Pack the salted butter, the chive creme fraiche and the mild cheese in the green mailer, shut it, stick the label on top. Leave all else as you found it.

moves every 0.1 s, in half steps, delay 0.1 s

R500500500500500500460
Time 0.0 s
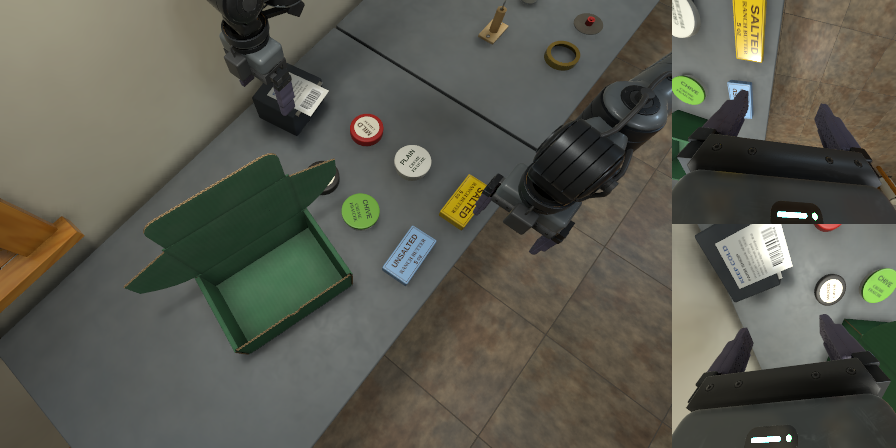C569 R460650370500600500575500434094e528602429 L560655304500600500575500434094e632605358

R492500509496500508460
R477500522491500522460
R470492537490500527500
R469480546491498524500
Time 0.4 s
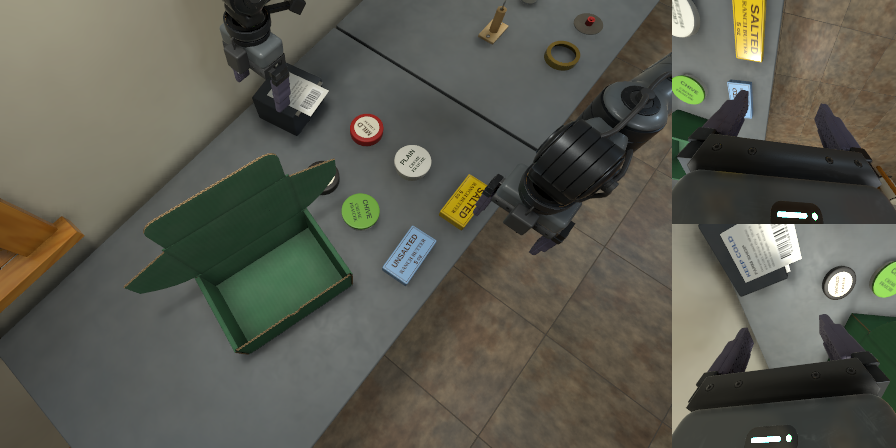C569 R457649373490599496575505434086e530603433 L560655304500600500575500434094e632605358

R476476538496498515471
R488482524503498500500
R494490512504500495500
R498496504
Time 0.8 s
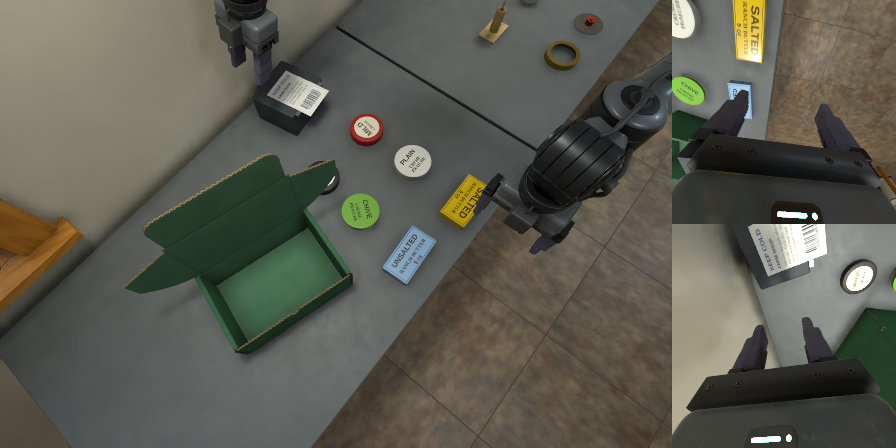C569 R452645380483598494575509435050e532604440 L560655304500600500575500434094e632605358

hold
hold
hold
B500500506
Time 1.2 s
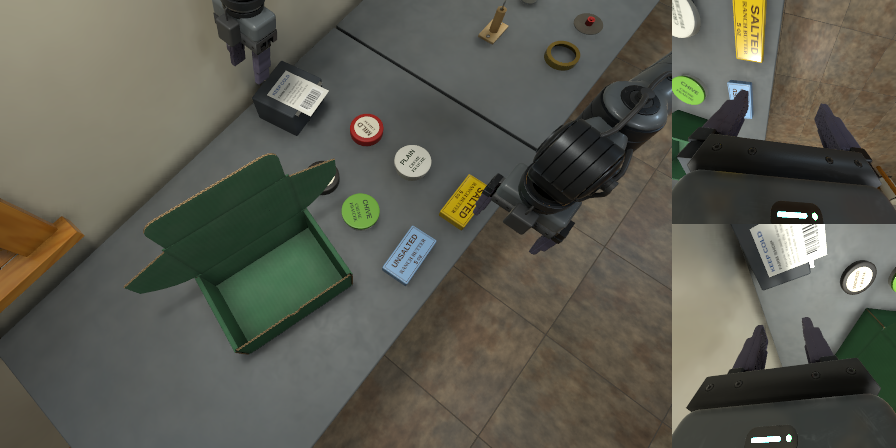C569 R452645381483598494575509434050e532604439 L560655304500600500575500434094e632605358

B499499520
B499499537
B498498552
B498498559
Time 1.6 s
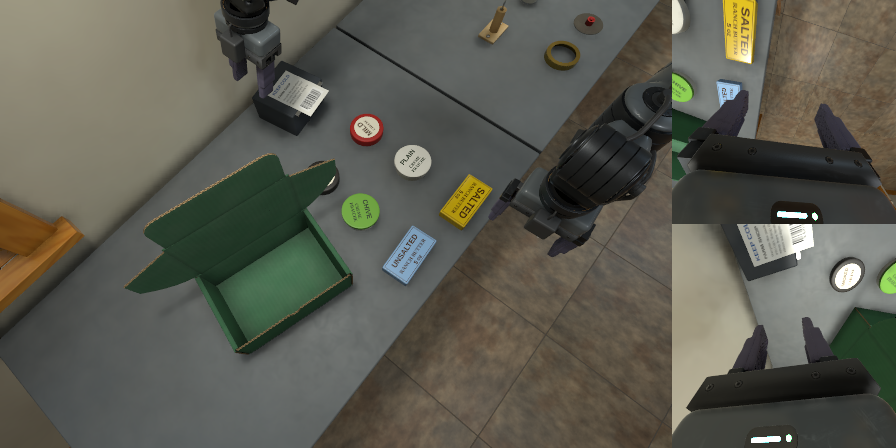C569 R455645369484598493580509441050e530604436 L568656302500600500580500440094e636605360

B498498558
B498498550
B498498537
B499499518
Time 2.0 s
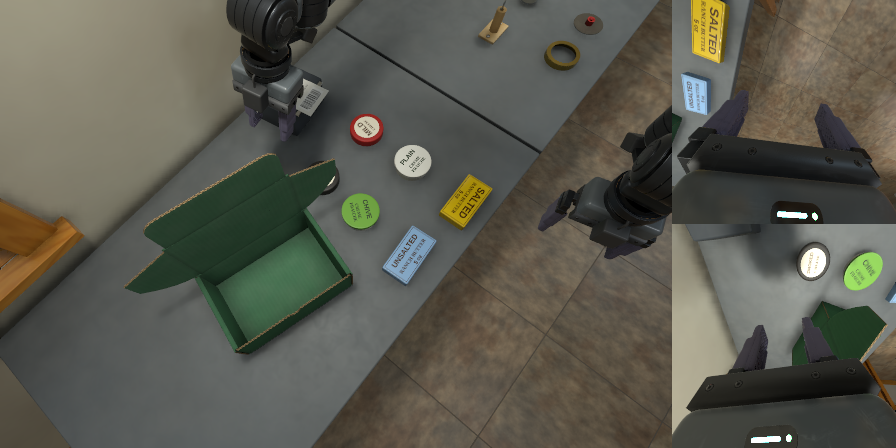C569 R465645346485598490589509456050e527604423 L589655299500600500589500455094e645605370

hold
hold
R483474490494502505500 B500500501
R466448481487506510500
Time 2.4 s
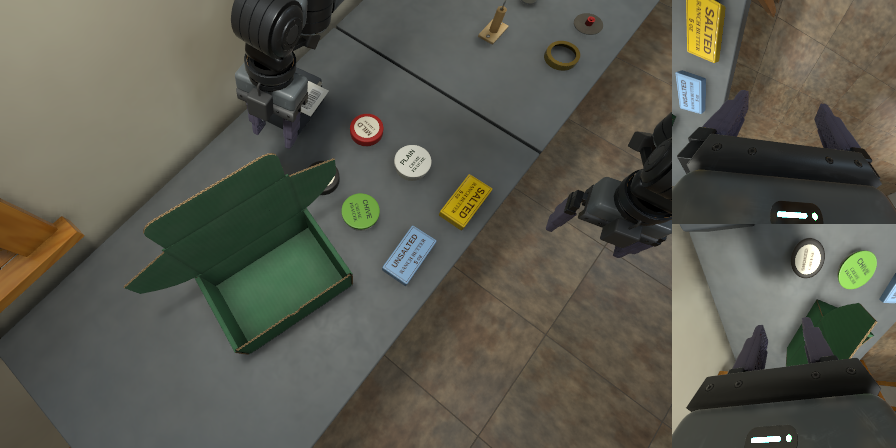C569 R465644345485598490589509456050e527604422 L589655299500600500590500456094e645605370

R452426473482508513500
R447414469478510514500
R451408461475514514500
R458408454476518511500
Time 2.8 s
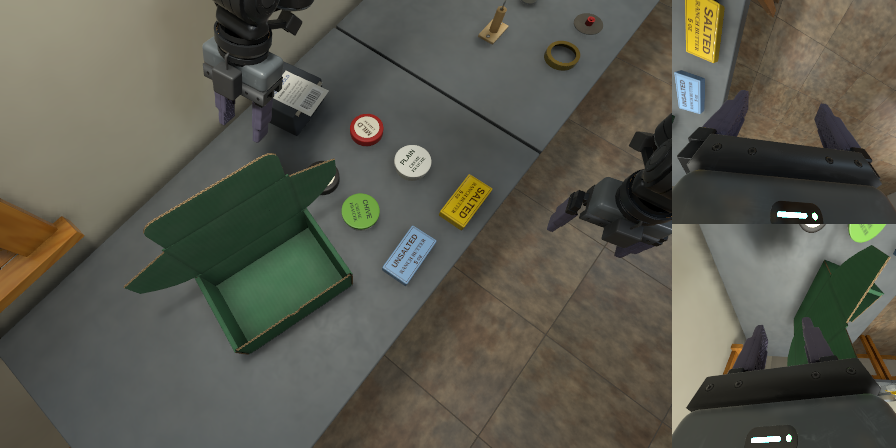C569 R455627338474594476585510448050e523603419 L589655299500600500590500456094e645605370

R466414448478522507500
R475426444480524503500
R489446438485526496500
R498468434488526491500
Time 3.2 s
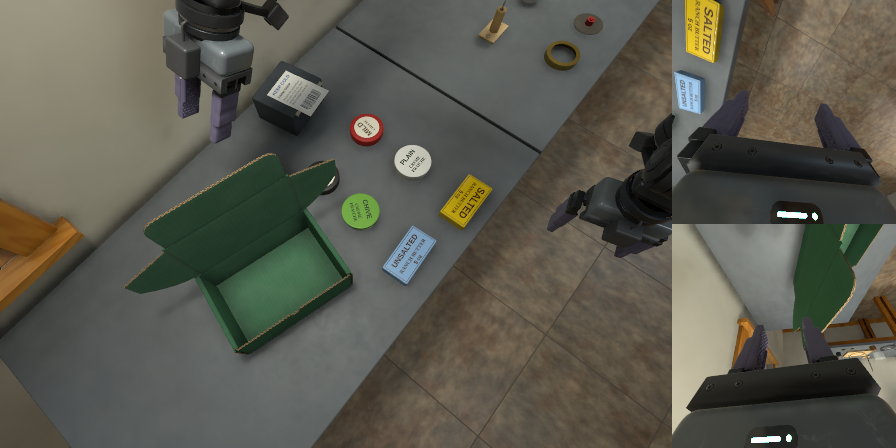C569 R448609326466588467574503433050e517600411 L589655299500600500590500456094e645605370

R503488430492528489500
R507502432496528485500
R508510444499522486500
R508514457500516490500
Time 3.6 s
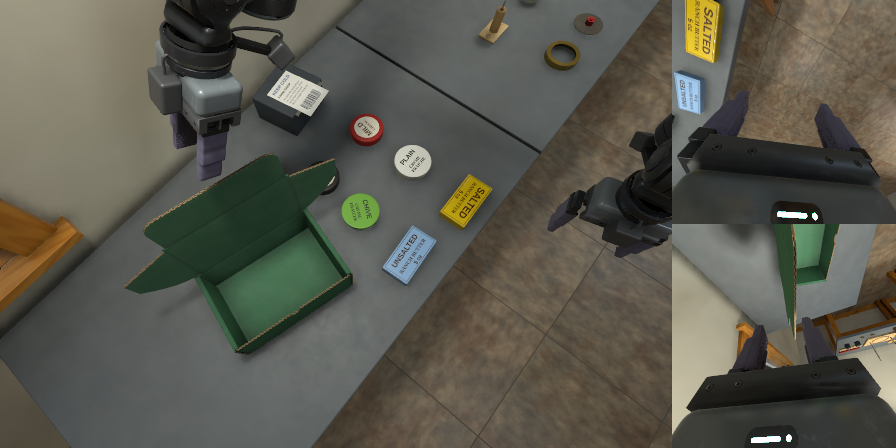C569 R449607311468590470559494419050e509593401 L589655299500600500590500456094e645605370

R506510478501508494500
hold
R500500500
hold
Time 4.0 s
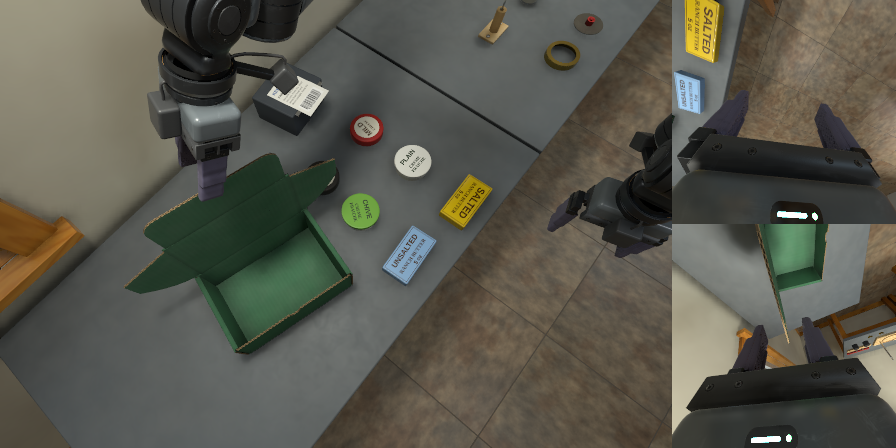C569 R450609307470591472554492416050e508590396 L589655299500600500590500456094e645605370

R500504500
R500518500501500502500
R500536500504500502500
R500552500505500504500
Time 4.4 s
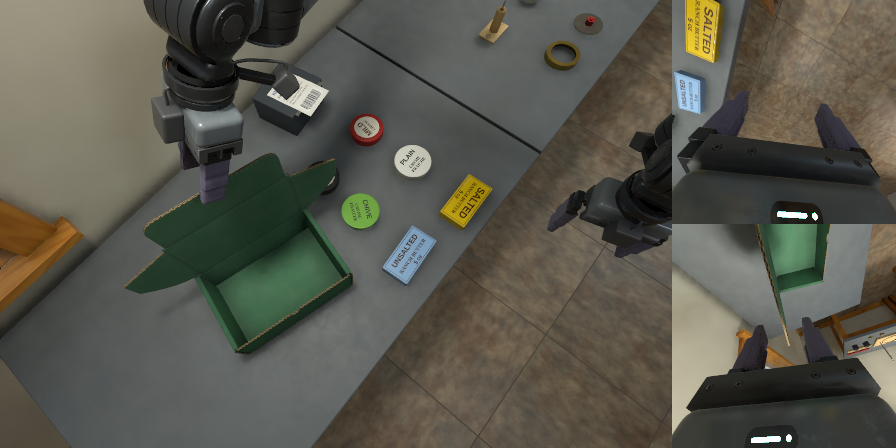C569 R450612307469591473554493416050e508591396 L589655299500600500590500456094e645605370

R500558500506500505500
R501554502506500505500
R500542500505500504500
R498524501
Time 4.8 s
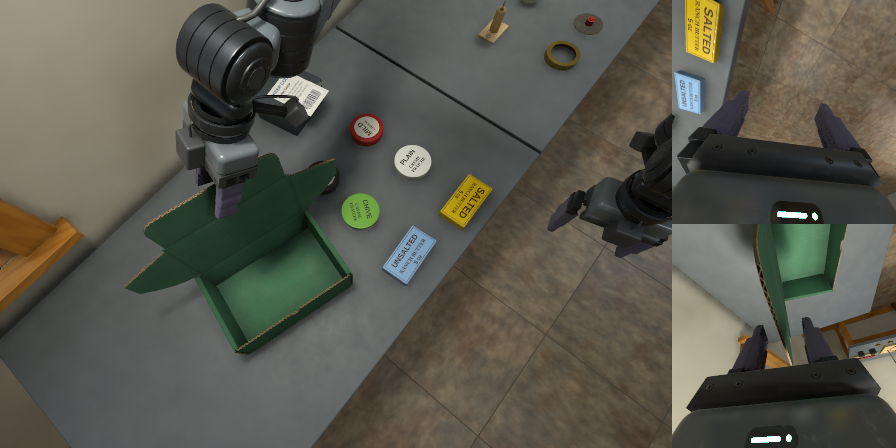C569 R450624307466591477554499416050e508592398 L590655299500600500590500456094e645605370

hold
R500500500
hold
R502498499500500500460
R500500500500500500460
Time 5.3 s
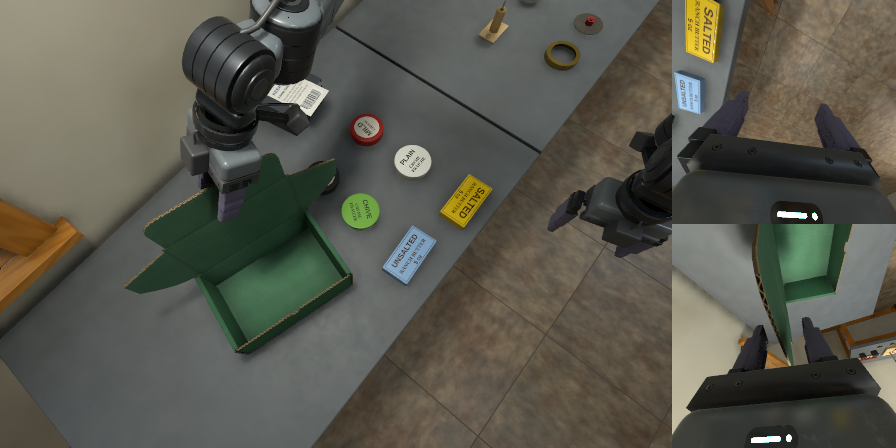C569 R450625307466591478554500416050e508592399 L590655299500600500590500456094e645605370

R500500500500500500460
R500500500
hold
R500500500500500500460
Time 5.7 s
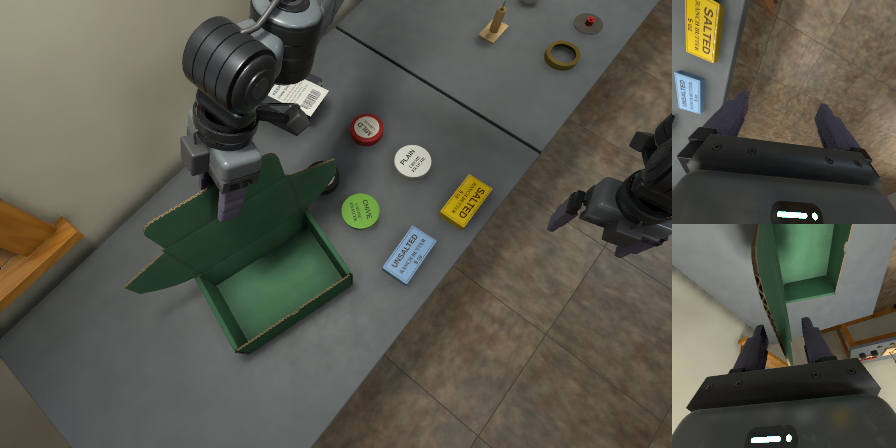C569 R450625307466591478554500416042e508592399 L589655299500600500590500456094e645605370

R500500500500500500473
hold
hold
hold
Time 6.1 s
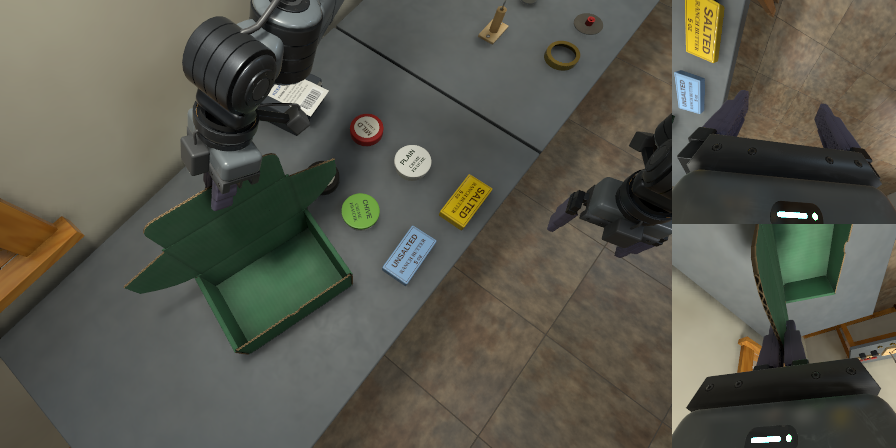C569 R450625307466591478554500416009e508592399 L589655299500600500590500456094e645605370

hold
hold
R497500500500498500500
R491500494500484500500
R484498489500470500500
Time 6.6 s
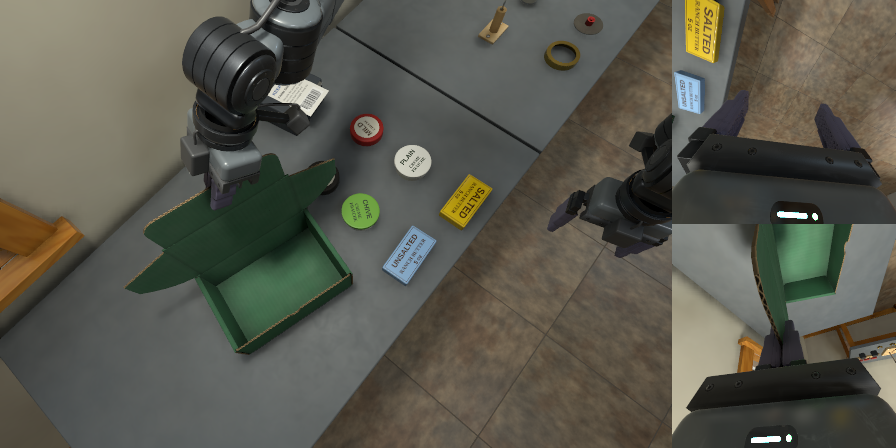C569 R450625307466591478555500416006e508592398 L590655299500600500590500456094e645605370

R478498487500458500500
R475498484500448500500
R478498481500446500500
R482498479500446500500
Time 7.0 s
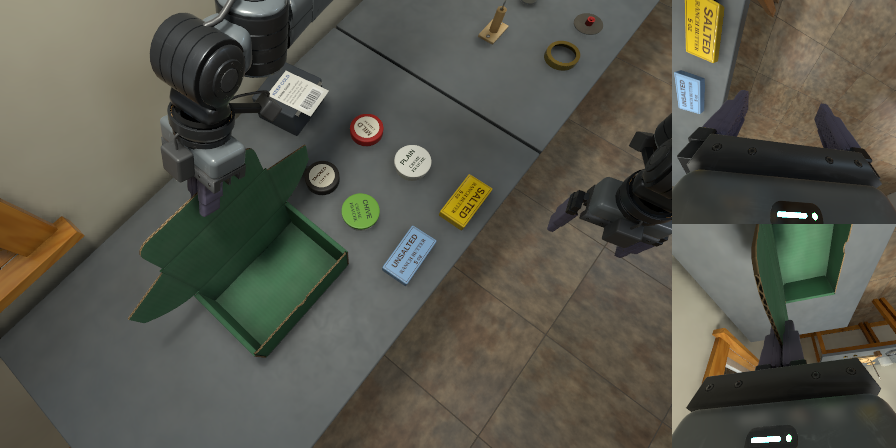C569 R446625304474591468578500437006e511591394 L590655299500600500590500456094e645605370

R486500478500446500500
R489500478500446500500
R494498479500446500500
R498498481500446500500
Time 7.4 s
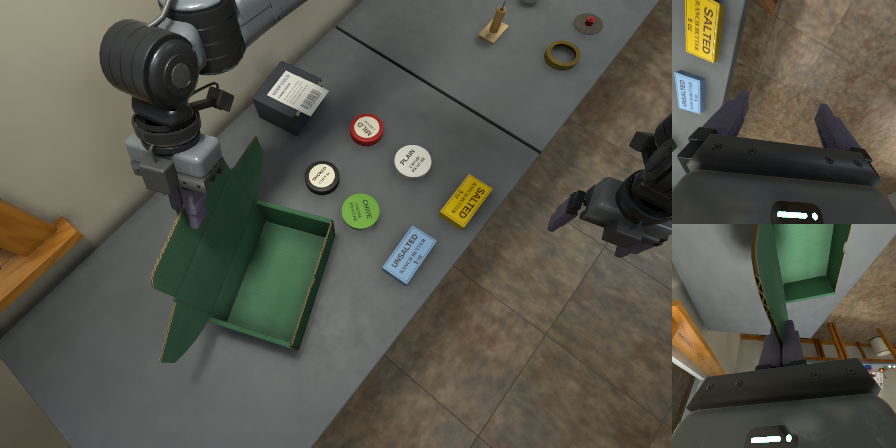C569 R442625299490591461597500475006e509585386 L589655299500600500590500456094e645605370

R504498482500446500500
R509500486500448500500
R516500491500448500500
R522500496500446500500
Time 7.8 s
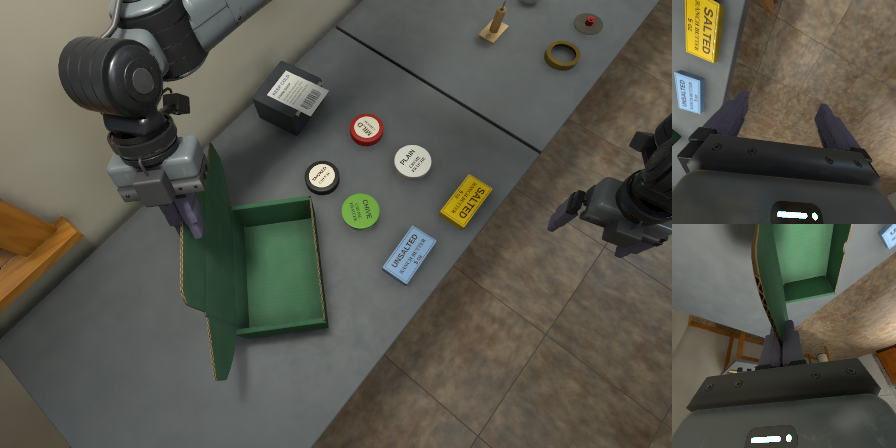C569 R443625295506591460599500516006e501576380 L589655299500600500590500456094e645605370

R527498502500448500500
R532498509502454499500
R531500514502466499500
R524500515500476500500
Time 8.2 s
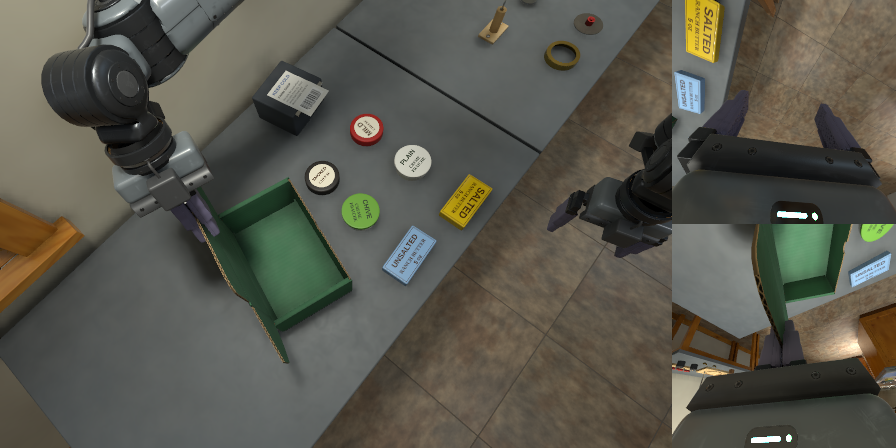C569 R449625295522591465585500553006e496569378 L589655299500600500590500456094e645605370

R514502509500486500500
hold
hold
hold
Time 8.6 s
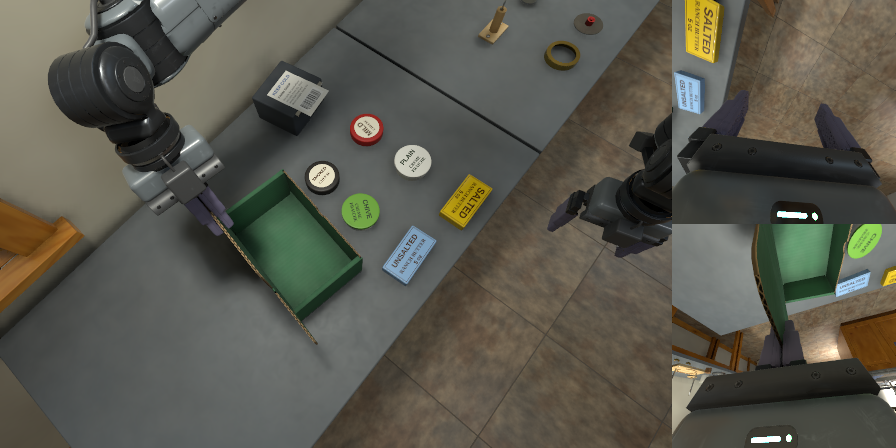C569 R453625297526591468578500563006e496569378 L589655299500600500590500456094e645605370

R500500500500500500533
hold
hold
hold
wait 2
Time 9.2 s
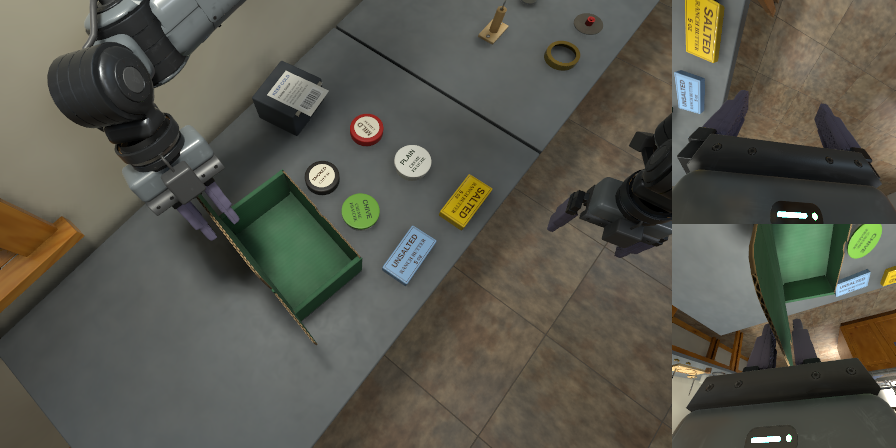C569 R453625297526591468578500563033e496569378 L589655299500600500590500456094e645605370

hold
hold
R500470500491500512540
R500440500482502523500
R503434500479502528500
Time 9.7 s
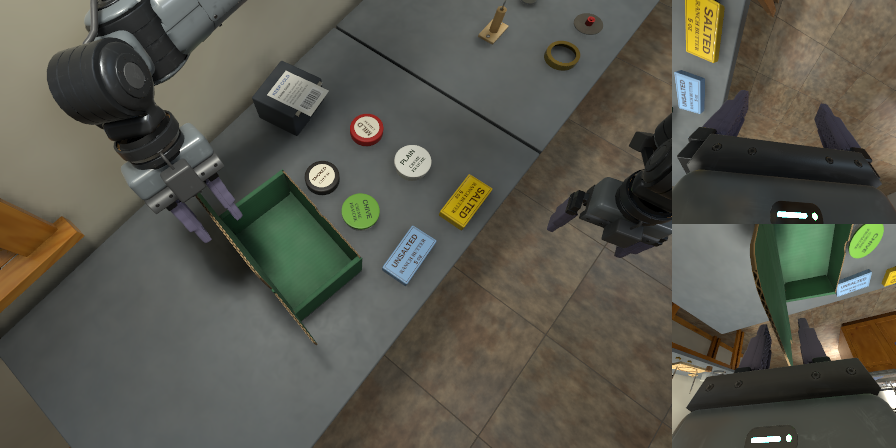C569 R452622297522591466578505563039e499571377 L589655299500600500590500456094e645605370

R504436502480502527500
R512452503488508517500
R526474501494514505500
R550490503497524500500
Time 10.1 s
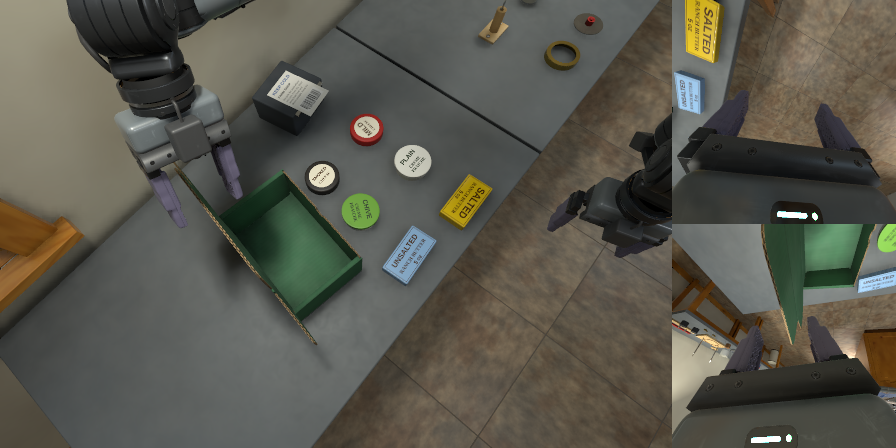C569 R454609298504588453577527558071e511579377 L589655299500600500590500456094e645605370

R572500509499534496500
R592516513498540491500
R602530516498542491500
R602544519498540491500
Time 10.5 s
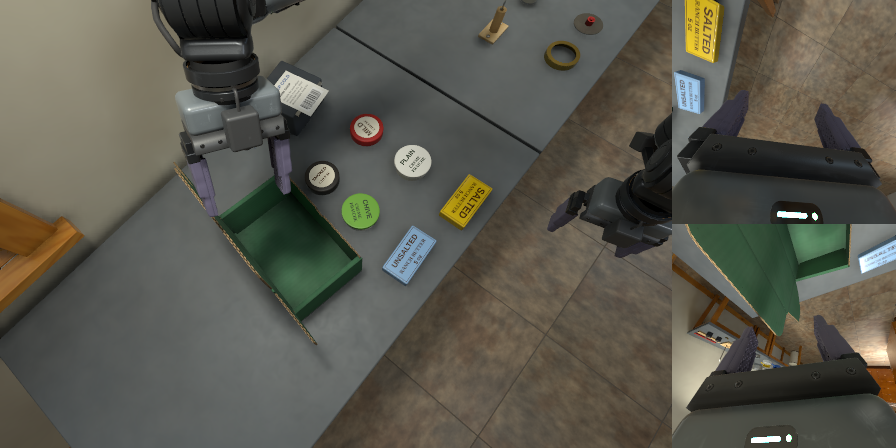C569 R469609300495587451589525537079e527589383 L590655299500600500590500456094e645605370

R598552522497538492500
R596558521498534494500
R595562524498532494500
R592566523497530492500
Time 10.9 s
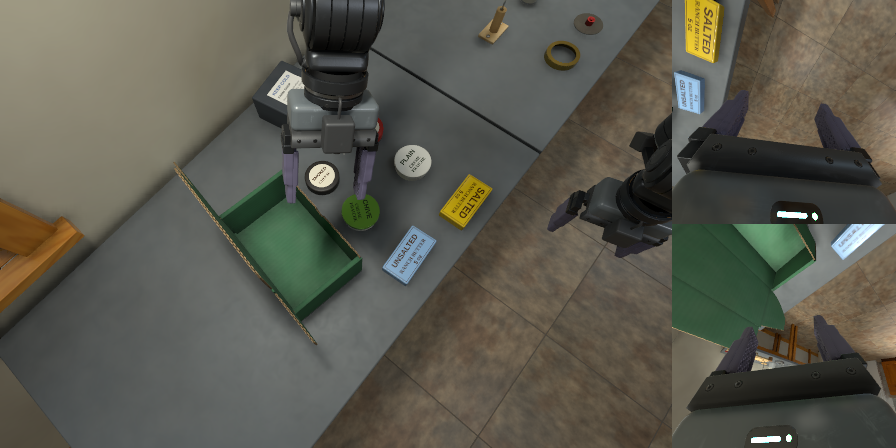C569 R491620305485587453597521508079e530601406 L590656299500600500590500456094e645605370

R591570525498528491500
R589570526498528491500
R589572529497528492500
R587574530497528492500
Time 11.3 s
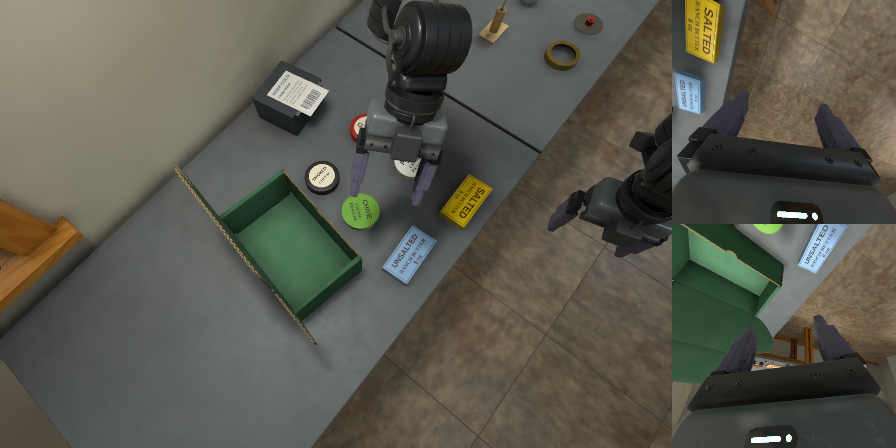C569 R511635311480587456598515485079e518602423 L590655299500600500590500456094e645605370

R586576531500528493500
R585576534500526493500
R583578535498526491500
R583578538498528491500
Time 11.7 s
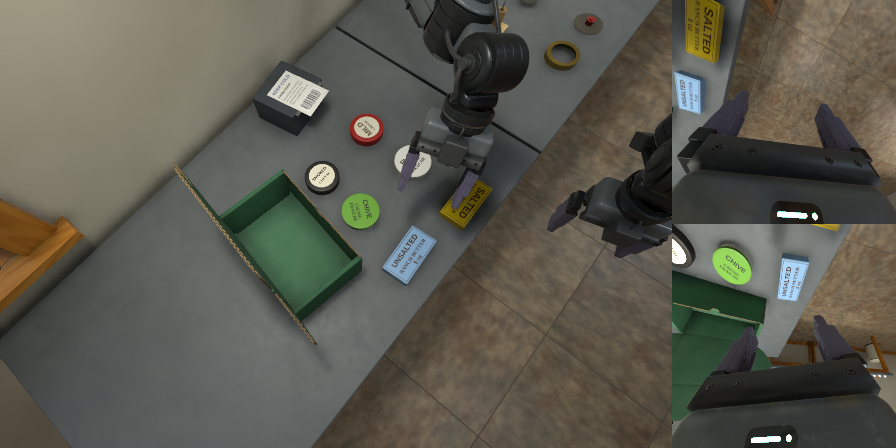C569 R530652318475588460593510464079e508599423 L590655299500600500590500456094e645605370

R582576536498528491500
R576572535498526491500
R569566536498524491500
R553552531498520494500
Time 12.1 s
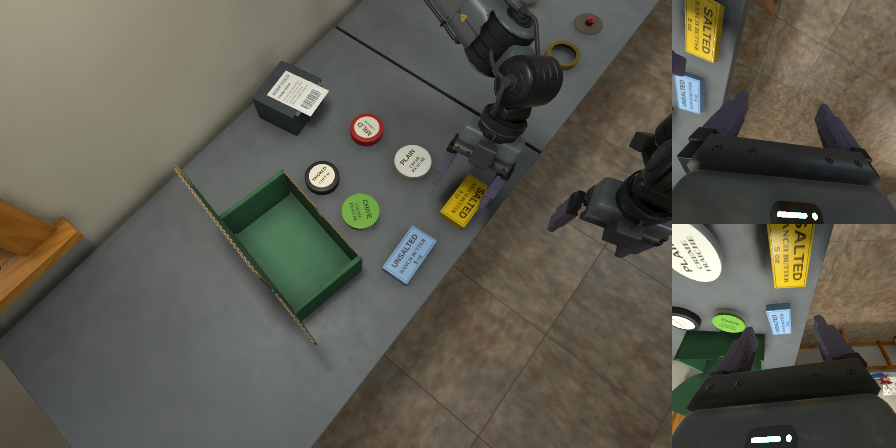C569 R550670327472589465582502443079e515601417 L590655299500600500590500456094e645605370

R536534521499514496500
R517516510500508497500
R505506504
hold
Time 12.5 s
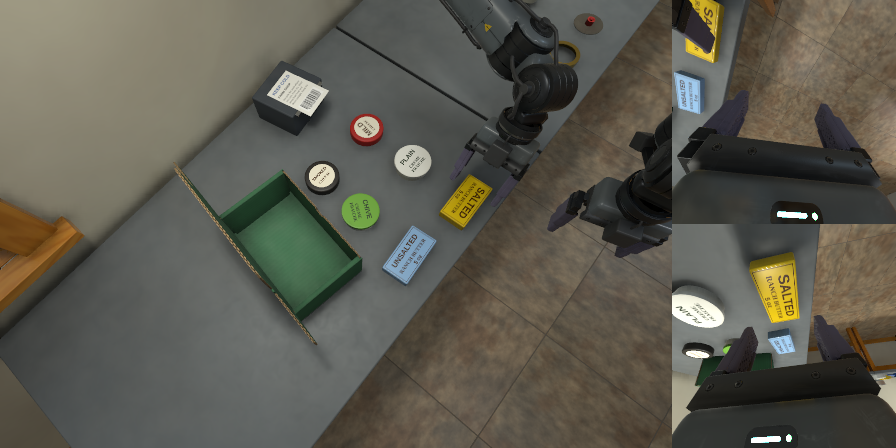C569 R556677331472590467576500435079e519602416 L590655299500600500590500456094e645605370

hold
R500516500
R498536501
R498552501
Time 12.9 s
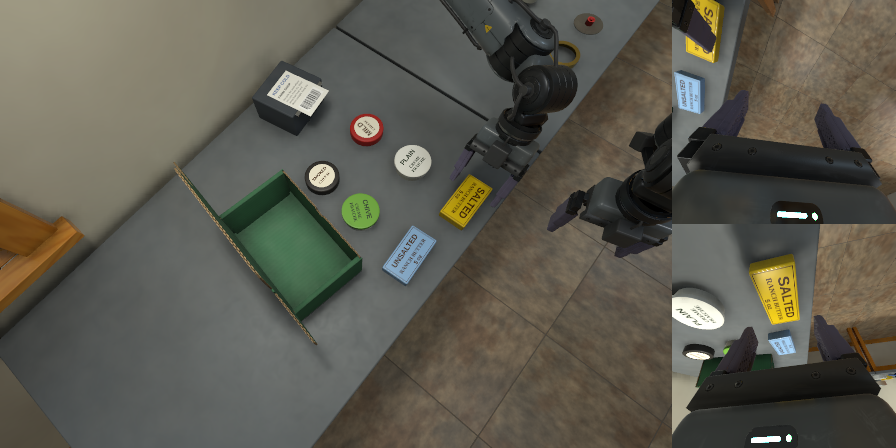C569 R556679331472590467576500435079e520602416 L589655299500600500590500456094e645605370

R498558501500498500500
R498552501
R500542500
R500524500
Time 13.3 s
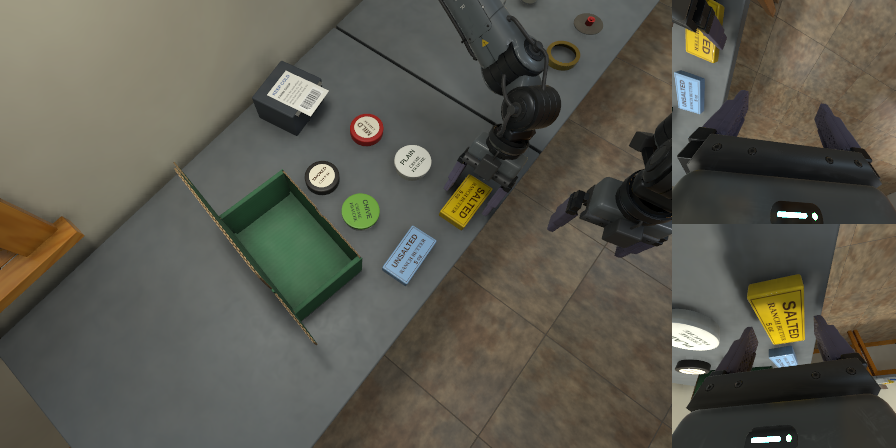C569 R555690331472590467576500436079e526603416 L590655299500600500590500456094e645605370

hold
hold
hold
hold
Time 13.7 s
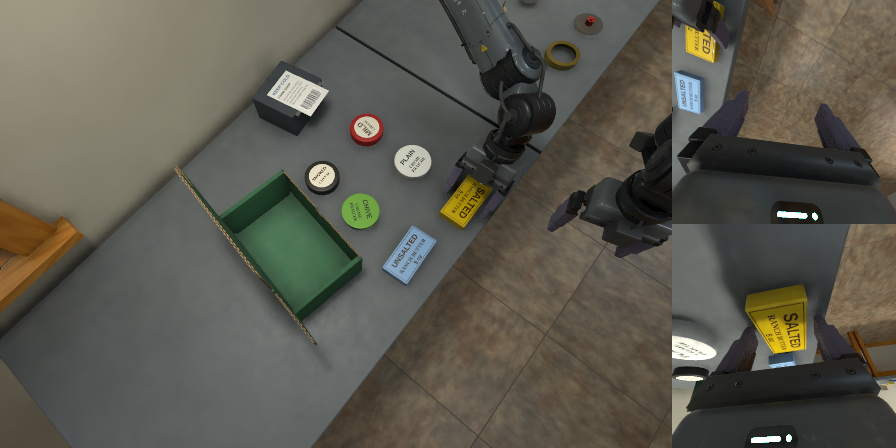C569 R556693331472590467577500436079e527603416 L589655299500600500590500456094e645605370

R500500500498500501476
hold
R500500500500500500500
hold
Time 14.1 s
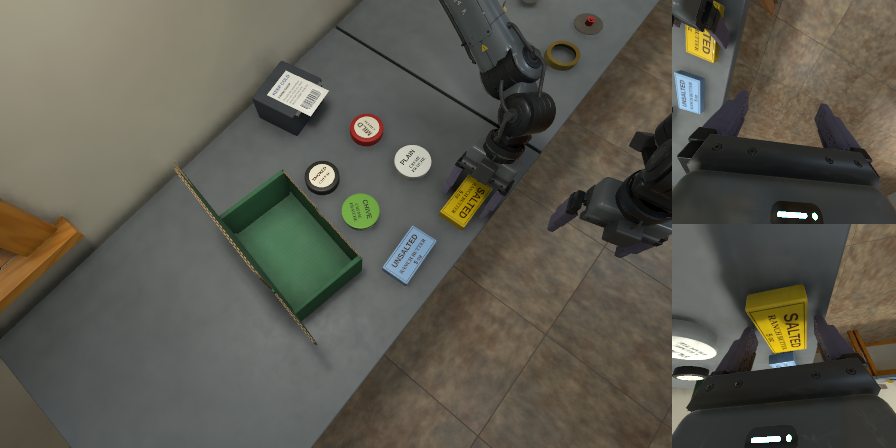C569 R555693331471590466577500436079e527603416 L590655299500600500590500456094e645605370

hold
hold
hold
hold
R500488500
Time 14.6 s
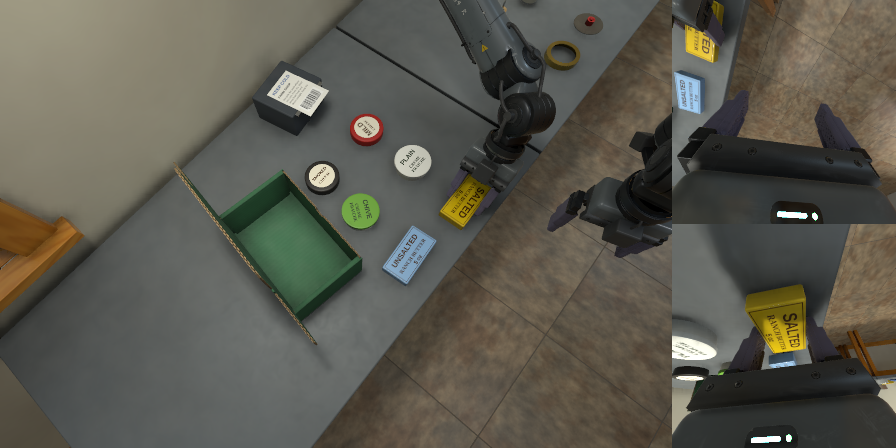C569 R556693331472590466577500436057e527603416 L589655299500600500590500456094e645605370

R500466500
R497450500
R493450498
R481454494500502500500e468492501
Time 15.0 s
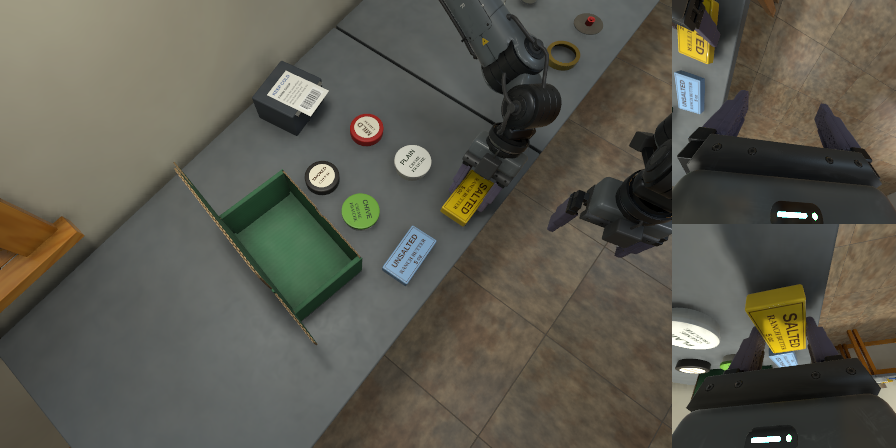C569 R555687332472590466577500436057e524603417 L590655299500600500590500456094e645605370

R466458488500504500500e468492501
R443456480501506502500
R423450477501508502500
R406448475500508500500
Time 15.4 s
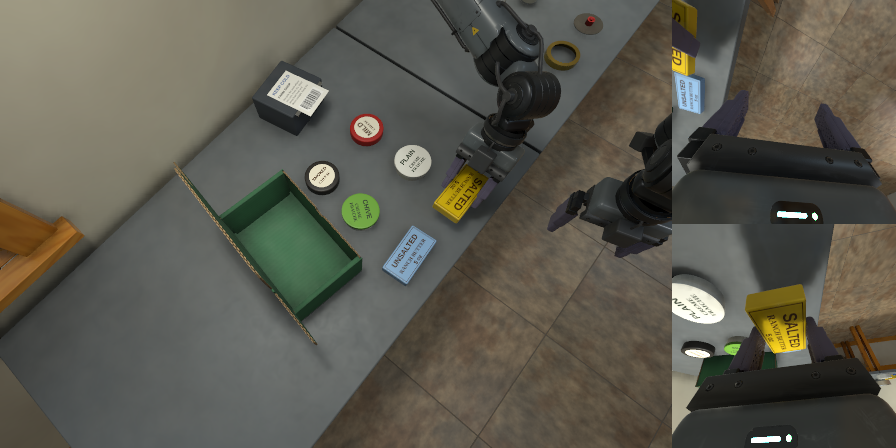C569 R548677329471590468575501434057e517601418 L590656299500600500590500456094e645605370

R395452476500508500500
R390456477500508500500
R389462478498506501500
R386470480498506501500
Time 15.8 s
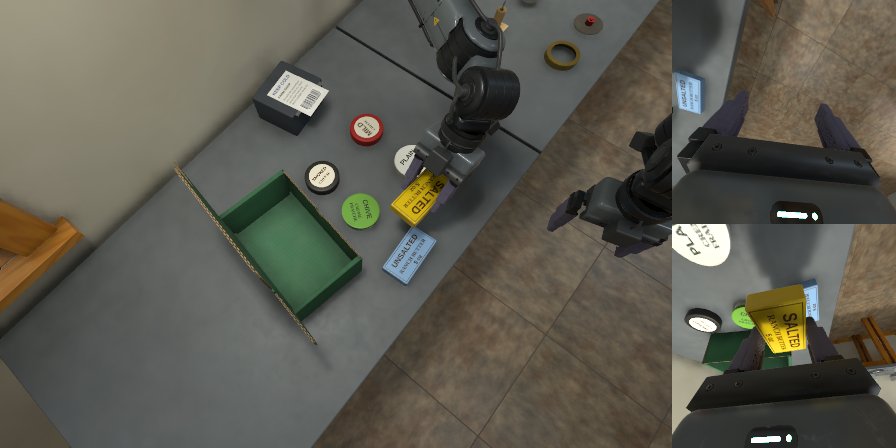C569 R525666323469590470571500429057e512601423 L589655299500600500590500456094e645605370

R382478483500506500500
R381482484500506500500
R382488488498506501500
R380494490498506501500
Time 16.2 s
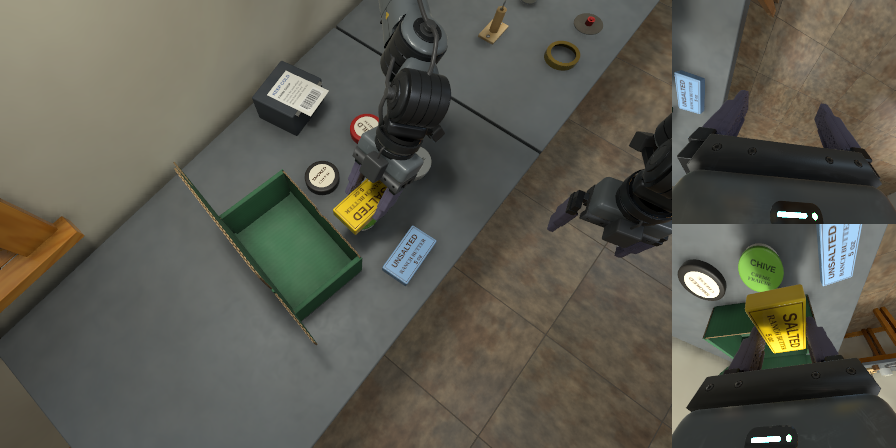C569 R496661319467590471567500426057e513601424 L590655299500600500590500456094e645605370

R380500492500506500500
R385506496500506500500e478490474
R394512499
R410514503498504501500
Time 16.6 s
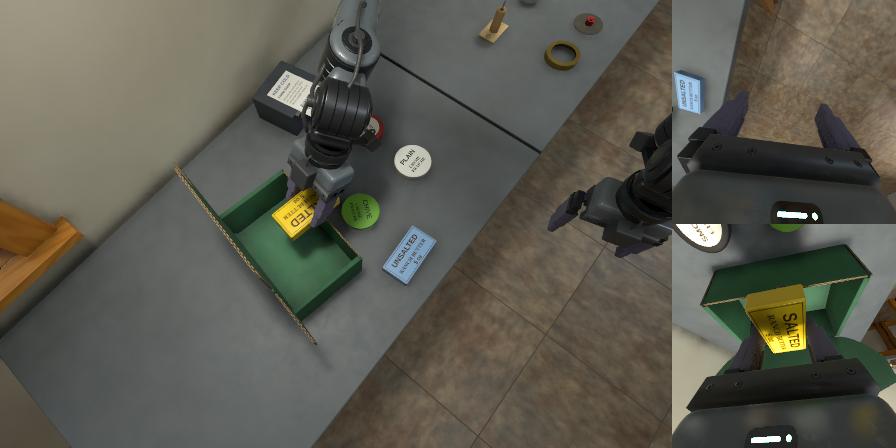C569 R473661317467590472564500423057e511600420 L590655299500600500590500456094e645605370

R435514503
R461510501
R484504502
hold
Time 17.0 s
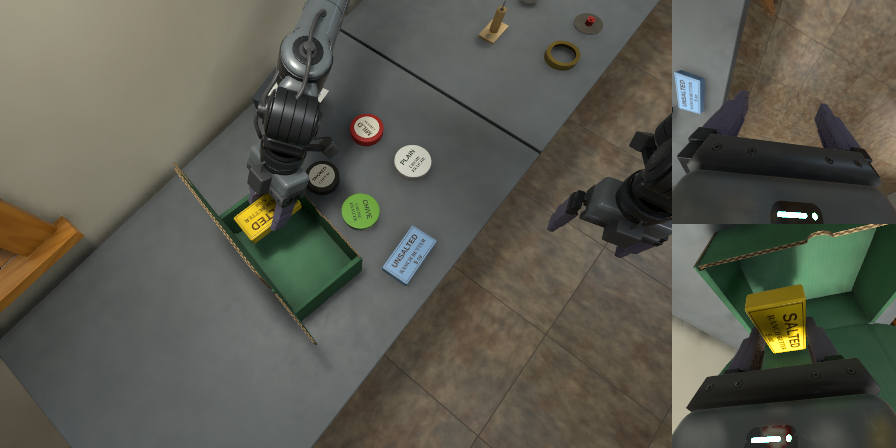C569 R458665317466590472563500422057e507597416 L589655299500600500590500456094e645605370

hold
hold
R499524498
R499554498
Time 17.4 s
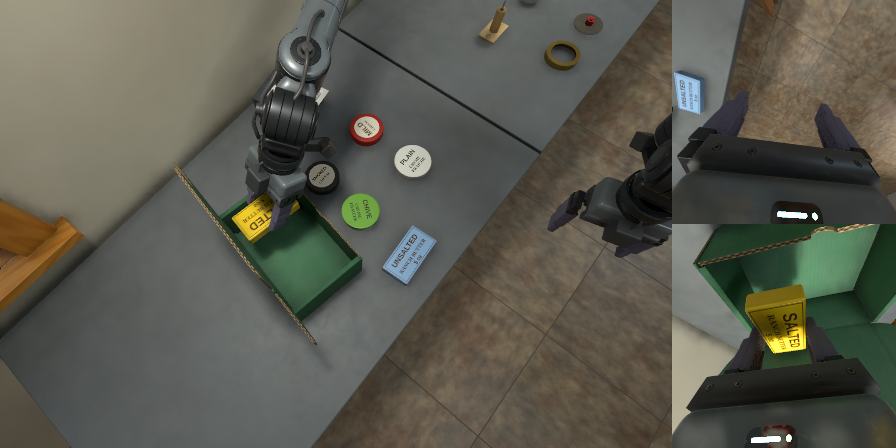C569 R457665317466590472563500422057e507597415 L590655299500600500590500456094e645605370

R502576499
R500586500
R500582500
R499570498502500499500
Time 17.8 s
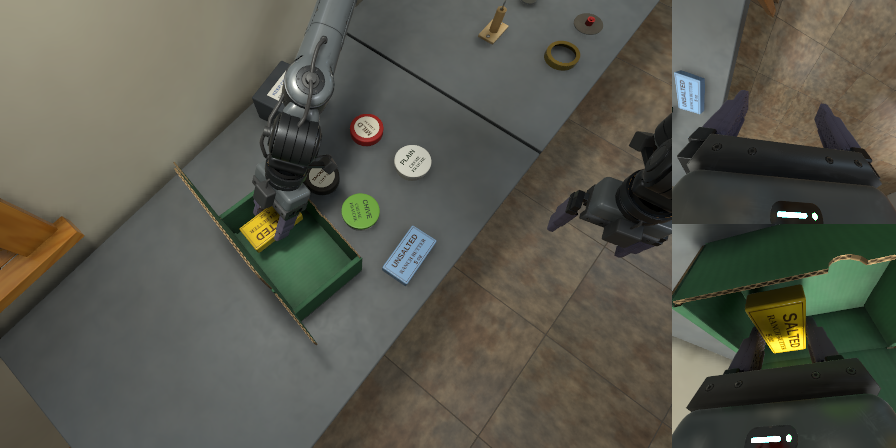C569 R457680317466590472563500422057e507596410 L590655299500600500590500456094e645605370

R499550498
R500530500
R501514502
hold
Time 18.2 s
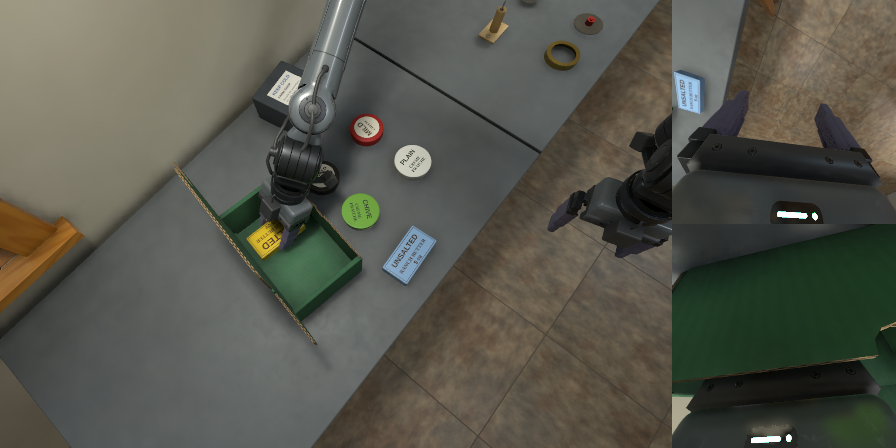C569 R457692317466590473563500422057e508593400 L589655299500600500590500456094e645605370

R500500500
hold
R500500500500502500513
hold
hold
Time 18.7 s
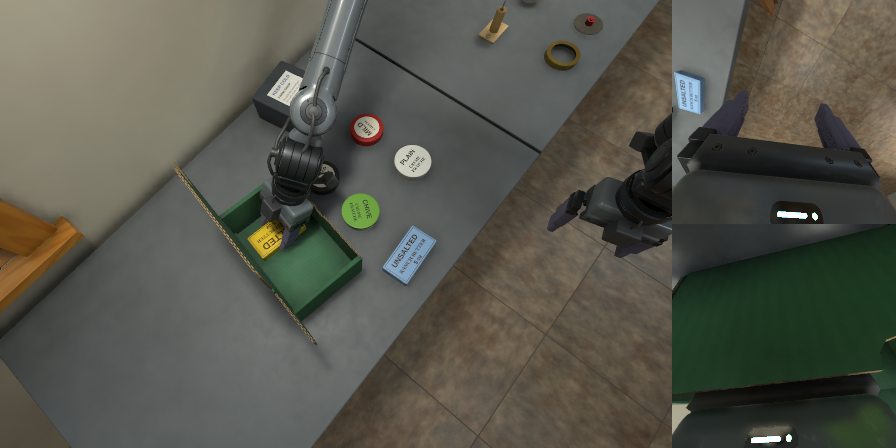C569 R457693317466590473562500422057e508593400 L589655299500600500590500456094e645605370

hold
hold
hold
hold
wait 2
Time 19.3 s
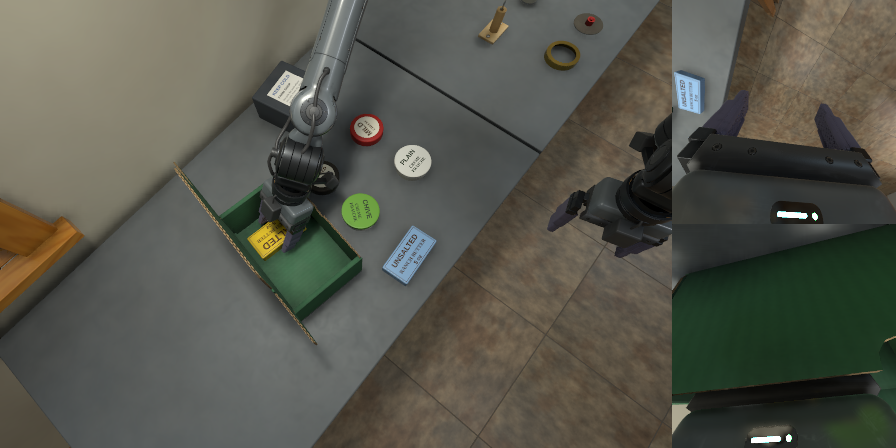C569 R457693317466590473562500422070e508593400 L589655299500600500590500456094e645605370

hold
R500472500500500500524
R500440500
R500418503
R500408500
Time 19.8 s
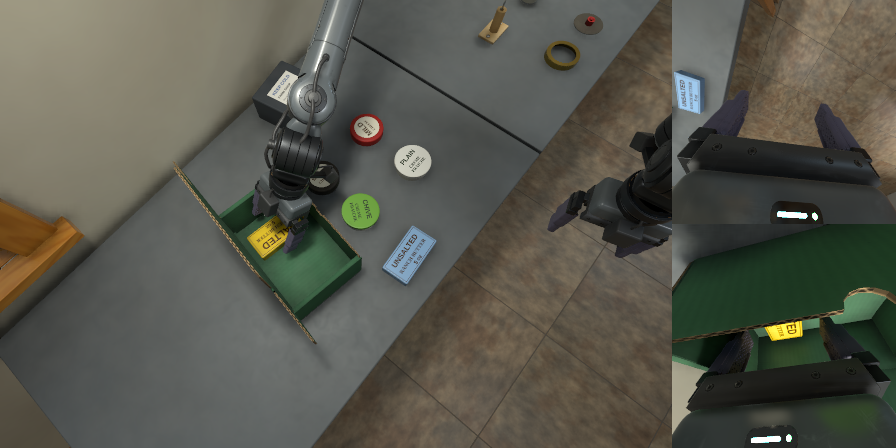C569 R457684317466590473562500422094e508595405 L590655299500600500590500456094e645605370

R499418498
R502434499500498500500
R510448503498498501500e496504525
R521454504497498500500
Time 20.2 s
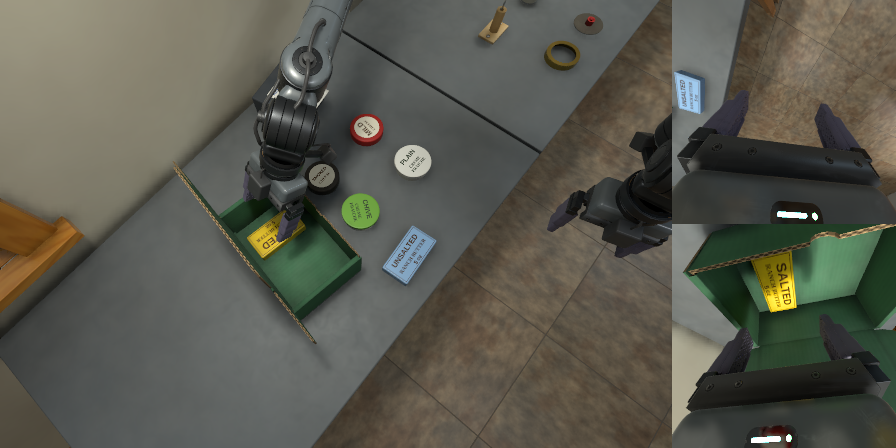C569 R458667317466590472563500422094e508597414 L589655299500600500590500456094e645605370

R536442508494496499500
R547426510493492500500
R551420512493492500500
R550422510493494500500
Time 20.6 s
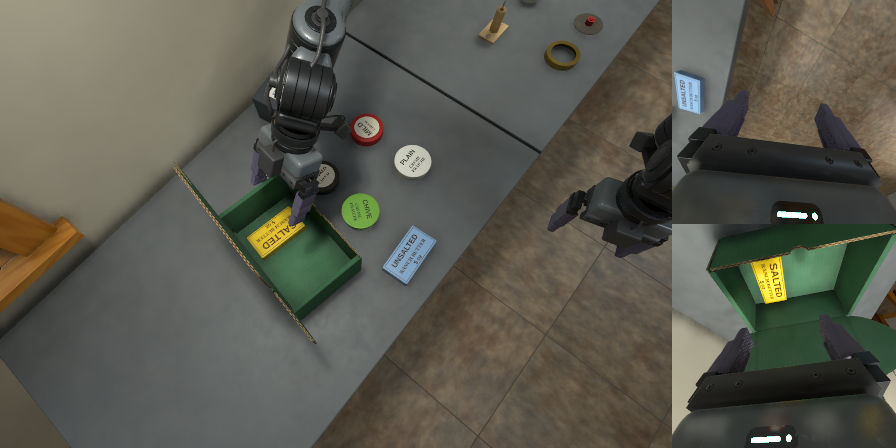C569 R466653319467588467566497425094e510600422 L590655299500600500590500456094e645605370

R540436507494494499500
R529454506497496500500
R514476502
hold
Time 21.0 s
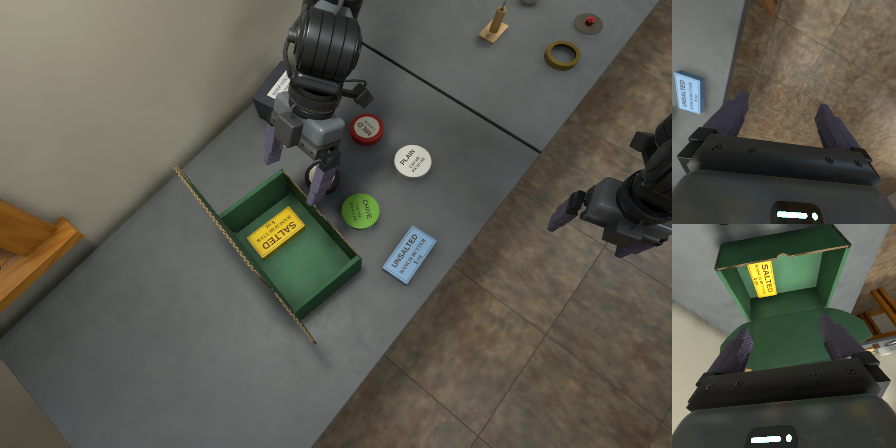C569 R474640321468587463568494427094e515602428 L590655299500600500590500456094e645605370

hold
hold
R500508500e500508500 L500508500e500508500
R500524500e501524502 L500524500e500524500
R501538502e500536503 L500538500e498538501
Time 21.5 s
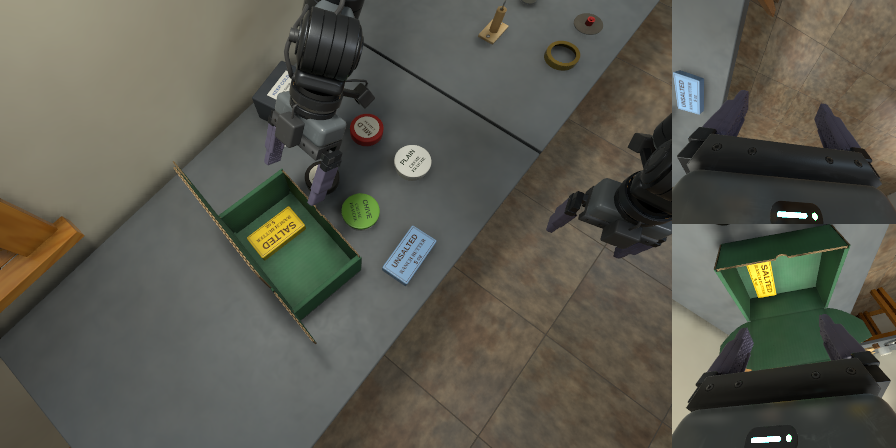C569 R474641321468587463568494427094e515603428 L589657299500600500590500456094e645606370

R500548500e497540502 L500548500e500542503
R499550498e497540502 L500550500e501542502
R500544500e500540503 L500544500e501540502
R500540500e501540502 L500540500e500540500
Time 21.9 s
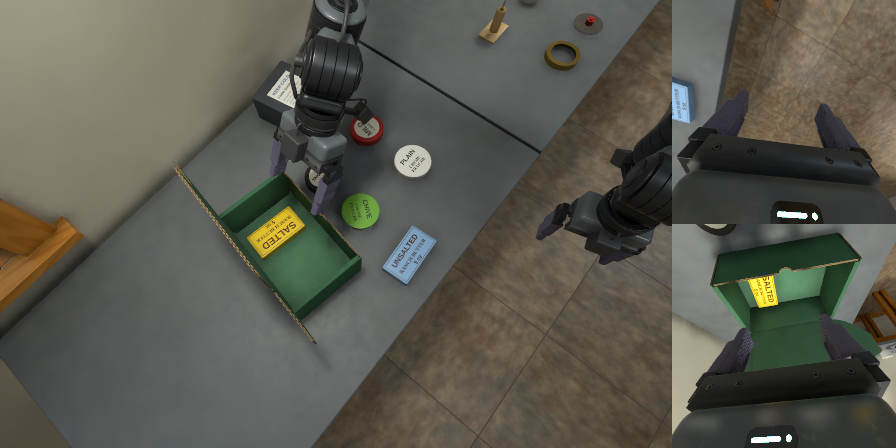C569 R474652321468587463568494427094e515611428 L589668299500600500590500456094e645615370

R500538500e501540502 L500538500e500540500
R500538500e500540500 L500536500e500540500
R500534500e502540499 L500534500e500540500
R500522500e503538498 L500524500e502536499
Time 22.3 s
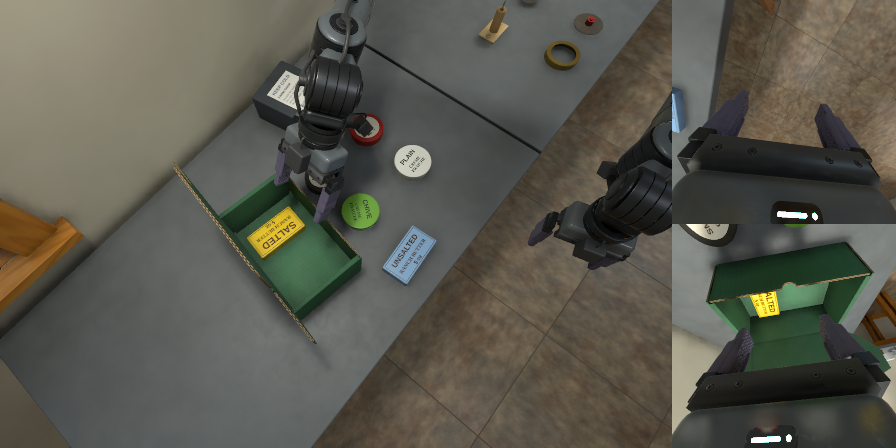C569 R474661321468587463568494427094e515620428 L590676299500600500590500456094e645624371

Re502520499
hold
hold
hold
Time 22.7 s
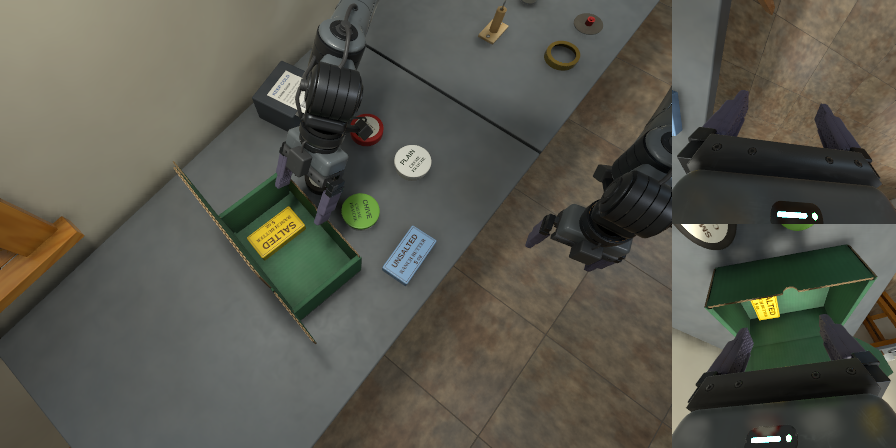C569 R474662321468587463568494427094e515625428 L589678299500600500590500456094e645628370

hold
R526506511506500498500
R551510522513502498500
R569518526518504497500
R572526526518506494500
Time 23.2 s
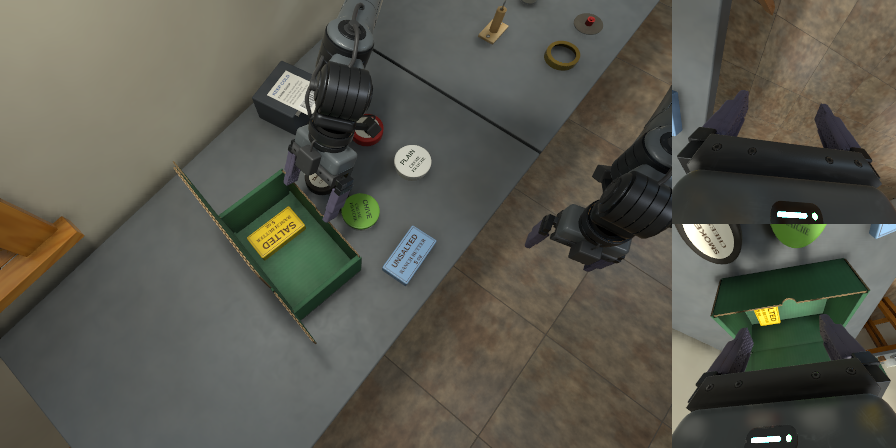C569 R480663323469589467568497427094e516625429 L589678299500600500590500456094e645628370

R568540517514506492500
R563552508510506490500
R552554503507506490500
R543548501503504490500
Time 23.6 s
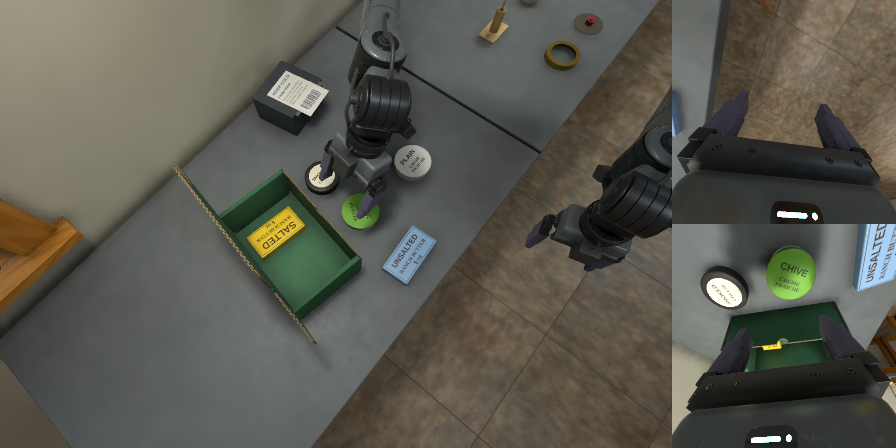C569 R495672328472594479564502424094e517625429 L590678299500600500590500456094e645628370

R524528499
hold
hold
R499500498
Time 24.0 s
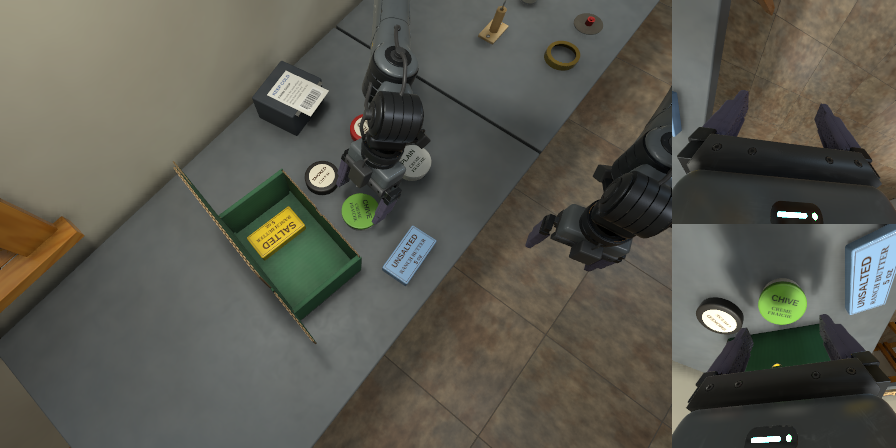C569 R501678328476595480563500422094e519626429 L590678299500600500590500456094e645628370

R502504499
R500518500
R500534500
R501550502
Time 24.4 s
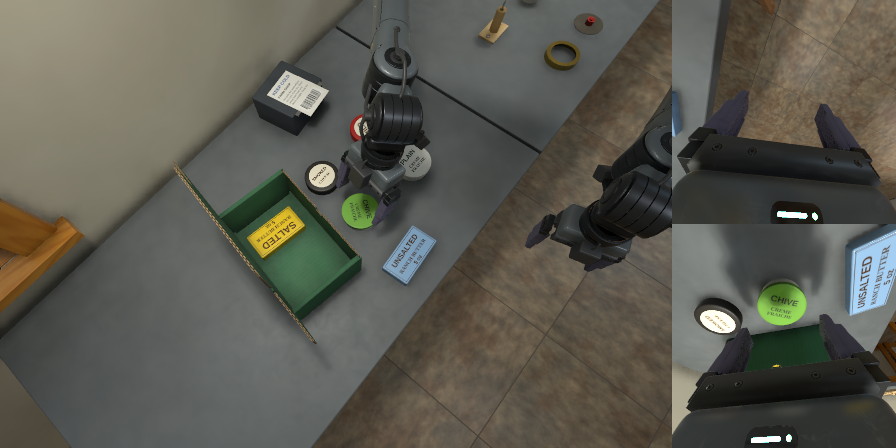C569 R501680327476595480563500422094e519626429 L590678299500600500590500456094e645628370

R503558500
R502552499500502500500
R502540499
R500522500
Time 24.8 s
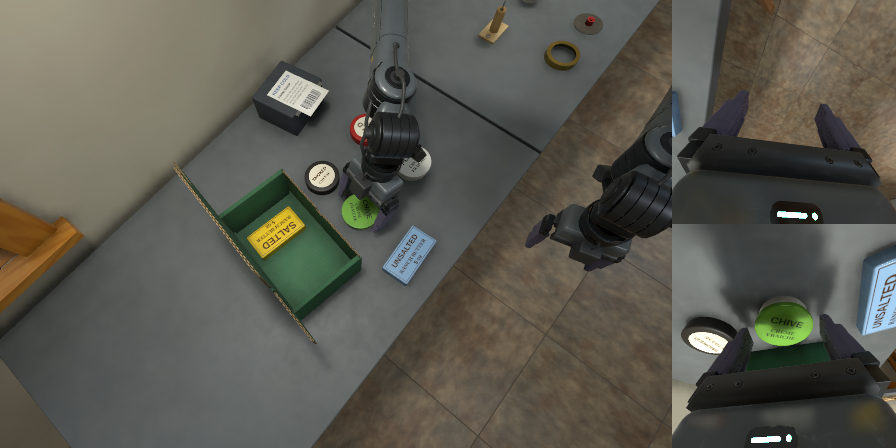C569 R501691328476595481563500422094e518626428 L590678299500600500590500456094e645628370

hold
R500500500
hold
R500500500500500500483
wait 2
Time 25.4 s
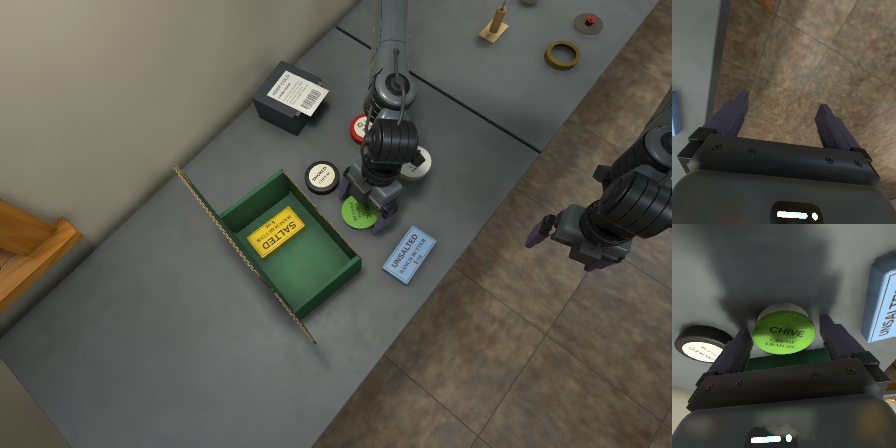C569 R501694327476595481562500422094e518626427 L590678299500600500590500456094e645628370

hold
hold
hold
R500496500
R500476500
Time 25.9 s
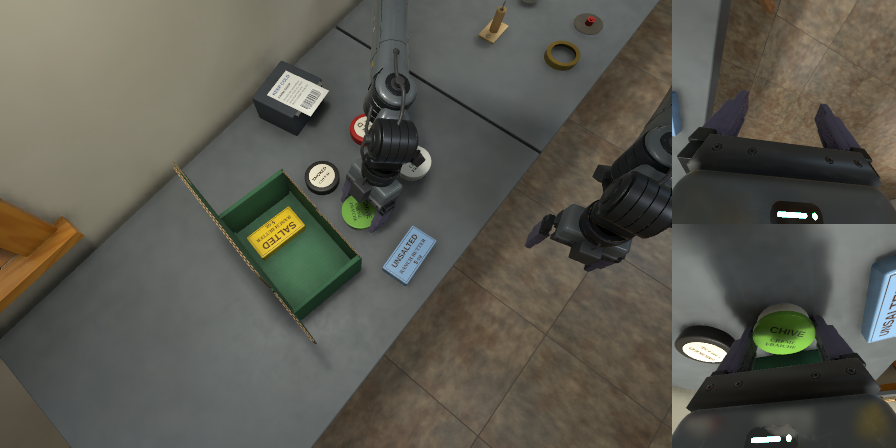C569 R501694328476595481562500422078e518626427 L590678299500600500590500456094e645628370

R500454500
R502440499
R503432500
R503422500497500500500
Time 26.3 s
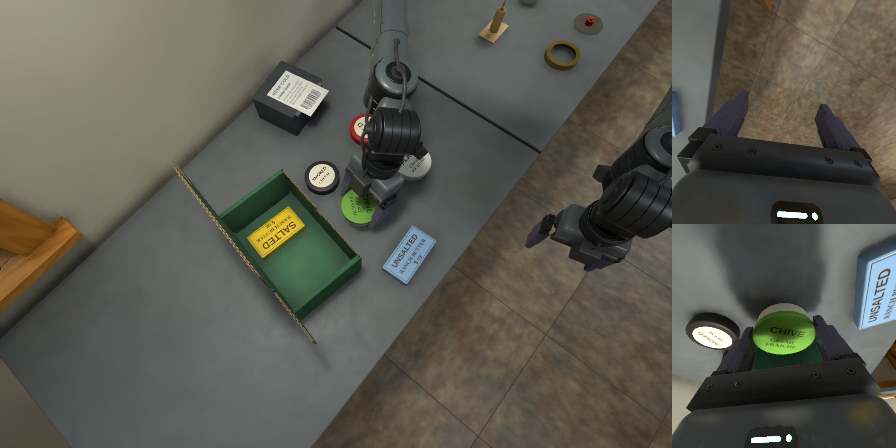C569 R501686328476595481562500422078e519626429 L590678299500600500590500456094e645628370

R499418496
R491424484498500501500
R479436468
R465454456
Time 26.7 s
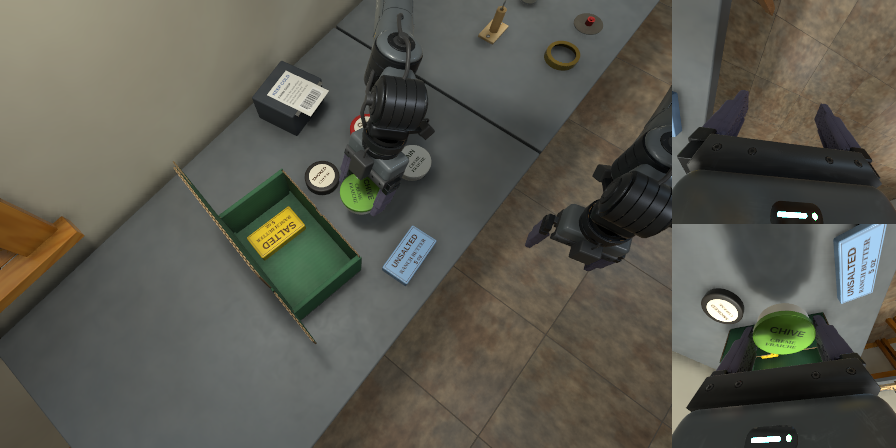C569 R501668326476595479563499422078e520626428 L590678299500600500590500456094e645628370

R451470444
R435488433
R422500429
R420510433502498499500
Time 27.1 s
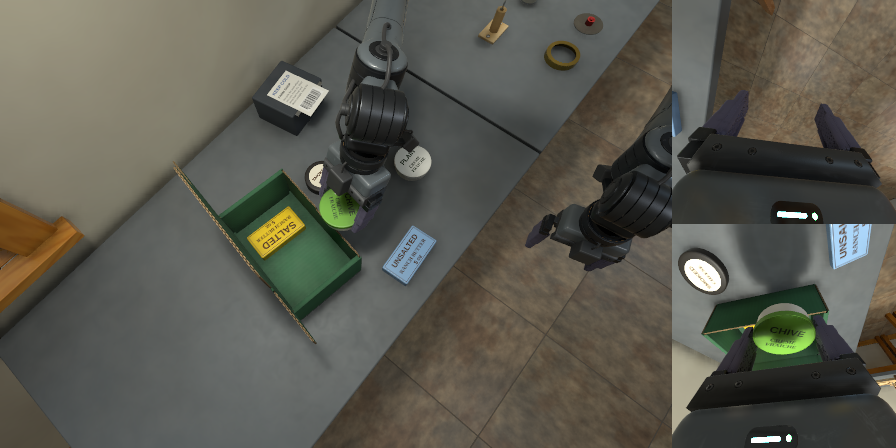C569 R488662312476595479563499422078e518622409 L590678299500600500590500456094e645628370

R426518441
R442518456
R458514471501500502500
R478508487
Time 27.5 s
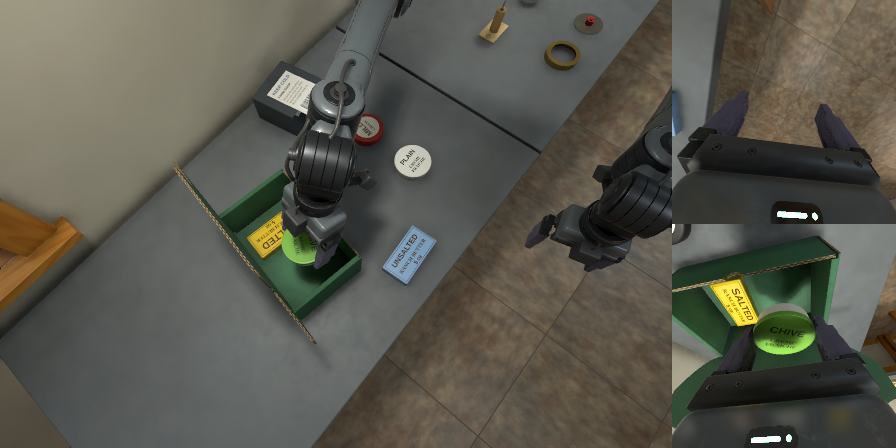C569 R475665301477595480563499422078e514617398 L589678299500600500590500456094e645628370

hold
hold
hold
R497526500
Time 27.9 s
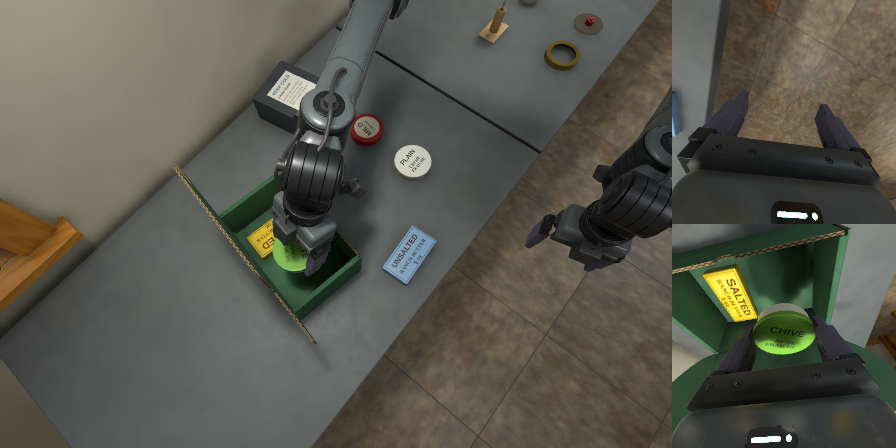C569 R472666299476595481563500422078e513615396 L590678299500600500590500456094e645628370

R497554500
R498576501500502500500e490494497
R498586501
R496582501
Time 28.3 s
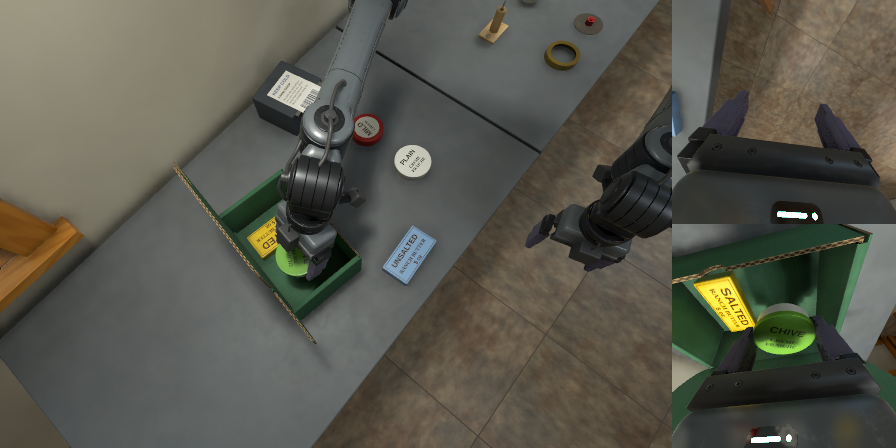C569 R472676299476595481563500422078e512615396 L590678299500600500590500456094e645628370

R497568500
R500548500
R500528500
R500512500
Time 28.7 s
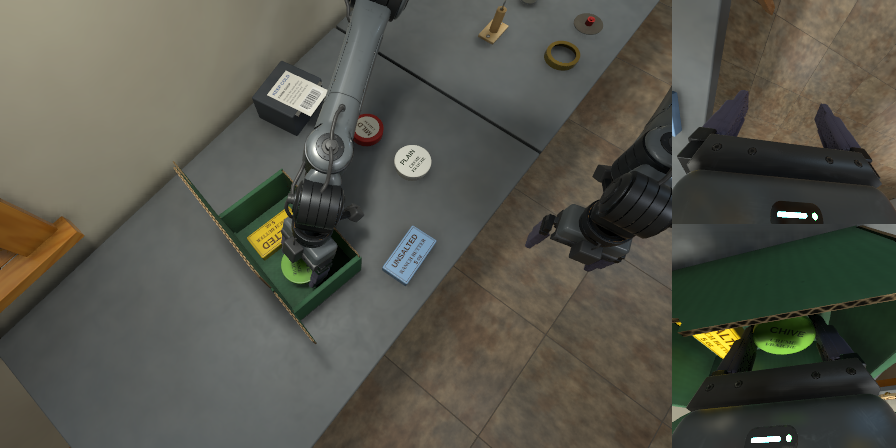C569 R471692299476595481562500422078e511613392 L590678299500600500590500456094e645628370

hold
hold
R500500500
R500500500500500500509
hold
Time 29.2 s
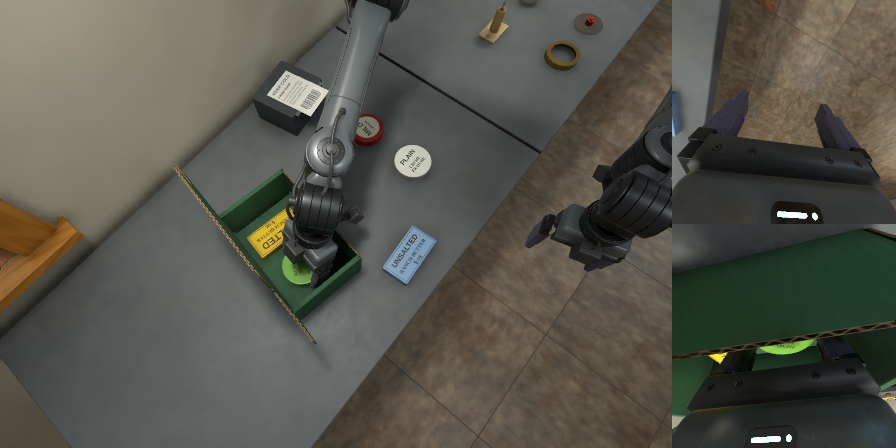C569 R471693299476595481562500422078e511612391 L590678299500600500590500456094e645628370

R500500500
hold
hold
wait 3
R500470500500500500507
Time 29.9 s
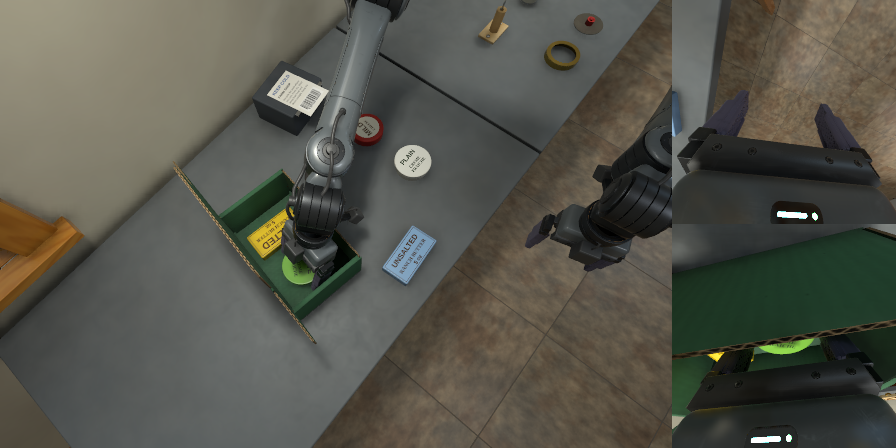C569 R471693299476595481562500422087e511612391 L590678299500600500590500456094e645628370

R500438500
R499414498
R498406501
R498416501
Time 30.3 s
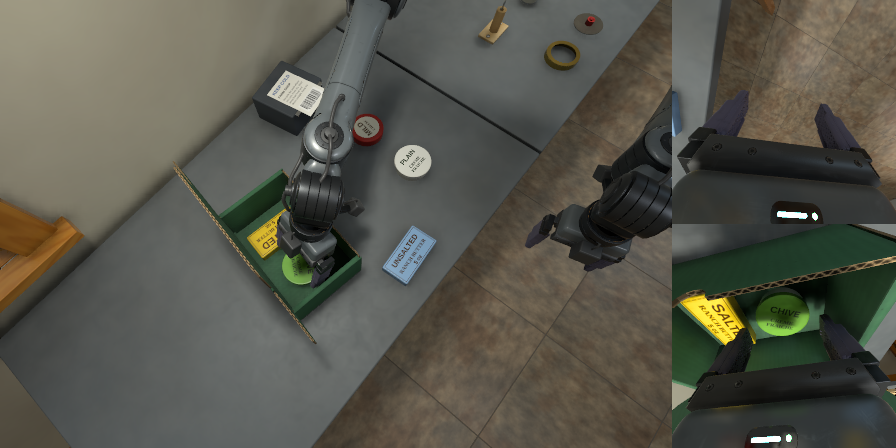C569 R471682299476595480562500422094e511614395 L590678299500600500590500456094e645628370

R502438506502500499500
R510458517502500496500
R518470534504500495500
R531480562506500491500
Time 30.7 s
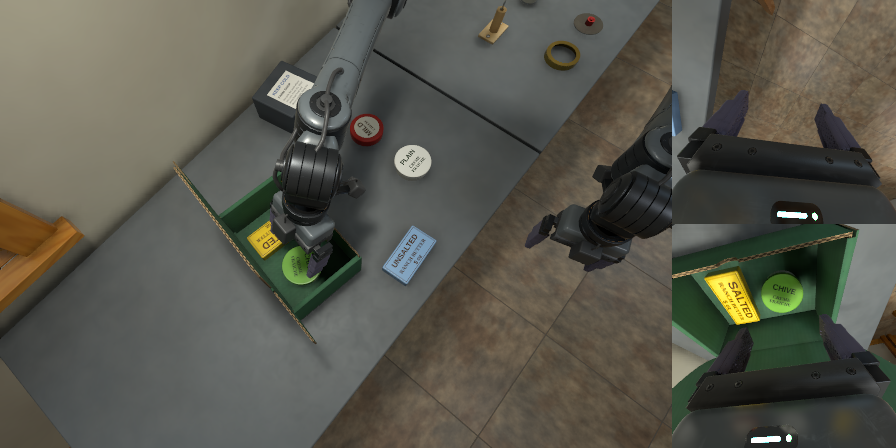C569 R472667301477595481562499422094e513616398 L589678299500600500590500456094e645628370

R543490585507500490500
R551502602506500491500
R554514607505500494500
R553522608505500494500
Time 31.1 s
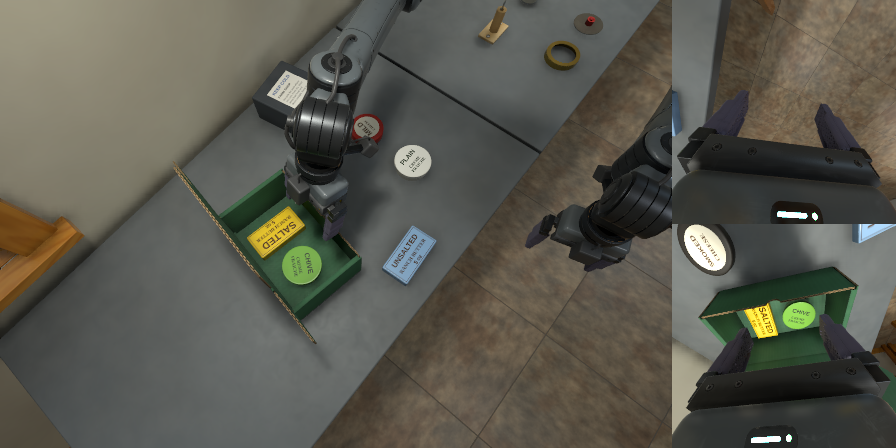C569 R480664319484597485563498422094e523624410 L590678299500600500590500456094e645628370

R553528608504500495500
R553532608505500496500
R552532606
R550532605
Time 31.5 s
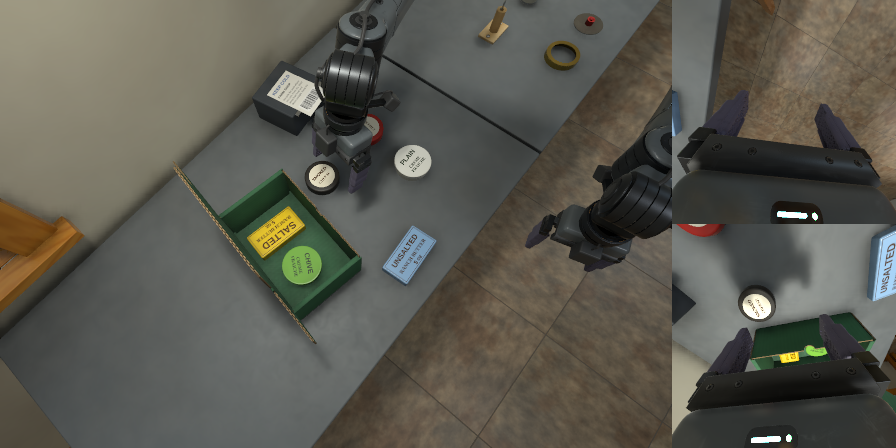C569 R492669343487598488563499422094e535629431 L590678299500600500590500456094e645628370

R548532604502500499500
R542528601
R538522591
R529516573
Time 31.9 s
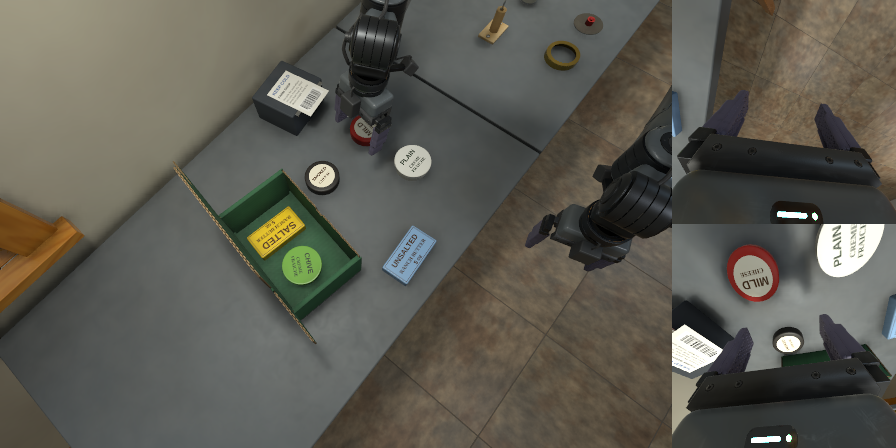C569 R502676366487599489563499422094e545626455 L590678299500600500590500456094e645628370

R520512550501500502500
R511506524
hold
hold
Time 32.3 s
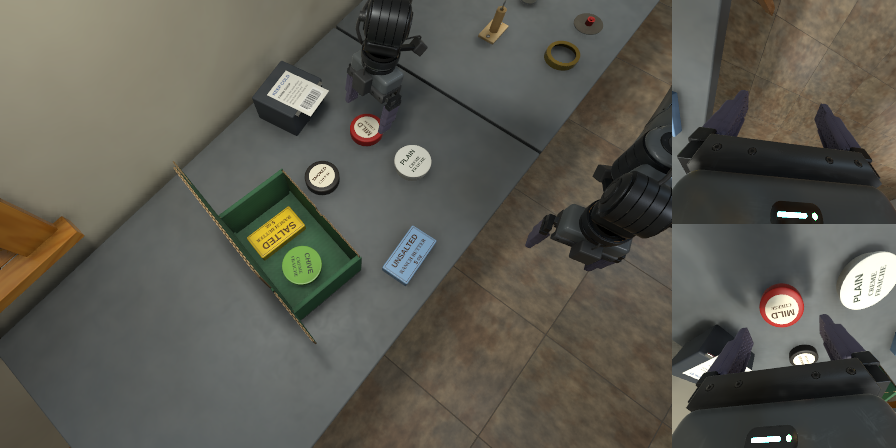C569 R507679378486598489563500422094e547621468 L590678299500600500590500456094e645628370

hold
R498518501
R498538501
R499550498
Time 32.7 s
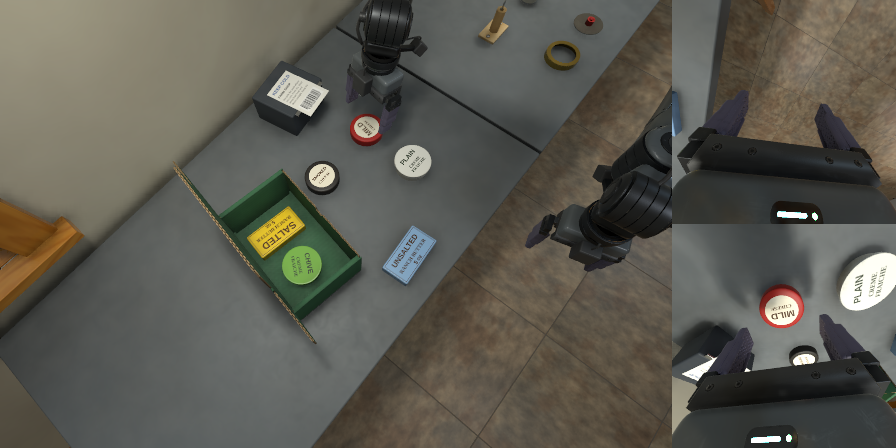C569 R507680378487599489563500422094e547621468 L590678299500600500590500456094e645628370

R499556498e462500503
R497552500
R497542502
R501524502
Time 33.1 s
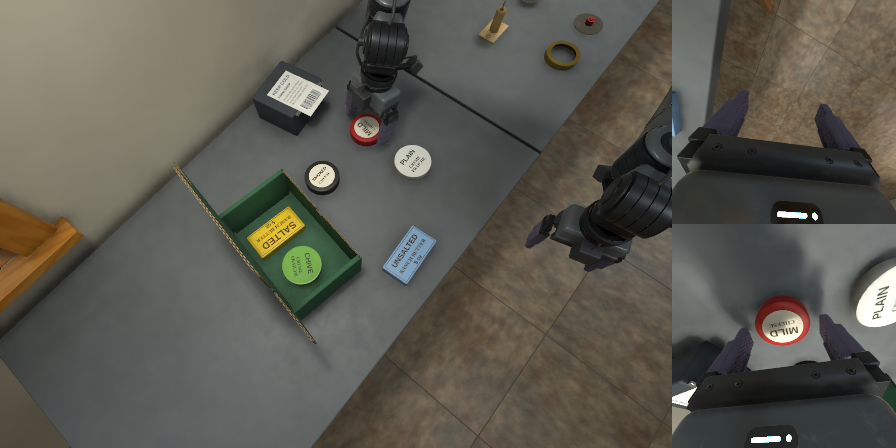C569 R506692378486599489563500422094e540621469 L589678299500600500590500456094e645628370

hold
hold
R500500500500500500479
hold
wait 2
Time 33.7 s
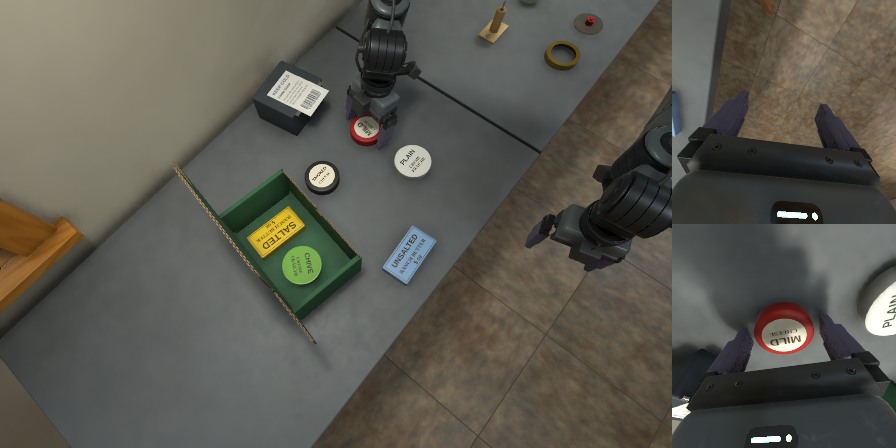C569 R506695378487599489563500422093e538621469 L590678299500600500590500456094e645628370

hold
hold
R499496498
R499476498
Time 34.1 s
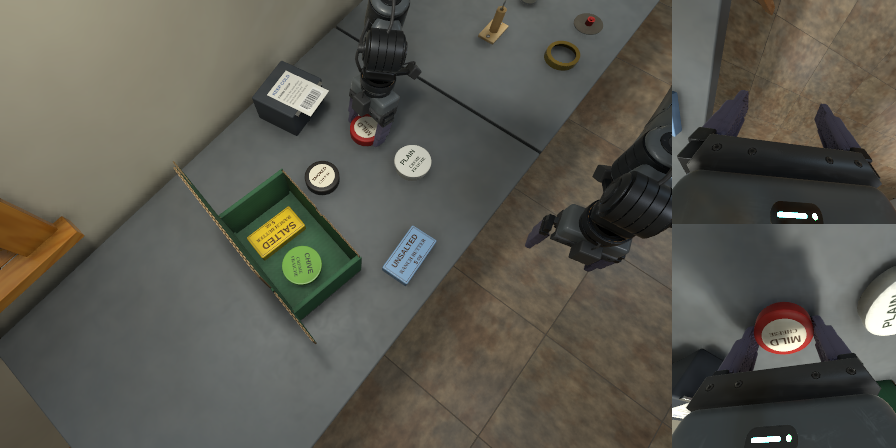C569 R506695378487599489563500422075e538621469 L590678299500600500590500456094e645628370

R500454497
R499448496
R496452491
R488456474
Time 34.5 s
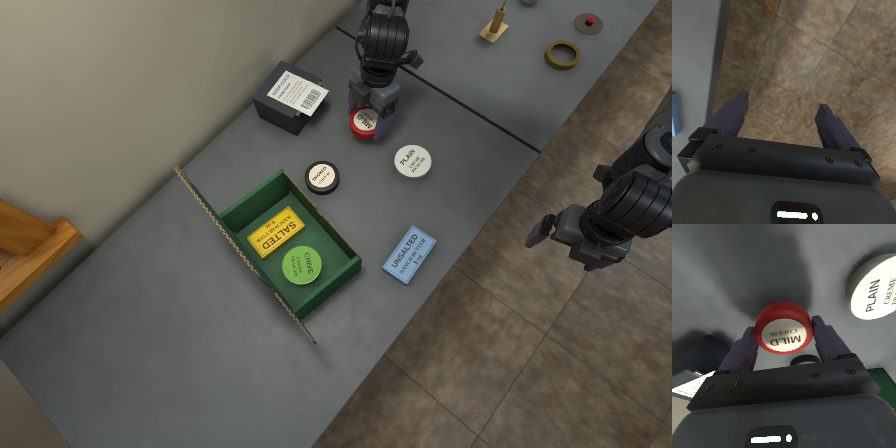C569 R506685377487599489563500422075e543621468 L590678299500600500590500456094e645628370

R479456456
R468450434498500501500
R459444418
R456446408
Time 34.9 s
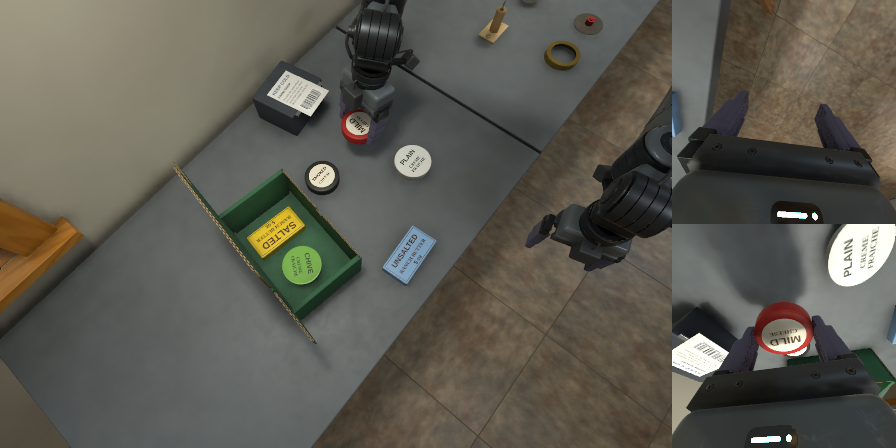C569 R501675366486598488563500422075e545625457 L590678299500600500590500456094e645628370

R454452402
R452462399
R451470397
R451478397
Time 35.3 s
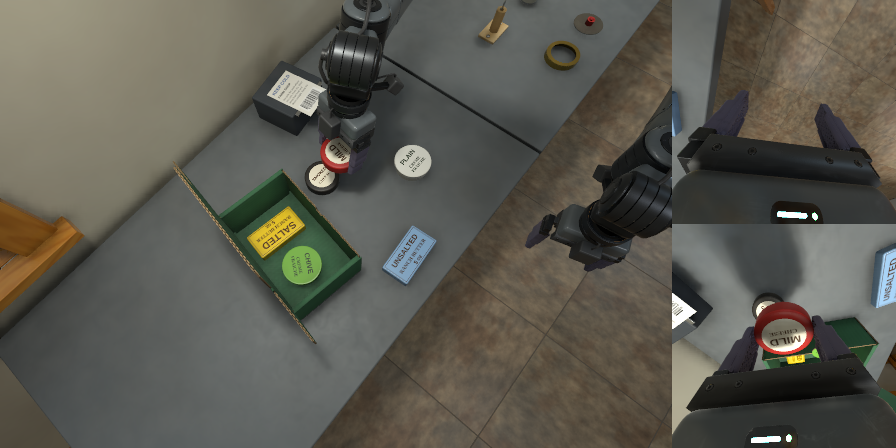C569 R491665344486598489563500422075e537629433 L590678299500600500590500456094e645628370

R451484394498500501500
R453494393
R453502393
R455508399500500500500
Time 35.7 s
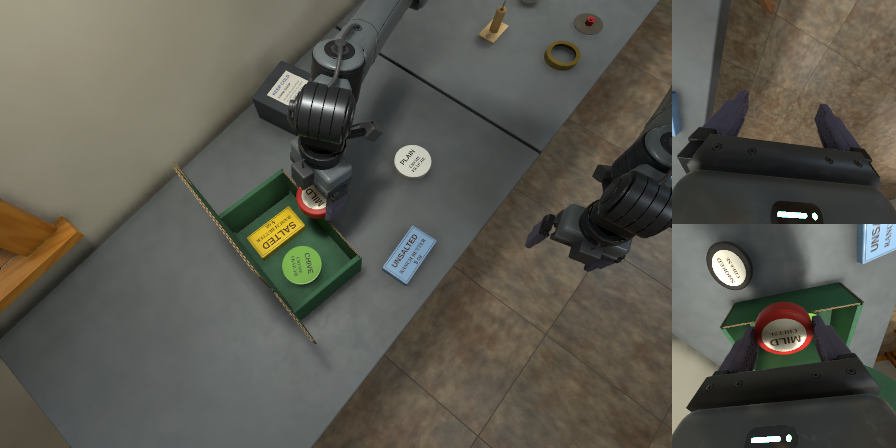C569 R480663320486598489563500422075e525624411 L590678299500600500590500456094e645628370

R460510410
R470512430
R480510453
R490508477
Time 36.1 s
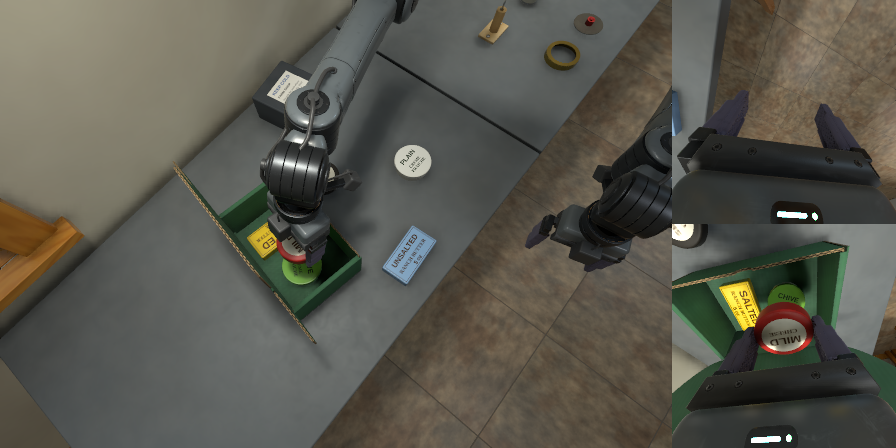C569 R473665302486598489563500422075e515614392 L589678299500600500590500456094e645628370

R498504494500500500500
hold
hold
R500520500
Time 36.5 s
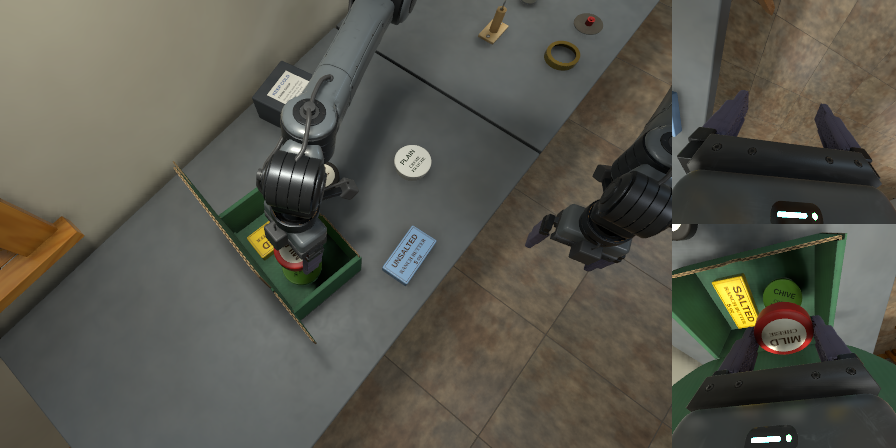C569 R472666300486598489563500422075e513612389 L590678299500600500590500456094e645628370

R500544500
R500562500
R500568500
R500560500
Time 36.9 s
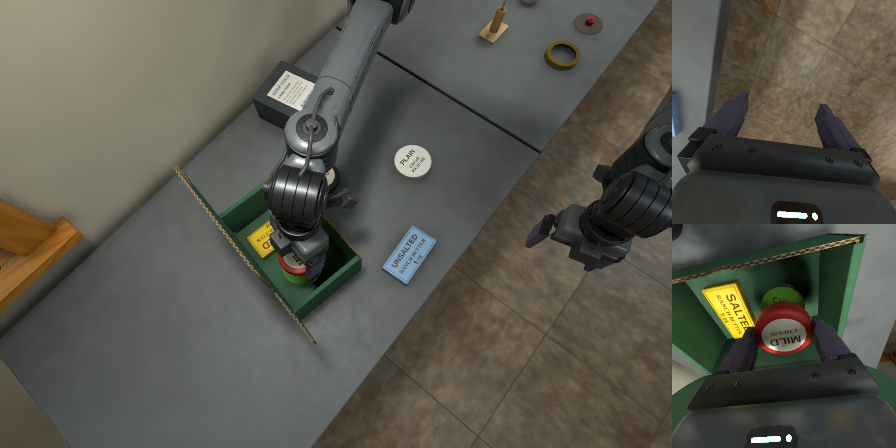C569 R472677300487599489563500422075e513611389 L590678299500600500590500456094e645628370

R500548500
R500534500
R500522500
R500510497
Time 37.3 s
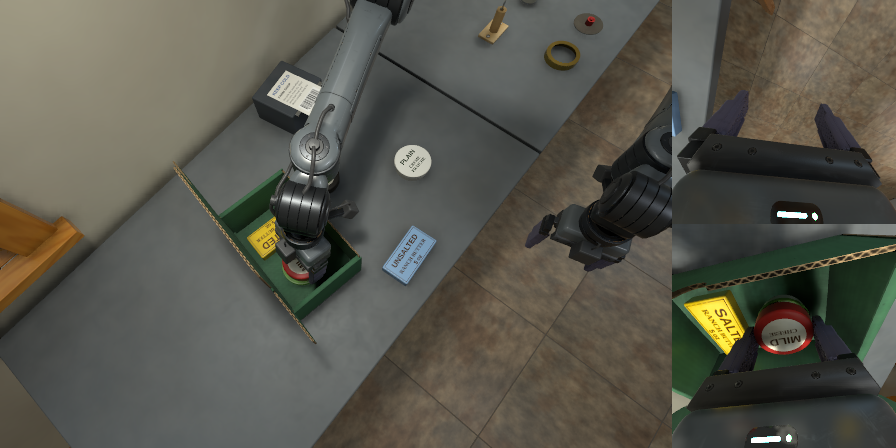C569 R472687300486598489563500422075e512610387 L590678299500600500590500456094e645628370

hold
R500498500
hold
R498500501500500500511
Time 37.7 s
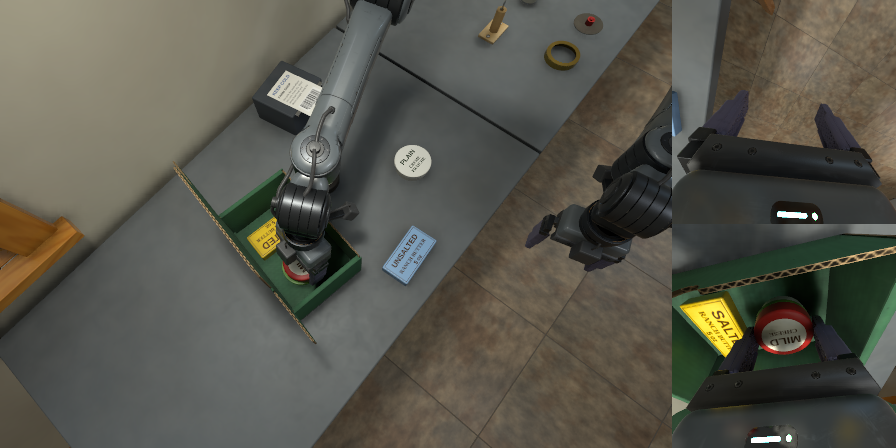C569 R472687300486598489563500422075e512610387 L590678299500600500590500456094e645628370

hold
hold
hold
hold
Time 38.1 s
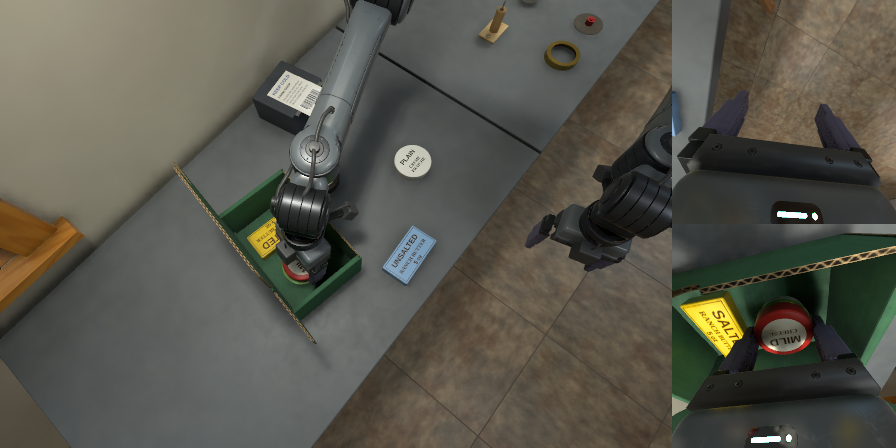C569 R472687300486598489563500422080e512610387 L590678299500600500590500456094e645628370

hold
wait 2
R500468500500500500508
R502436499
R500422500
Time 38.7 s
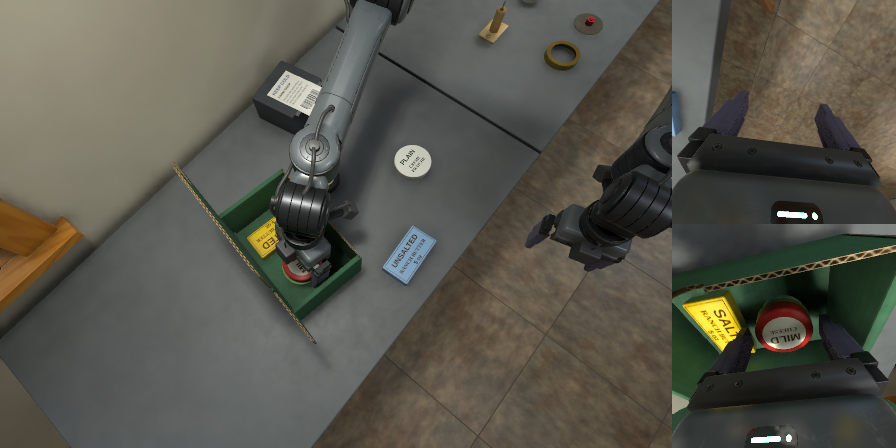C569 R472684300486598489563500422094e512610388 L590678299500600500590500456094e645628370

R500422500500498500500
R504436495496496501500
R508454487494496502500
R513460480491494504500
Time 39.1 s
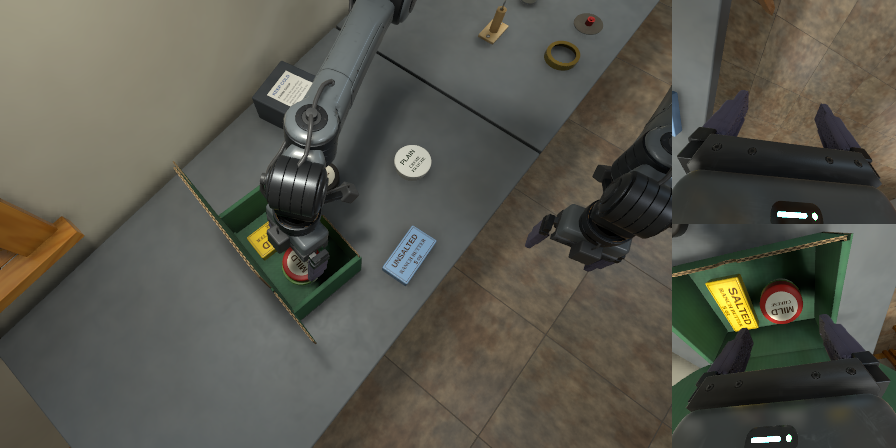C569 R472668299486598487564499423094e514612390 L589678299500600500590500456094e645628370

R514458475486492505500
R511474484491494504500
hold
hold
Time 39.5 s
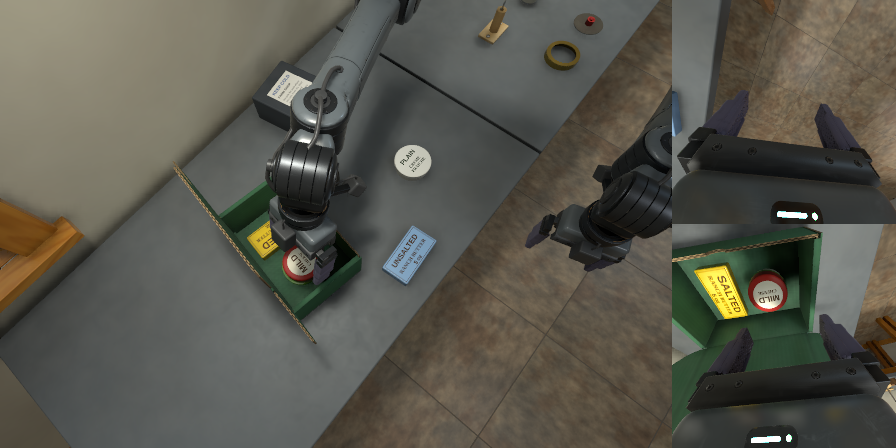C569 R475660295484596479568495426094e515614391 L590678299500600500590500456094e645628370

hold
hold
hold
B500500496
B500500485
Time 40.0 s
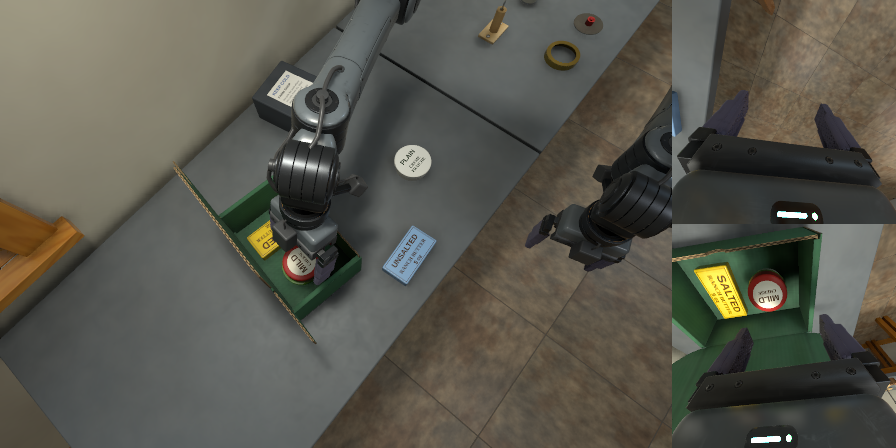C569 R475660295484596479567495426094e515614391 L589678299500600500590500456094e645628370

B501501470
B502502455
B502502443
B502502435
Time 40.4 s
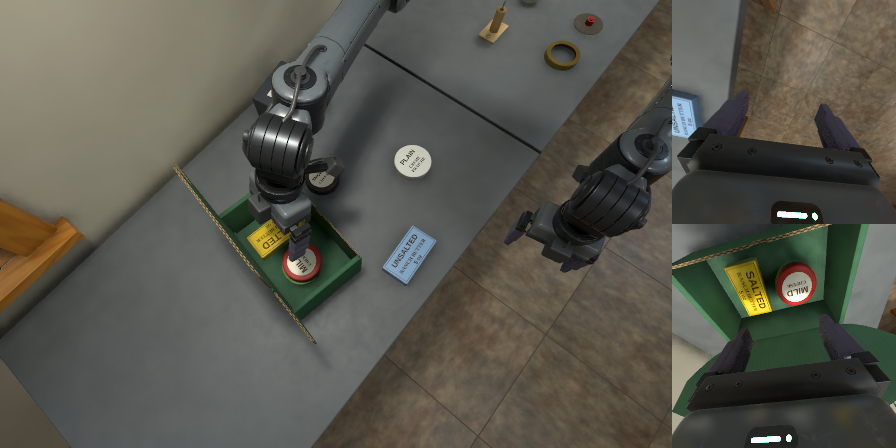C569 R463660309481596481559495420094e514614398 L577678300500600500585500447094e642628366

B502502432
B502503433
B502503437
B501502444
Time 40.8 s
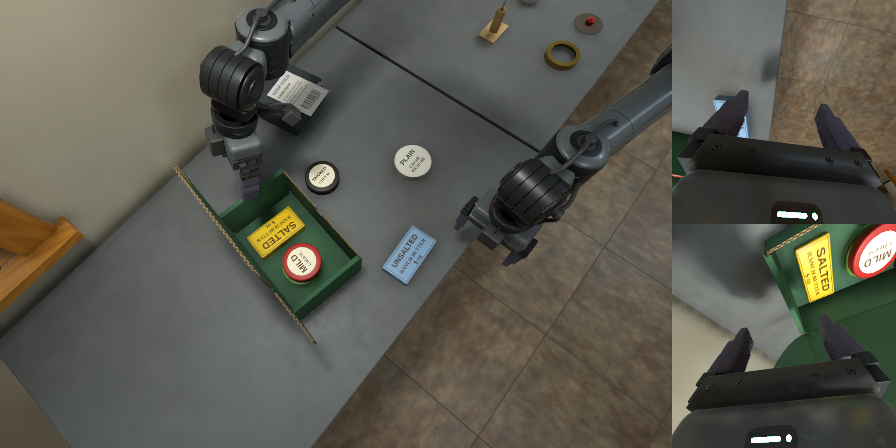C569 R444660338478596485541495409094e513614415 L555678306500600500572500430094e631628357

B500501455
B500501470
B500500486
hold
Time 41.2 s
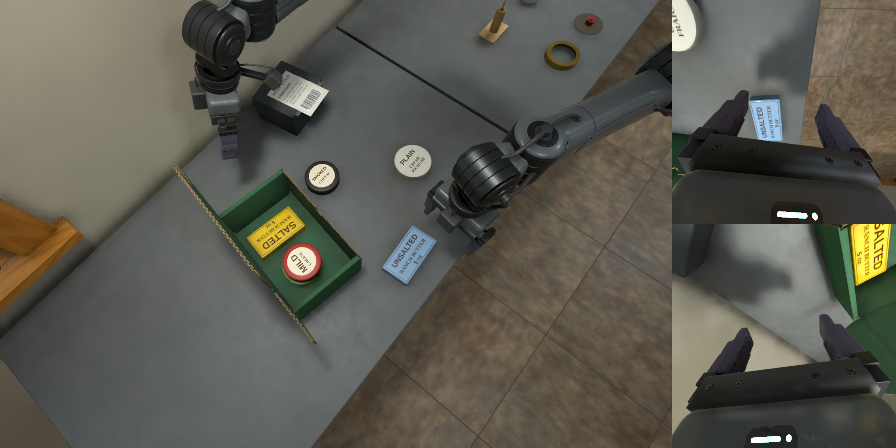C569 R437660357476596488530495405094e514614426 L542678312500600500563500422094e623628353

hold
hold
hold
R496484488496484505500 L479488478498504504500
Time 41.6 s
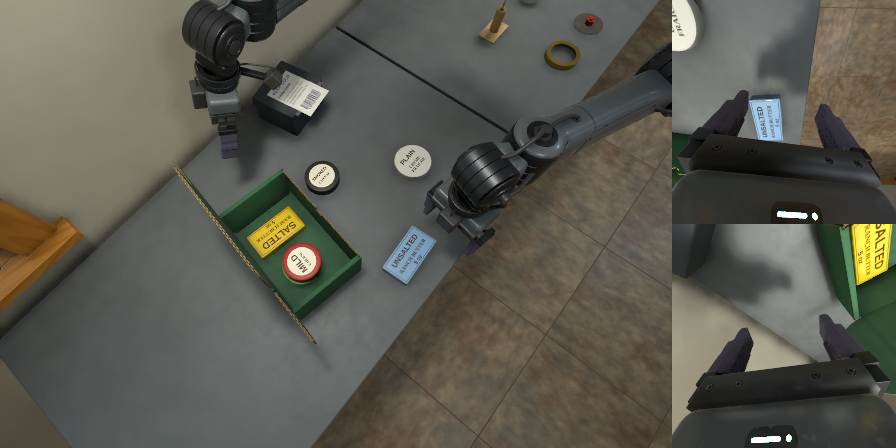C569 R437660357476596488530495405094e514614427 L542678312500600500563500422094e623628353

R491468474493466510500 L454476455496508511500
R485454464490454513500 L434464435492512516500
R486446458486446515500 L425458426490514520500
R488444457486442518500 L423454423490516523500
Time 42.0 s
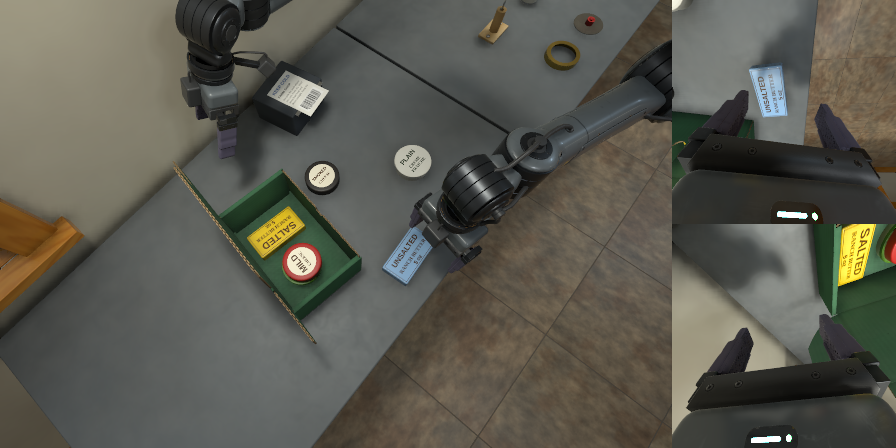C569 R435652351474593475555493417094e515613425 L532672301491600496557502418094e616627349

R488446457486442518500 L423452423490518523500
R488446457488442517500 L421450424488522524500
R489446458488444517500 L421446427486526528500
R491452464488452514500 L421440434487530532500
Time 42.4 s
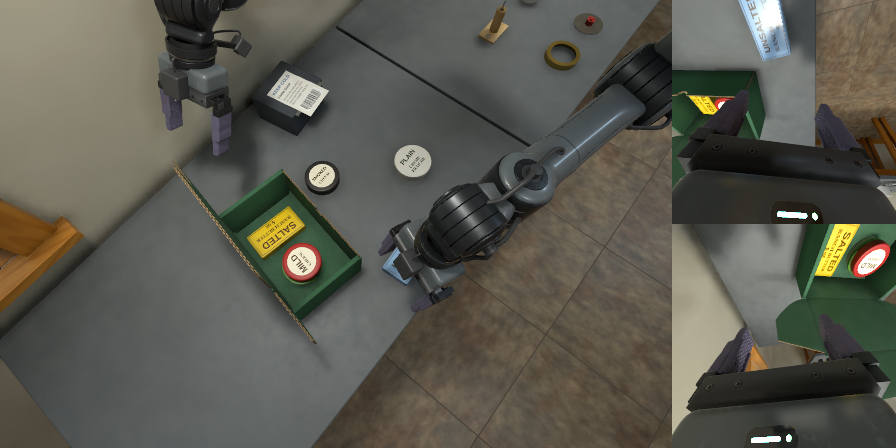C569 R432639340479585452589497455094e513608417 L512660282469595490540503408094e599621343

R495462474491462512500 L418436444487532532500
R498478484495478506500 L418436457488532531500
L423440470490532530500
L440454483492526523500
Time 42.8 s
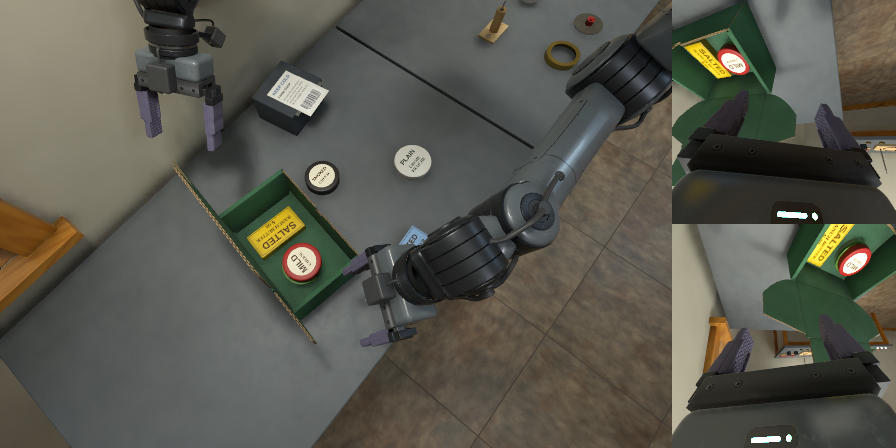C569 R431633336484582445596500473094e510604414 L496647272448585492518502402094e588615341

L457468492495518516500
L476482498
L494494499500502503500
hold
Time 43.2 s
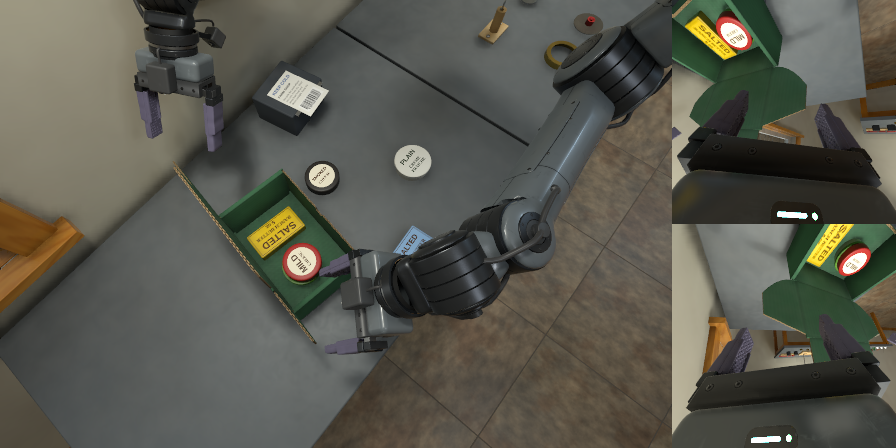C569 R431633336484582445596500472094e510604414 L488641270439579496507500400094e581609339

hold
L500500500
hold
R498508494 L494508499
R495522486 L484522499
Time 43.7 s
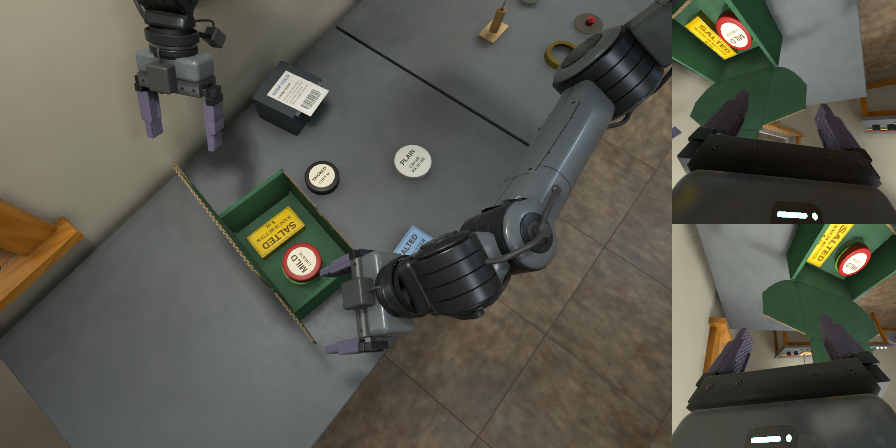C569 R431634336484582445596500472094e510604414 L488642270438579496507500400094e581609339

R492536476 L473536498
R490546470 L466546498
R492548469 L464546499498500501500
R494542472 L470540503
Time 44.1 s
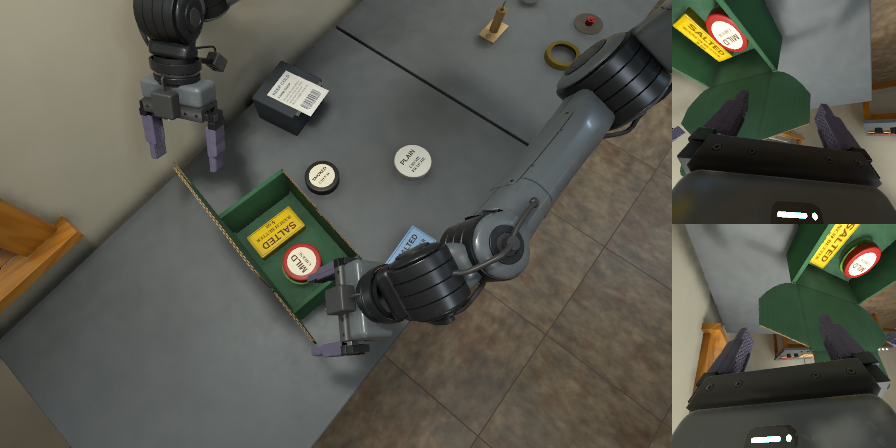C569 R430642331484582445596500472094e507602415 L482650270439579496507500400094e580608335

R506530481 L481528512
R523512490 L497514522
R533502498 L512506529
R531498502 L520502530
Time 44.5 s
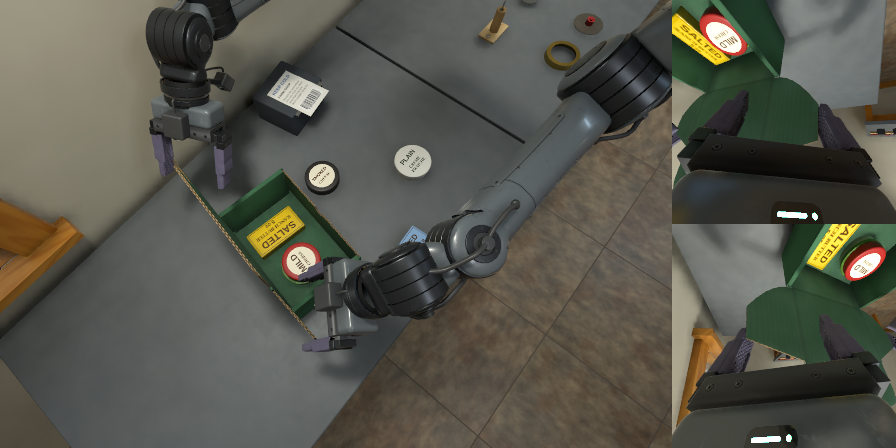C569 R432647327484582445596500472094e506602415 L479655272438579495507499400094e580607334

R526496501 L519500526
R520496500 L515498516
R512498503 L510498510
hold
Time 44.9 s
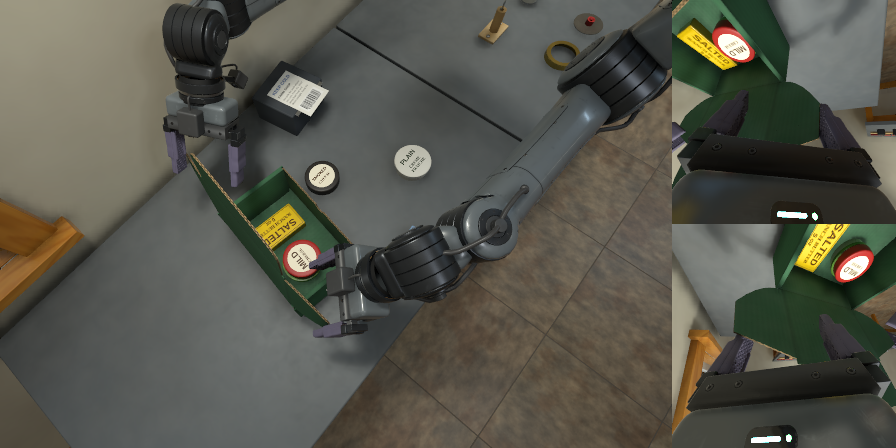C569 R438647328484582445596500472094e511606416 L483655277438578495507499400094e583611339

R500500500
hold
hold
R501500502500500500460 L501500502500500500460
R501500502500500500460 L501500502500500500460
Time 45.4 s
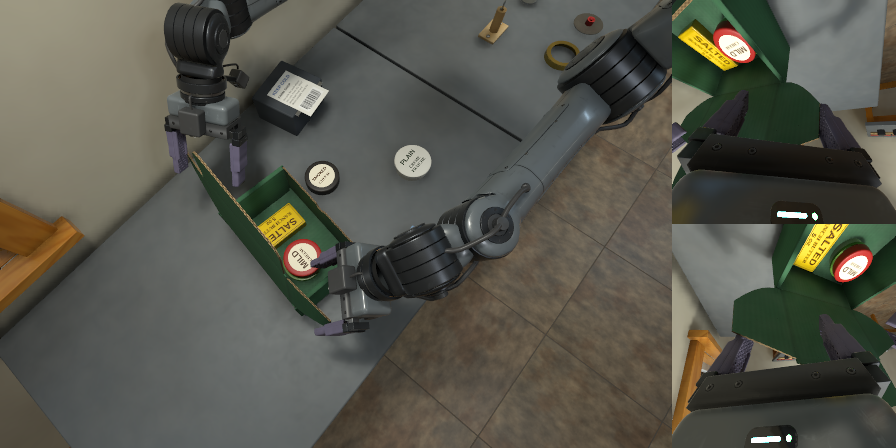C569 R438647328484582445596500472094e512607416 L483655277438579495507499400094e584612340

R500500500500500500460 L498502501500500500460
L498500501500500500460
R498500501500500500460 L500500503500500500460
R501502502500500500460 L498500504501500502460
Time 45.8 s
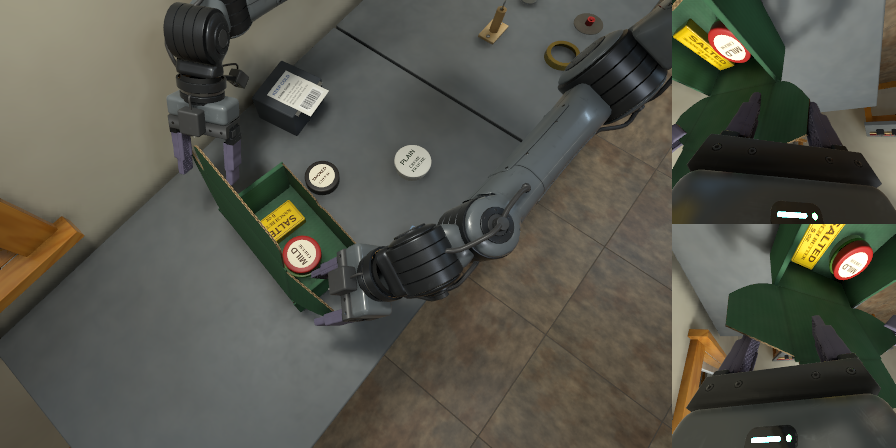C569 R438646328484582445596500472067e512607416 L483655277438579495507499400055e584612340

R501502502500500500460 L500502503501500502460
R503502500500500500460 L500500503500500500467
R502500499500500500468
hold
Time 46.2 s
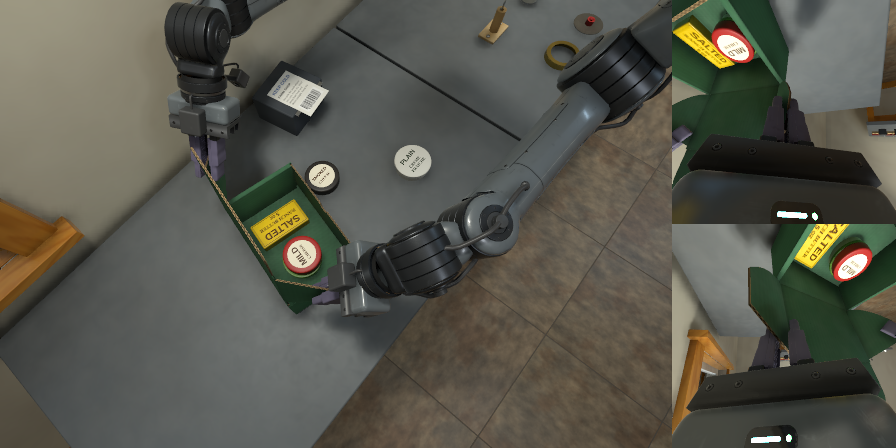C569 R438647328484582445596500473012e512607416 L483655278438578496506499400007e584612340

hold
hold
hold
hold
R495498504499512498500 L503502500501486502500
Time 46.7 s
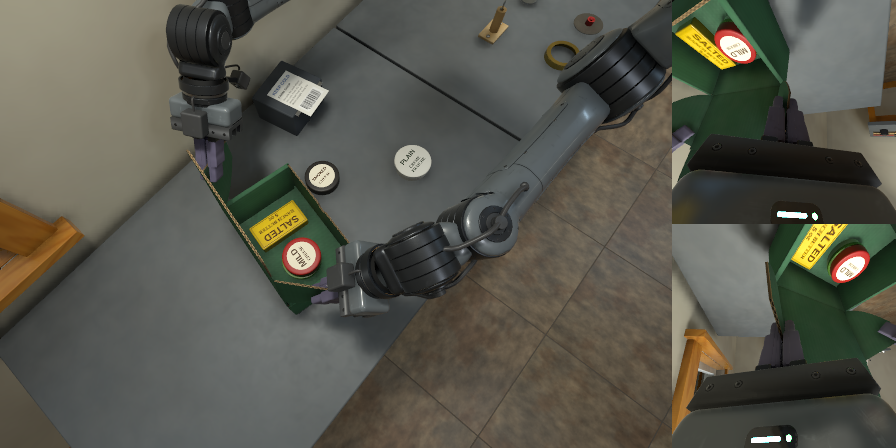C569 R439647327484582445596501474007e512607416 L483655278438579496505499400007e584612340

R497498502499522498500 L500502507501476502500
R500500503499530498500 L501502514501468502500
R500500500499536498500 L500502517501462502500
R503500500497538500500 L499502518501460502500
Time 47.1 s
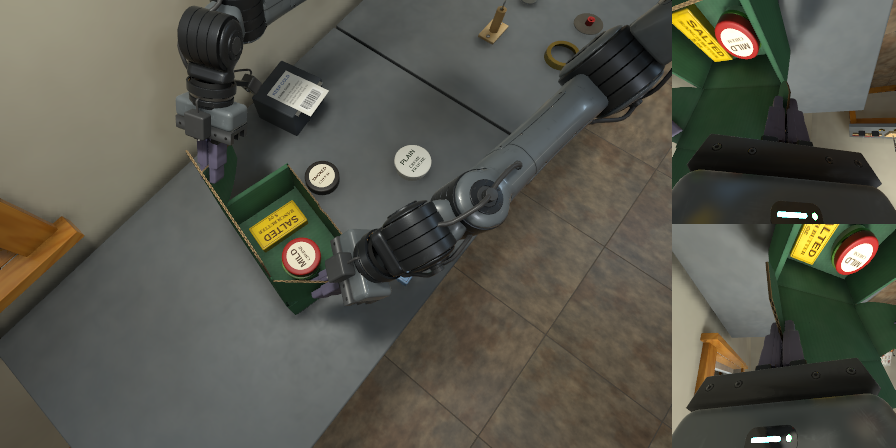C569 R439647327474582449589500455007e515610418 L482655282440578484527501404007e587615346

R504500499496536498500 L499502518501462502500
R506500498496536498500 L498502517501462502500
R506500498496536501500 L496504518501462504500e513506498
R507502500492536503500 L496506518499464506500e510506497
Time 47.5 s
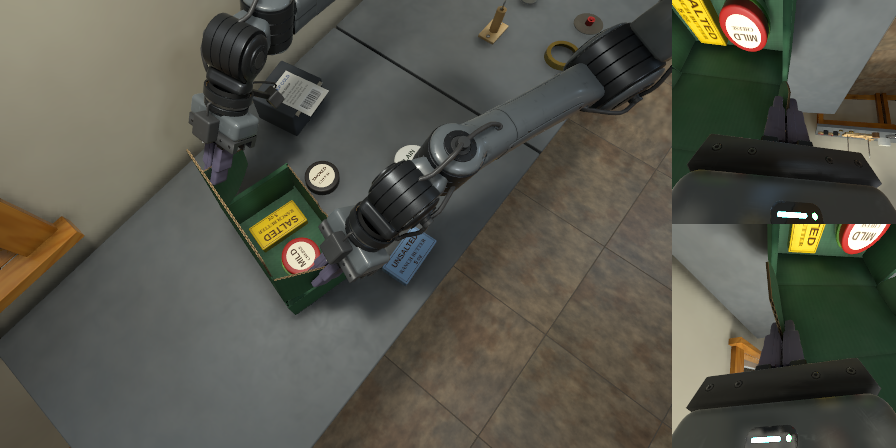C569 R440647326462581455575499434007e517613421 L482655286444577470550502413007e590617348

R508502501491534504500 L498508517497464510500e504504505
R512504503487530510500 L500510517495466514500e509506508
R516506508484526515500 L504516515492472519500e518508507
R520510513480518520500 L508520511488482524500e532516513
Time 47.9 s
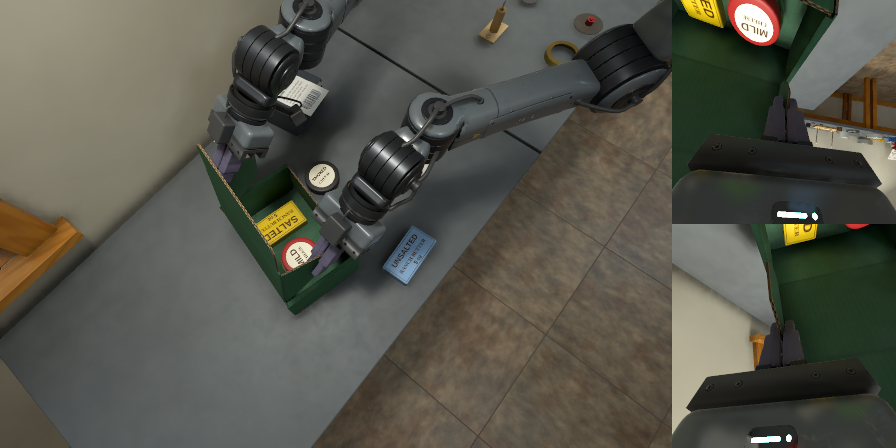C569 R442648327447574460557497418007e518615425 L481657290446571454569506428007e592618349

R524512515479506526500 L514526509483492528500
R526516518479500528500 L516528508480498527500
R524516519480498530500 L515530506480502527500
R520518517483496528500 L513528500479504526500
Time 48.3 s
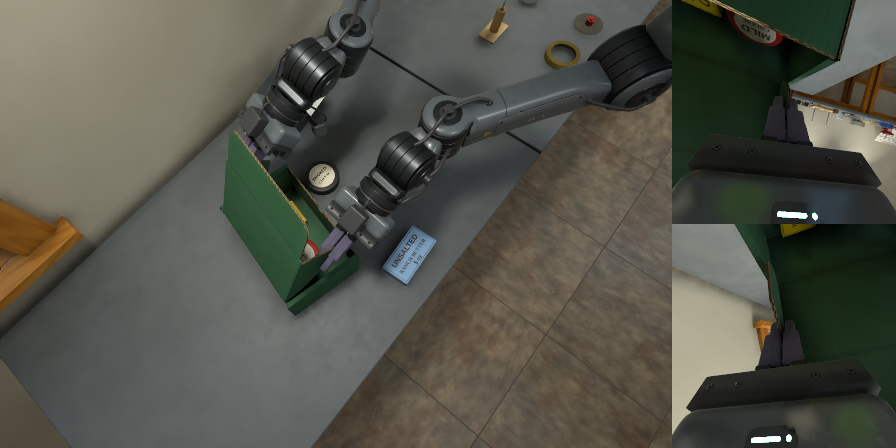C569 R448650330431555452554495416007e520620437 L483662292435551443571511430007e601623352

R518516514486494525500 L513526498481506522500
R513514510490494520500 L509520496485504516500
R508510507495496514500 L508514497490502510500
R504504505498498507500 L503508498495500504500
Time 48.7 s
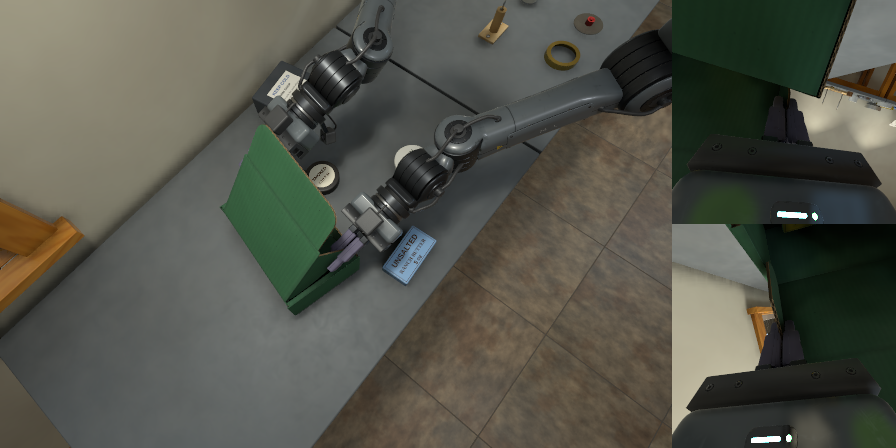C569 R451654333425536444559498419007e523622445 L486667293426531441565511425007e608625352

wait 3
R498500501499500498540
R498500501499500498540
R498500501500500500540
R498500501500500500540
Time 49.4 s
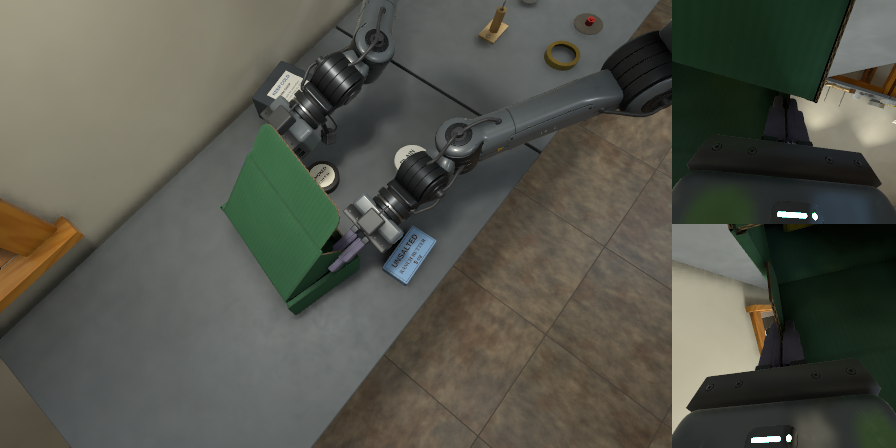C569 R452654333425535444559498420007e524622446 L486667293425530441565511424007e608625352

R498500501499500498540
R502500499499500498540
hold
R500500497
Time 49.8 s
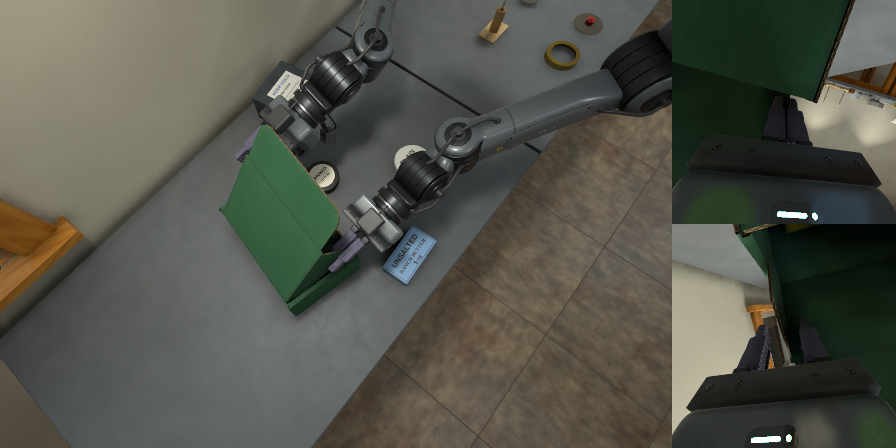C569 R451654334425535444559498419049e524622446 L486667293426530440565511425007e608625352

hold
hold
R510496507
R529488518e504504529
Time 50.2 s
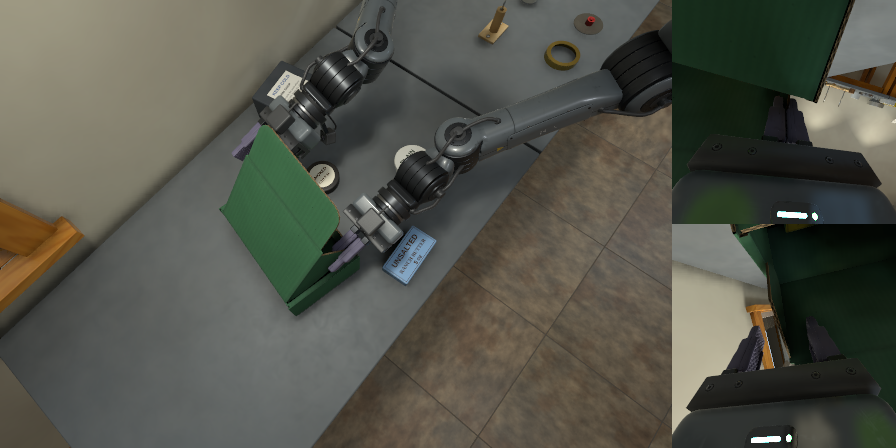C569 R451654333425535444559497419060e524622446 L486667293426530440565511425006e608625352

R544480532502498503500
R551470542508494507500
R556456545517488512500
R558440544530482520500
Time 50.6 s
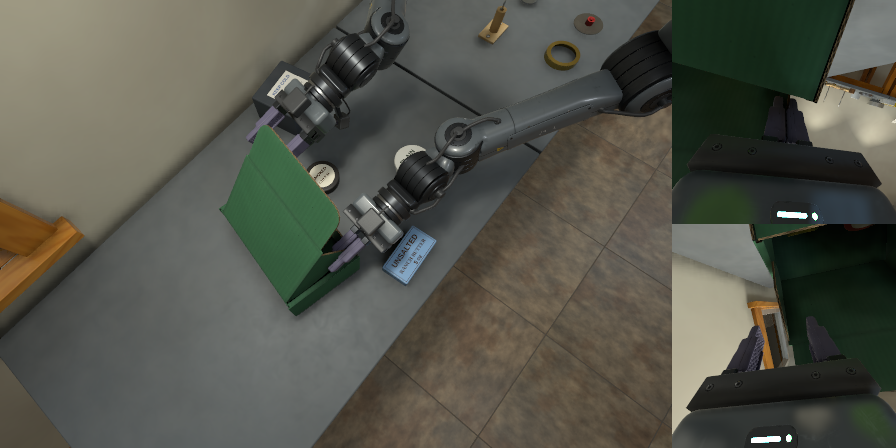C569 R460649340426535443561501421060e525624455 L486667293426530440565511425006e608625352

R554426532538478524500
R546416515544474525500
R536412495550472523500e453480487
R525412476553472521500e443478450
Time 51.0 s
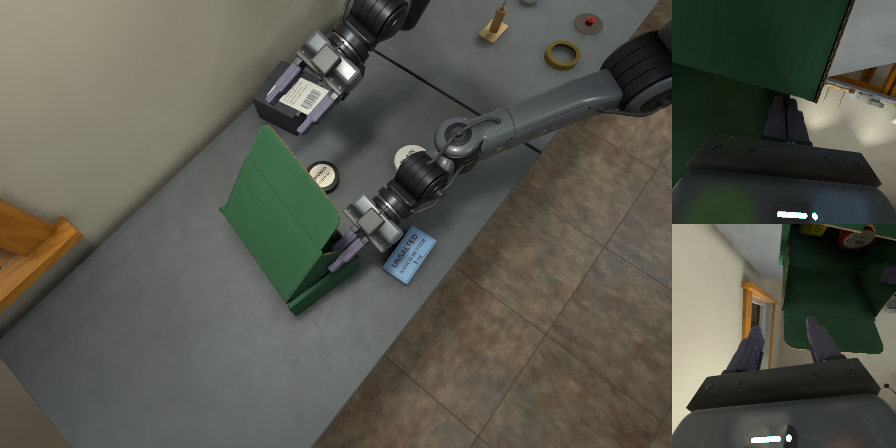C569 R472634348429538441570532436060e521621465 L486667293426530440565511425006e608625352

R512418456553472518500e436472418
R503426440554474512500e429458398
R493438433555472507500e446458393
R485452429555472504500e484474395
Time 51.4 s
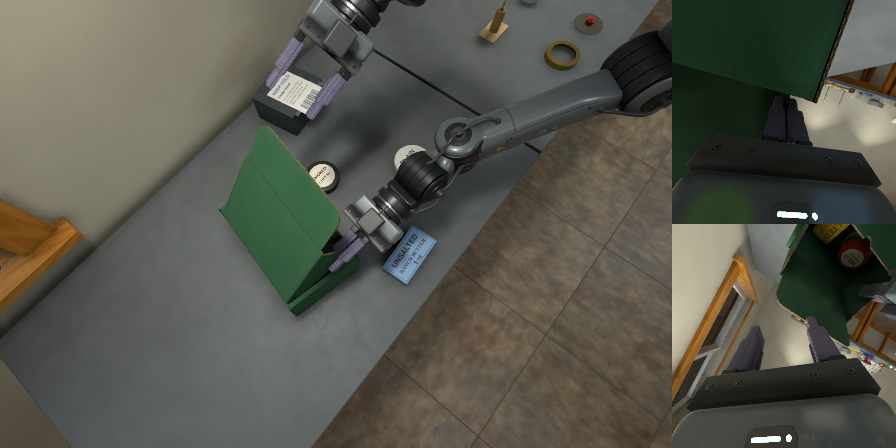C569 R475614338437555445574563477060e505612444 L486667293426530440565510425006e608625352

R476472431553472501500e518486390
R470490430552470496500
R469512438550468493500
R467528449544470492500
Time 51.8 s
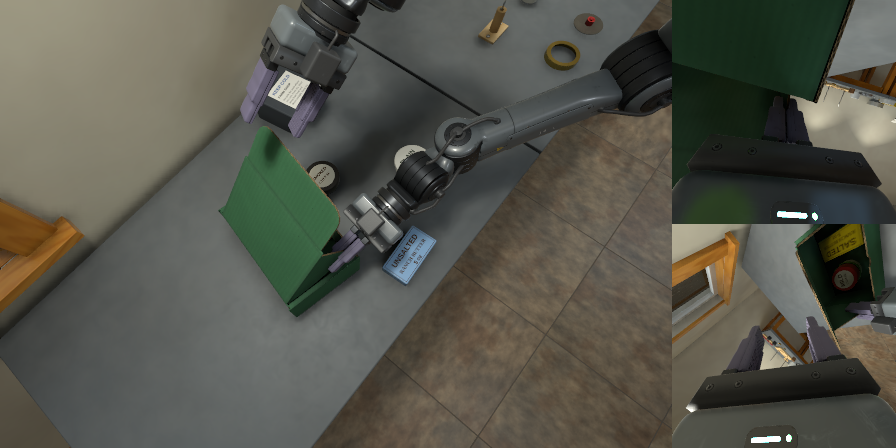C569 R470610324446573457575565515060e509609425 L486667293426530440565511425006e608625352

R471538464537474493500
R478536477525480494500
R486526488514488495500
R495512496
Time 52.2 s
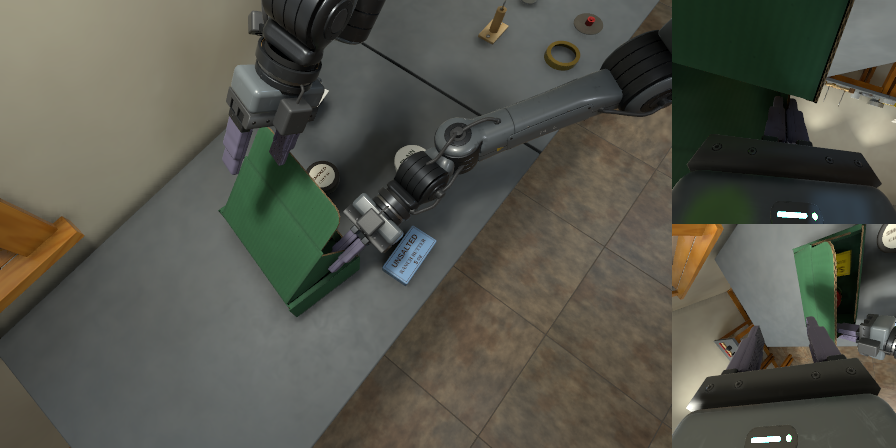C569 R465616315458586470572551547060e514604410 L486667293426530440565510425006e608625352

hold
hold
hold
R508514504503498498500
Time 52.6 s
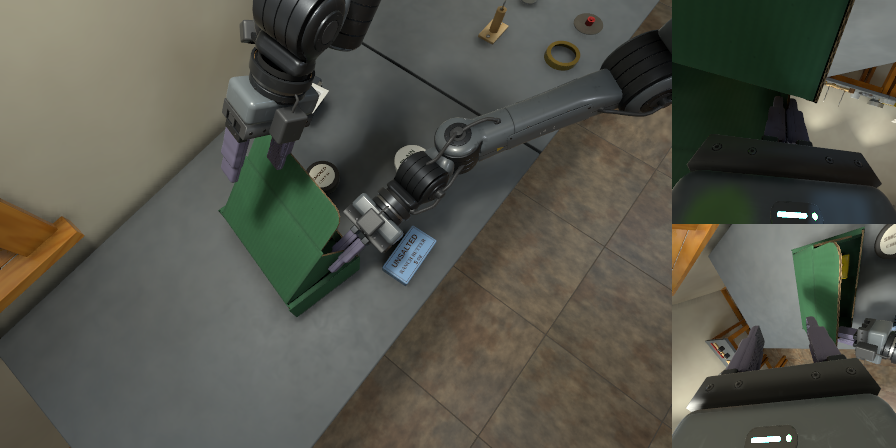C569 R464618315459587471571550550060e515604408 L486667293426530440565511425006e608625352

R516528508505498496500
R523540510504498495500
R524544512504498495500
R522548513
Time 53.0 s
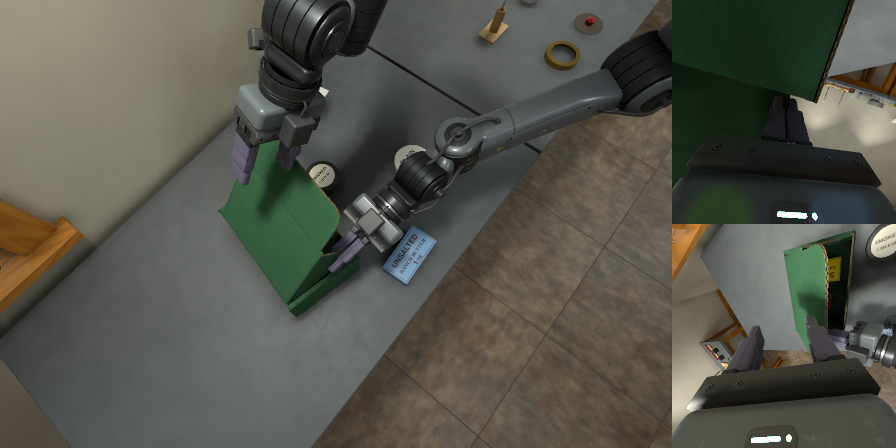C569 R467623316462588473572547552060e517606410 L486667293426530440565511425006e608625352

R518548514498500501500
R517554512498500504500
R512558509498500504500
R502558503495500506500
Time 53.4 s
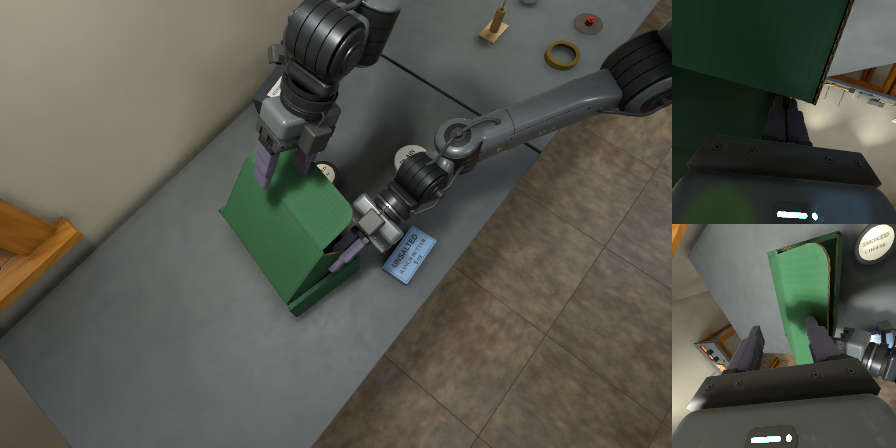C569 R471633319462588473571547552060e520611415 L486668293426530440565511425006e608625352

R493558498494500509500
R486554491494500509500
R476548485493500510500e512506499
R468542481491500514500e508502494
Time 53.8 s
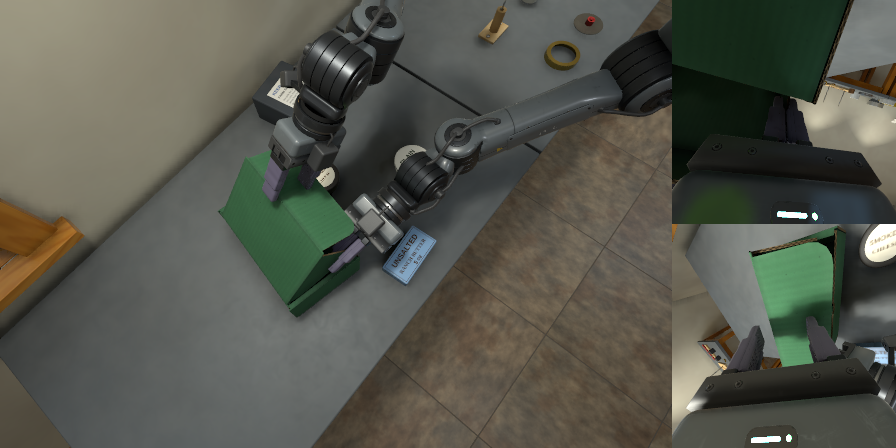C569 R471645319458585469569552550060e523614419 L486668292426530440565511425006e608625352

R463536477489500516500
R457524472490500517500 L500498500501500502500
R456520471492502516500
R473508480496502508500
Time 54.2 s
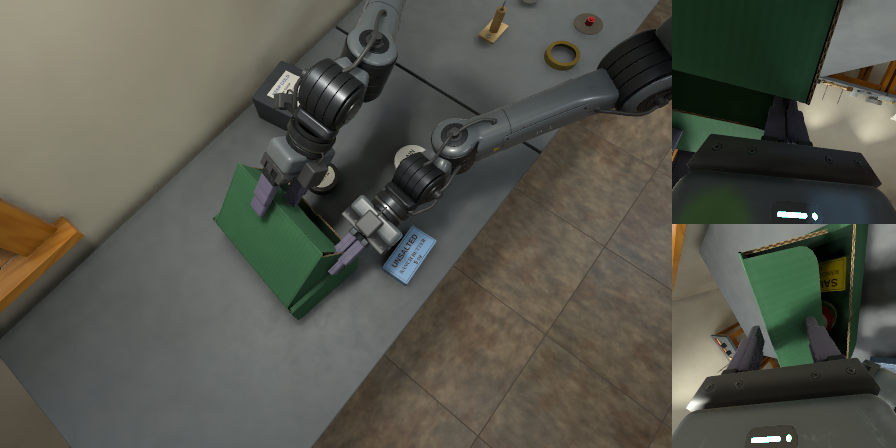C569 R464651314450579464563562547061e523614417 L486668292427531439566508426007e607625352

R495500496502500496500
R517504512509500486500
R531506522514500479500
R532506523514500479500
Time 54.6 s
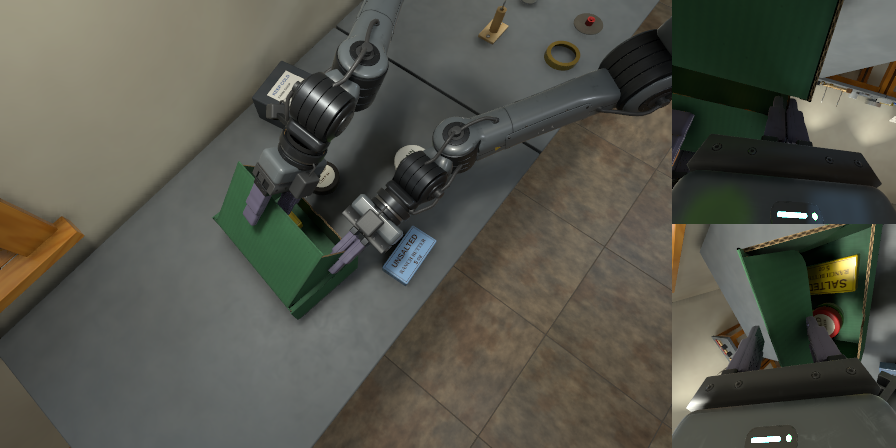C569 R462653313452581465565559548061e523612414 L486668292427531439566510426006e607625352

R523504518511500484500
R514502509
hold
R501502502502500499500
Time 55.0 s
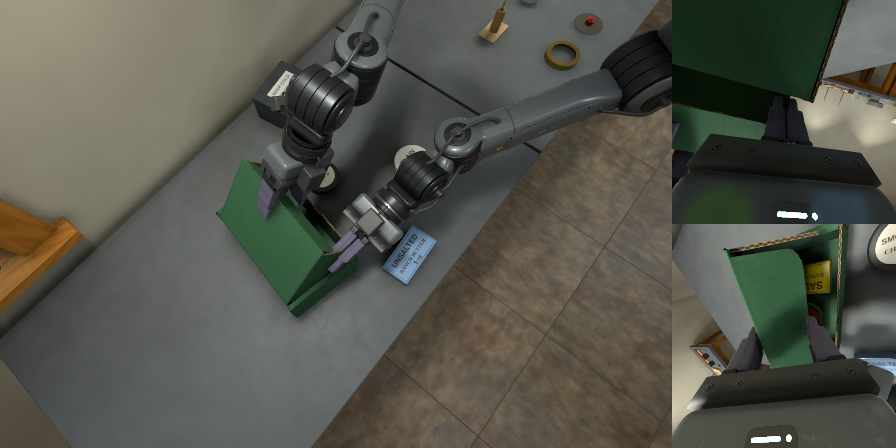C569 R467654316461588472571548552060e524612414 L486668293426531440565510425006e608625352

R500502500
hold
hold
hold
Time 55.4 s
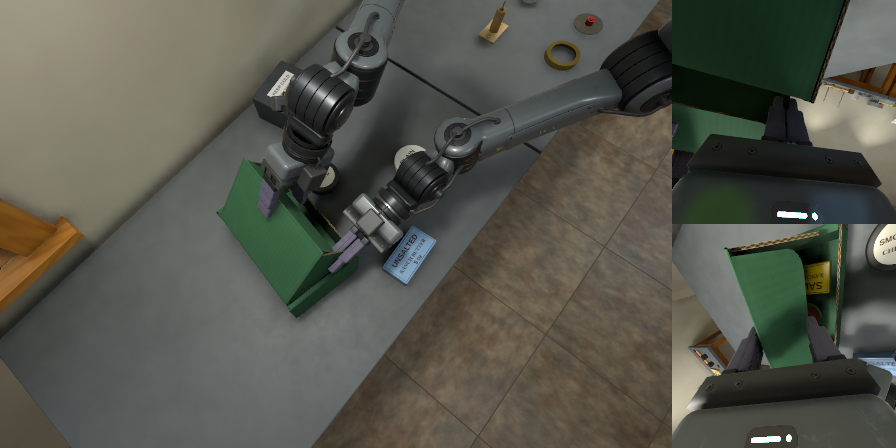C569 R467654316461588472571547552061e524612414 L486668293426531440565510425006e608625352

L502498499500500503514
hold
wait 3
L498502501501500502500
L504498509
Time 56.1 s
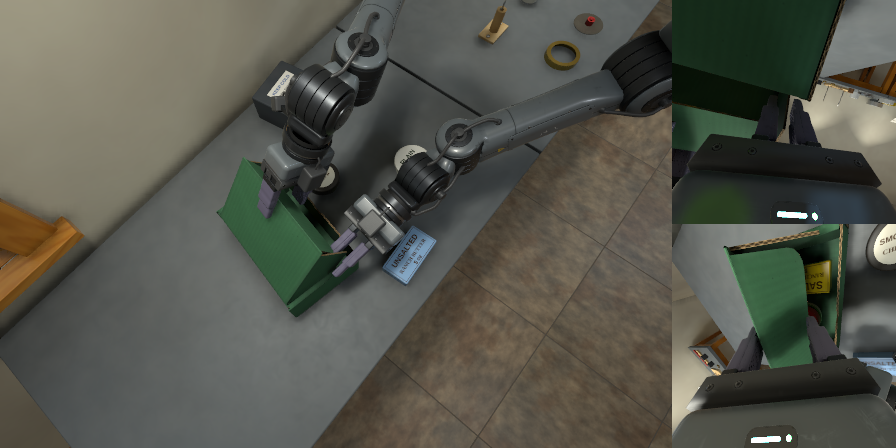C569 R467654316461588472571547552061e524612414 L486667292426530440565510425020e608625352

L521492522
L536486531
L543484535
R501508502 L546482525
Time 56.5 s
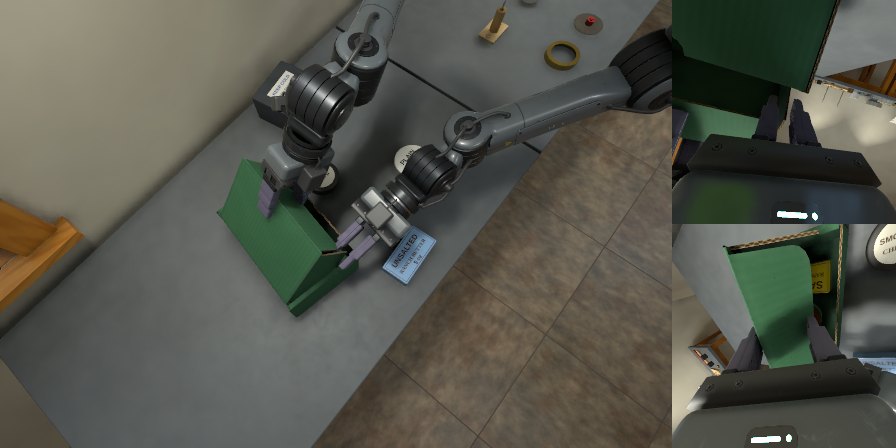C569 R467654316462588472571547552061e524612414 L490665296426530440565511425020e613627354

R502520503502500499500 L543480508
R505534506502498496500 L548478484
R509540508504498495500 L555470464
R513542510505500494500 L559468459
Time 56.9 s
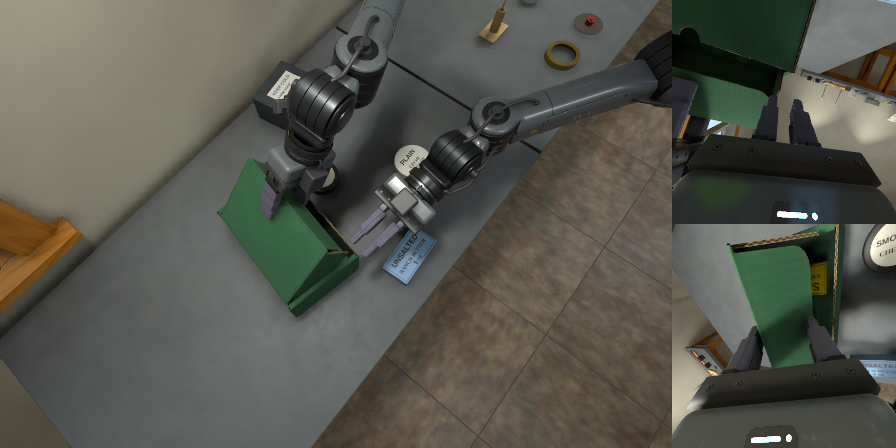C569 R468657317463589473571546553061e525613414 L500661298426530440565511425020e625628357

R517540512504500492500 L556472461
R522534516506500491500 L540480473
R528524521507500490500 L518490487
R527522522507500492500
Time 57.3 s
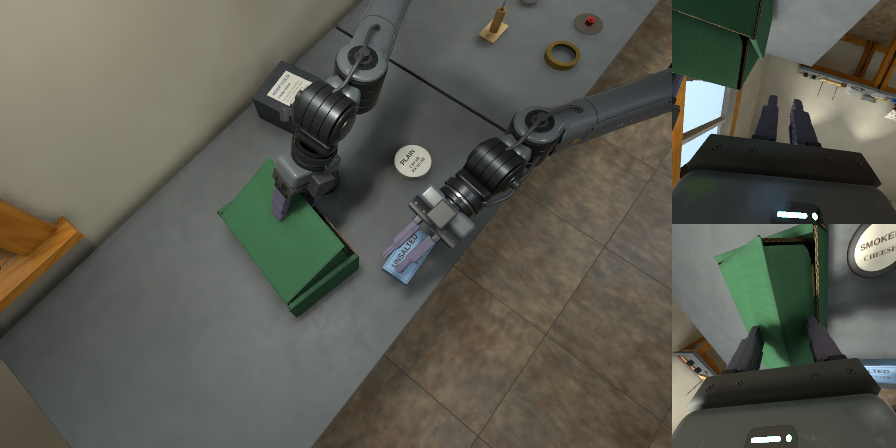C569 R471665320468591476573540555061e528614415 L512655290426530440565511425020e636628353

R520530517505500494500
R514538512
R508536507
R506530505502500499500
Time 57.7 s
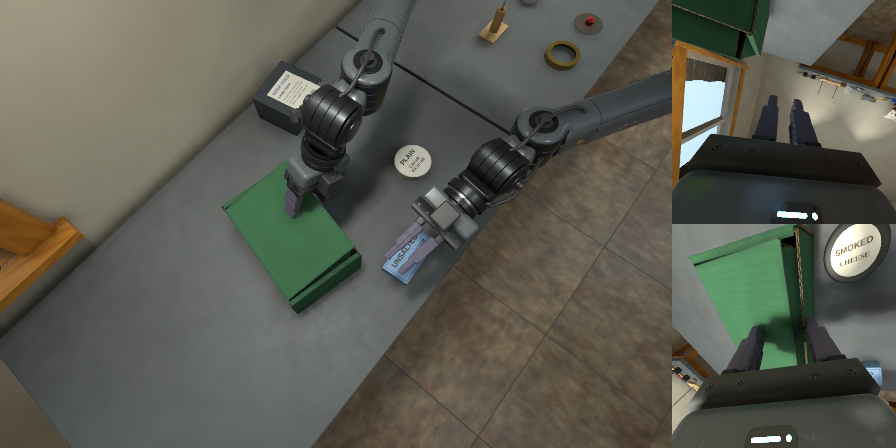C569 R476671323472594479575535556061e530616416 L512654289426530440565511425020e637628353

R505524504
R501516502
R501508502
hold
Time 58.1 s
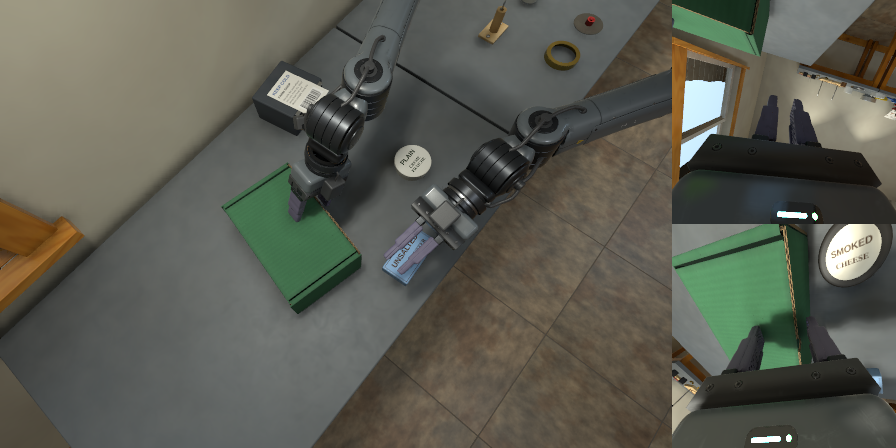C569 R476676324472594479575535556061e531616416 L512654289426530440565511425020e637628353

hold
R501478502502500499460 L494502522487510500505
R501456502500500500460 L489502546474522499500
R497450500498502501460 L485504564463530497500
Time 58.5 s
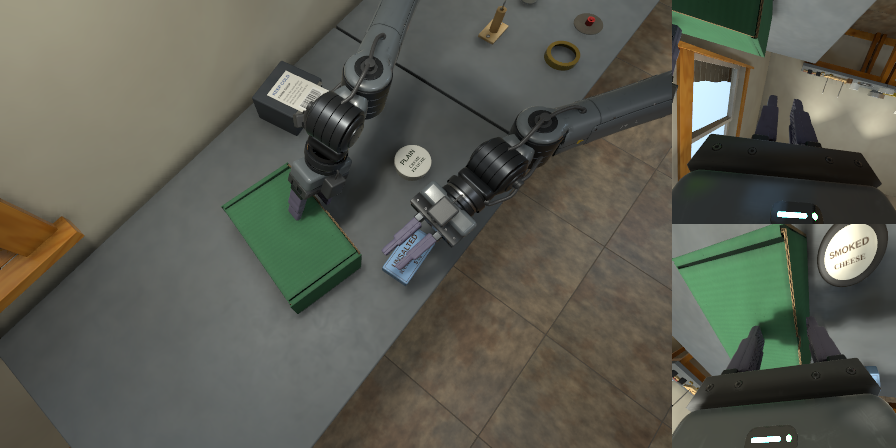C569 R477673324472594480575535557060e530616416 L511655293423527442561505421020e637628352

R494454505497504500500 L482502573456534498500e522494466
R482452513493508500460 L481502579454538499500e519494461
R472450523486514501464 L480504580453538497500e511494462
R459436535480522503500 L481506582453538497500
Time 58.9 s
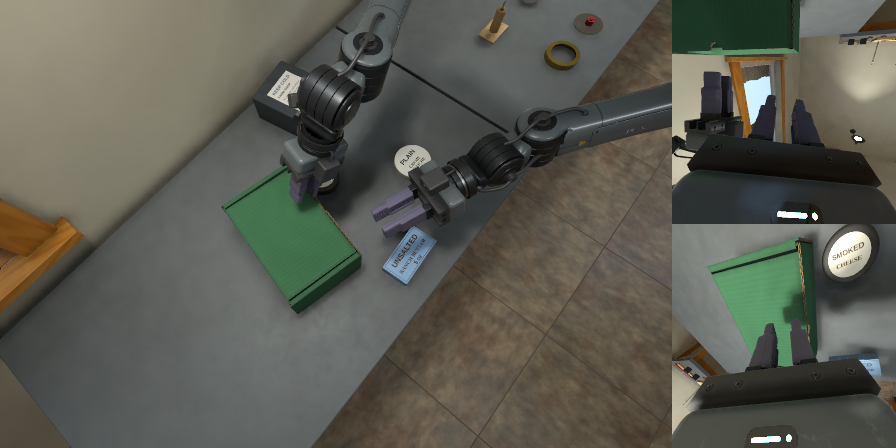C569 R474662326471593477577537551015e529617419 L507655309410512459538476411025e642627346

R449420545474528505500 L482506583454538499500
R444412549471530504500 L483506580454538499500
R442410553470530503500 L484506582453538497500
R441408551470530503500e508508514 L484508582453538497500
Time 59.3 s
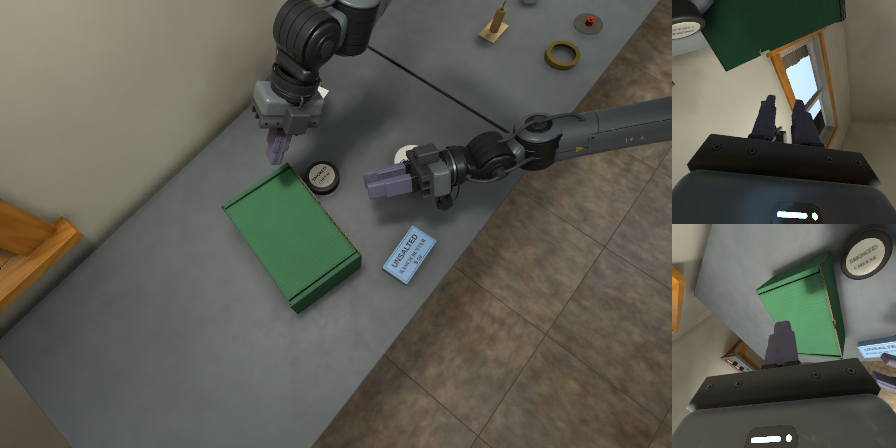C569 R463644336462586465585547525000e529621427 L503656327401503484512444418025e642626338

R442408553471530504500e502504509 L484508582453538497500
R445414551474530505500e498500507 L485510581453538497500
R449422545475526504500e494498505 L485510581455538496500
R459438535480520503500e493498500 L485512581456538498500
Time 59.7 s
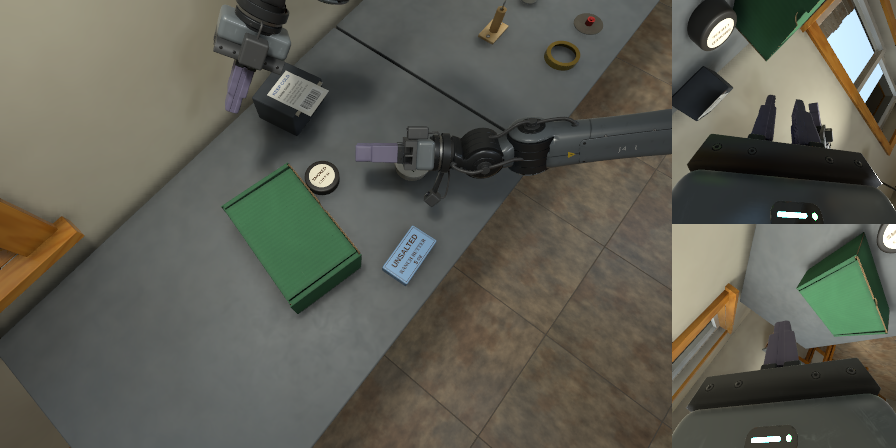C569 R450624347452576457586551495000e531622430 L499659346401505512489418444025e638623328

R472456526487514502500e493498500 L487512582454538499500
R487478512494508502500e494498499 L488512581453538497500
R495494504e497498500 L489512578455536496500
Re498500501 L491512572458534497500
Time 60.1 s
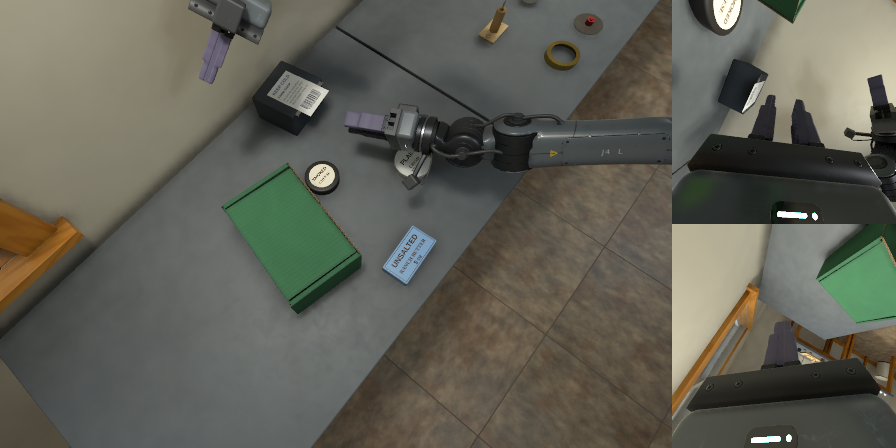C569 R445616352447572455584551482000e530621429 L496661364408516536476405481025e629620320

R500500500500500500500 L492512566460532497500
L494510552469526498500
L495506536479518498500
L498504521489510498500
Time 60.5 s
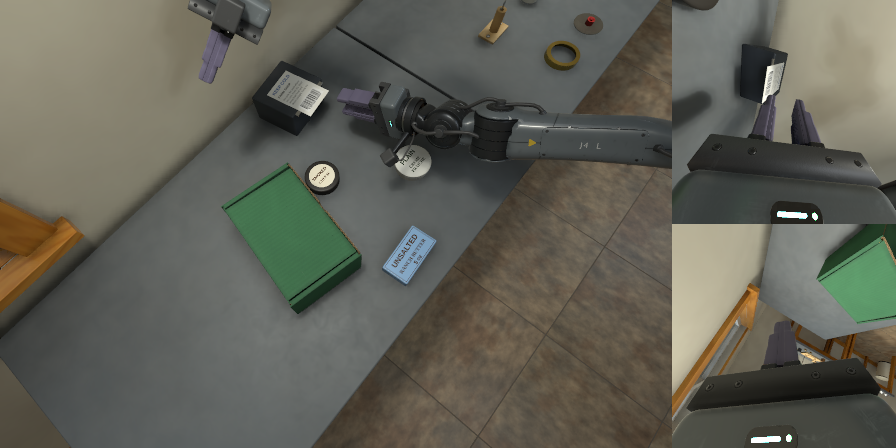C569 R445616352447572455584551482000e530621429 L494664377418529549474404513025e618616316

hold
hold
hold
L489510506501500502500
L478524514502500503500
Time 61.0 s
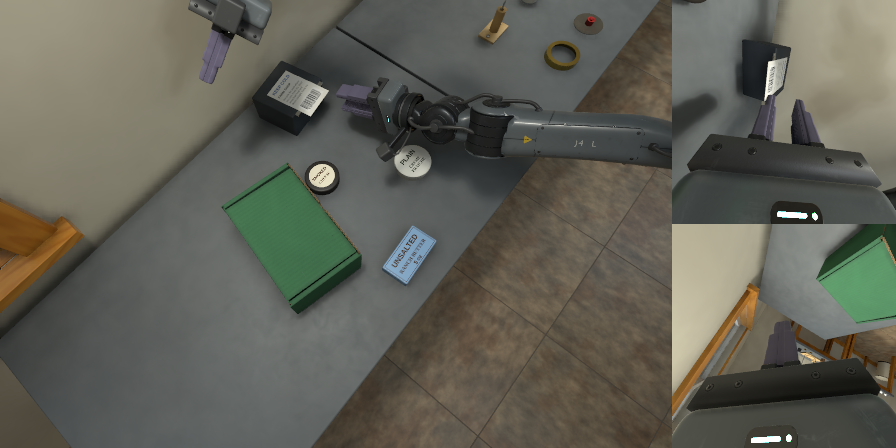C569 R445616352447572455584551482000e530621429 L494664378419531550474405516025e616616316

L468534521504500505500
L465538523504500505500
L465534523
L466526521501500502500
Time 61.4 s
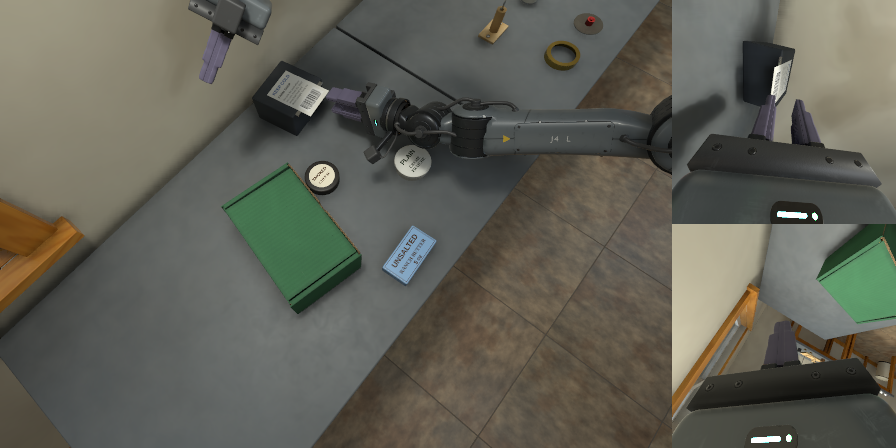C569 R445616352447572455584551482000e530621429 L488671382418527551477404514025e609618323

L469518518
L473514518
L478510514
L483506510
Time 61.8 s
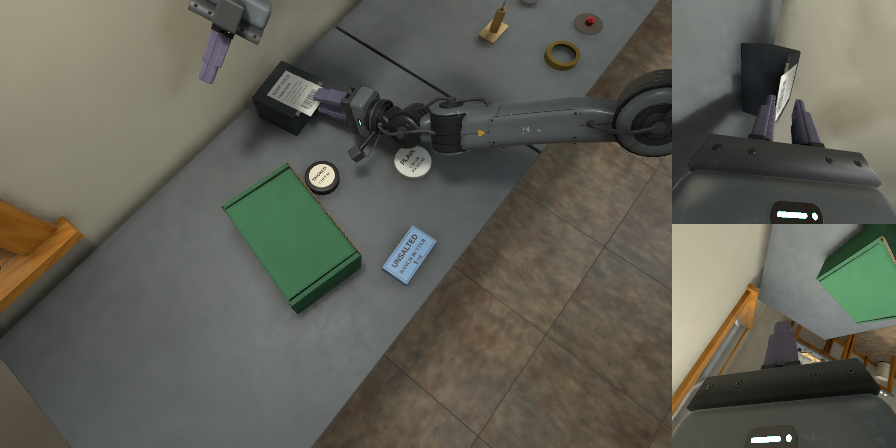C569 R445616352447572455584551482000e530621429 L481675387418526551478403514025e600618331

L491502504
hold
L500500500
hold
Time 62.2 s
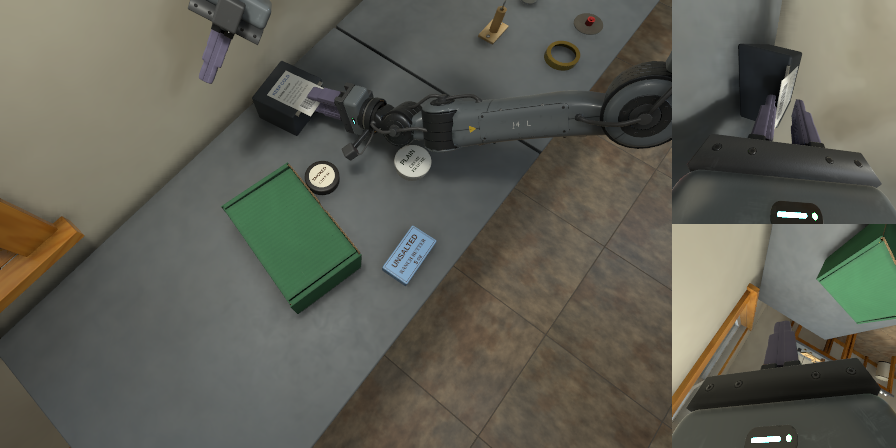C569 R445616352447572455584551482000e530621429 L478676388418526551478403514025e598618333

L498500501501500502475
hold
hold
hold
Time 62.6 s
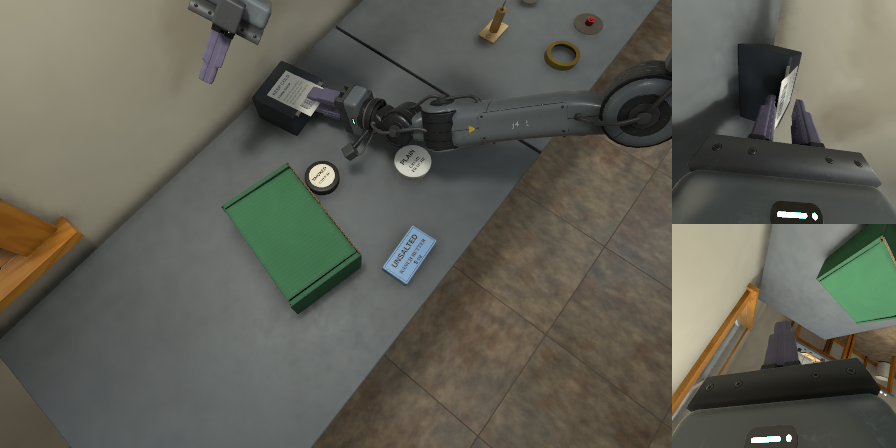C569 R445616352447572455584551482000e530621429 L478676388418525551478403513025e597618334

hold
hold
hold
hold
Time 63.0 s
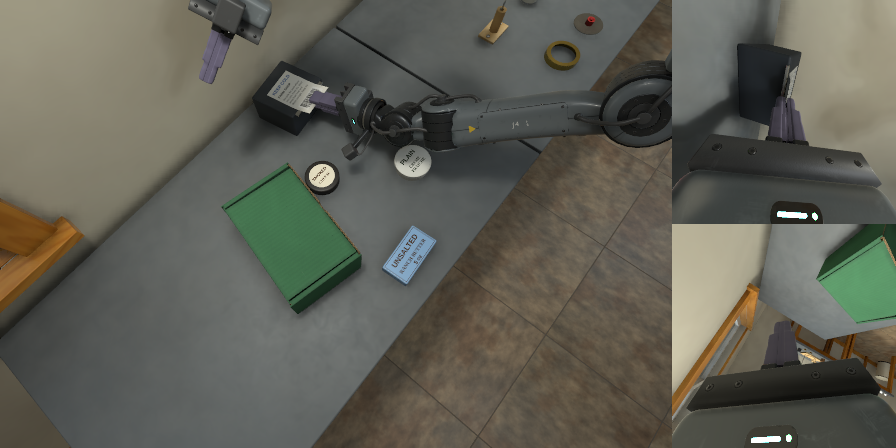C569 R445616352447572455584551482000e530621429 L478676388418525551478403513000e597618333

L500498500
L498486501
L497466502
L497448502
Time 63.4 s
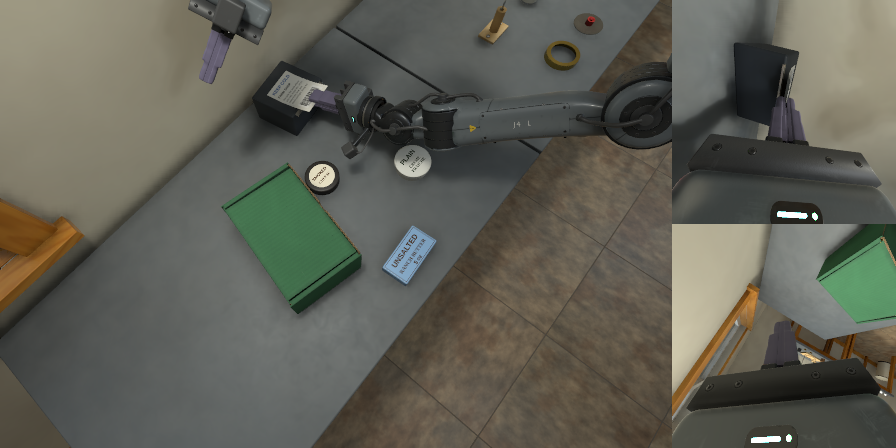C569 R445616352447572455584551482000e530621429 L478673389418525551478403513000e598617332

L497438500
L500432497
L505436494500498500500
L504452485500492500500
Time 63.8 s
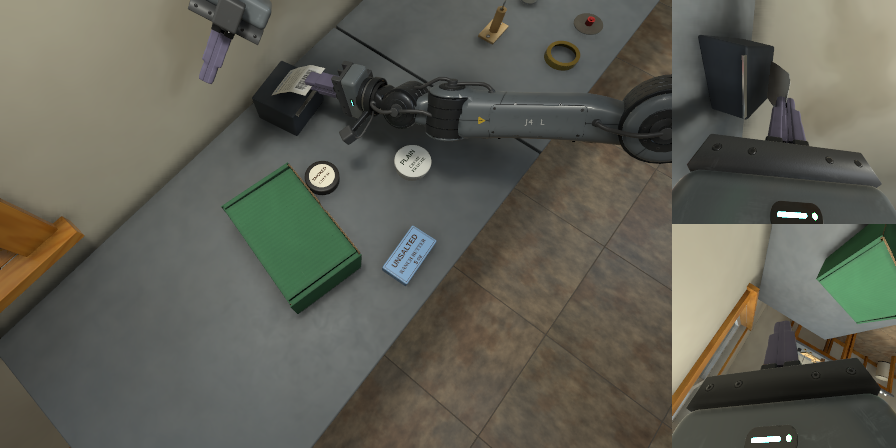C569 R445616352447572455584551482000e530621429 L478660388418526551478403513000e601616327

R500504497501498502500 L498466474501486502500
R495526484506488508500 L492468449502474503500
R489550466510478517500 L488464424501462504500
R485566454515468524500 L486470398501452502500
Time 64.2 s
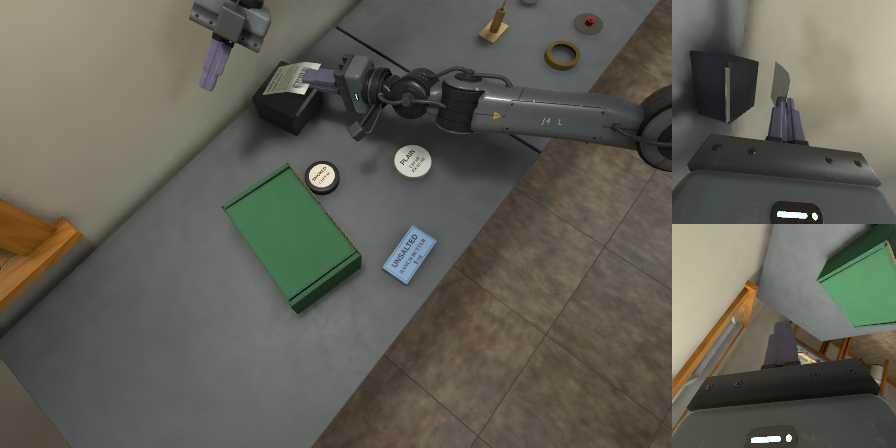C569 R444620349447571454583556489000e532621428 L477651379410524537478403509000e606617324

R481568452519458528500 L483478383503444500500
R480564453519452528500 L478488374503442500500
R482558456518450524500 L482500372502442499500
R486552458516448521500 L483508370500442497500
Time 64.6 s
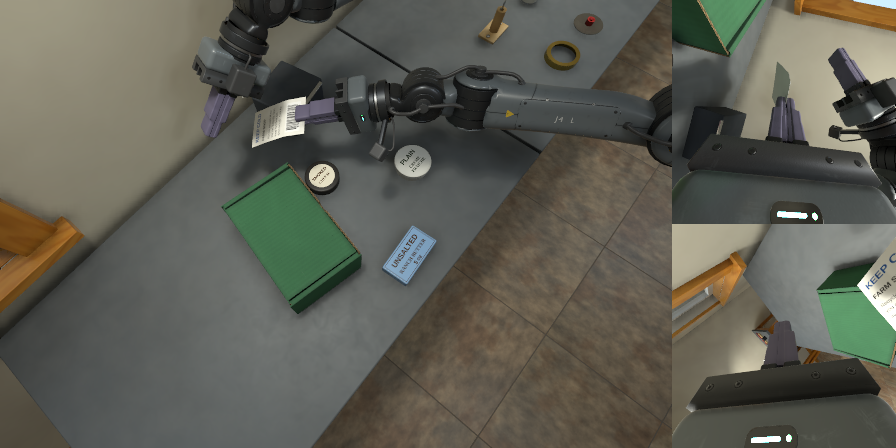C569 R440635339449567446568570523000e536621424 L473647353403524499476403498000e612620327

R487548462513446518500 L486514374502442496500
R493546468512446516500 L489518381502444493500
R498546471510446513500 L493518393501450492500
R507550472507444510500 L498512417500460493500
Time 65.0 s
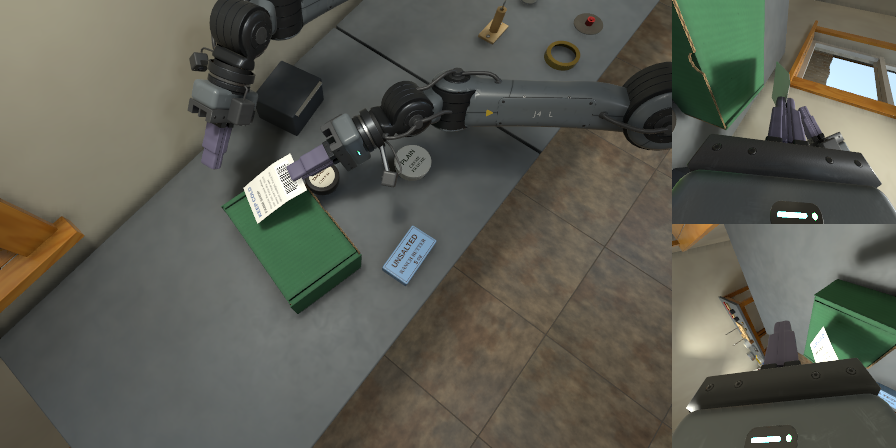C569 R439647330467567434539574555000e527617420 L471651323415529456475404485000e604621337

R515550474504444509500 L500506443499472496500
R520552477503446508500e440466490 L500504473500484497500
R526552481501450504500e442460489 L500502493
R526540485498462504500e451466494
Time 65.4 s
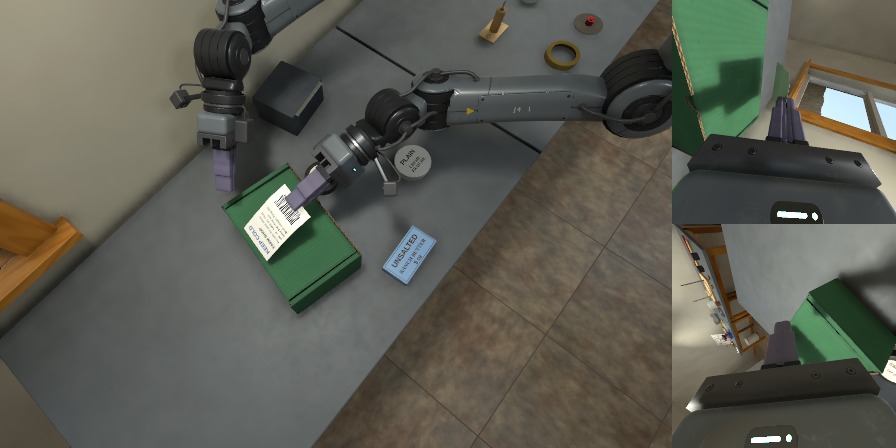C569 R442657325489568427512574567000e517612419 L472652315423531445475405481000e599620339

R520530490498474504500e463474497
R509518496500486500500
hold
R498500501500500500500
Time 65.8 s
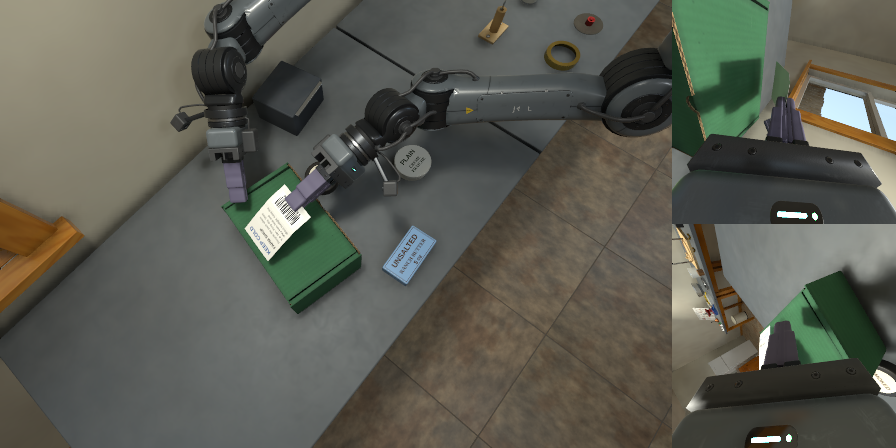C569 R446662323501567426500574567000e509606418 L471652315423531445475405481000e599620340

hold
L500502500
L500512500500500497500
R500500500 L500524500502500496500
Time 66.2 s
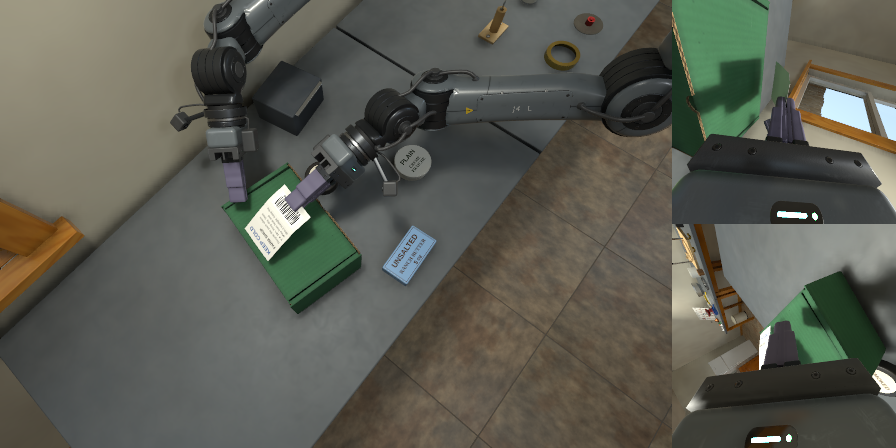C569 R446663323501567426500574567000e508605418 L471653315423531445475405481000e599620340

L504536502502500493500
R503500498 L509542506506500491500
R512502483 L514544509507500490500
R525506466 L517542510509500488500
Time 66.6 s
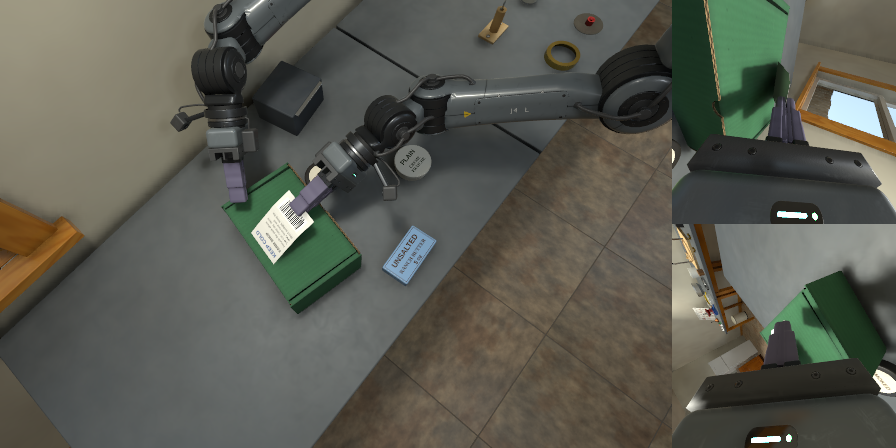C569 R446663322501567426500574567000e509606418 L473661316425537446470407478000e598620341

R534512452 L516538508508500487500
R538520447 L511530504506500488500
R533522453501500502500 L502518503
R525522464 L501506502502500499500
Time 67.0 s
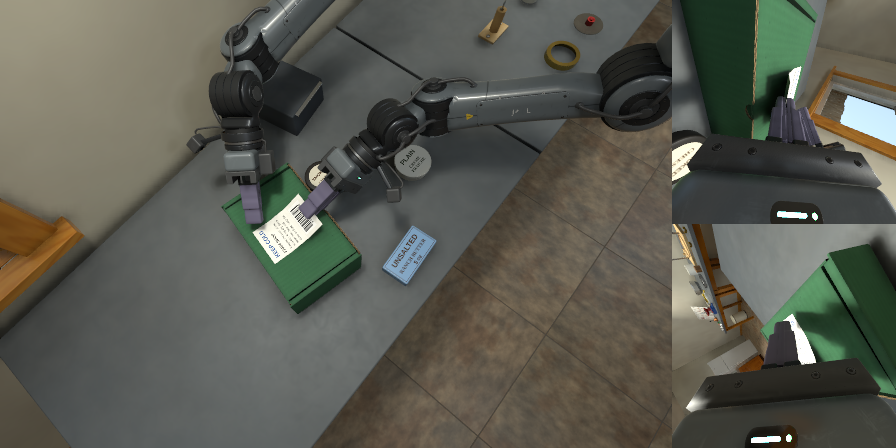C569 R454666312501567426500574567000e511605413 L475668318428546448462411473000e599621342

R513526480
R504528495
R498520501
R498512501
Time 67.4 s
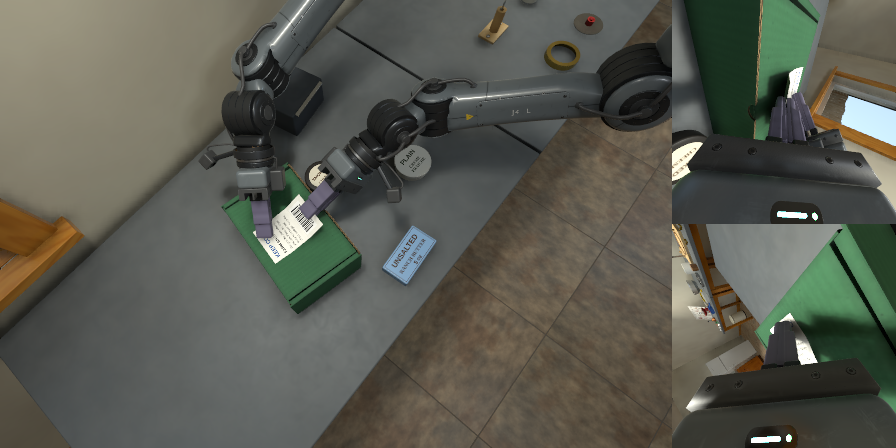C569 R457671308501567426499574567000e510602410 L475668318428547448462411473000e600621343

R498514501
hold
hold
L501498502500500500512
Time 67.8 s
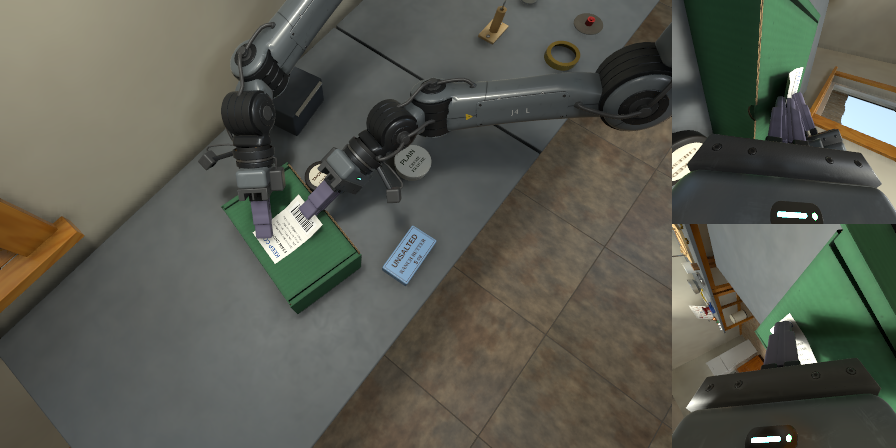C569 R457671308501567425499575567000e510601410 L475669318428546448462411473000e599621343

hold
hold
hold
hold
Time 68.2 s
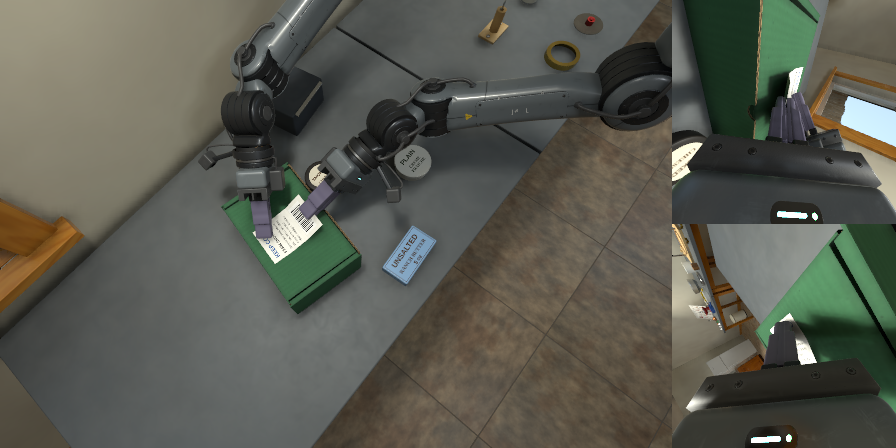C569 R457671308501567425499575566000e510601410 L475668318428546448462411473007e599621343

hold
L502500499
L509498506
L520496513
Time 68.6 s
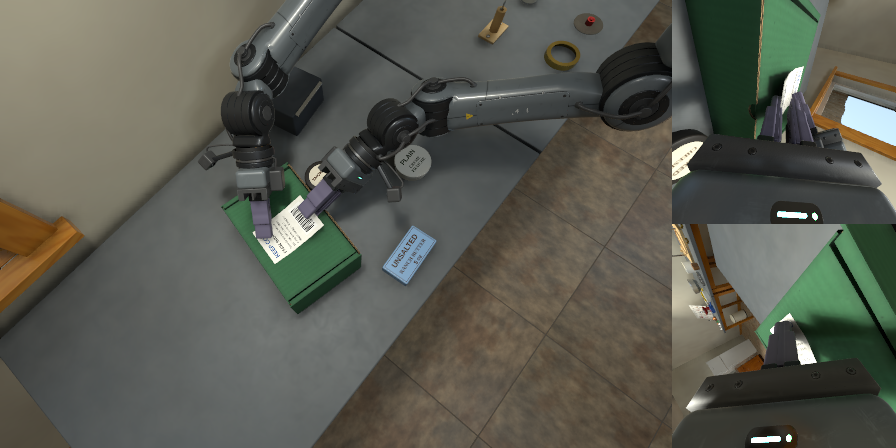C569 R457671308501566425499575566000e510601410 L476668318428546448462411473012e600621343

L530492520
R501512502 L538486524
R504500505 L544468529e540512487
R514488509 L547452533e542510486
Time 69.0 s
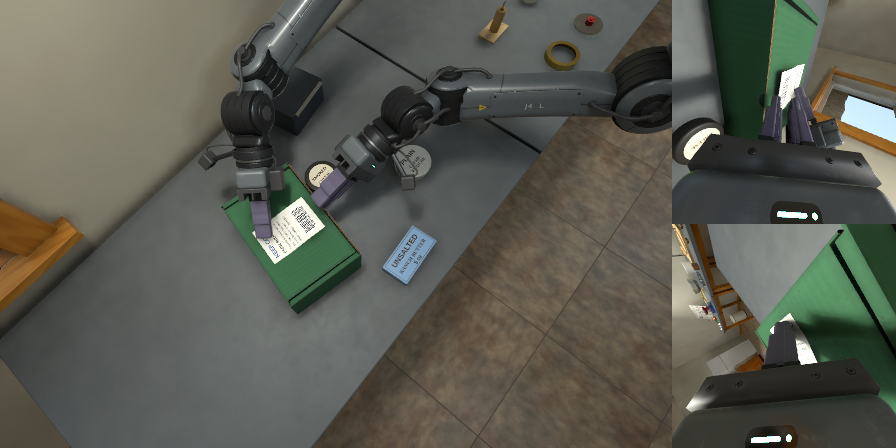C569 R457671308501567425499575567000e510601410 L483666323428547448462412473012e606623343

R546488511 L552440536
R567496510e580556520 L553438538
R552514506 L548446531
R520524503 L535458524500500500500
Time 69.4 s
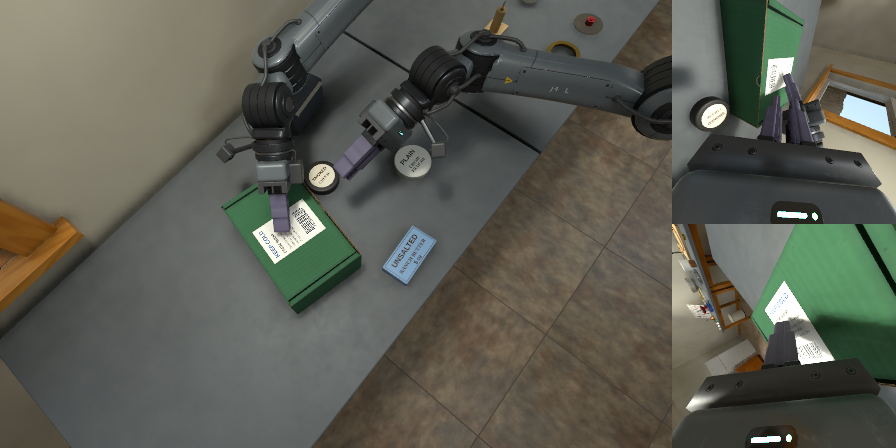C569 R467670311501567426499574567000e521611414 L494653331428547449462412473012e614625341

R500518503 L515474514
hold
R502500506
R510486510
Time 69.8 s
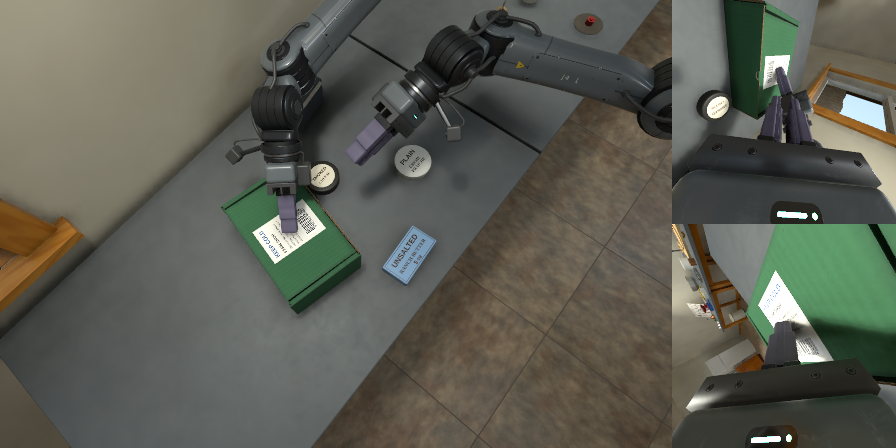C569 R468671311501567426499574567000e524613415 L498648334428547449462412473012e617626341

R530486523
R543496531
R534514522
R514524509
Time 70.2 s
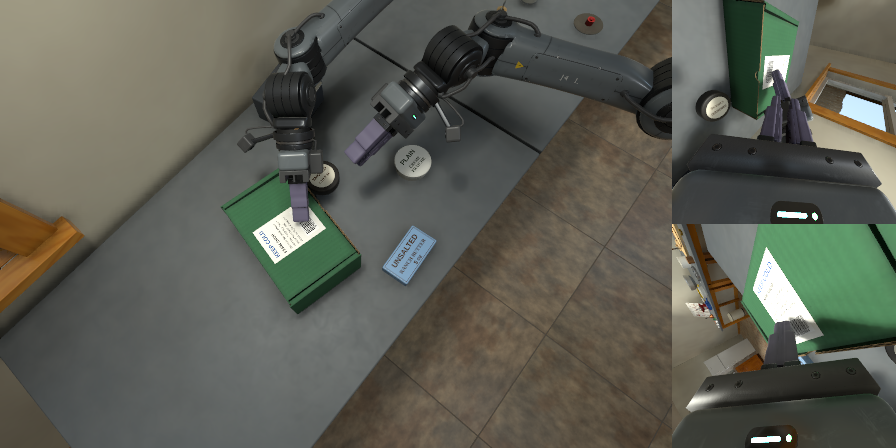C569 R475670316500567426499574567000e531618419 L498648334428547449462412473012e617626341

R501520502
R500510500
R500498500
R500484500e508500494
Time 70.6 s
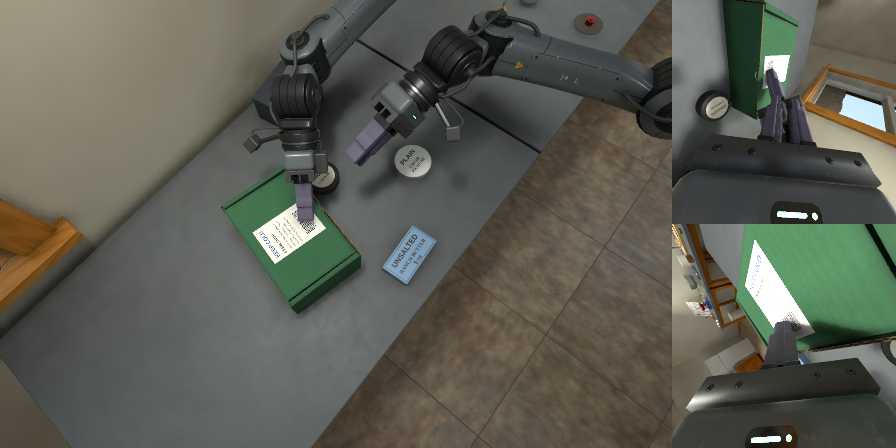C569 R476672316500567426499574567000e532619421 L498648334428547449462412473012e617626341

R500468500
R500464500
R497478500
hold
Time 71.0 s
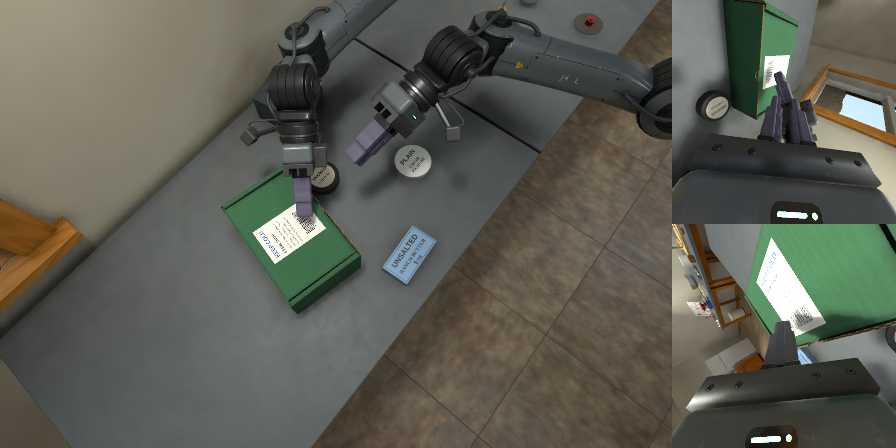C569 R475666317500567426499574567000e534619420 L498648334428547449462412473012e617626341

R500500500
hold
R500496500500500500540 L500500500500500500540
R500480500500500500540 L500500500500500500540
R500462503500500500540 L500500500500500500540
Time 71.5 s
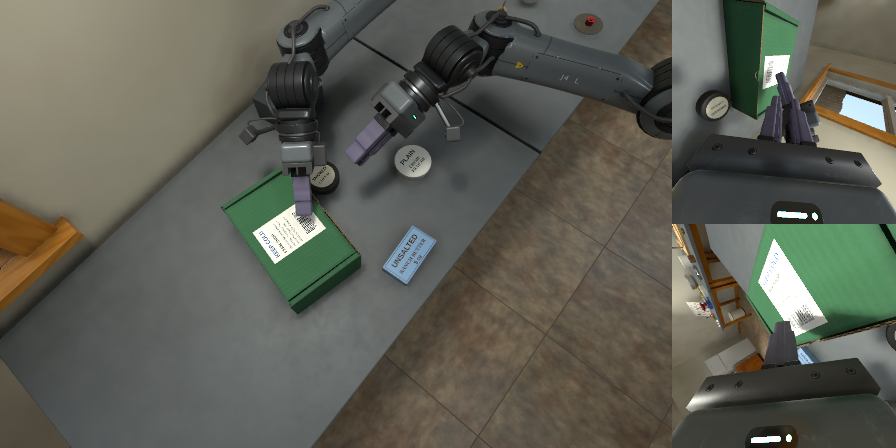C569 R475665317501567426499574567000e534619420 L498648334428547449462412473012e617626341

R500448513500500500540 L500500500500500500540
R501438524500500500540 L500500500500500500540
R500430537500500500528e500504507 L500500500500500500528
R502428546e485504516
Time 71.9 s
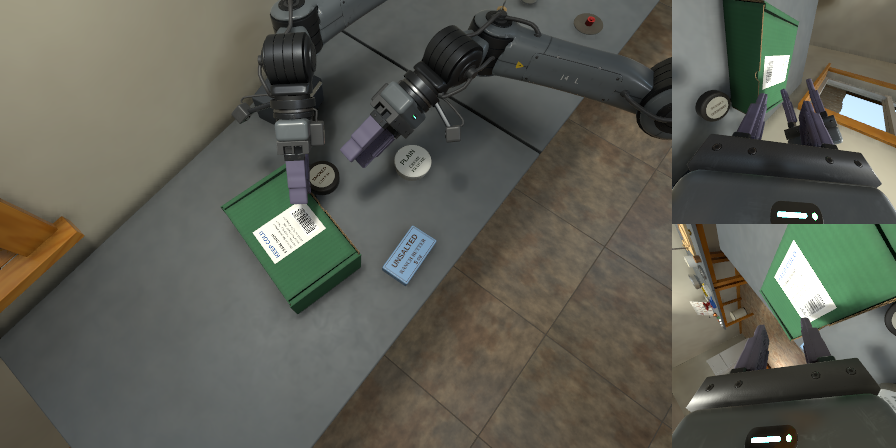C569 R476652320500567426499574567053e536619419 L498648334428547449462412473052e617626341

R499436546e484500509
R500448537e482496503
R502472519e485496504
R499492506
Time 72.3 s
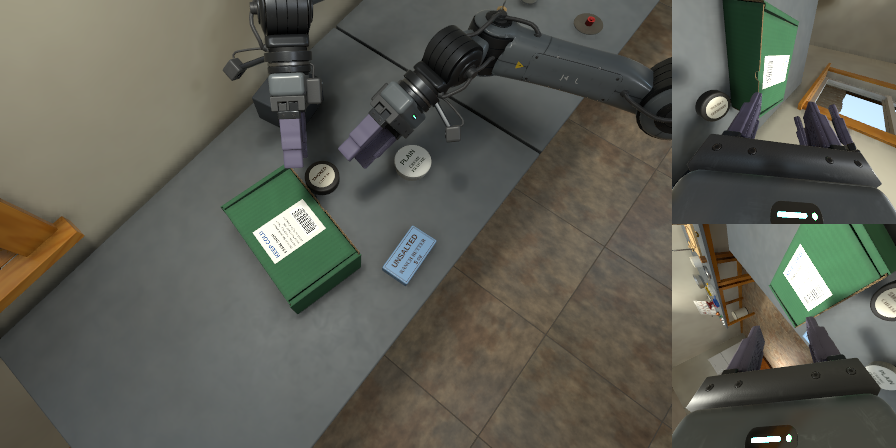C569 R475639329500567426499574567060e533620422 L498648334428547449462412473060e617626341

hold
hold
hold
hold
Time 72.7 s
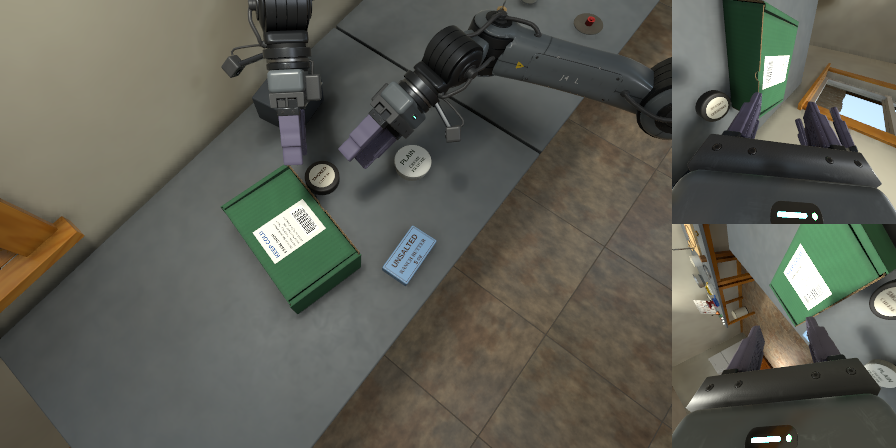C569 R475639330500567426499574567060e532619422 L498648334428547449462412473060e617626341

hold
hold
hold
hold
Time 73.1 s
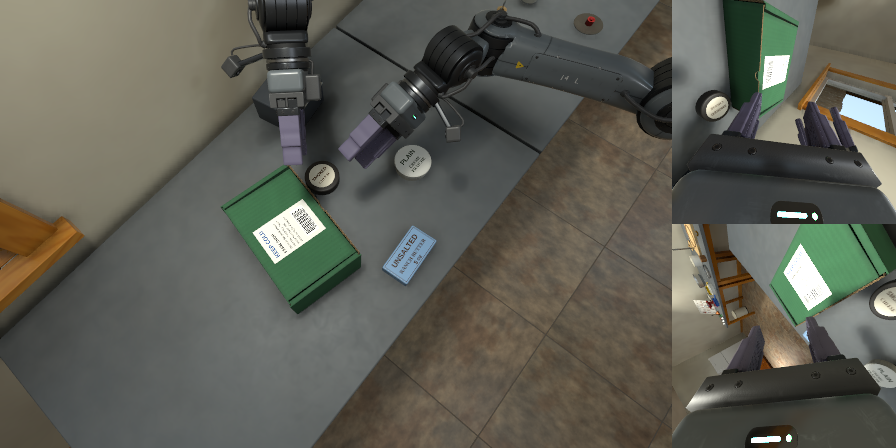C569 R475639330500567426499574567060e532619422 L498648334428547449462412473060e617626341

hold
hold
hold
hold
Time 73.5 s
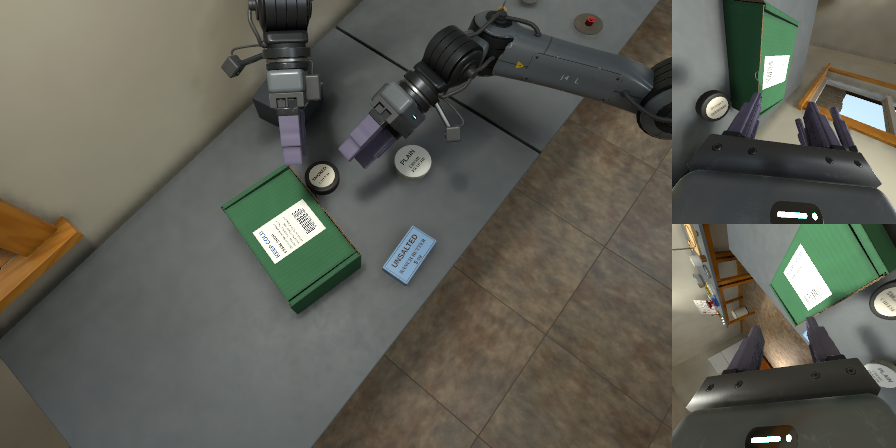C569 R475639330500567426499574567060e532619422 L498648334428547449462412473060e617626341

done
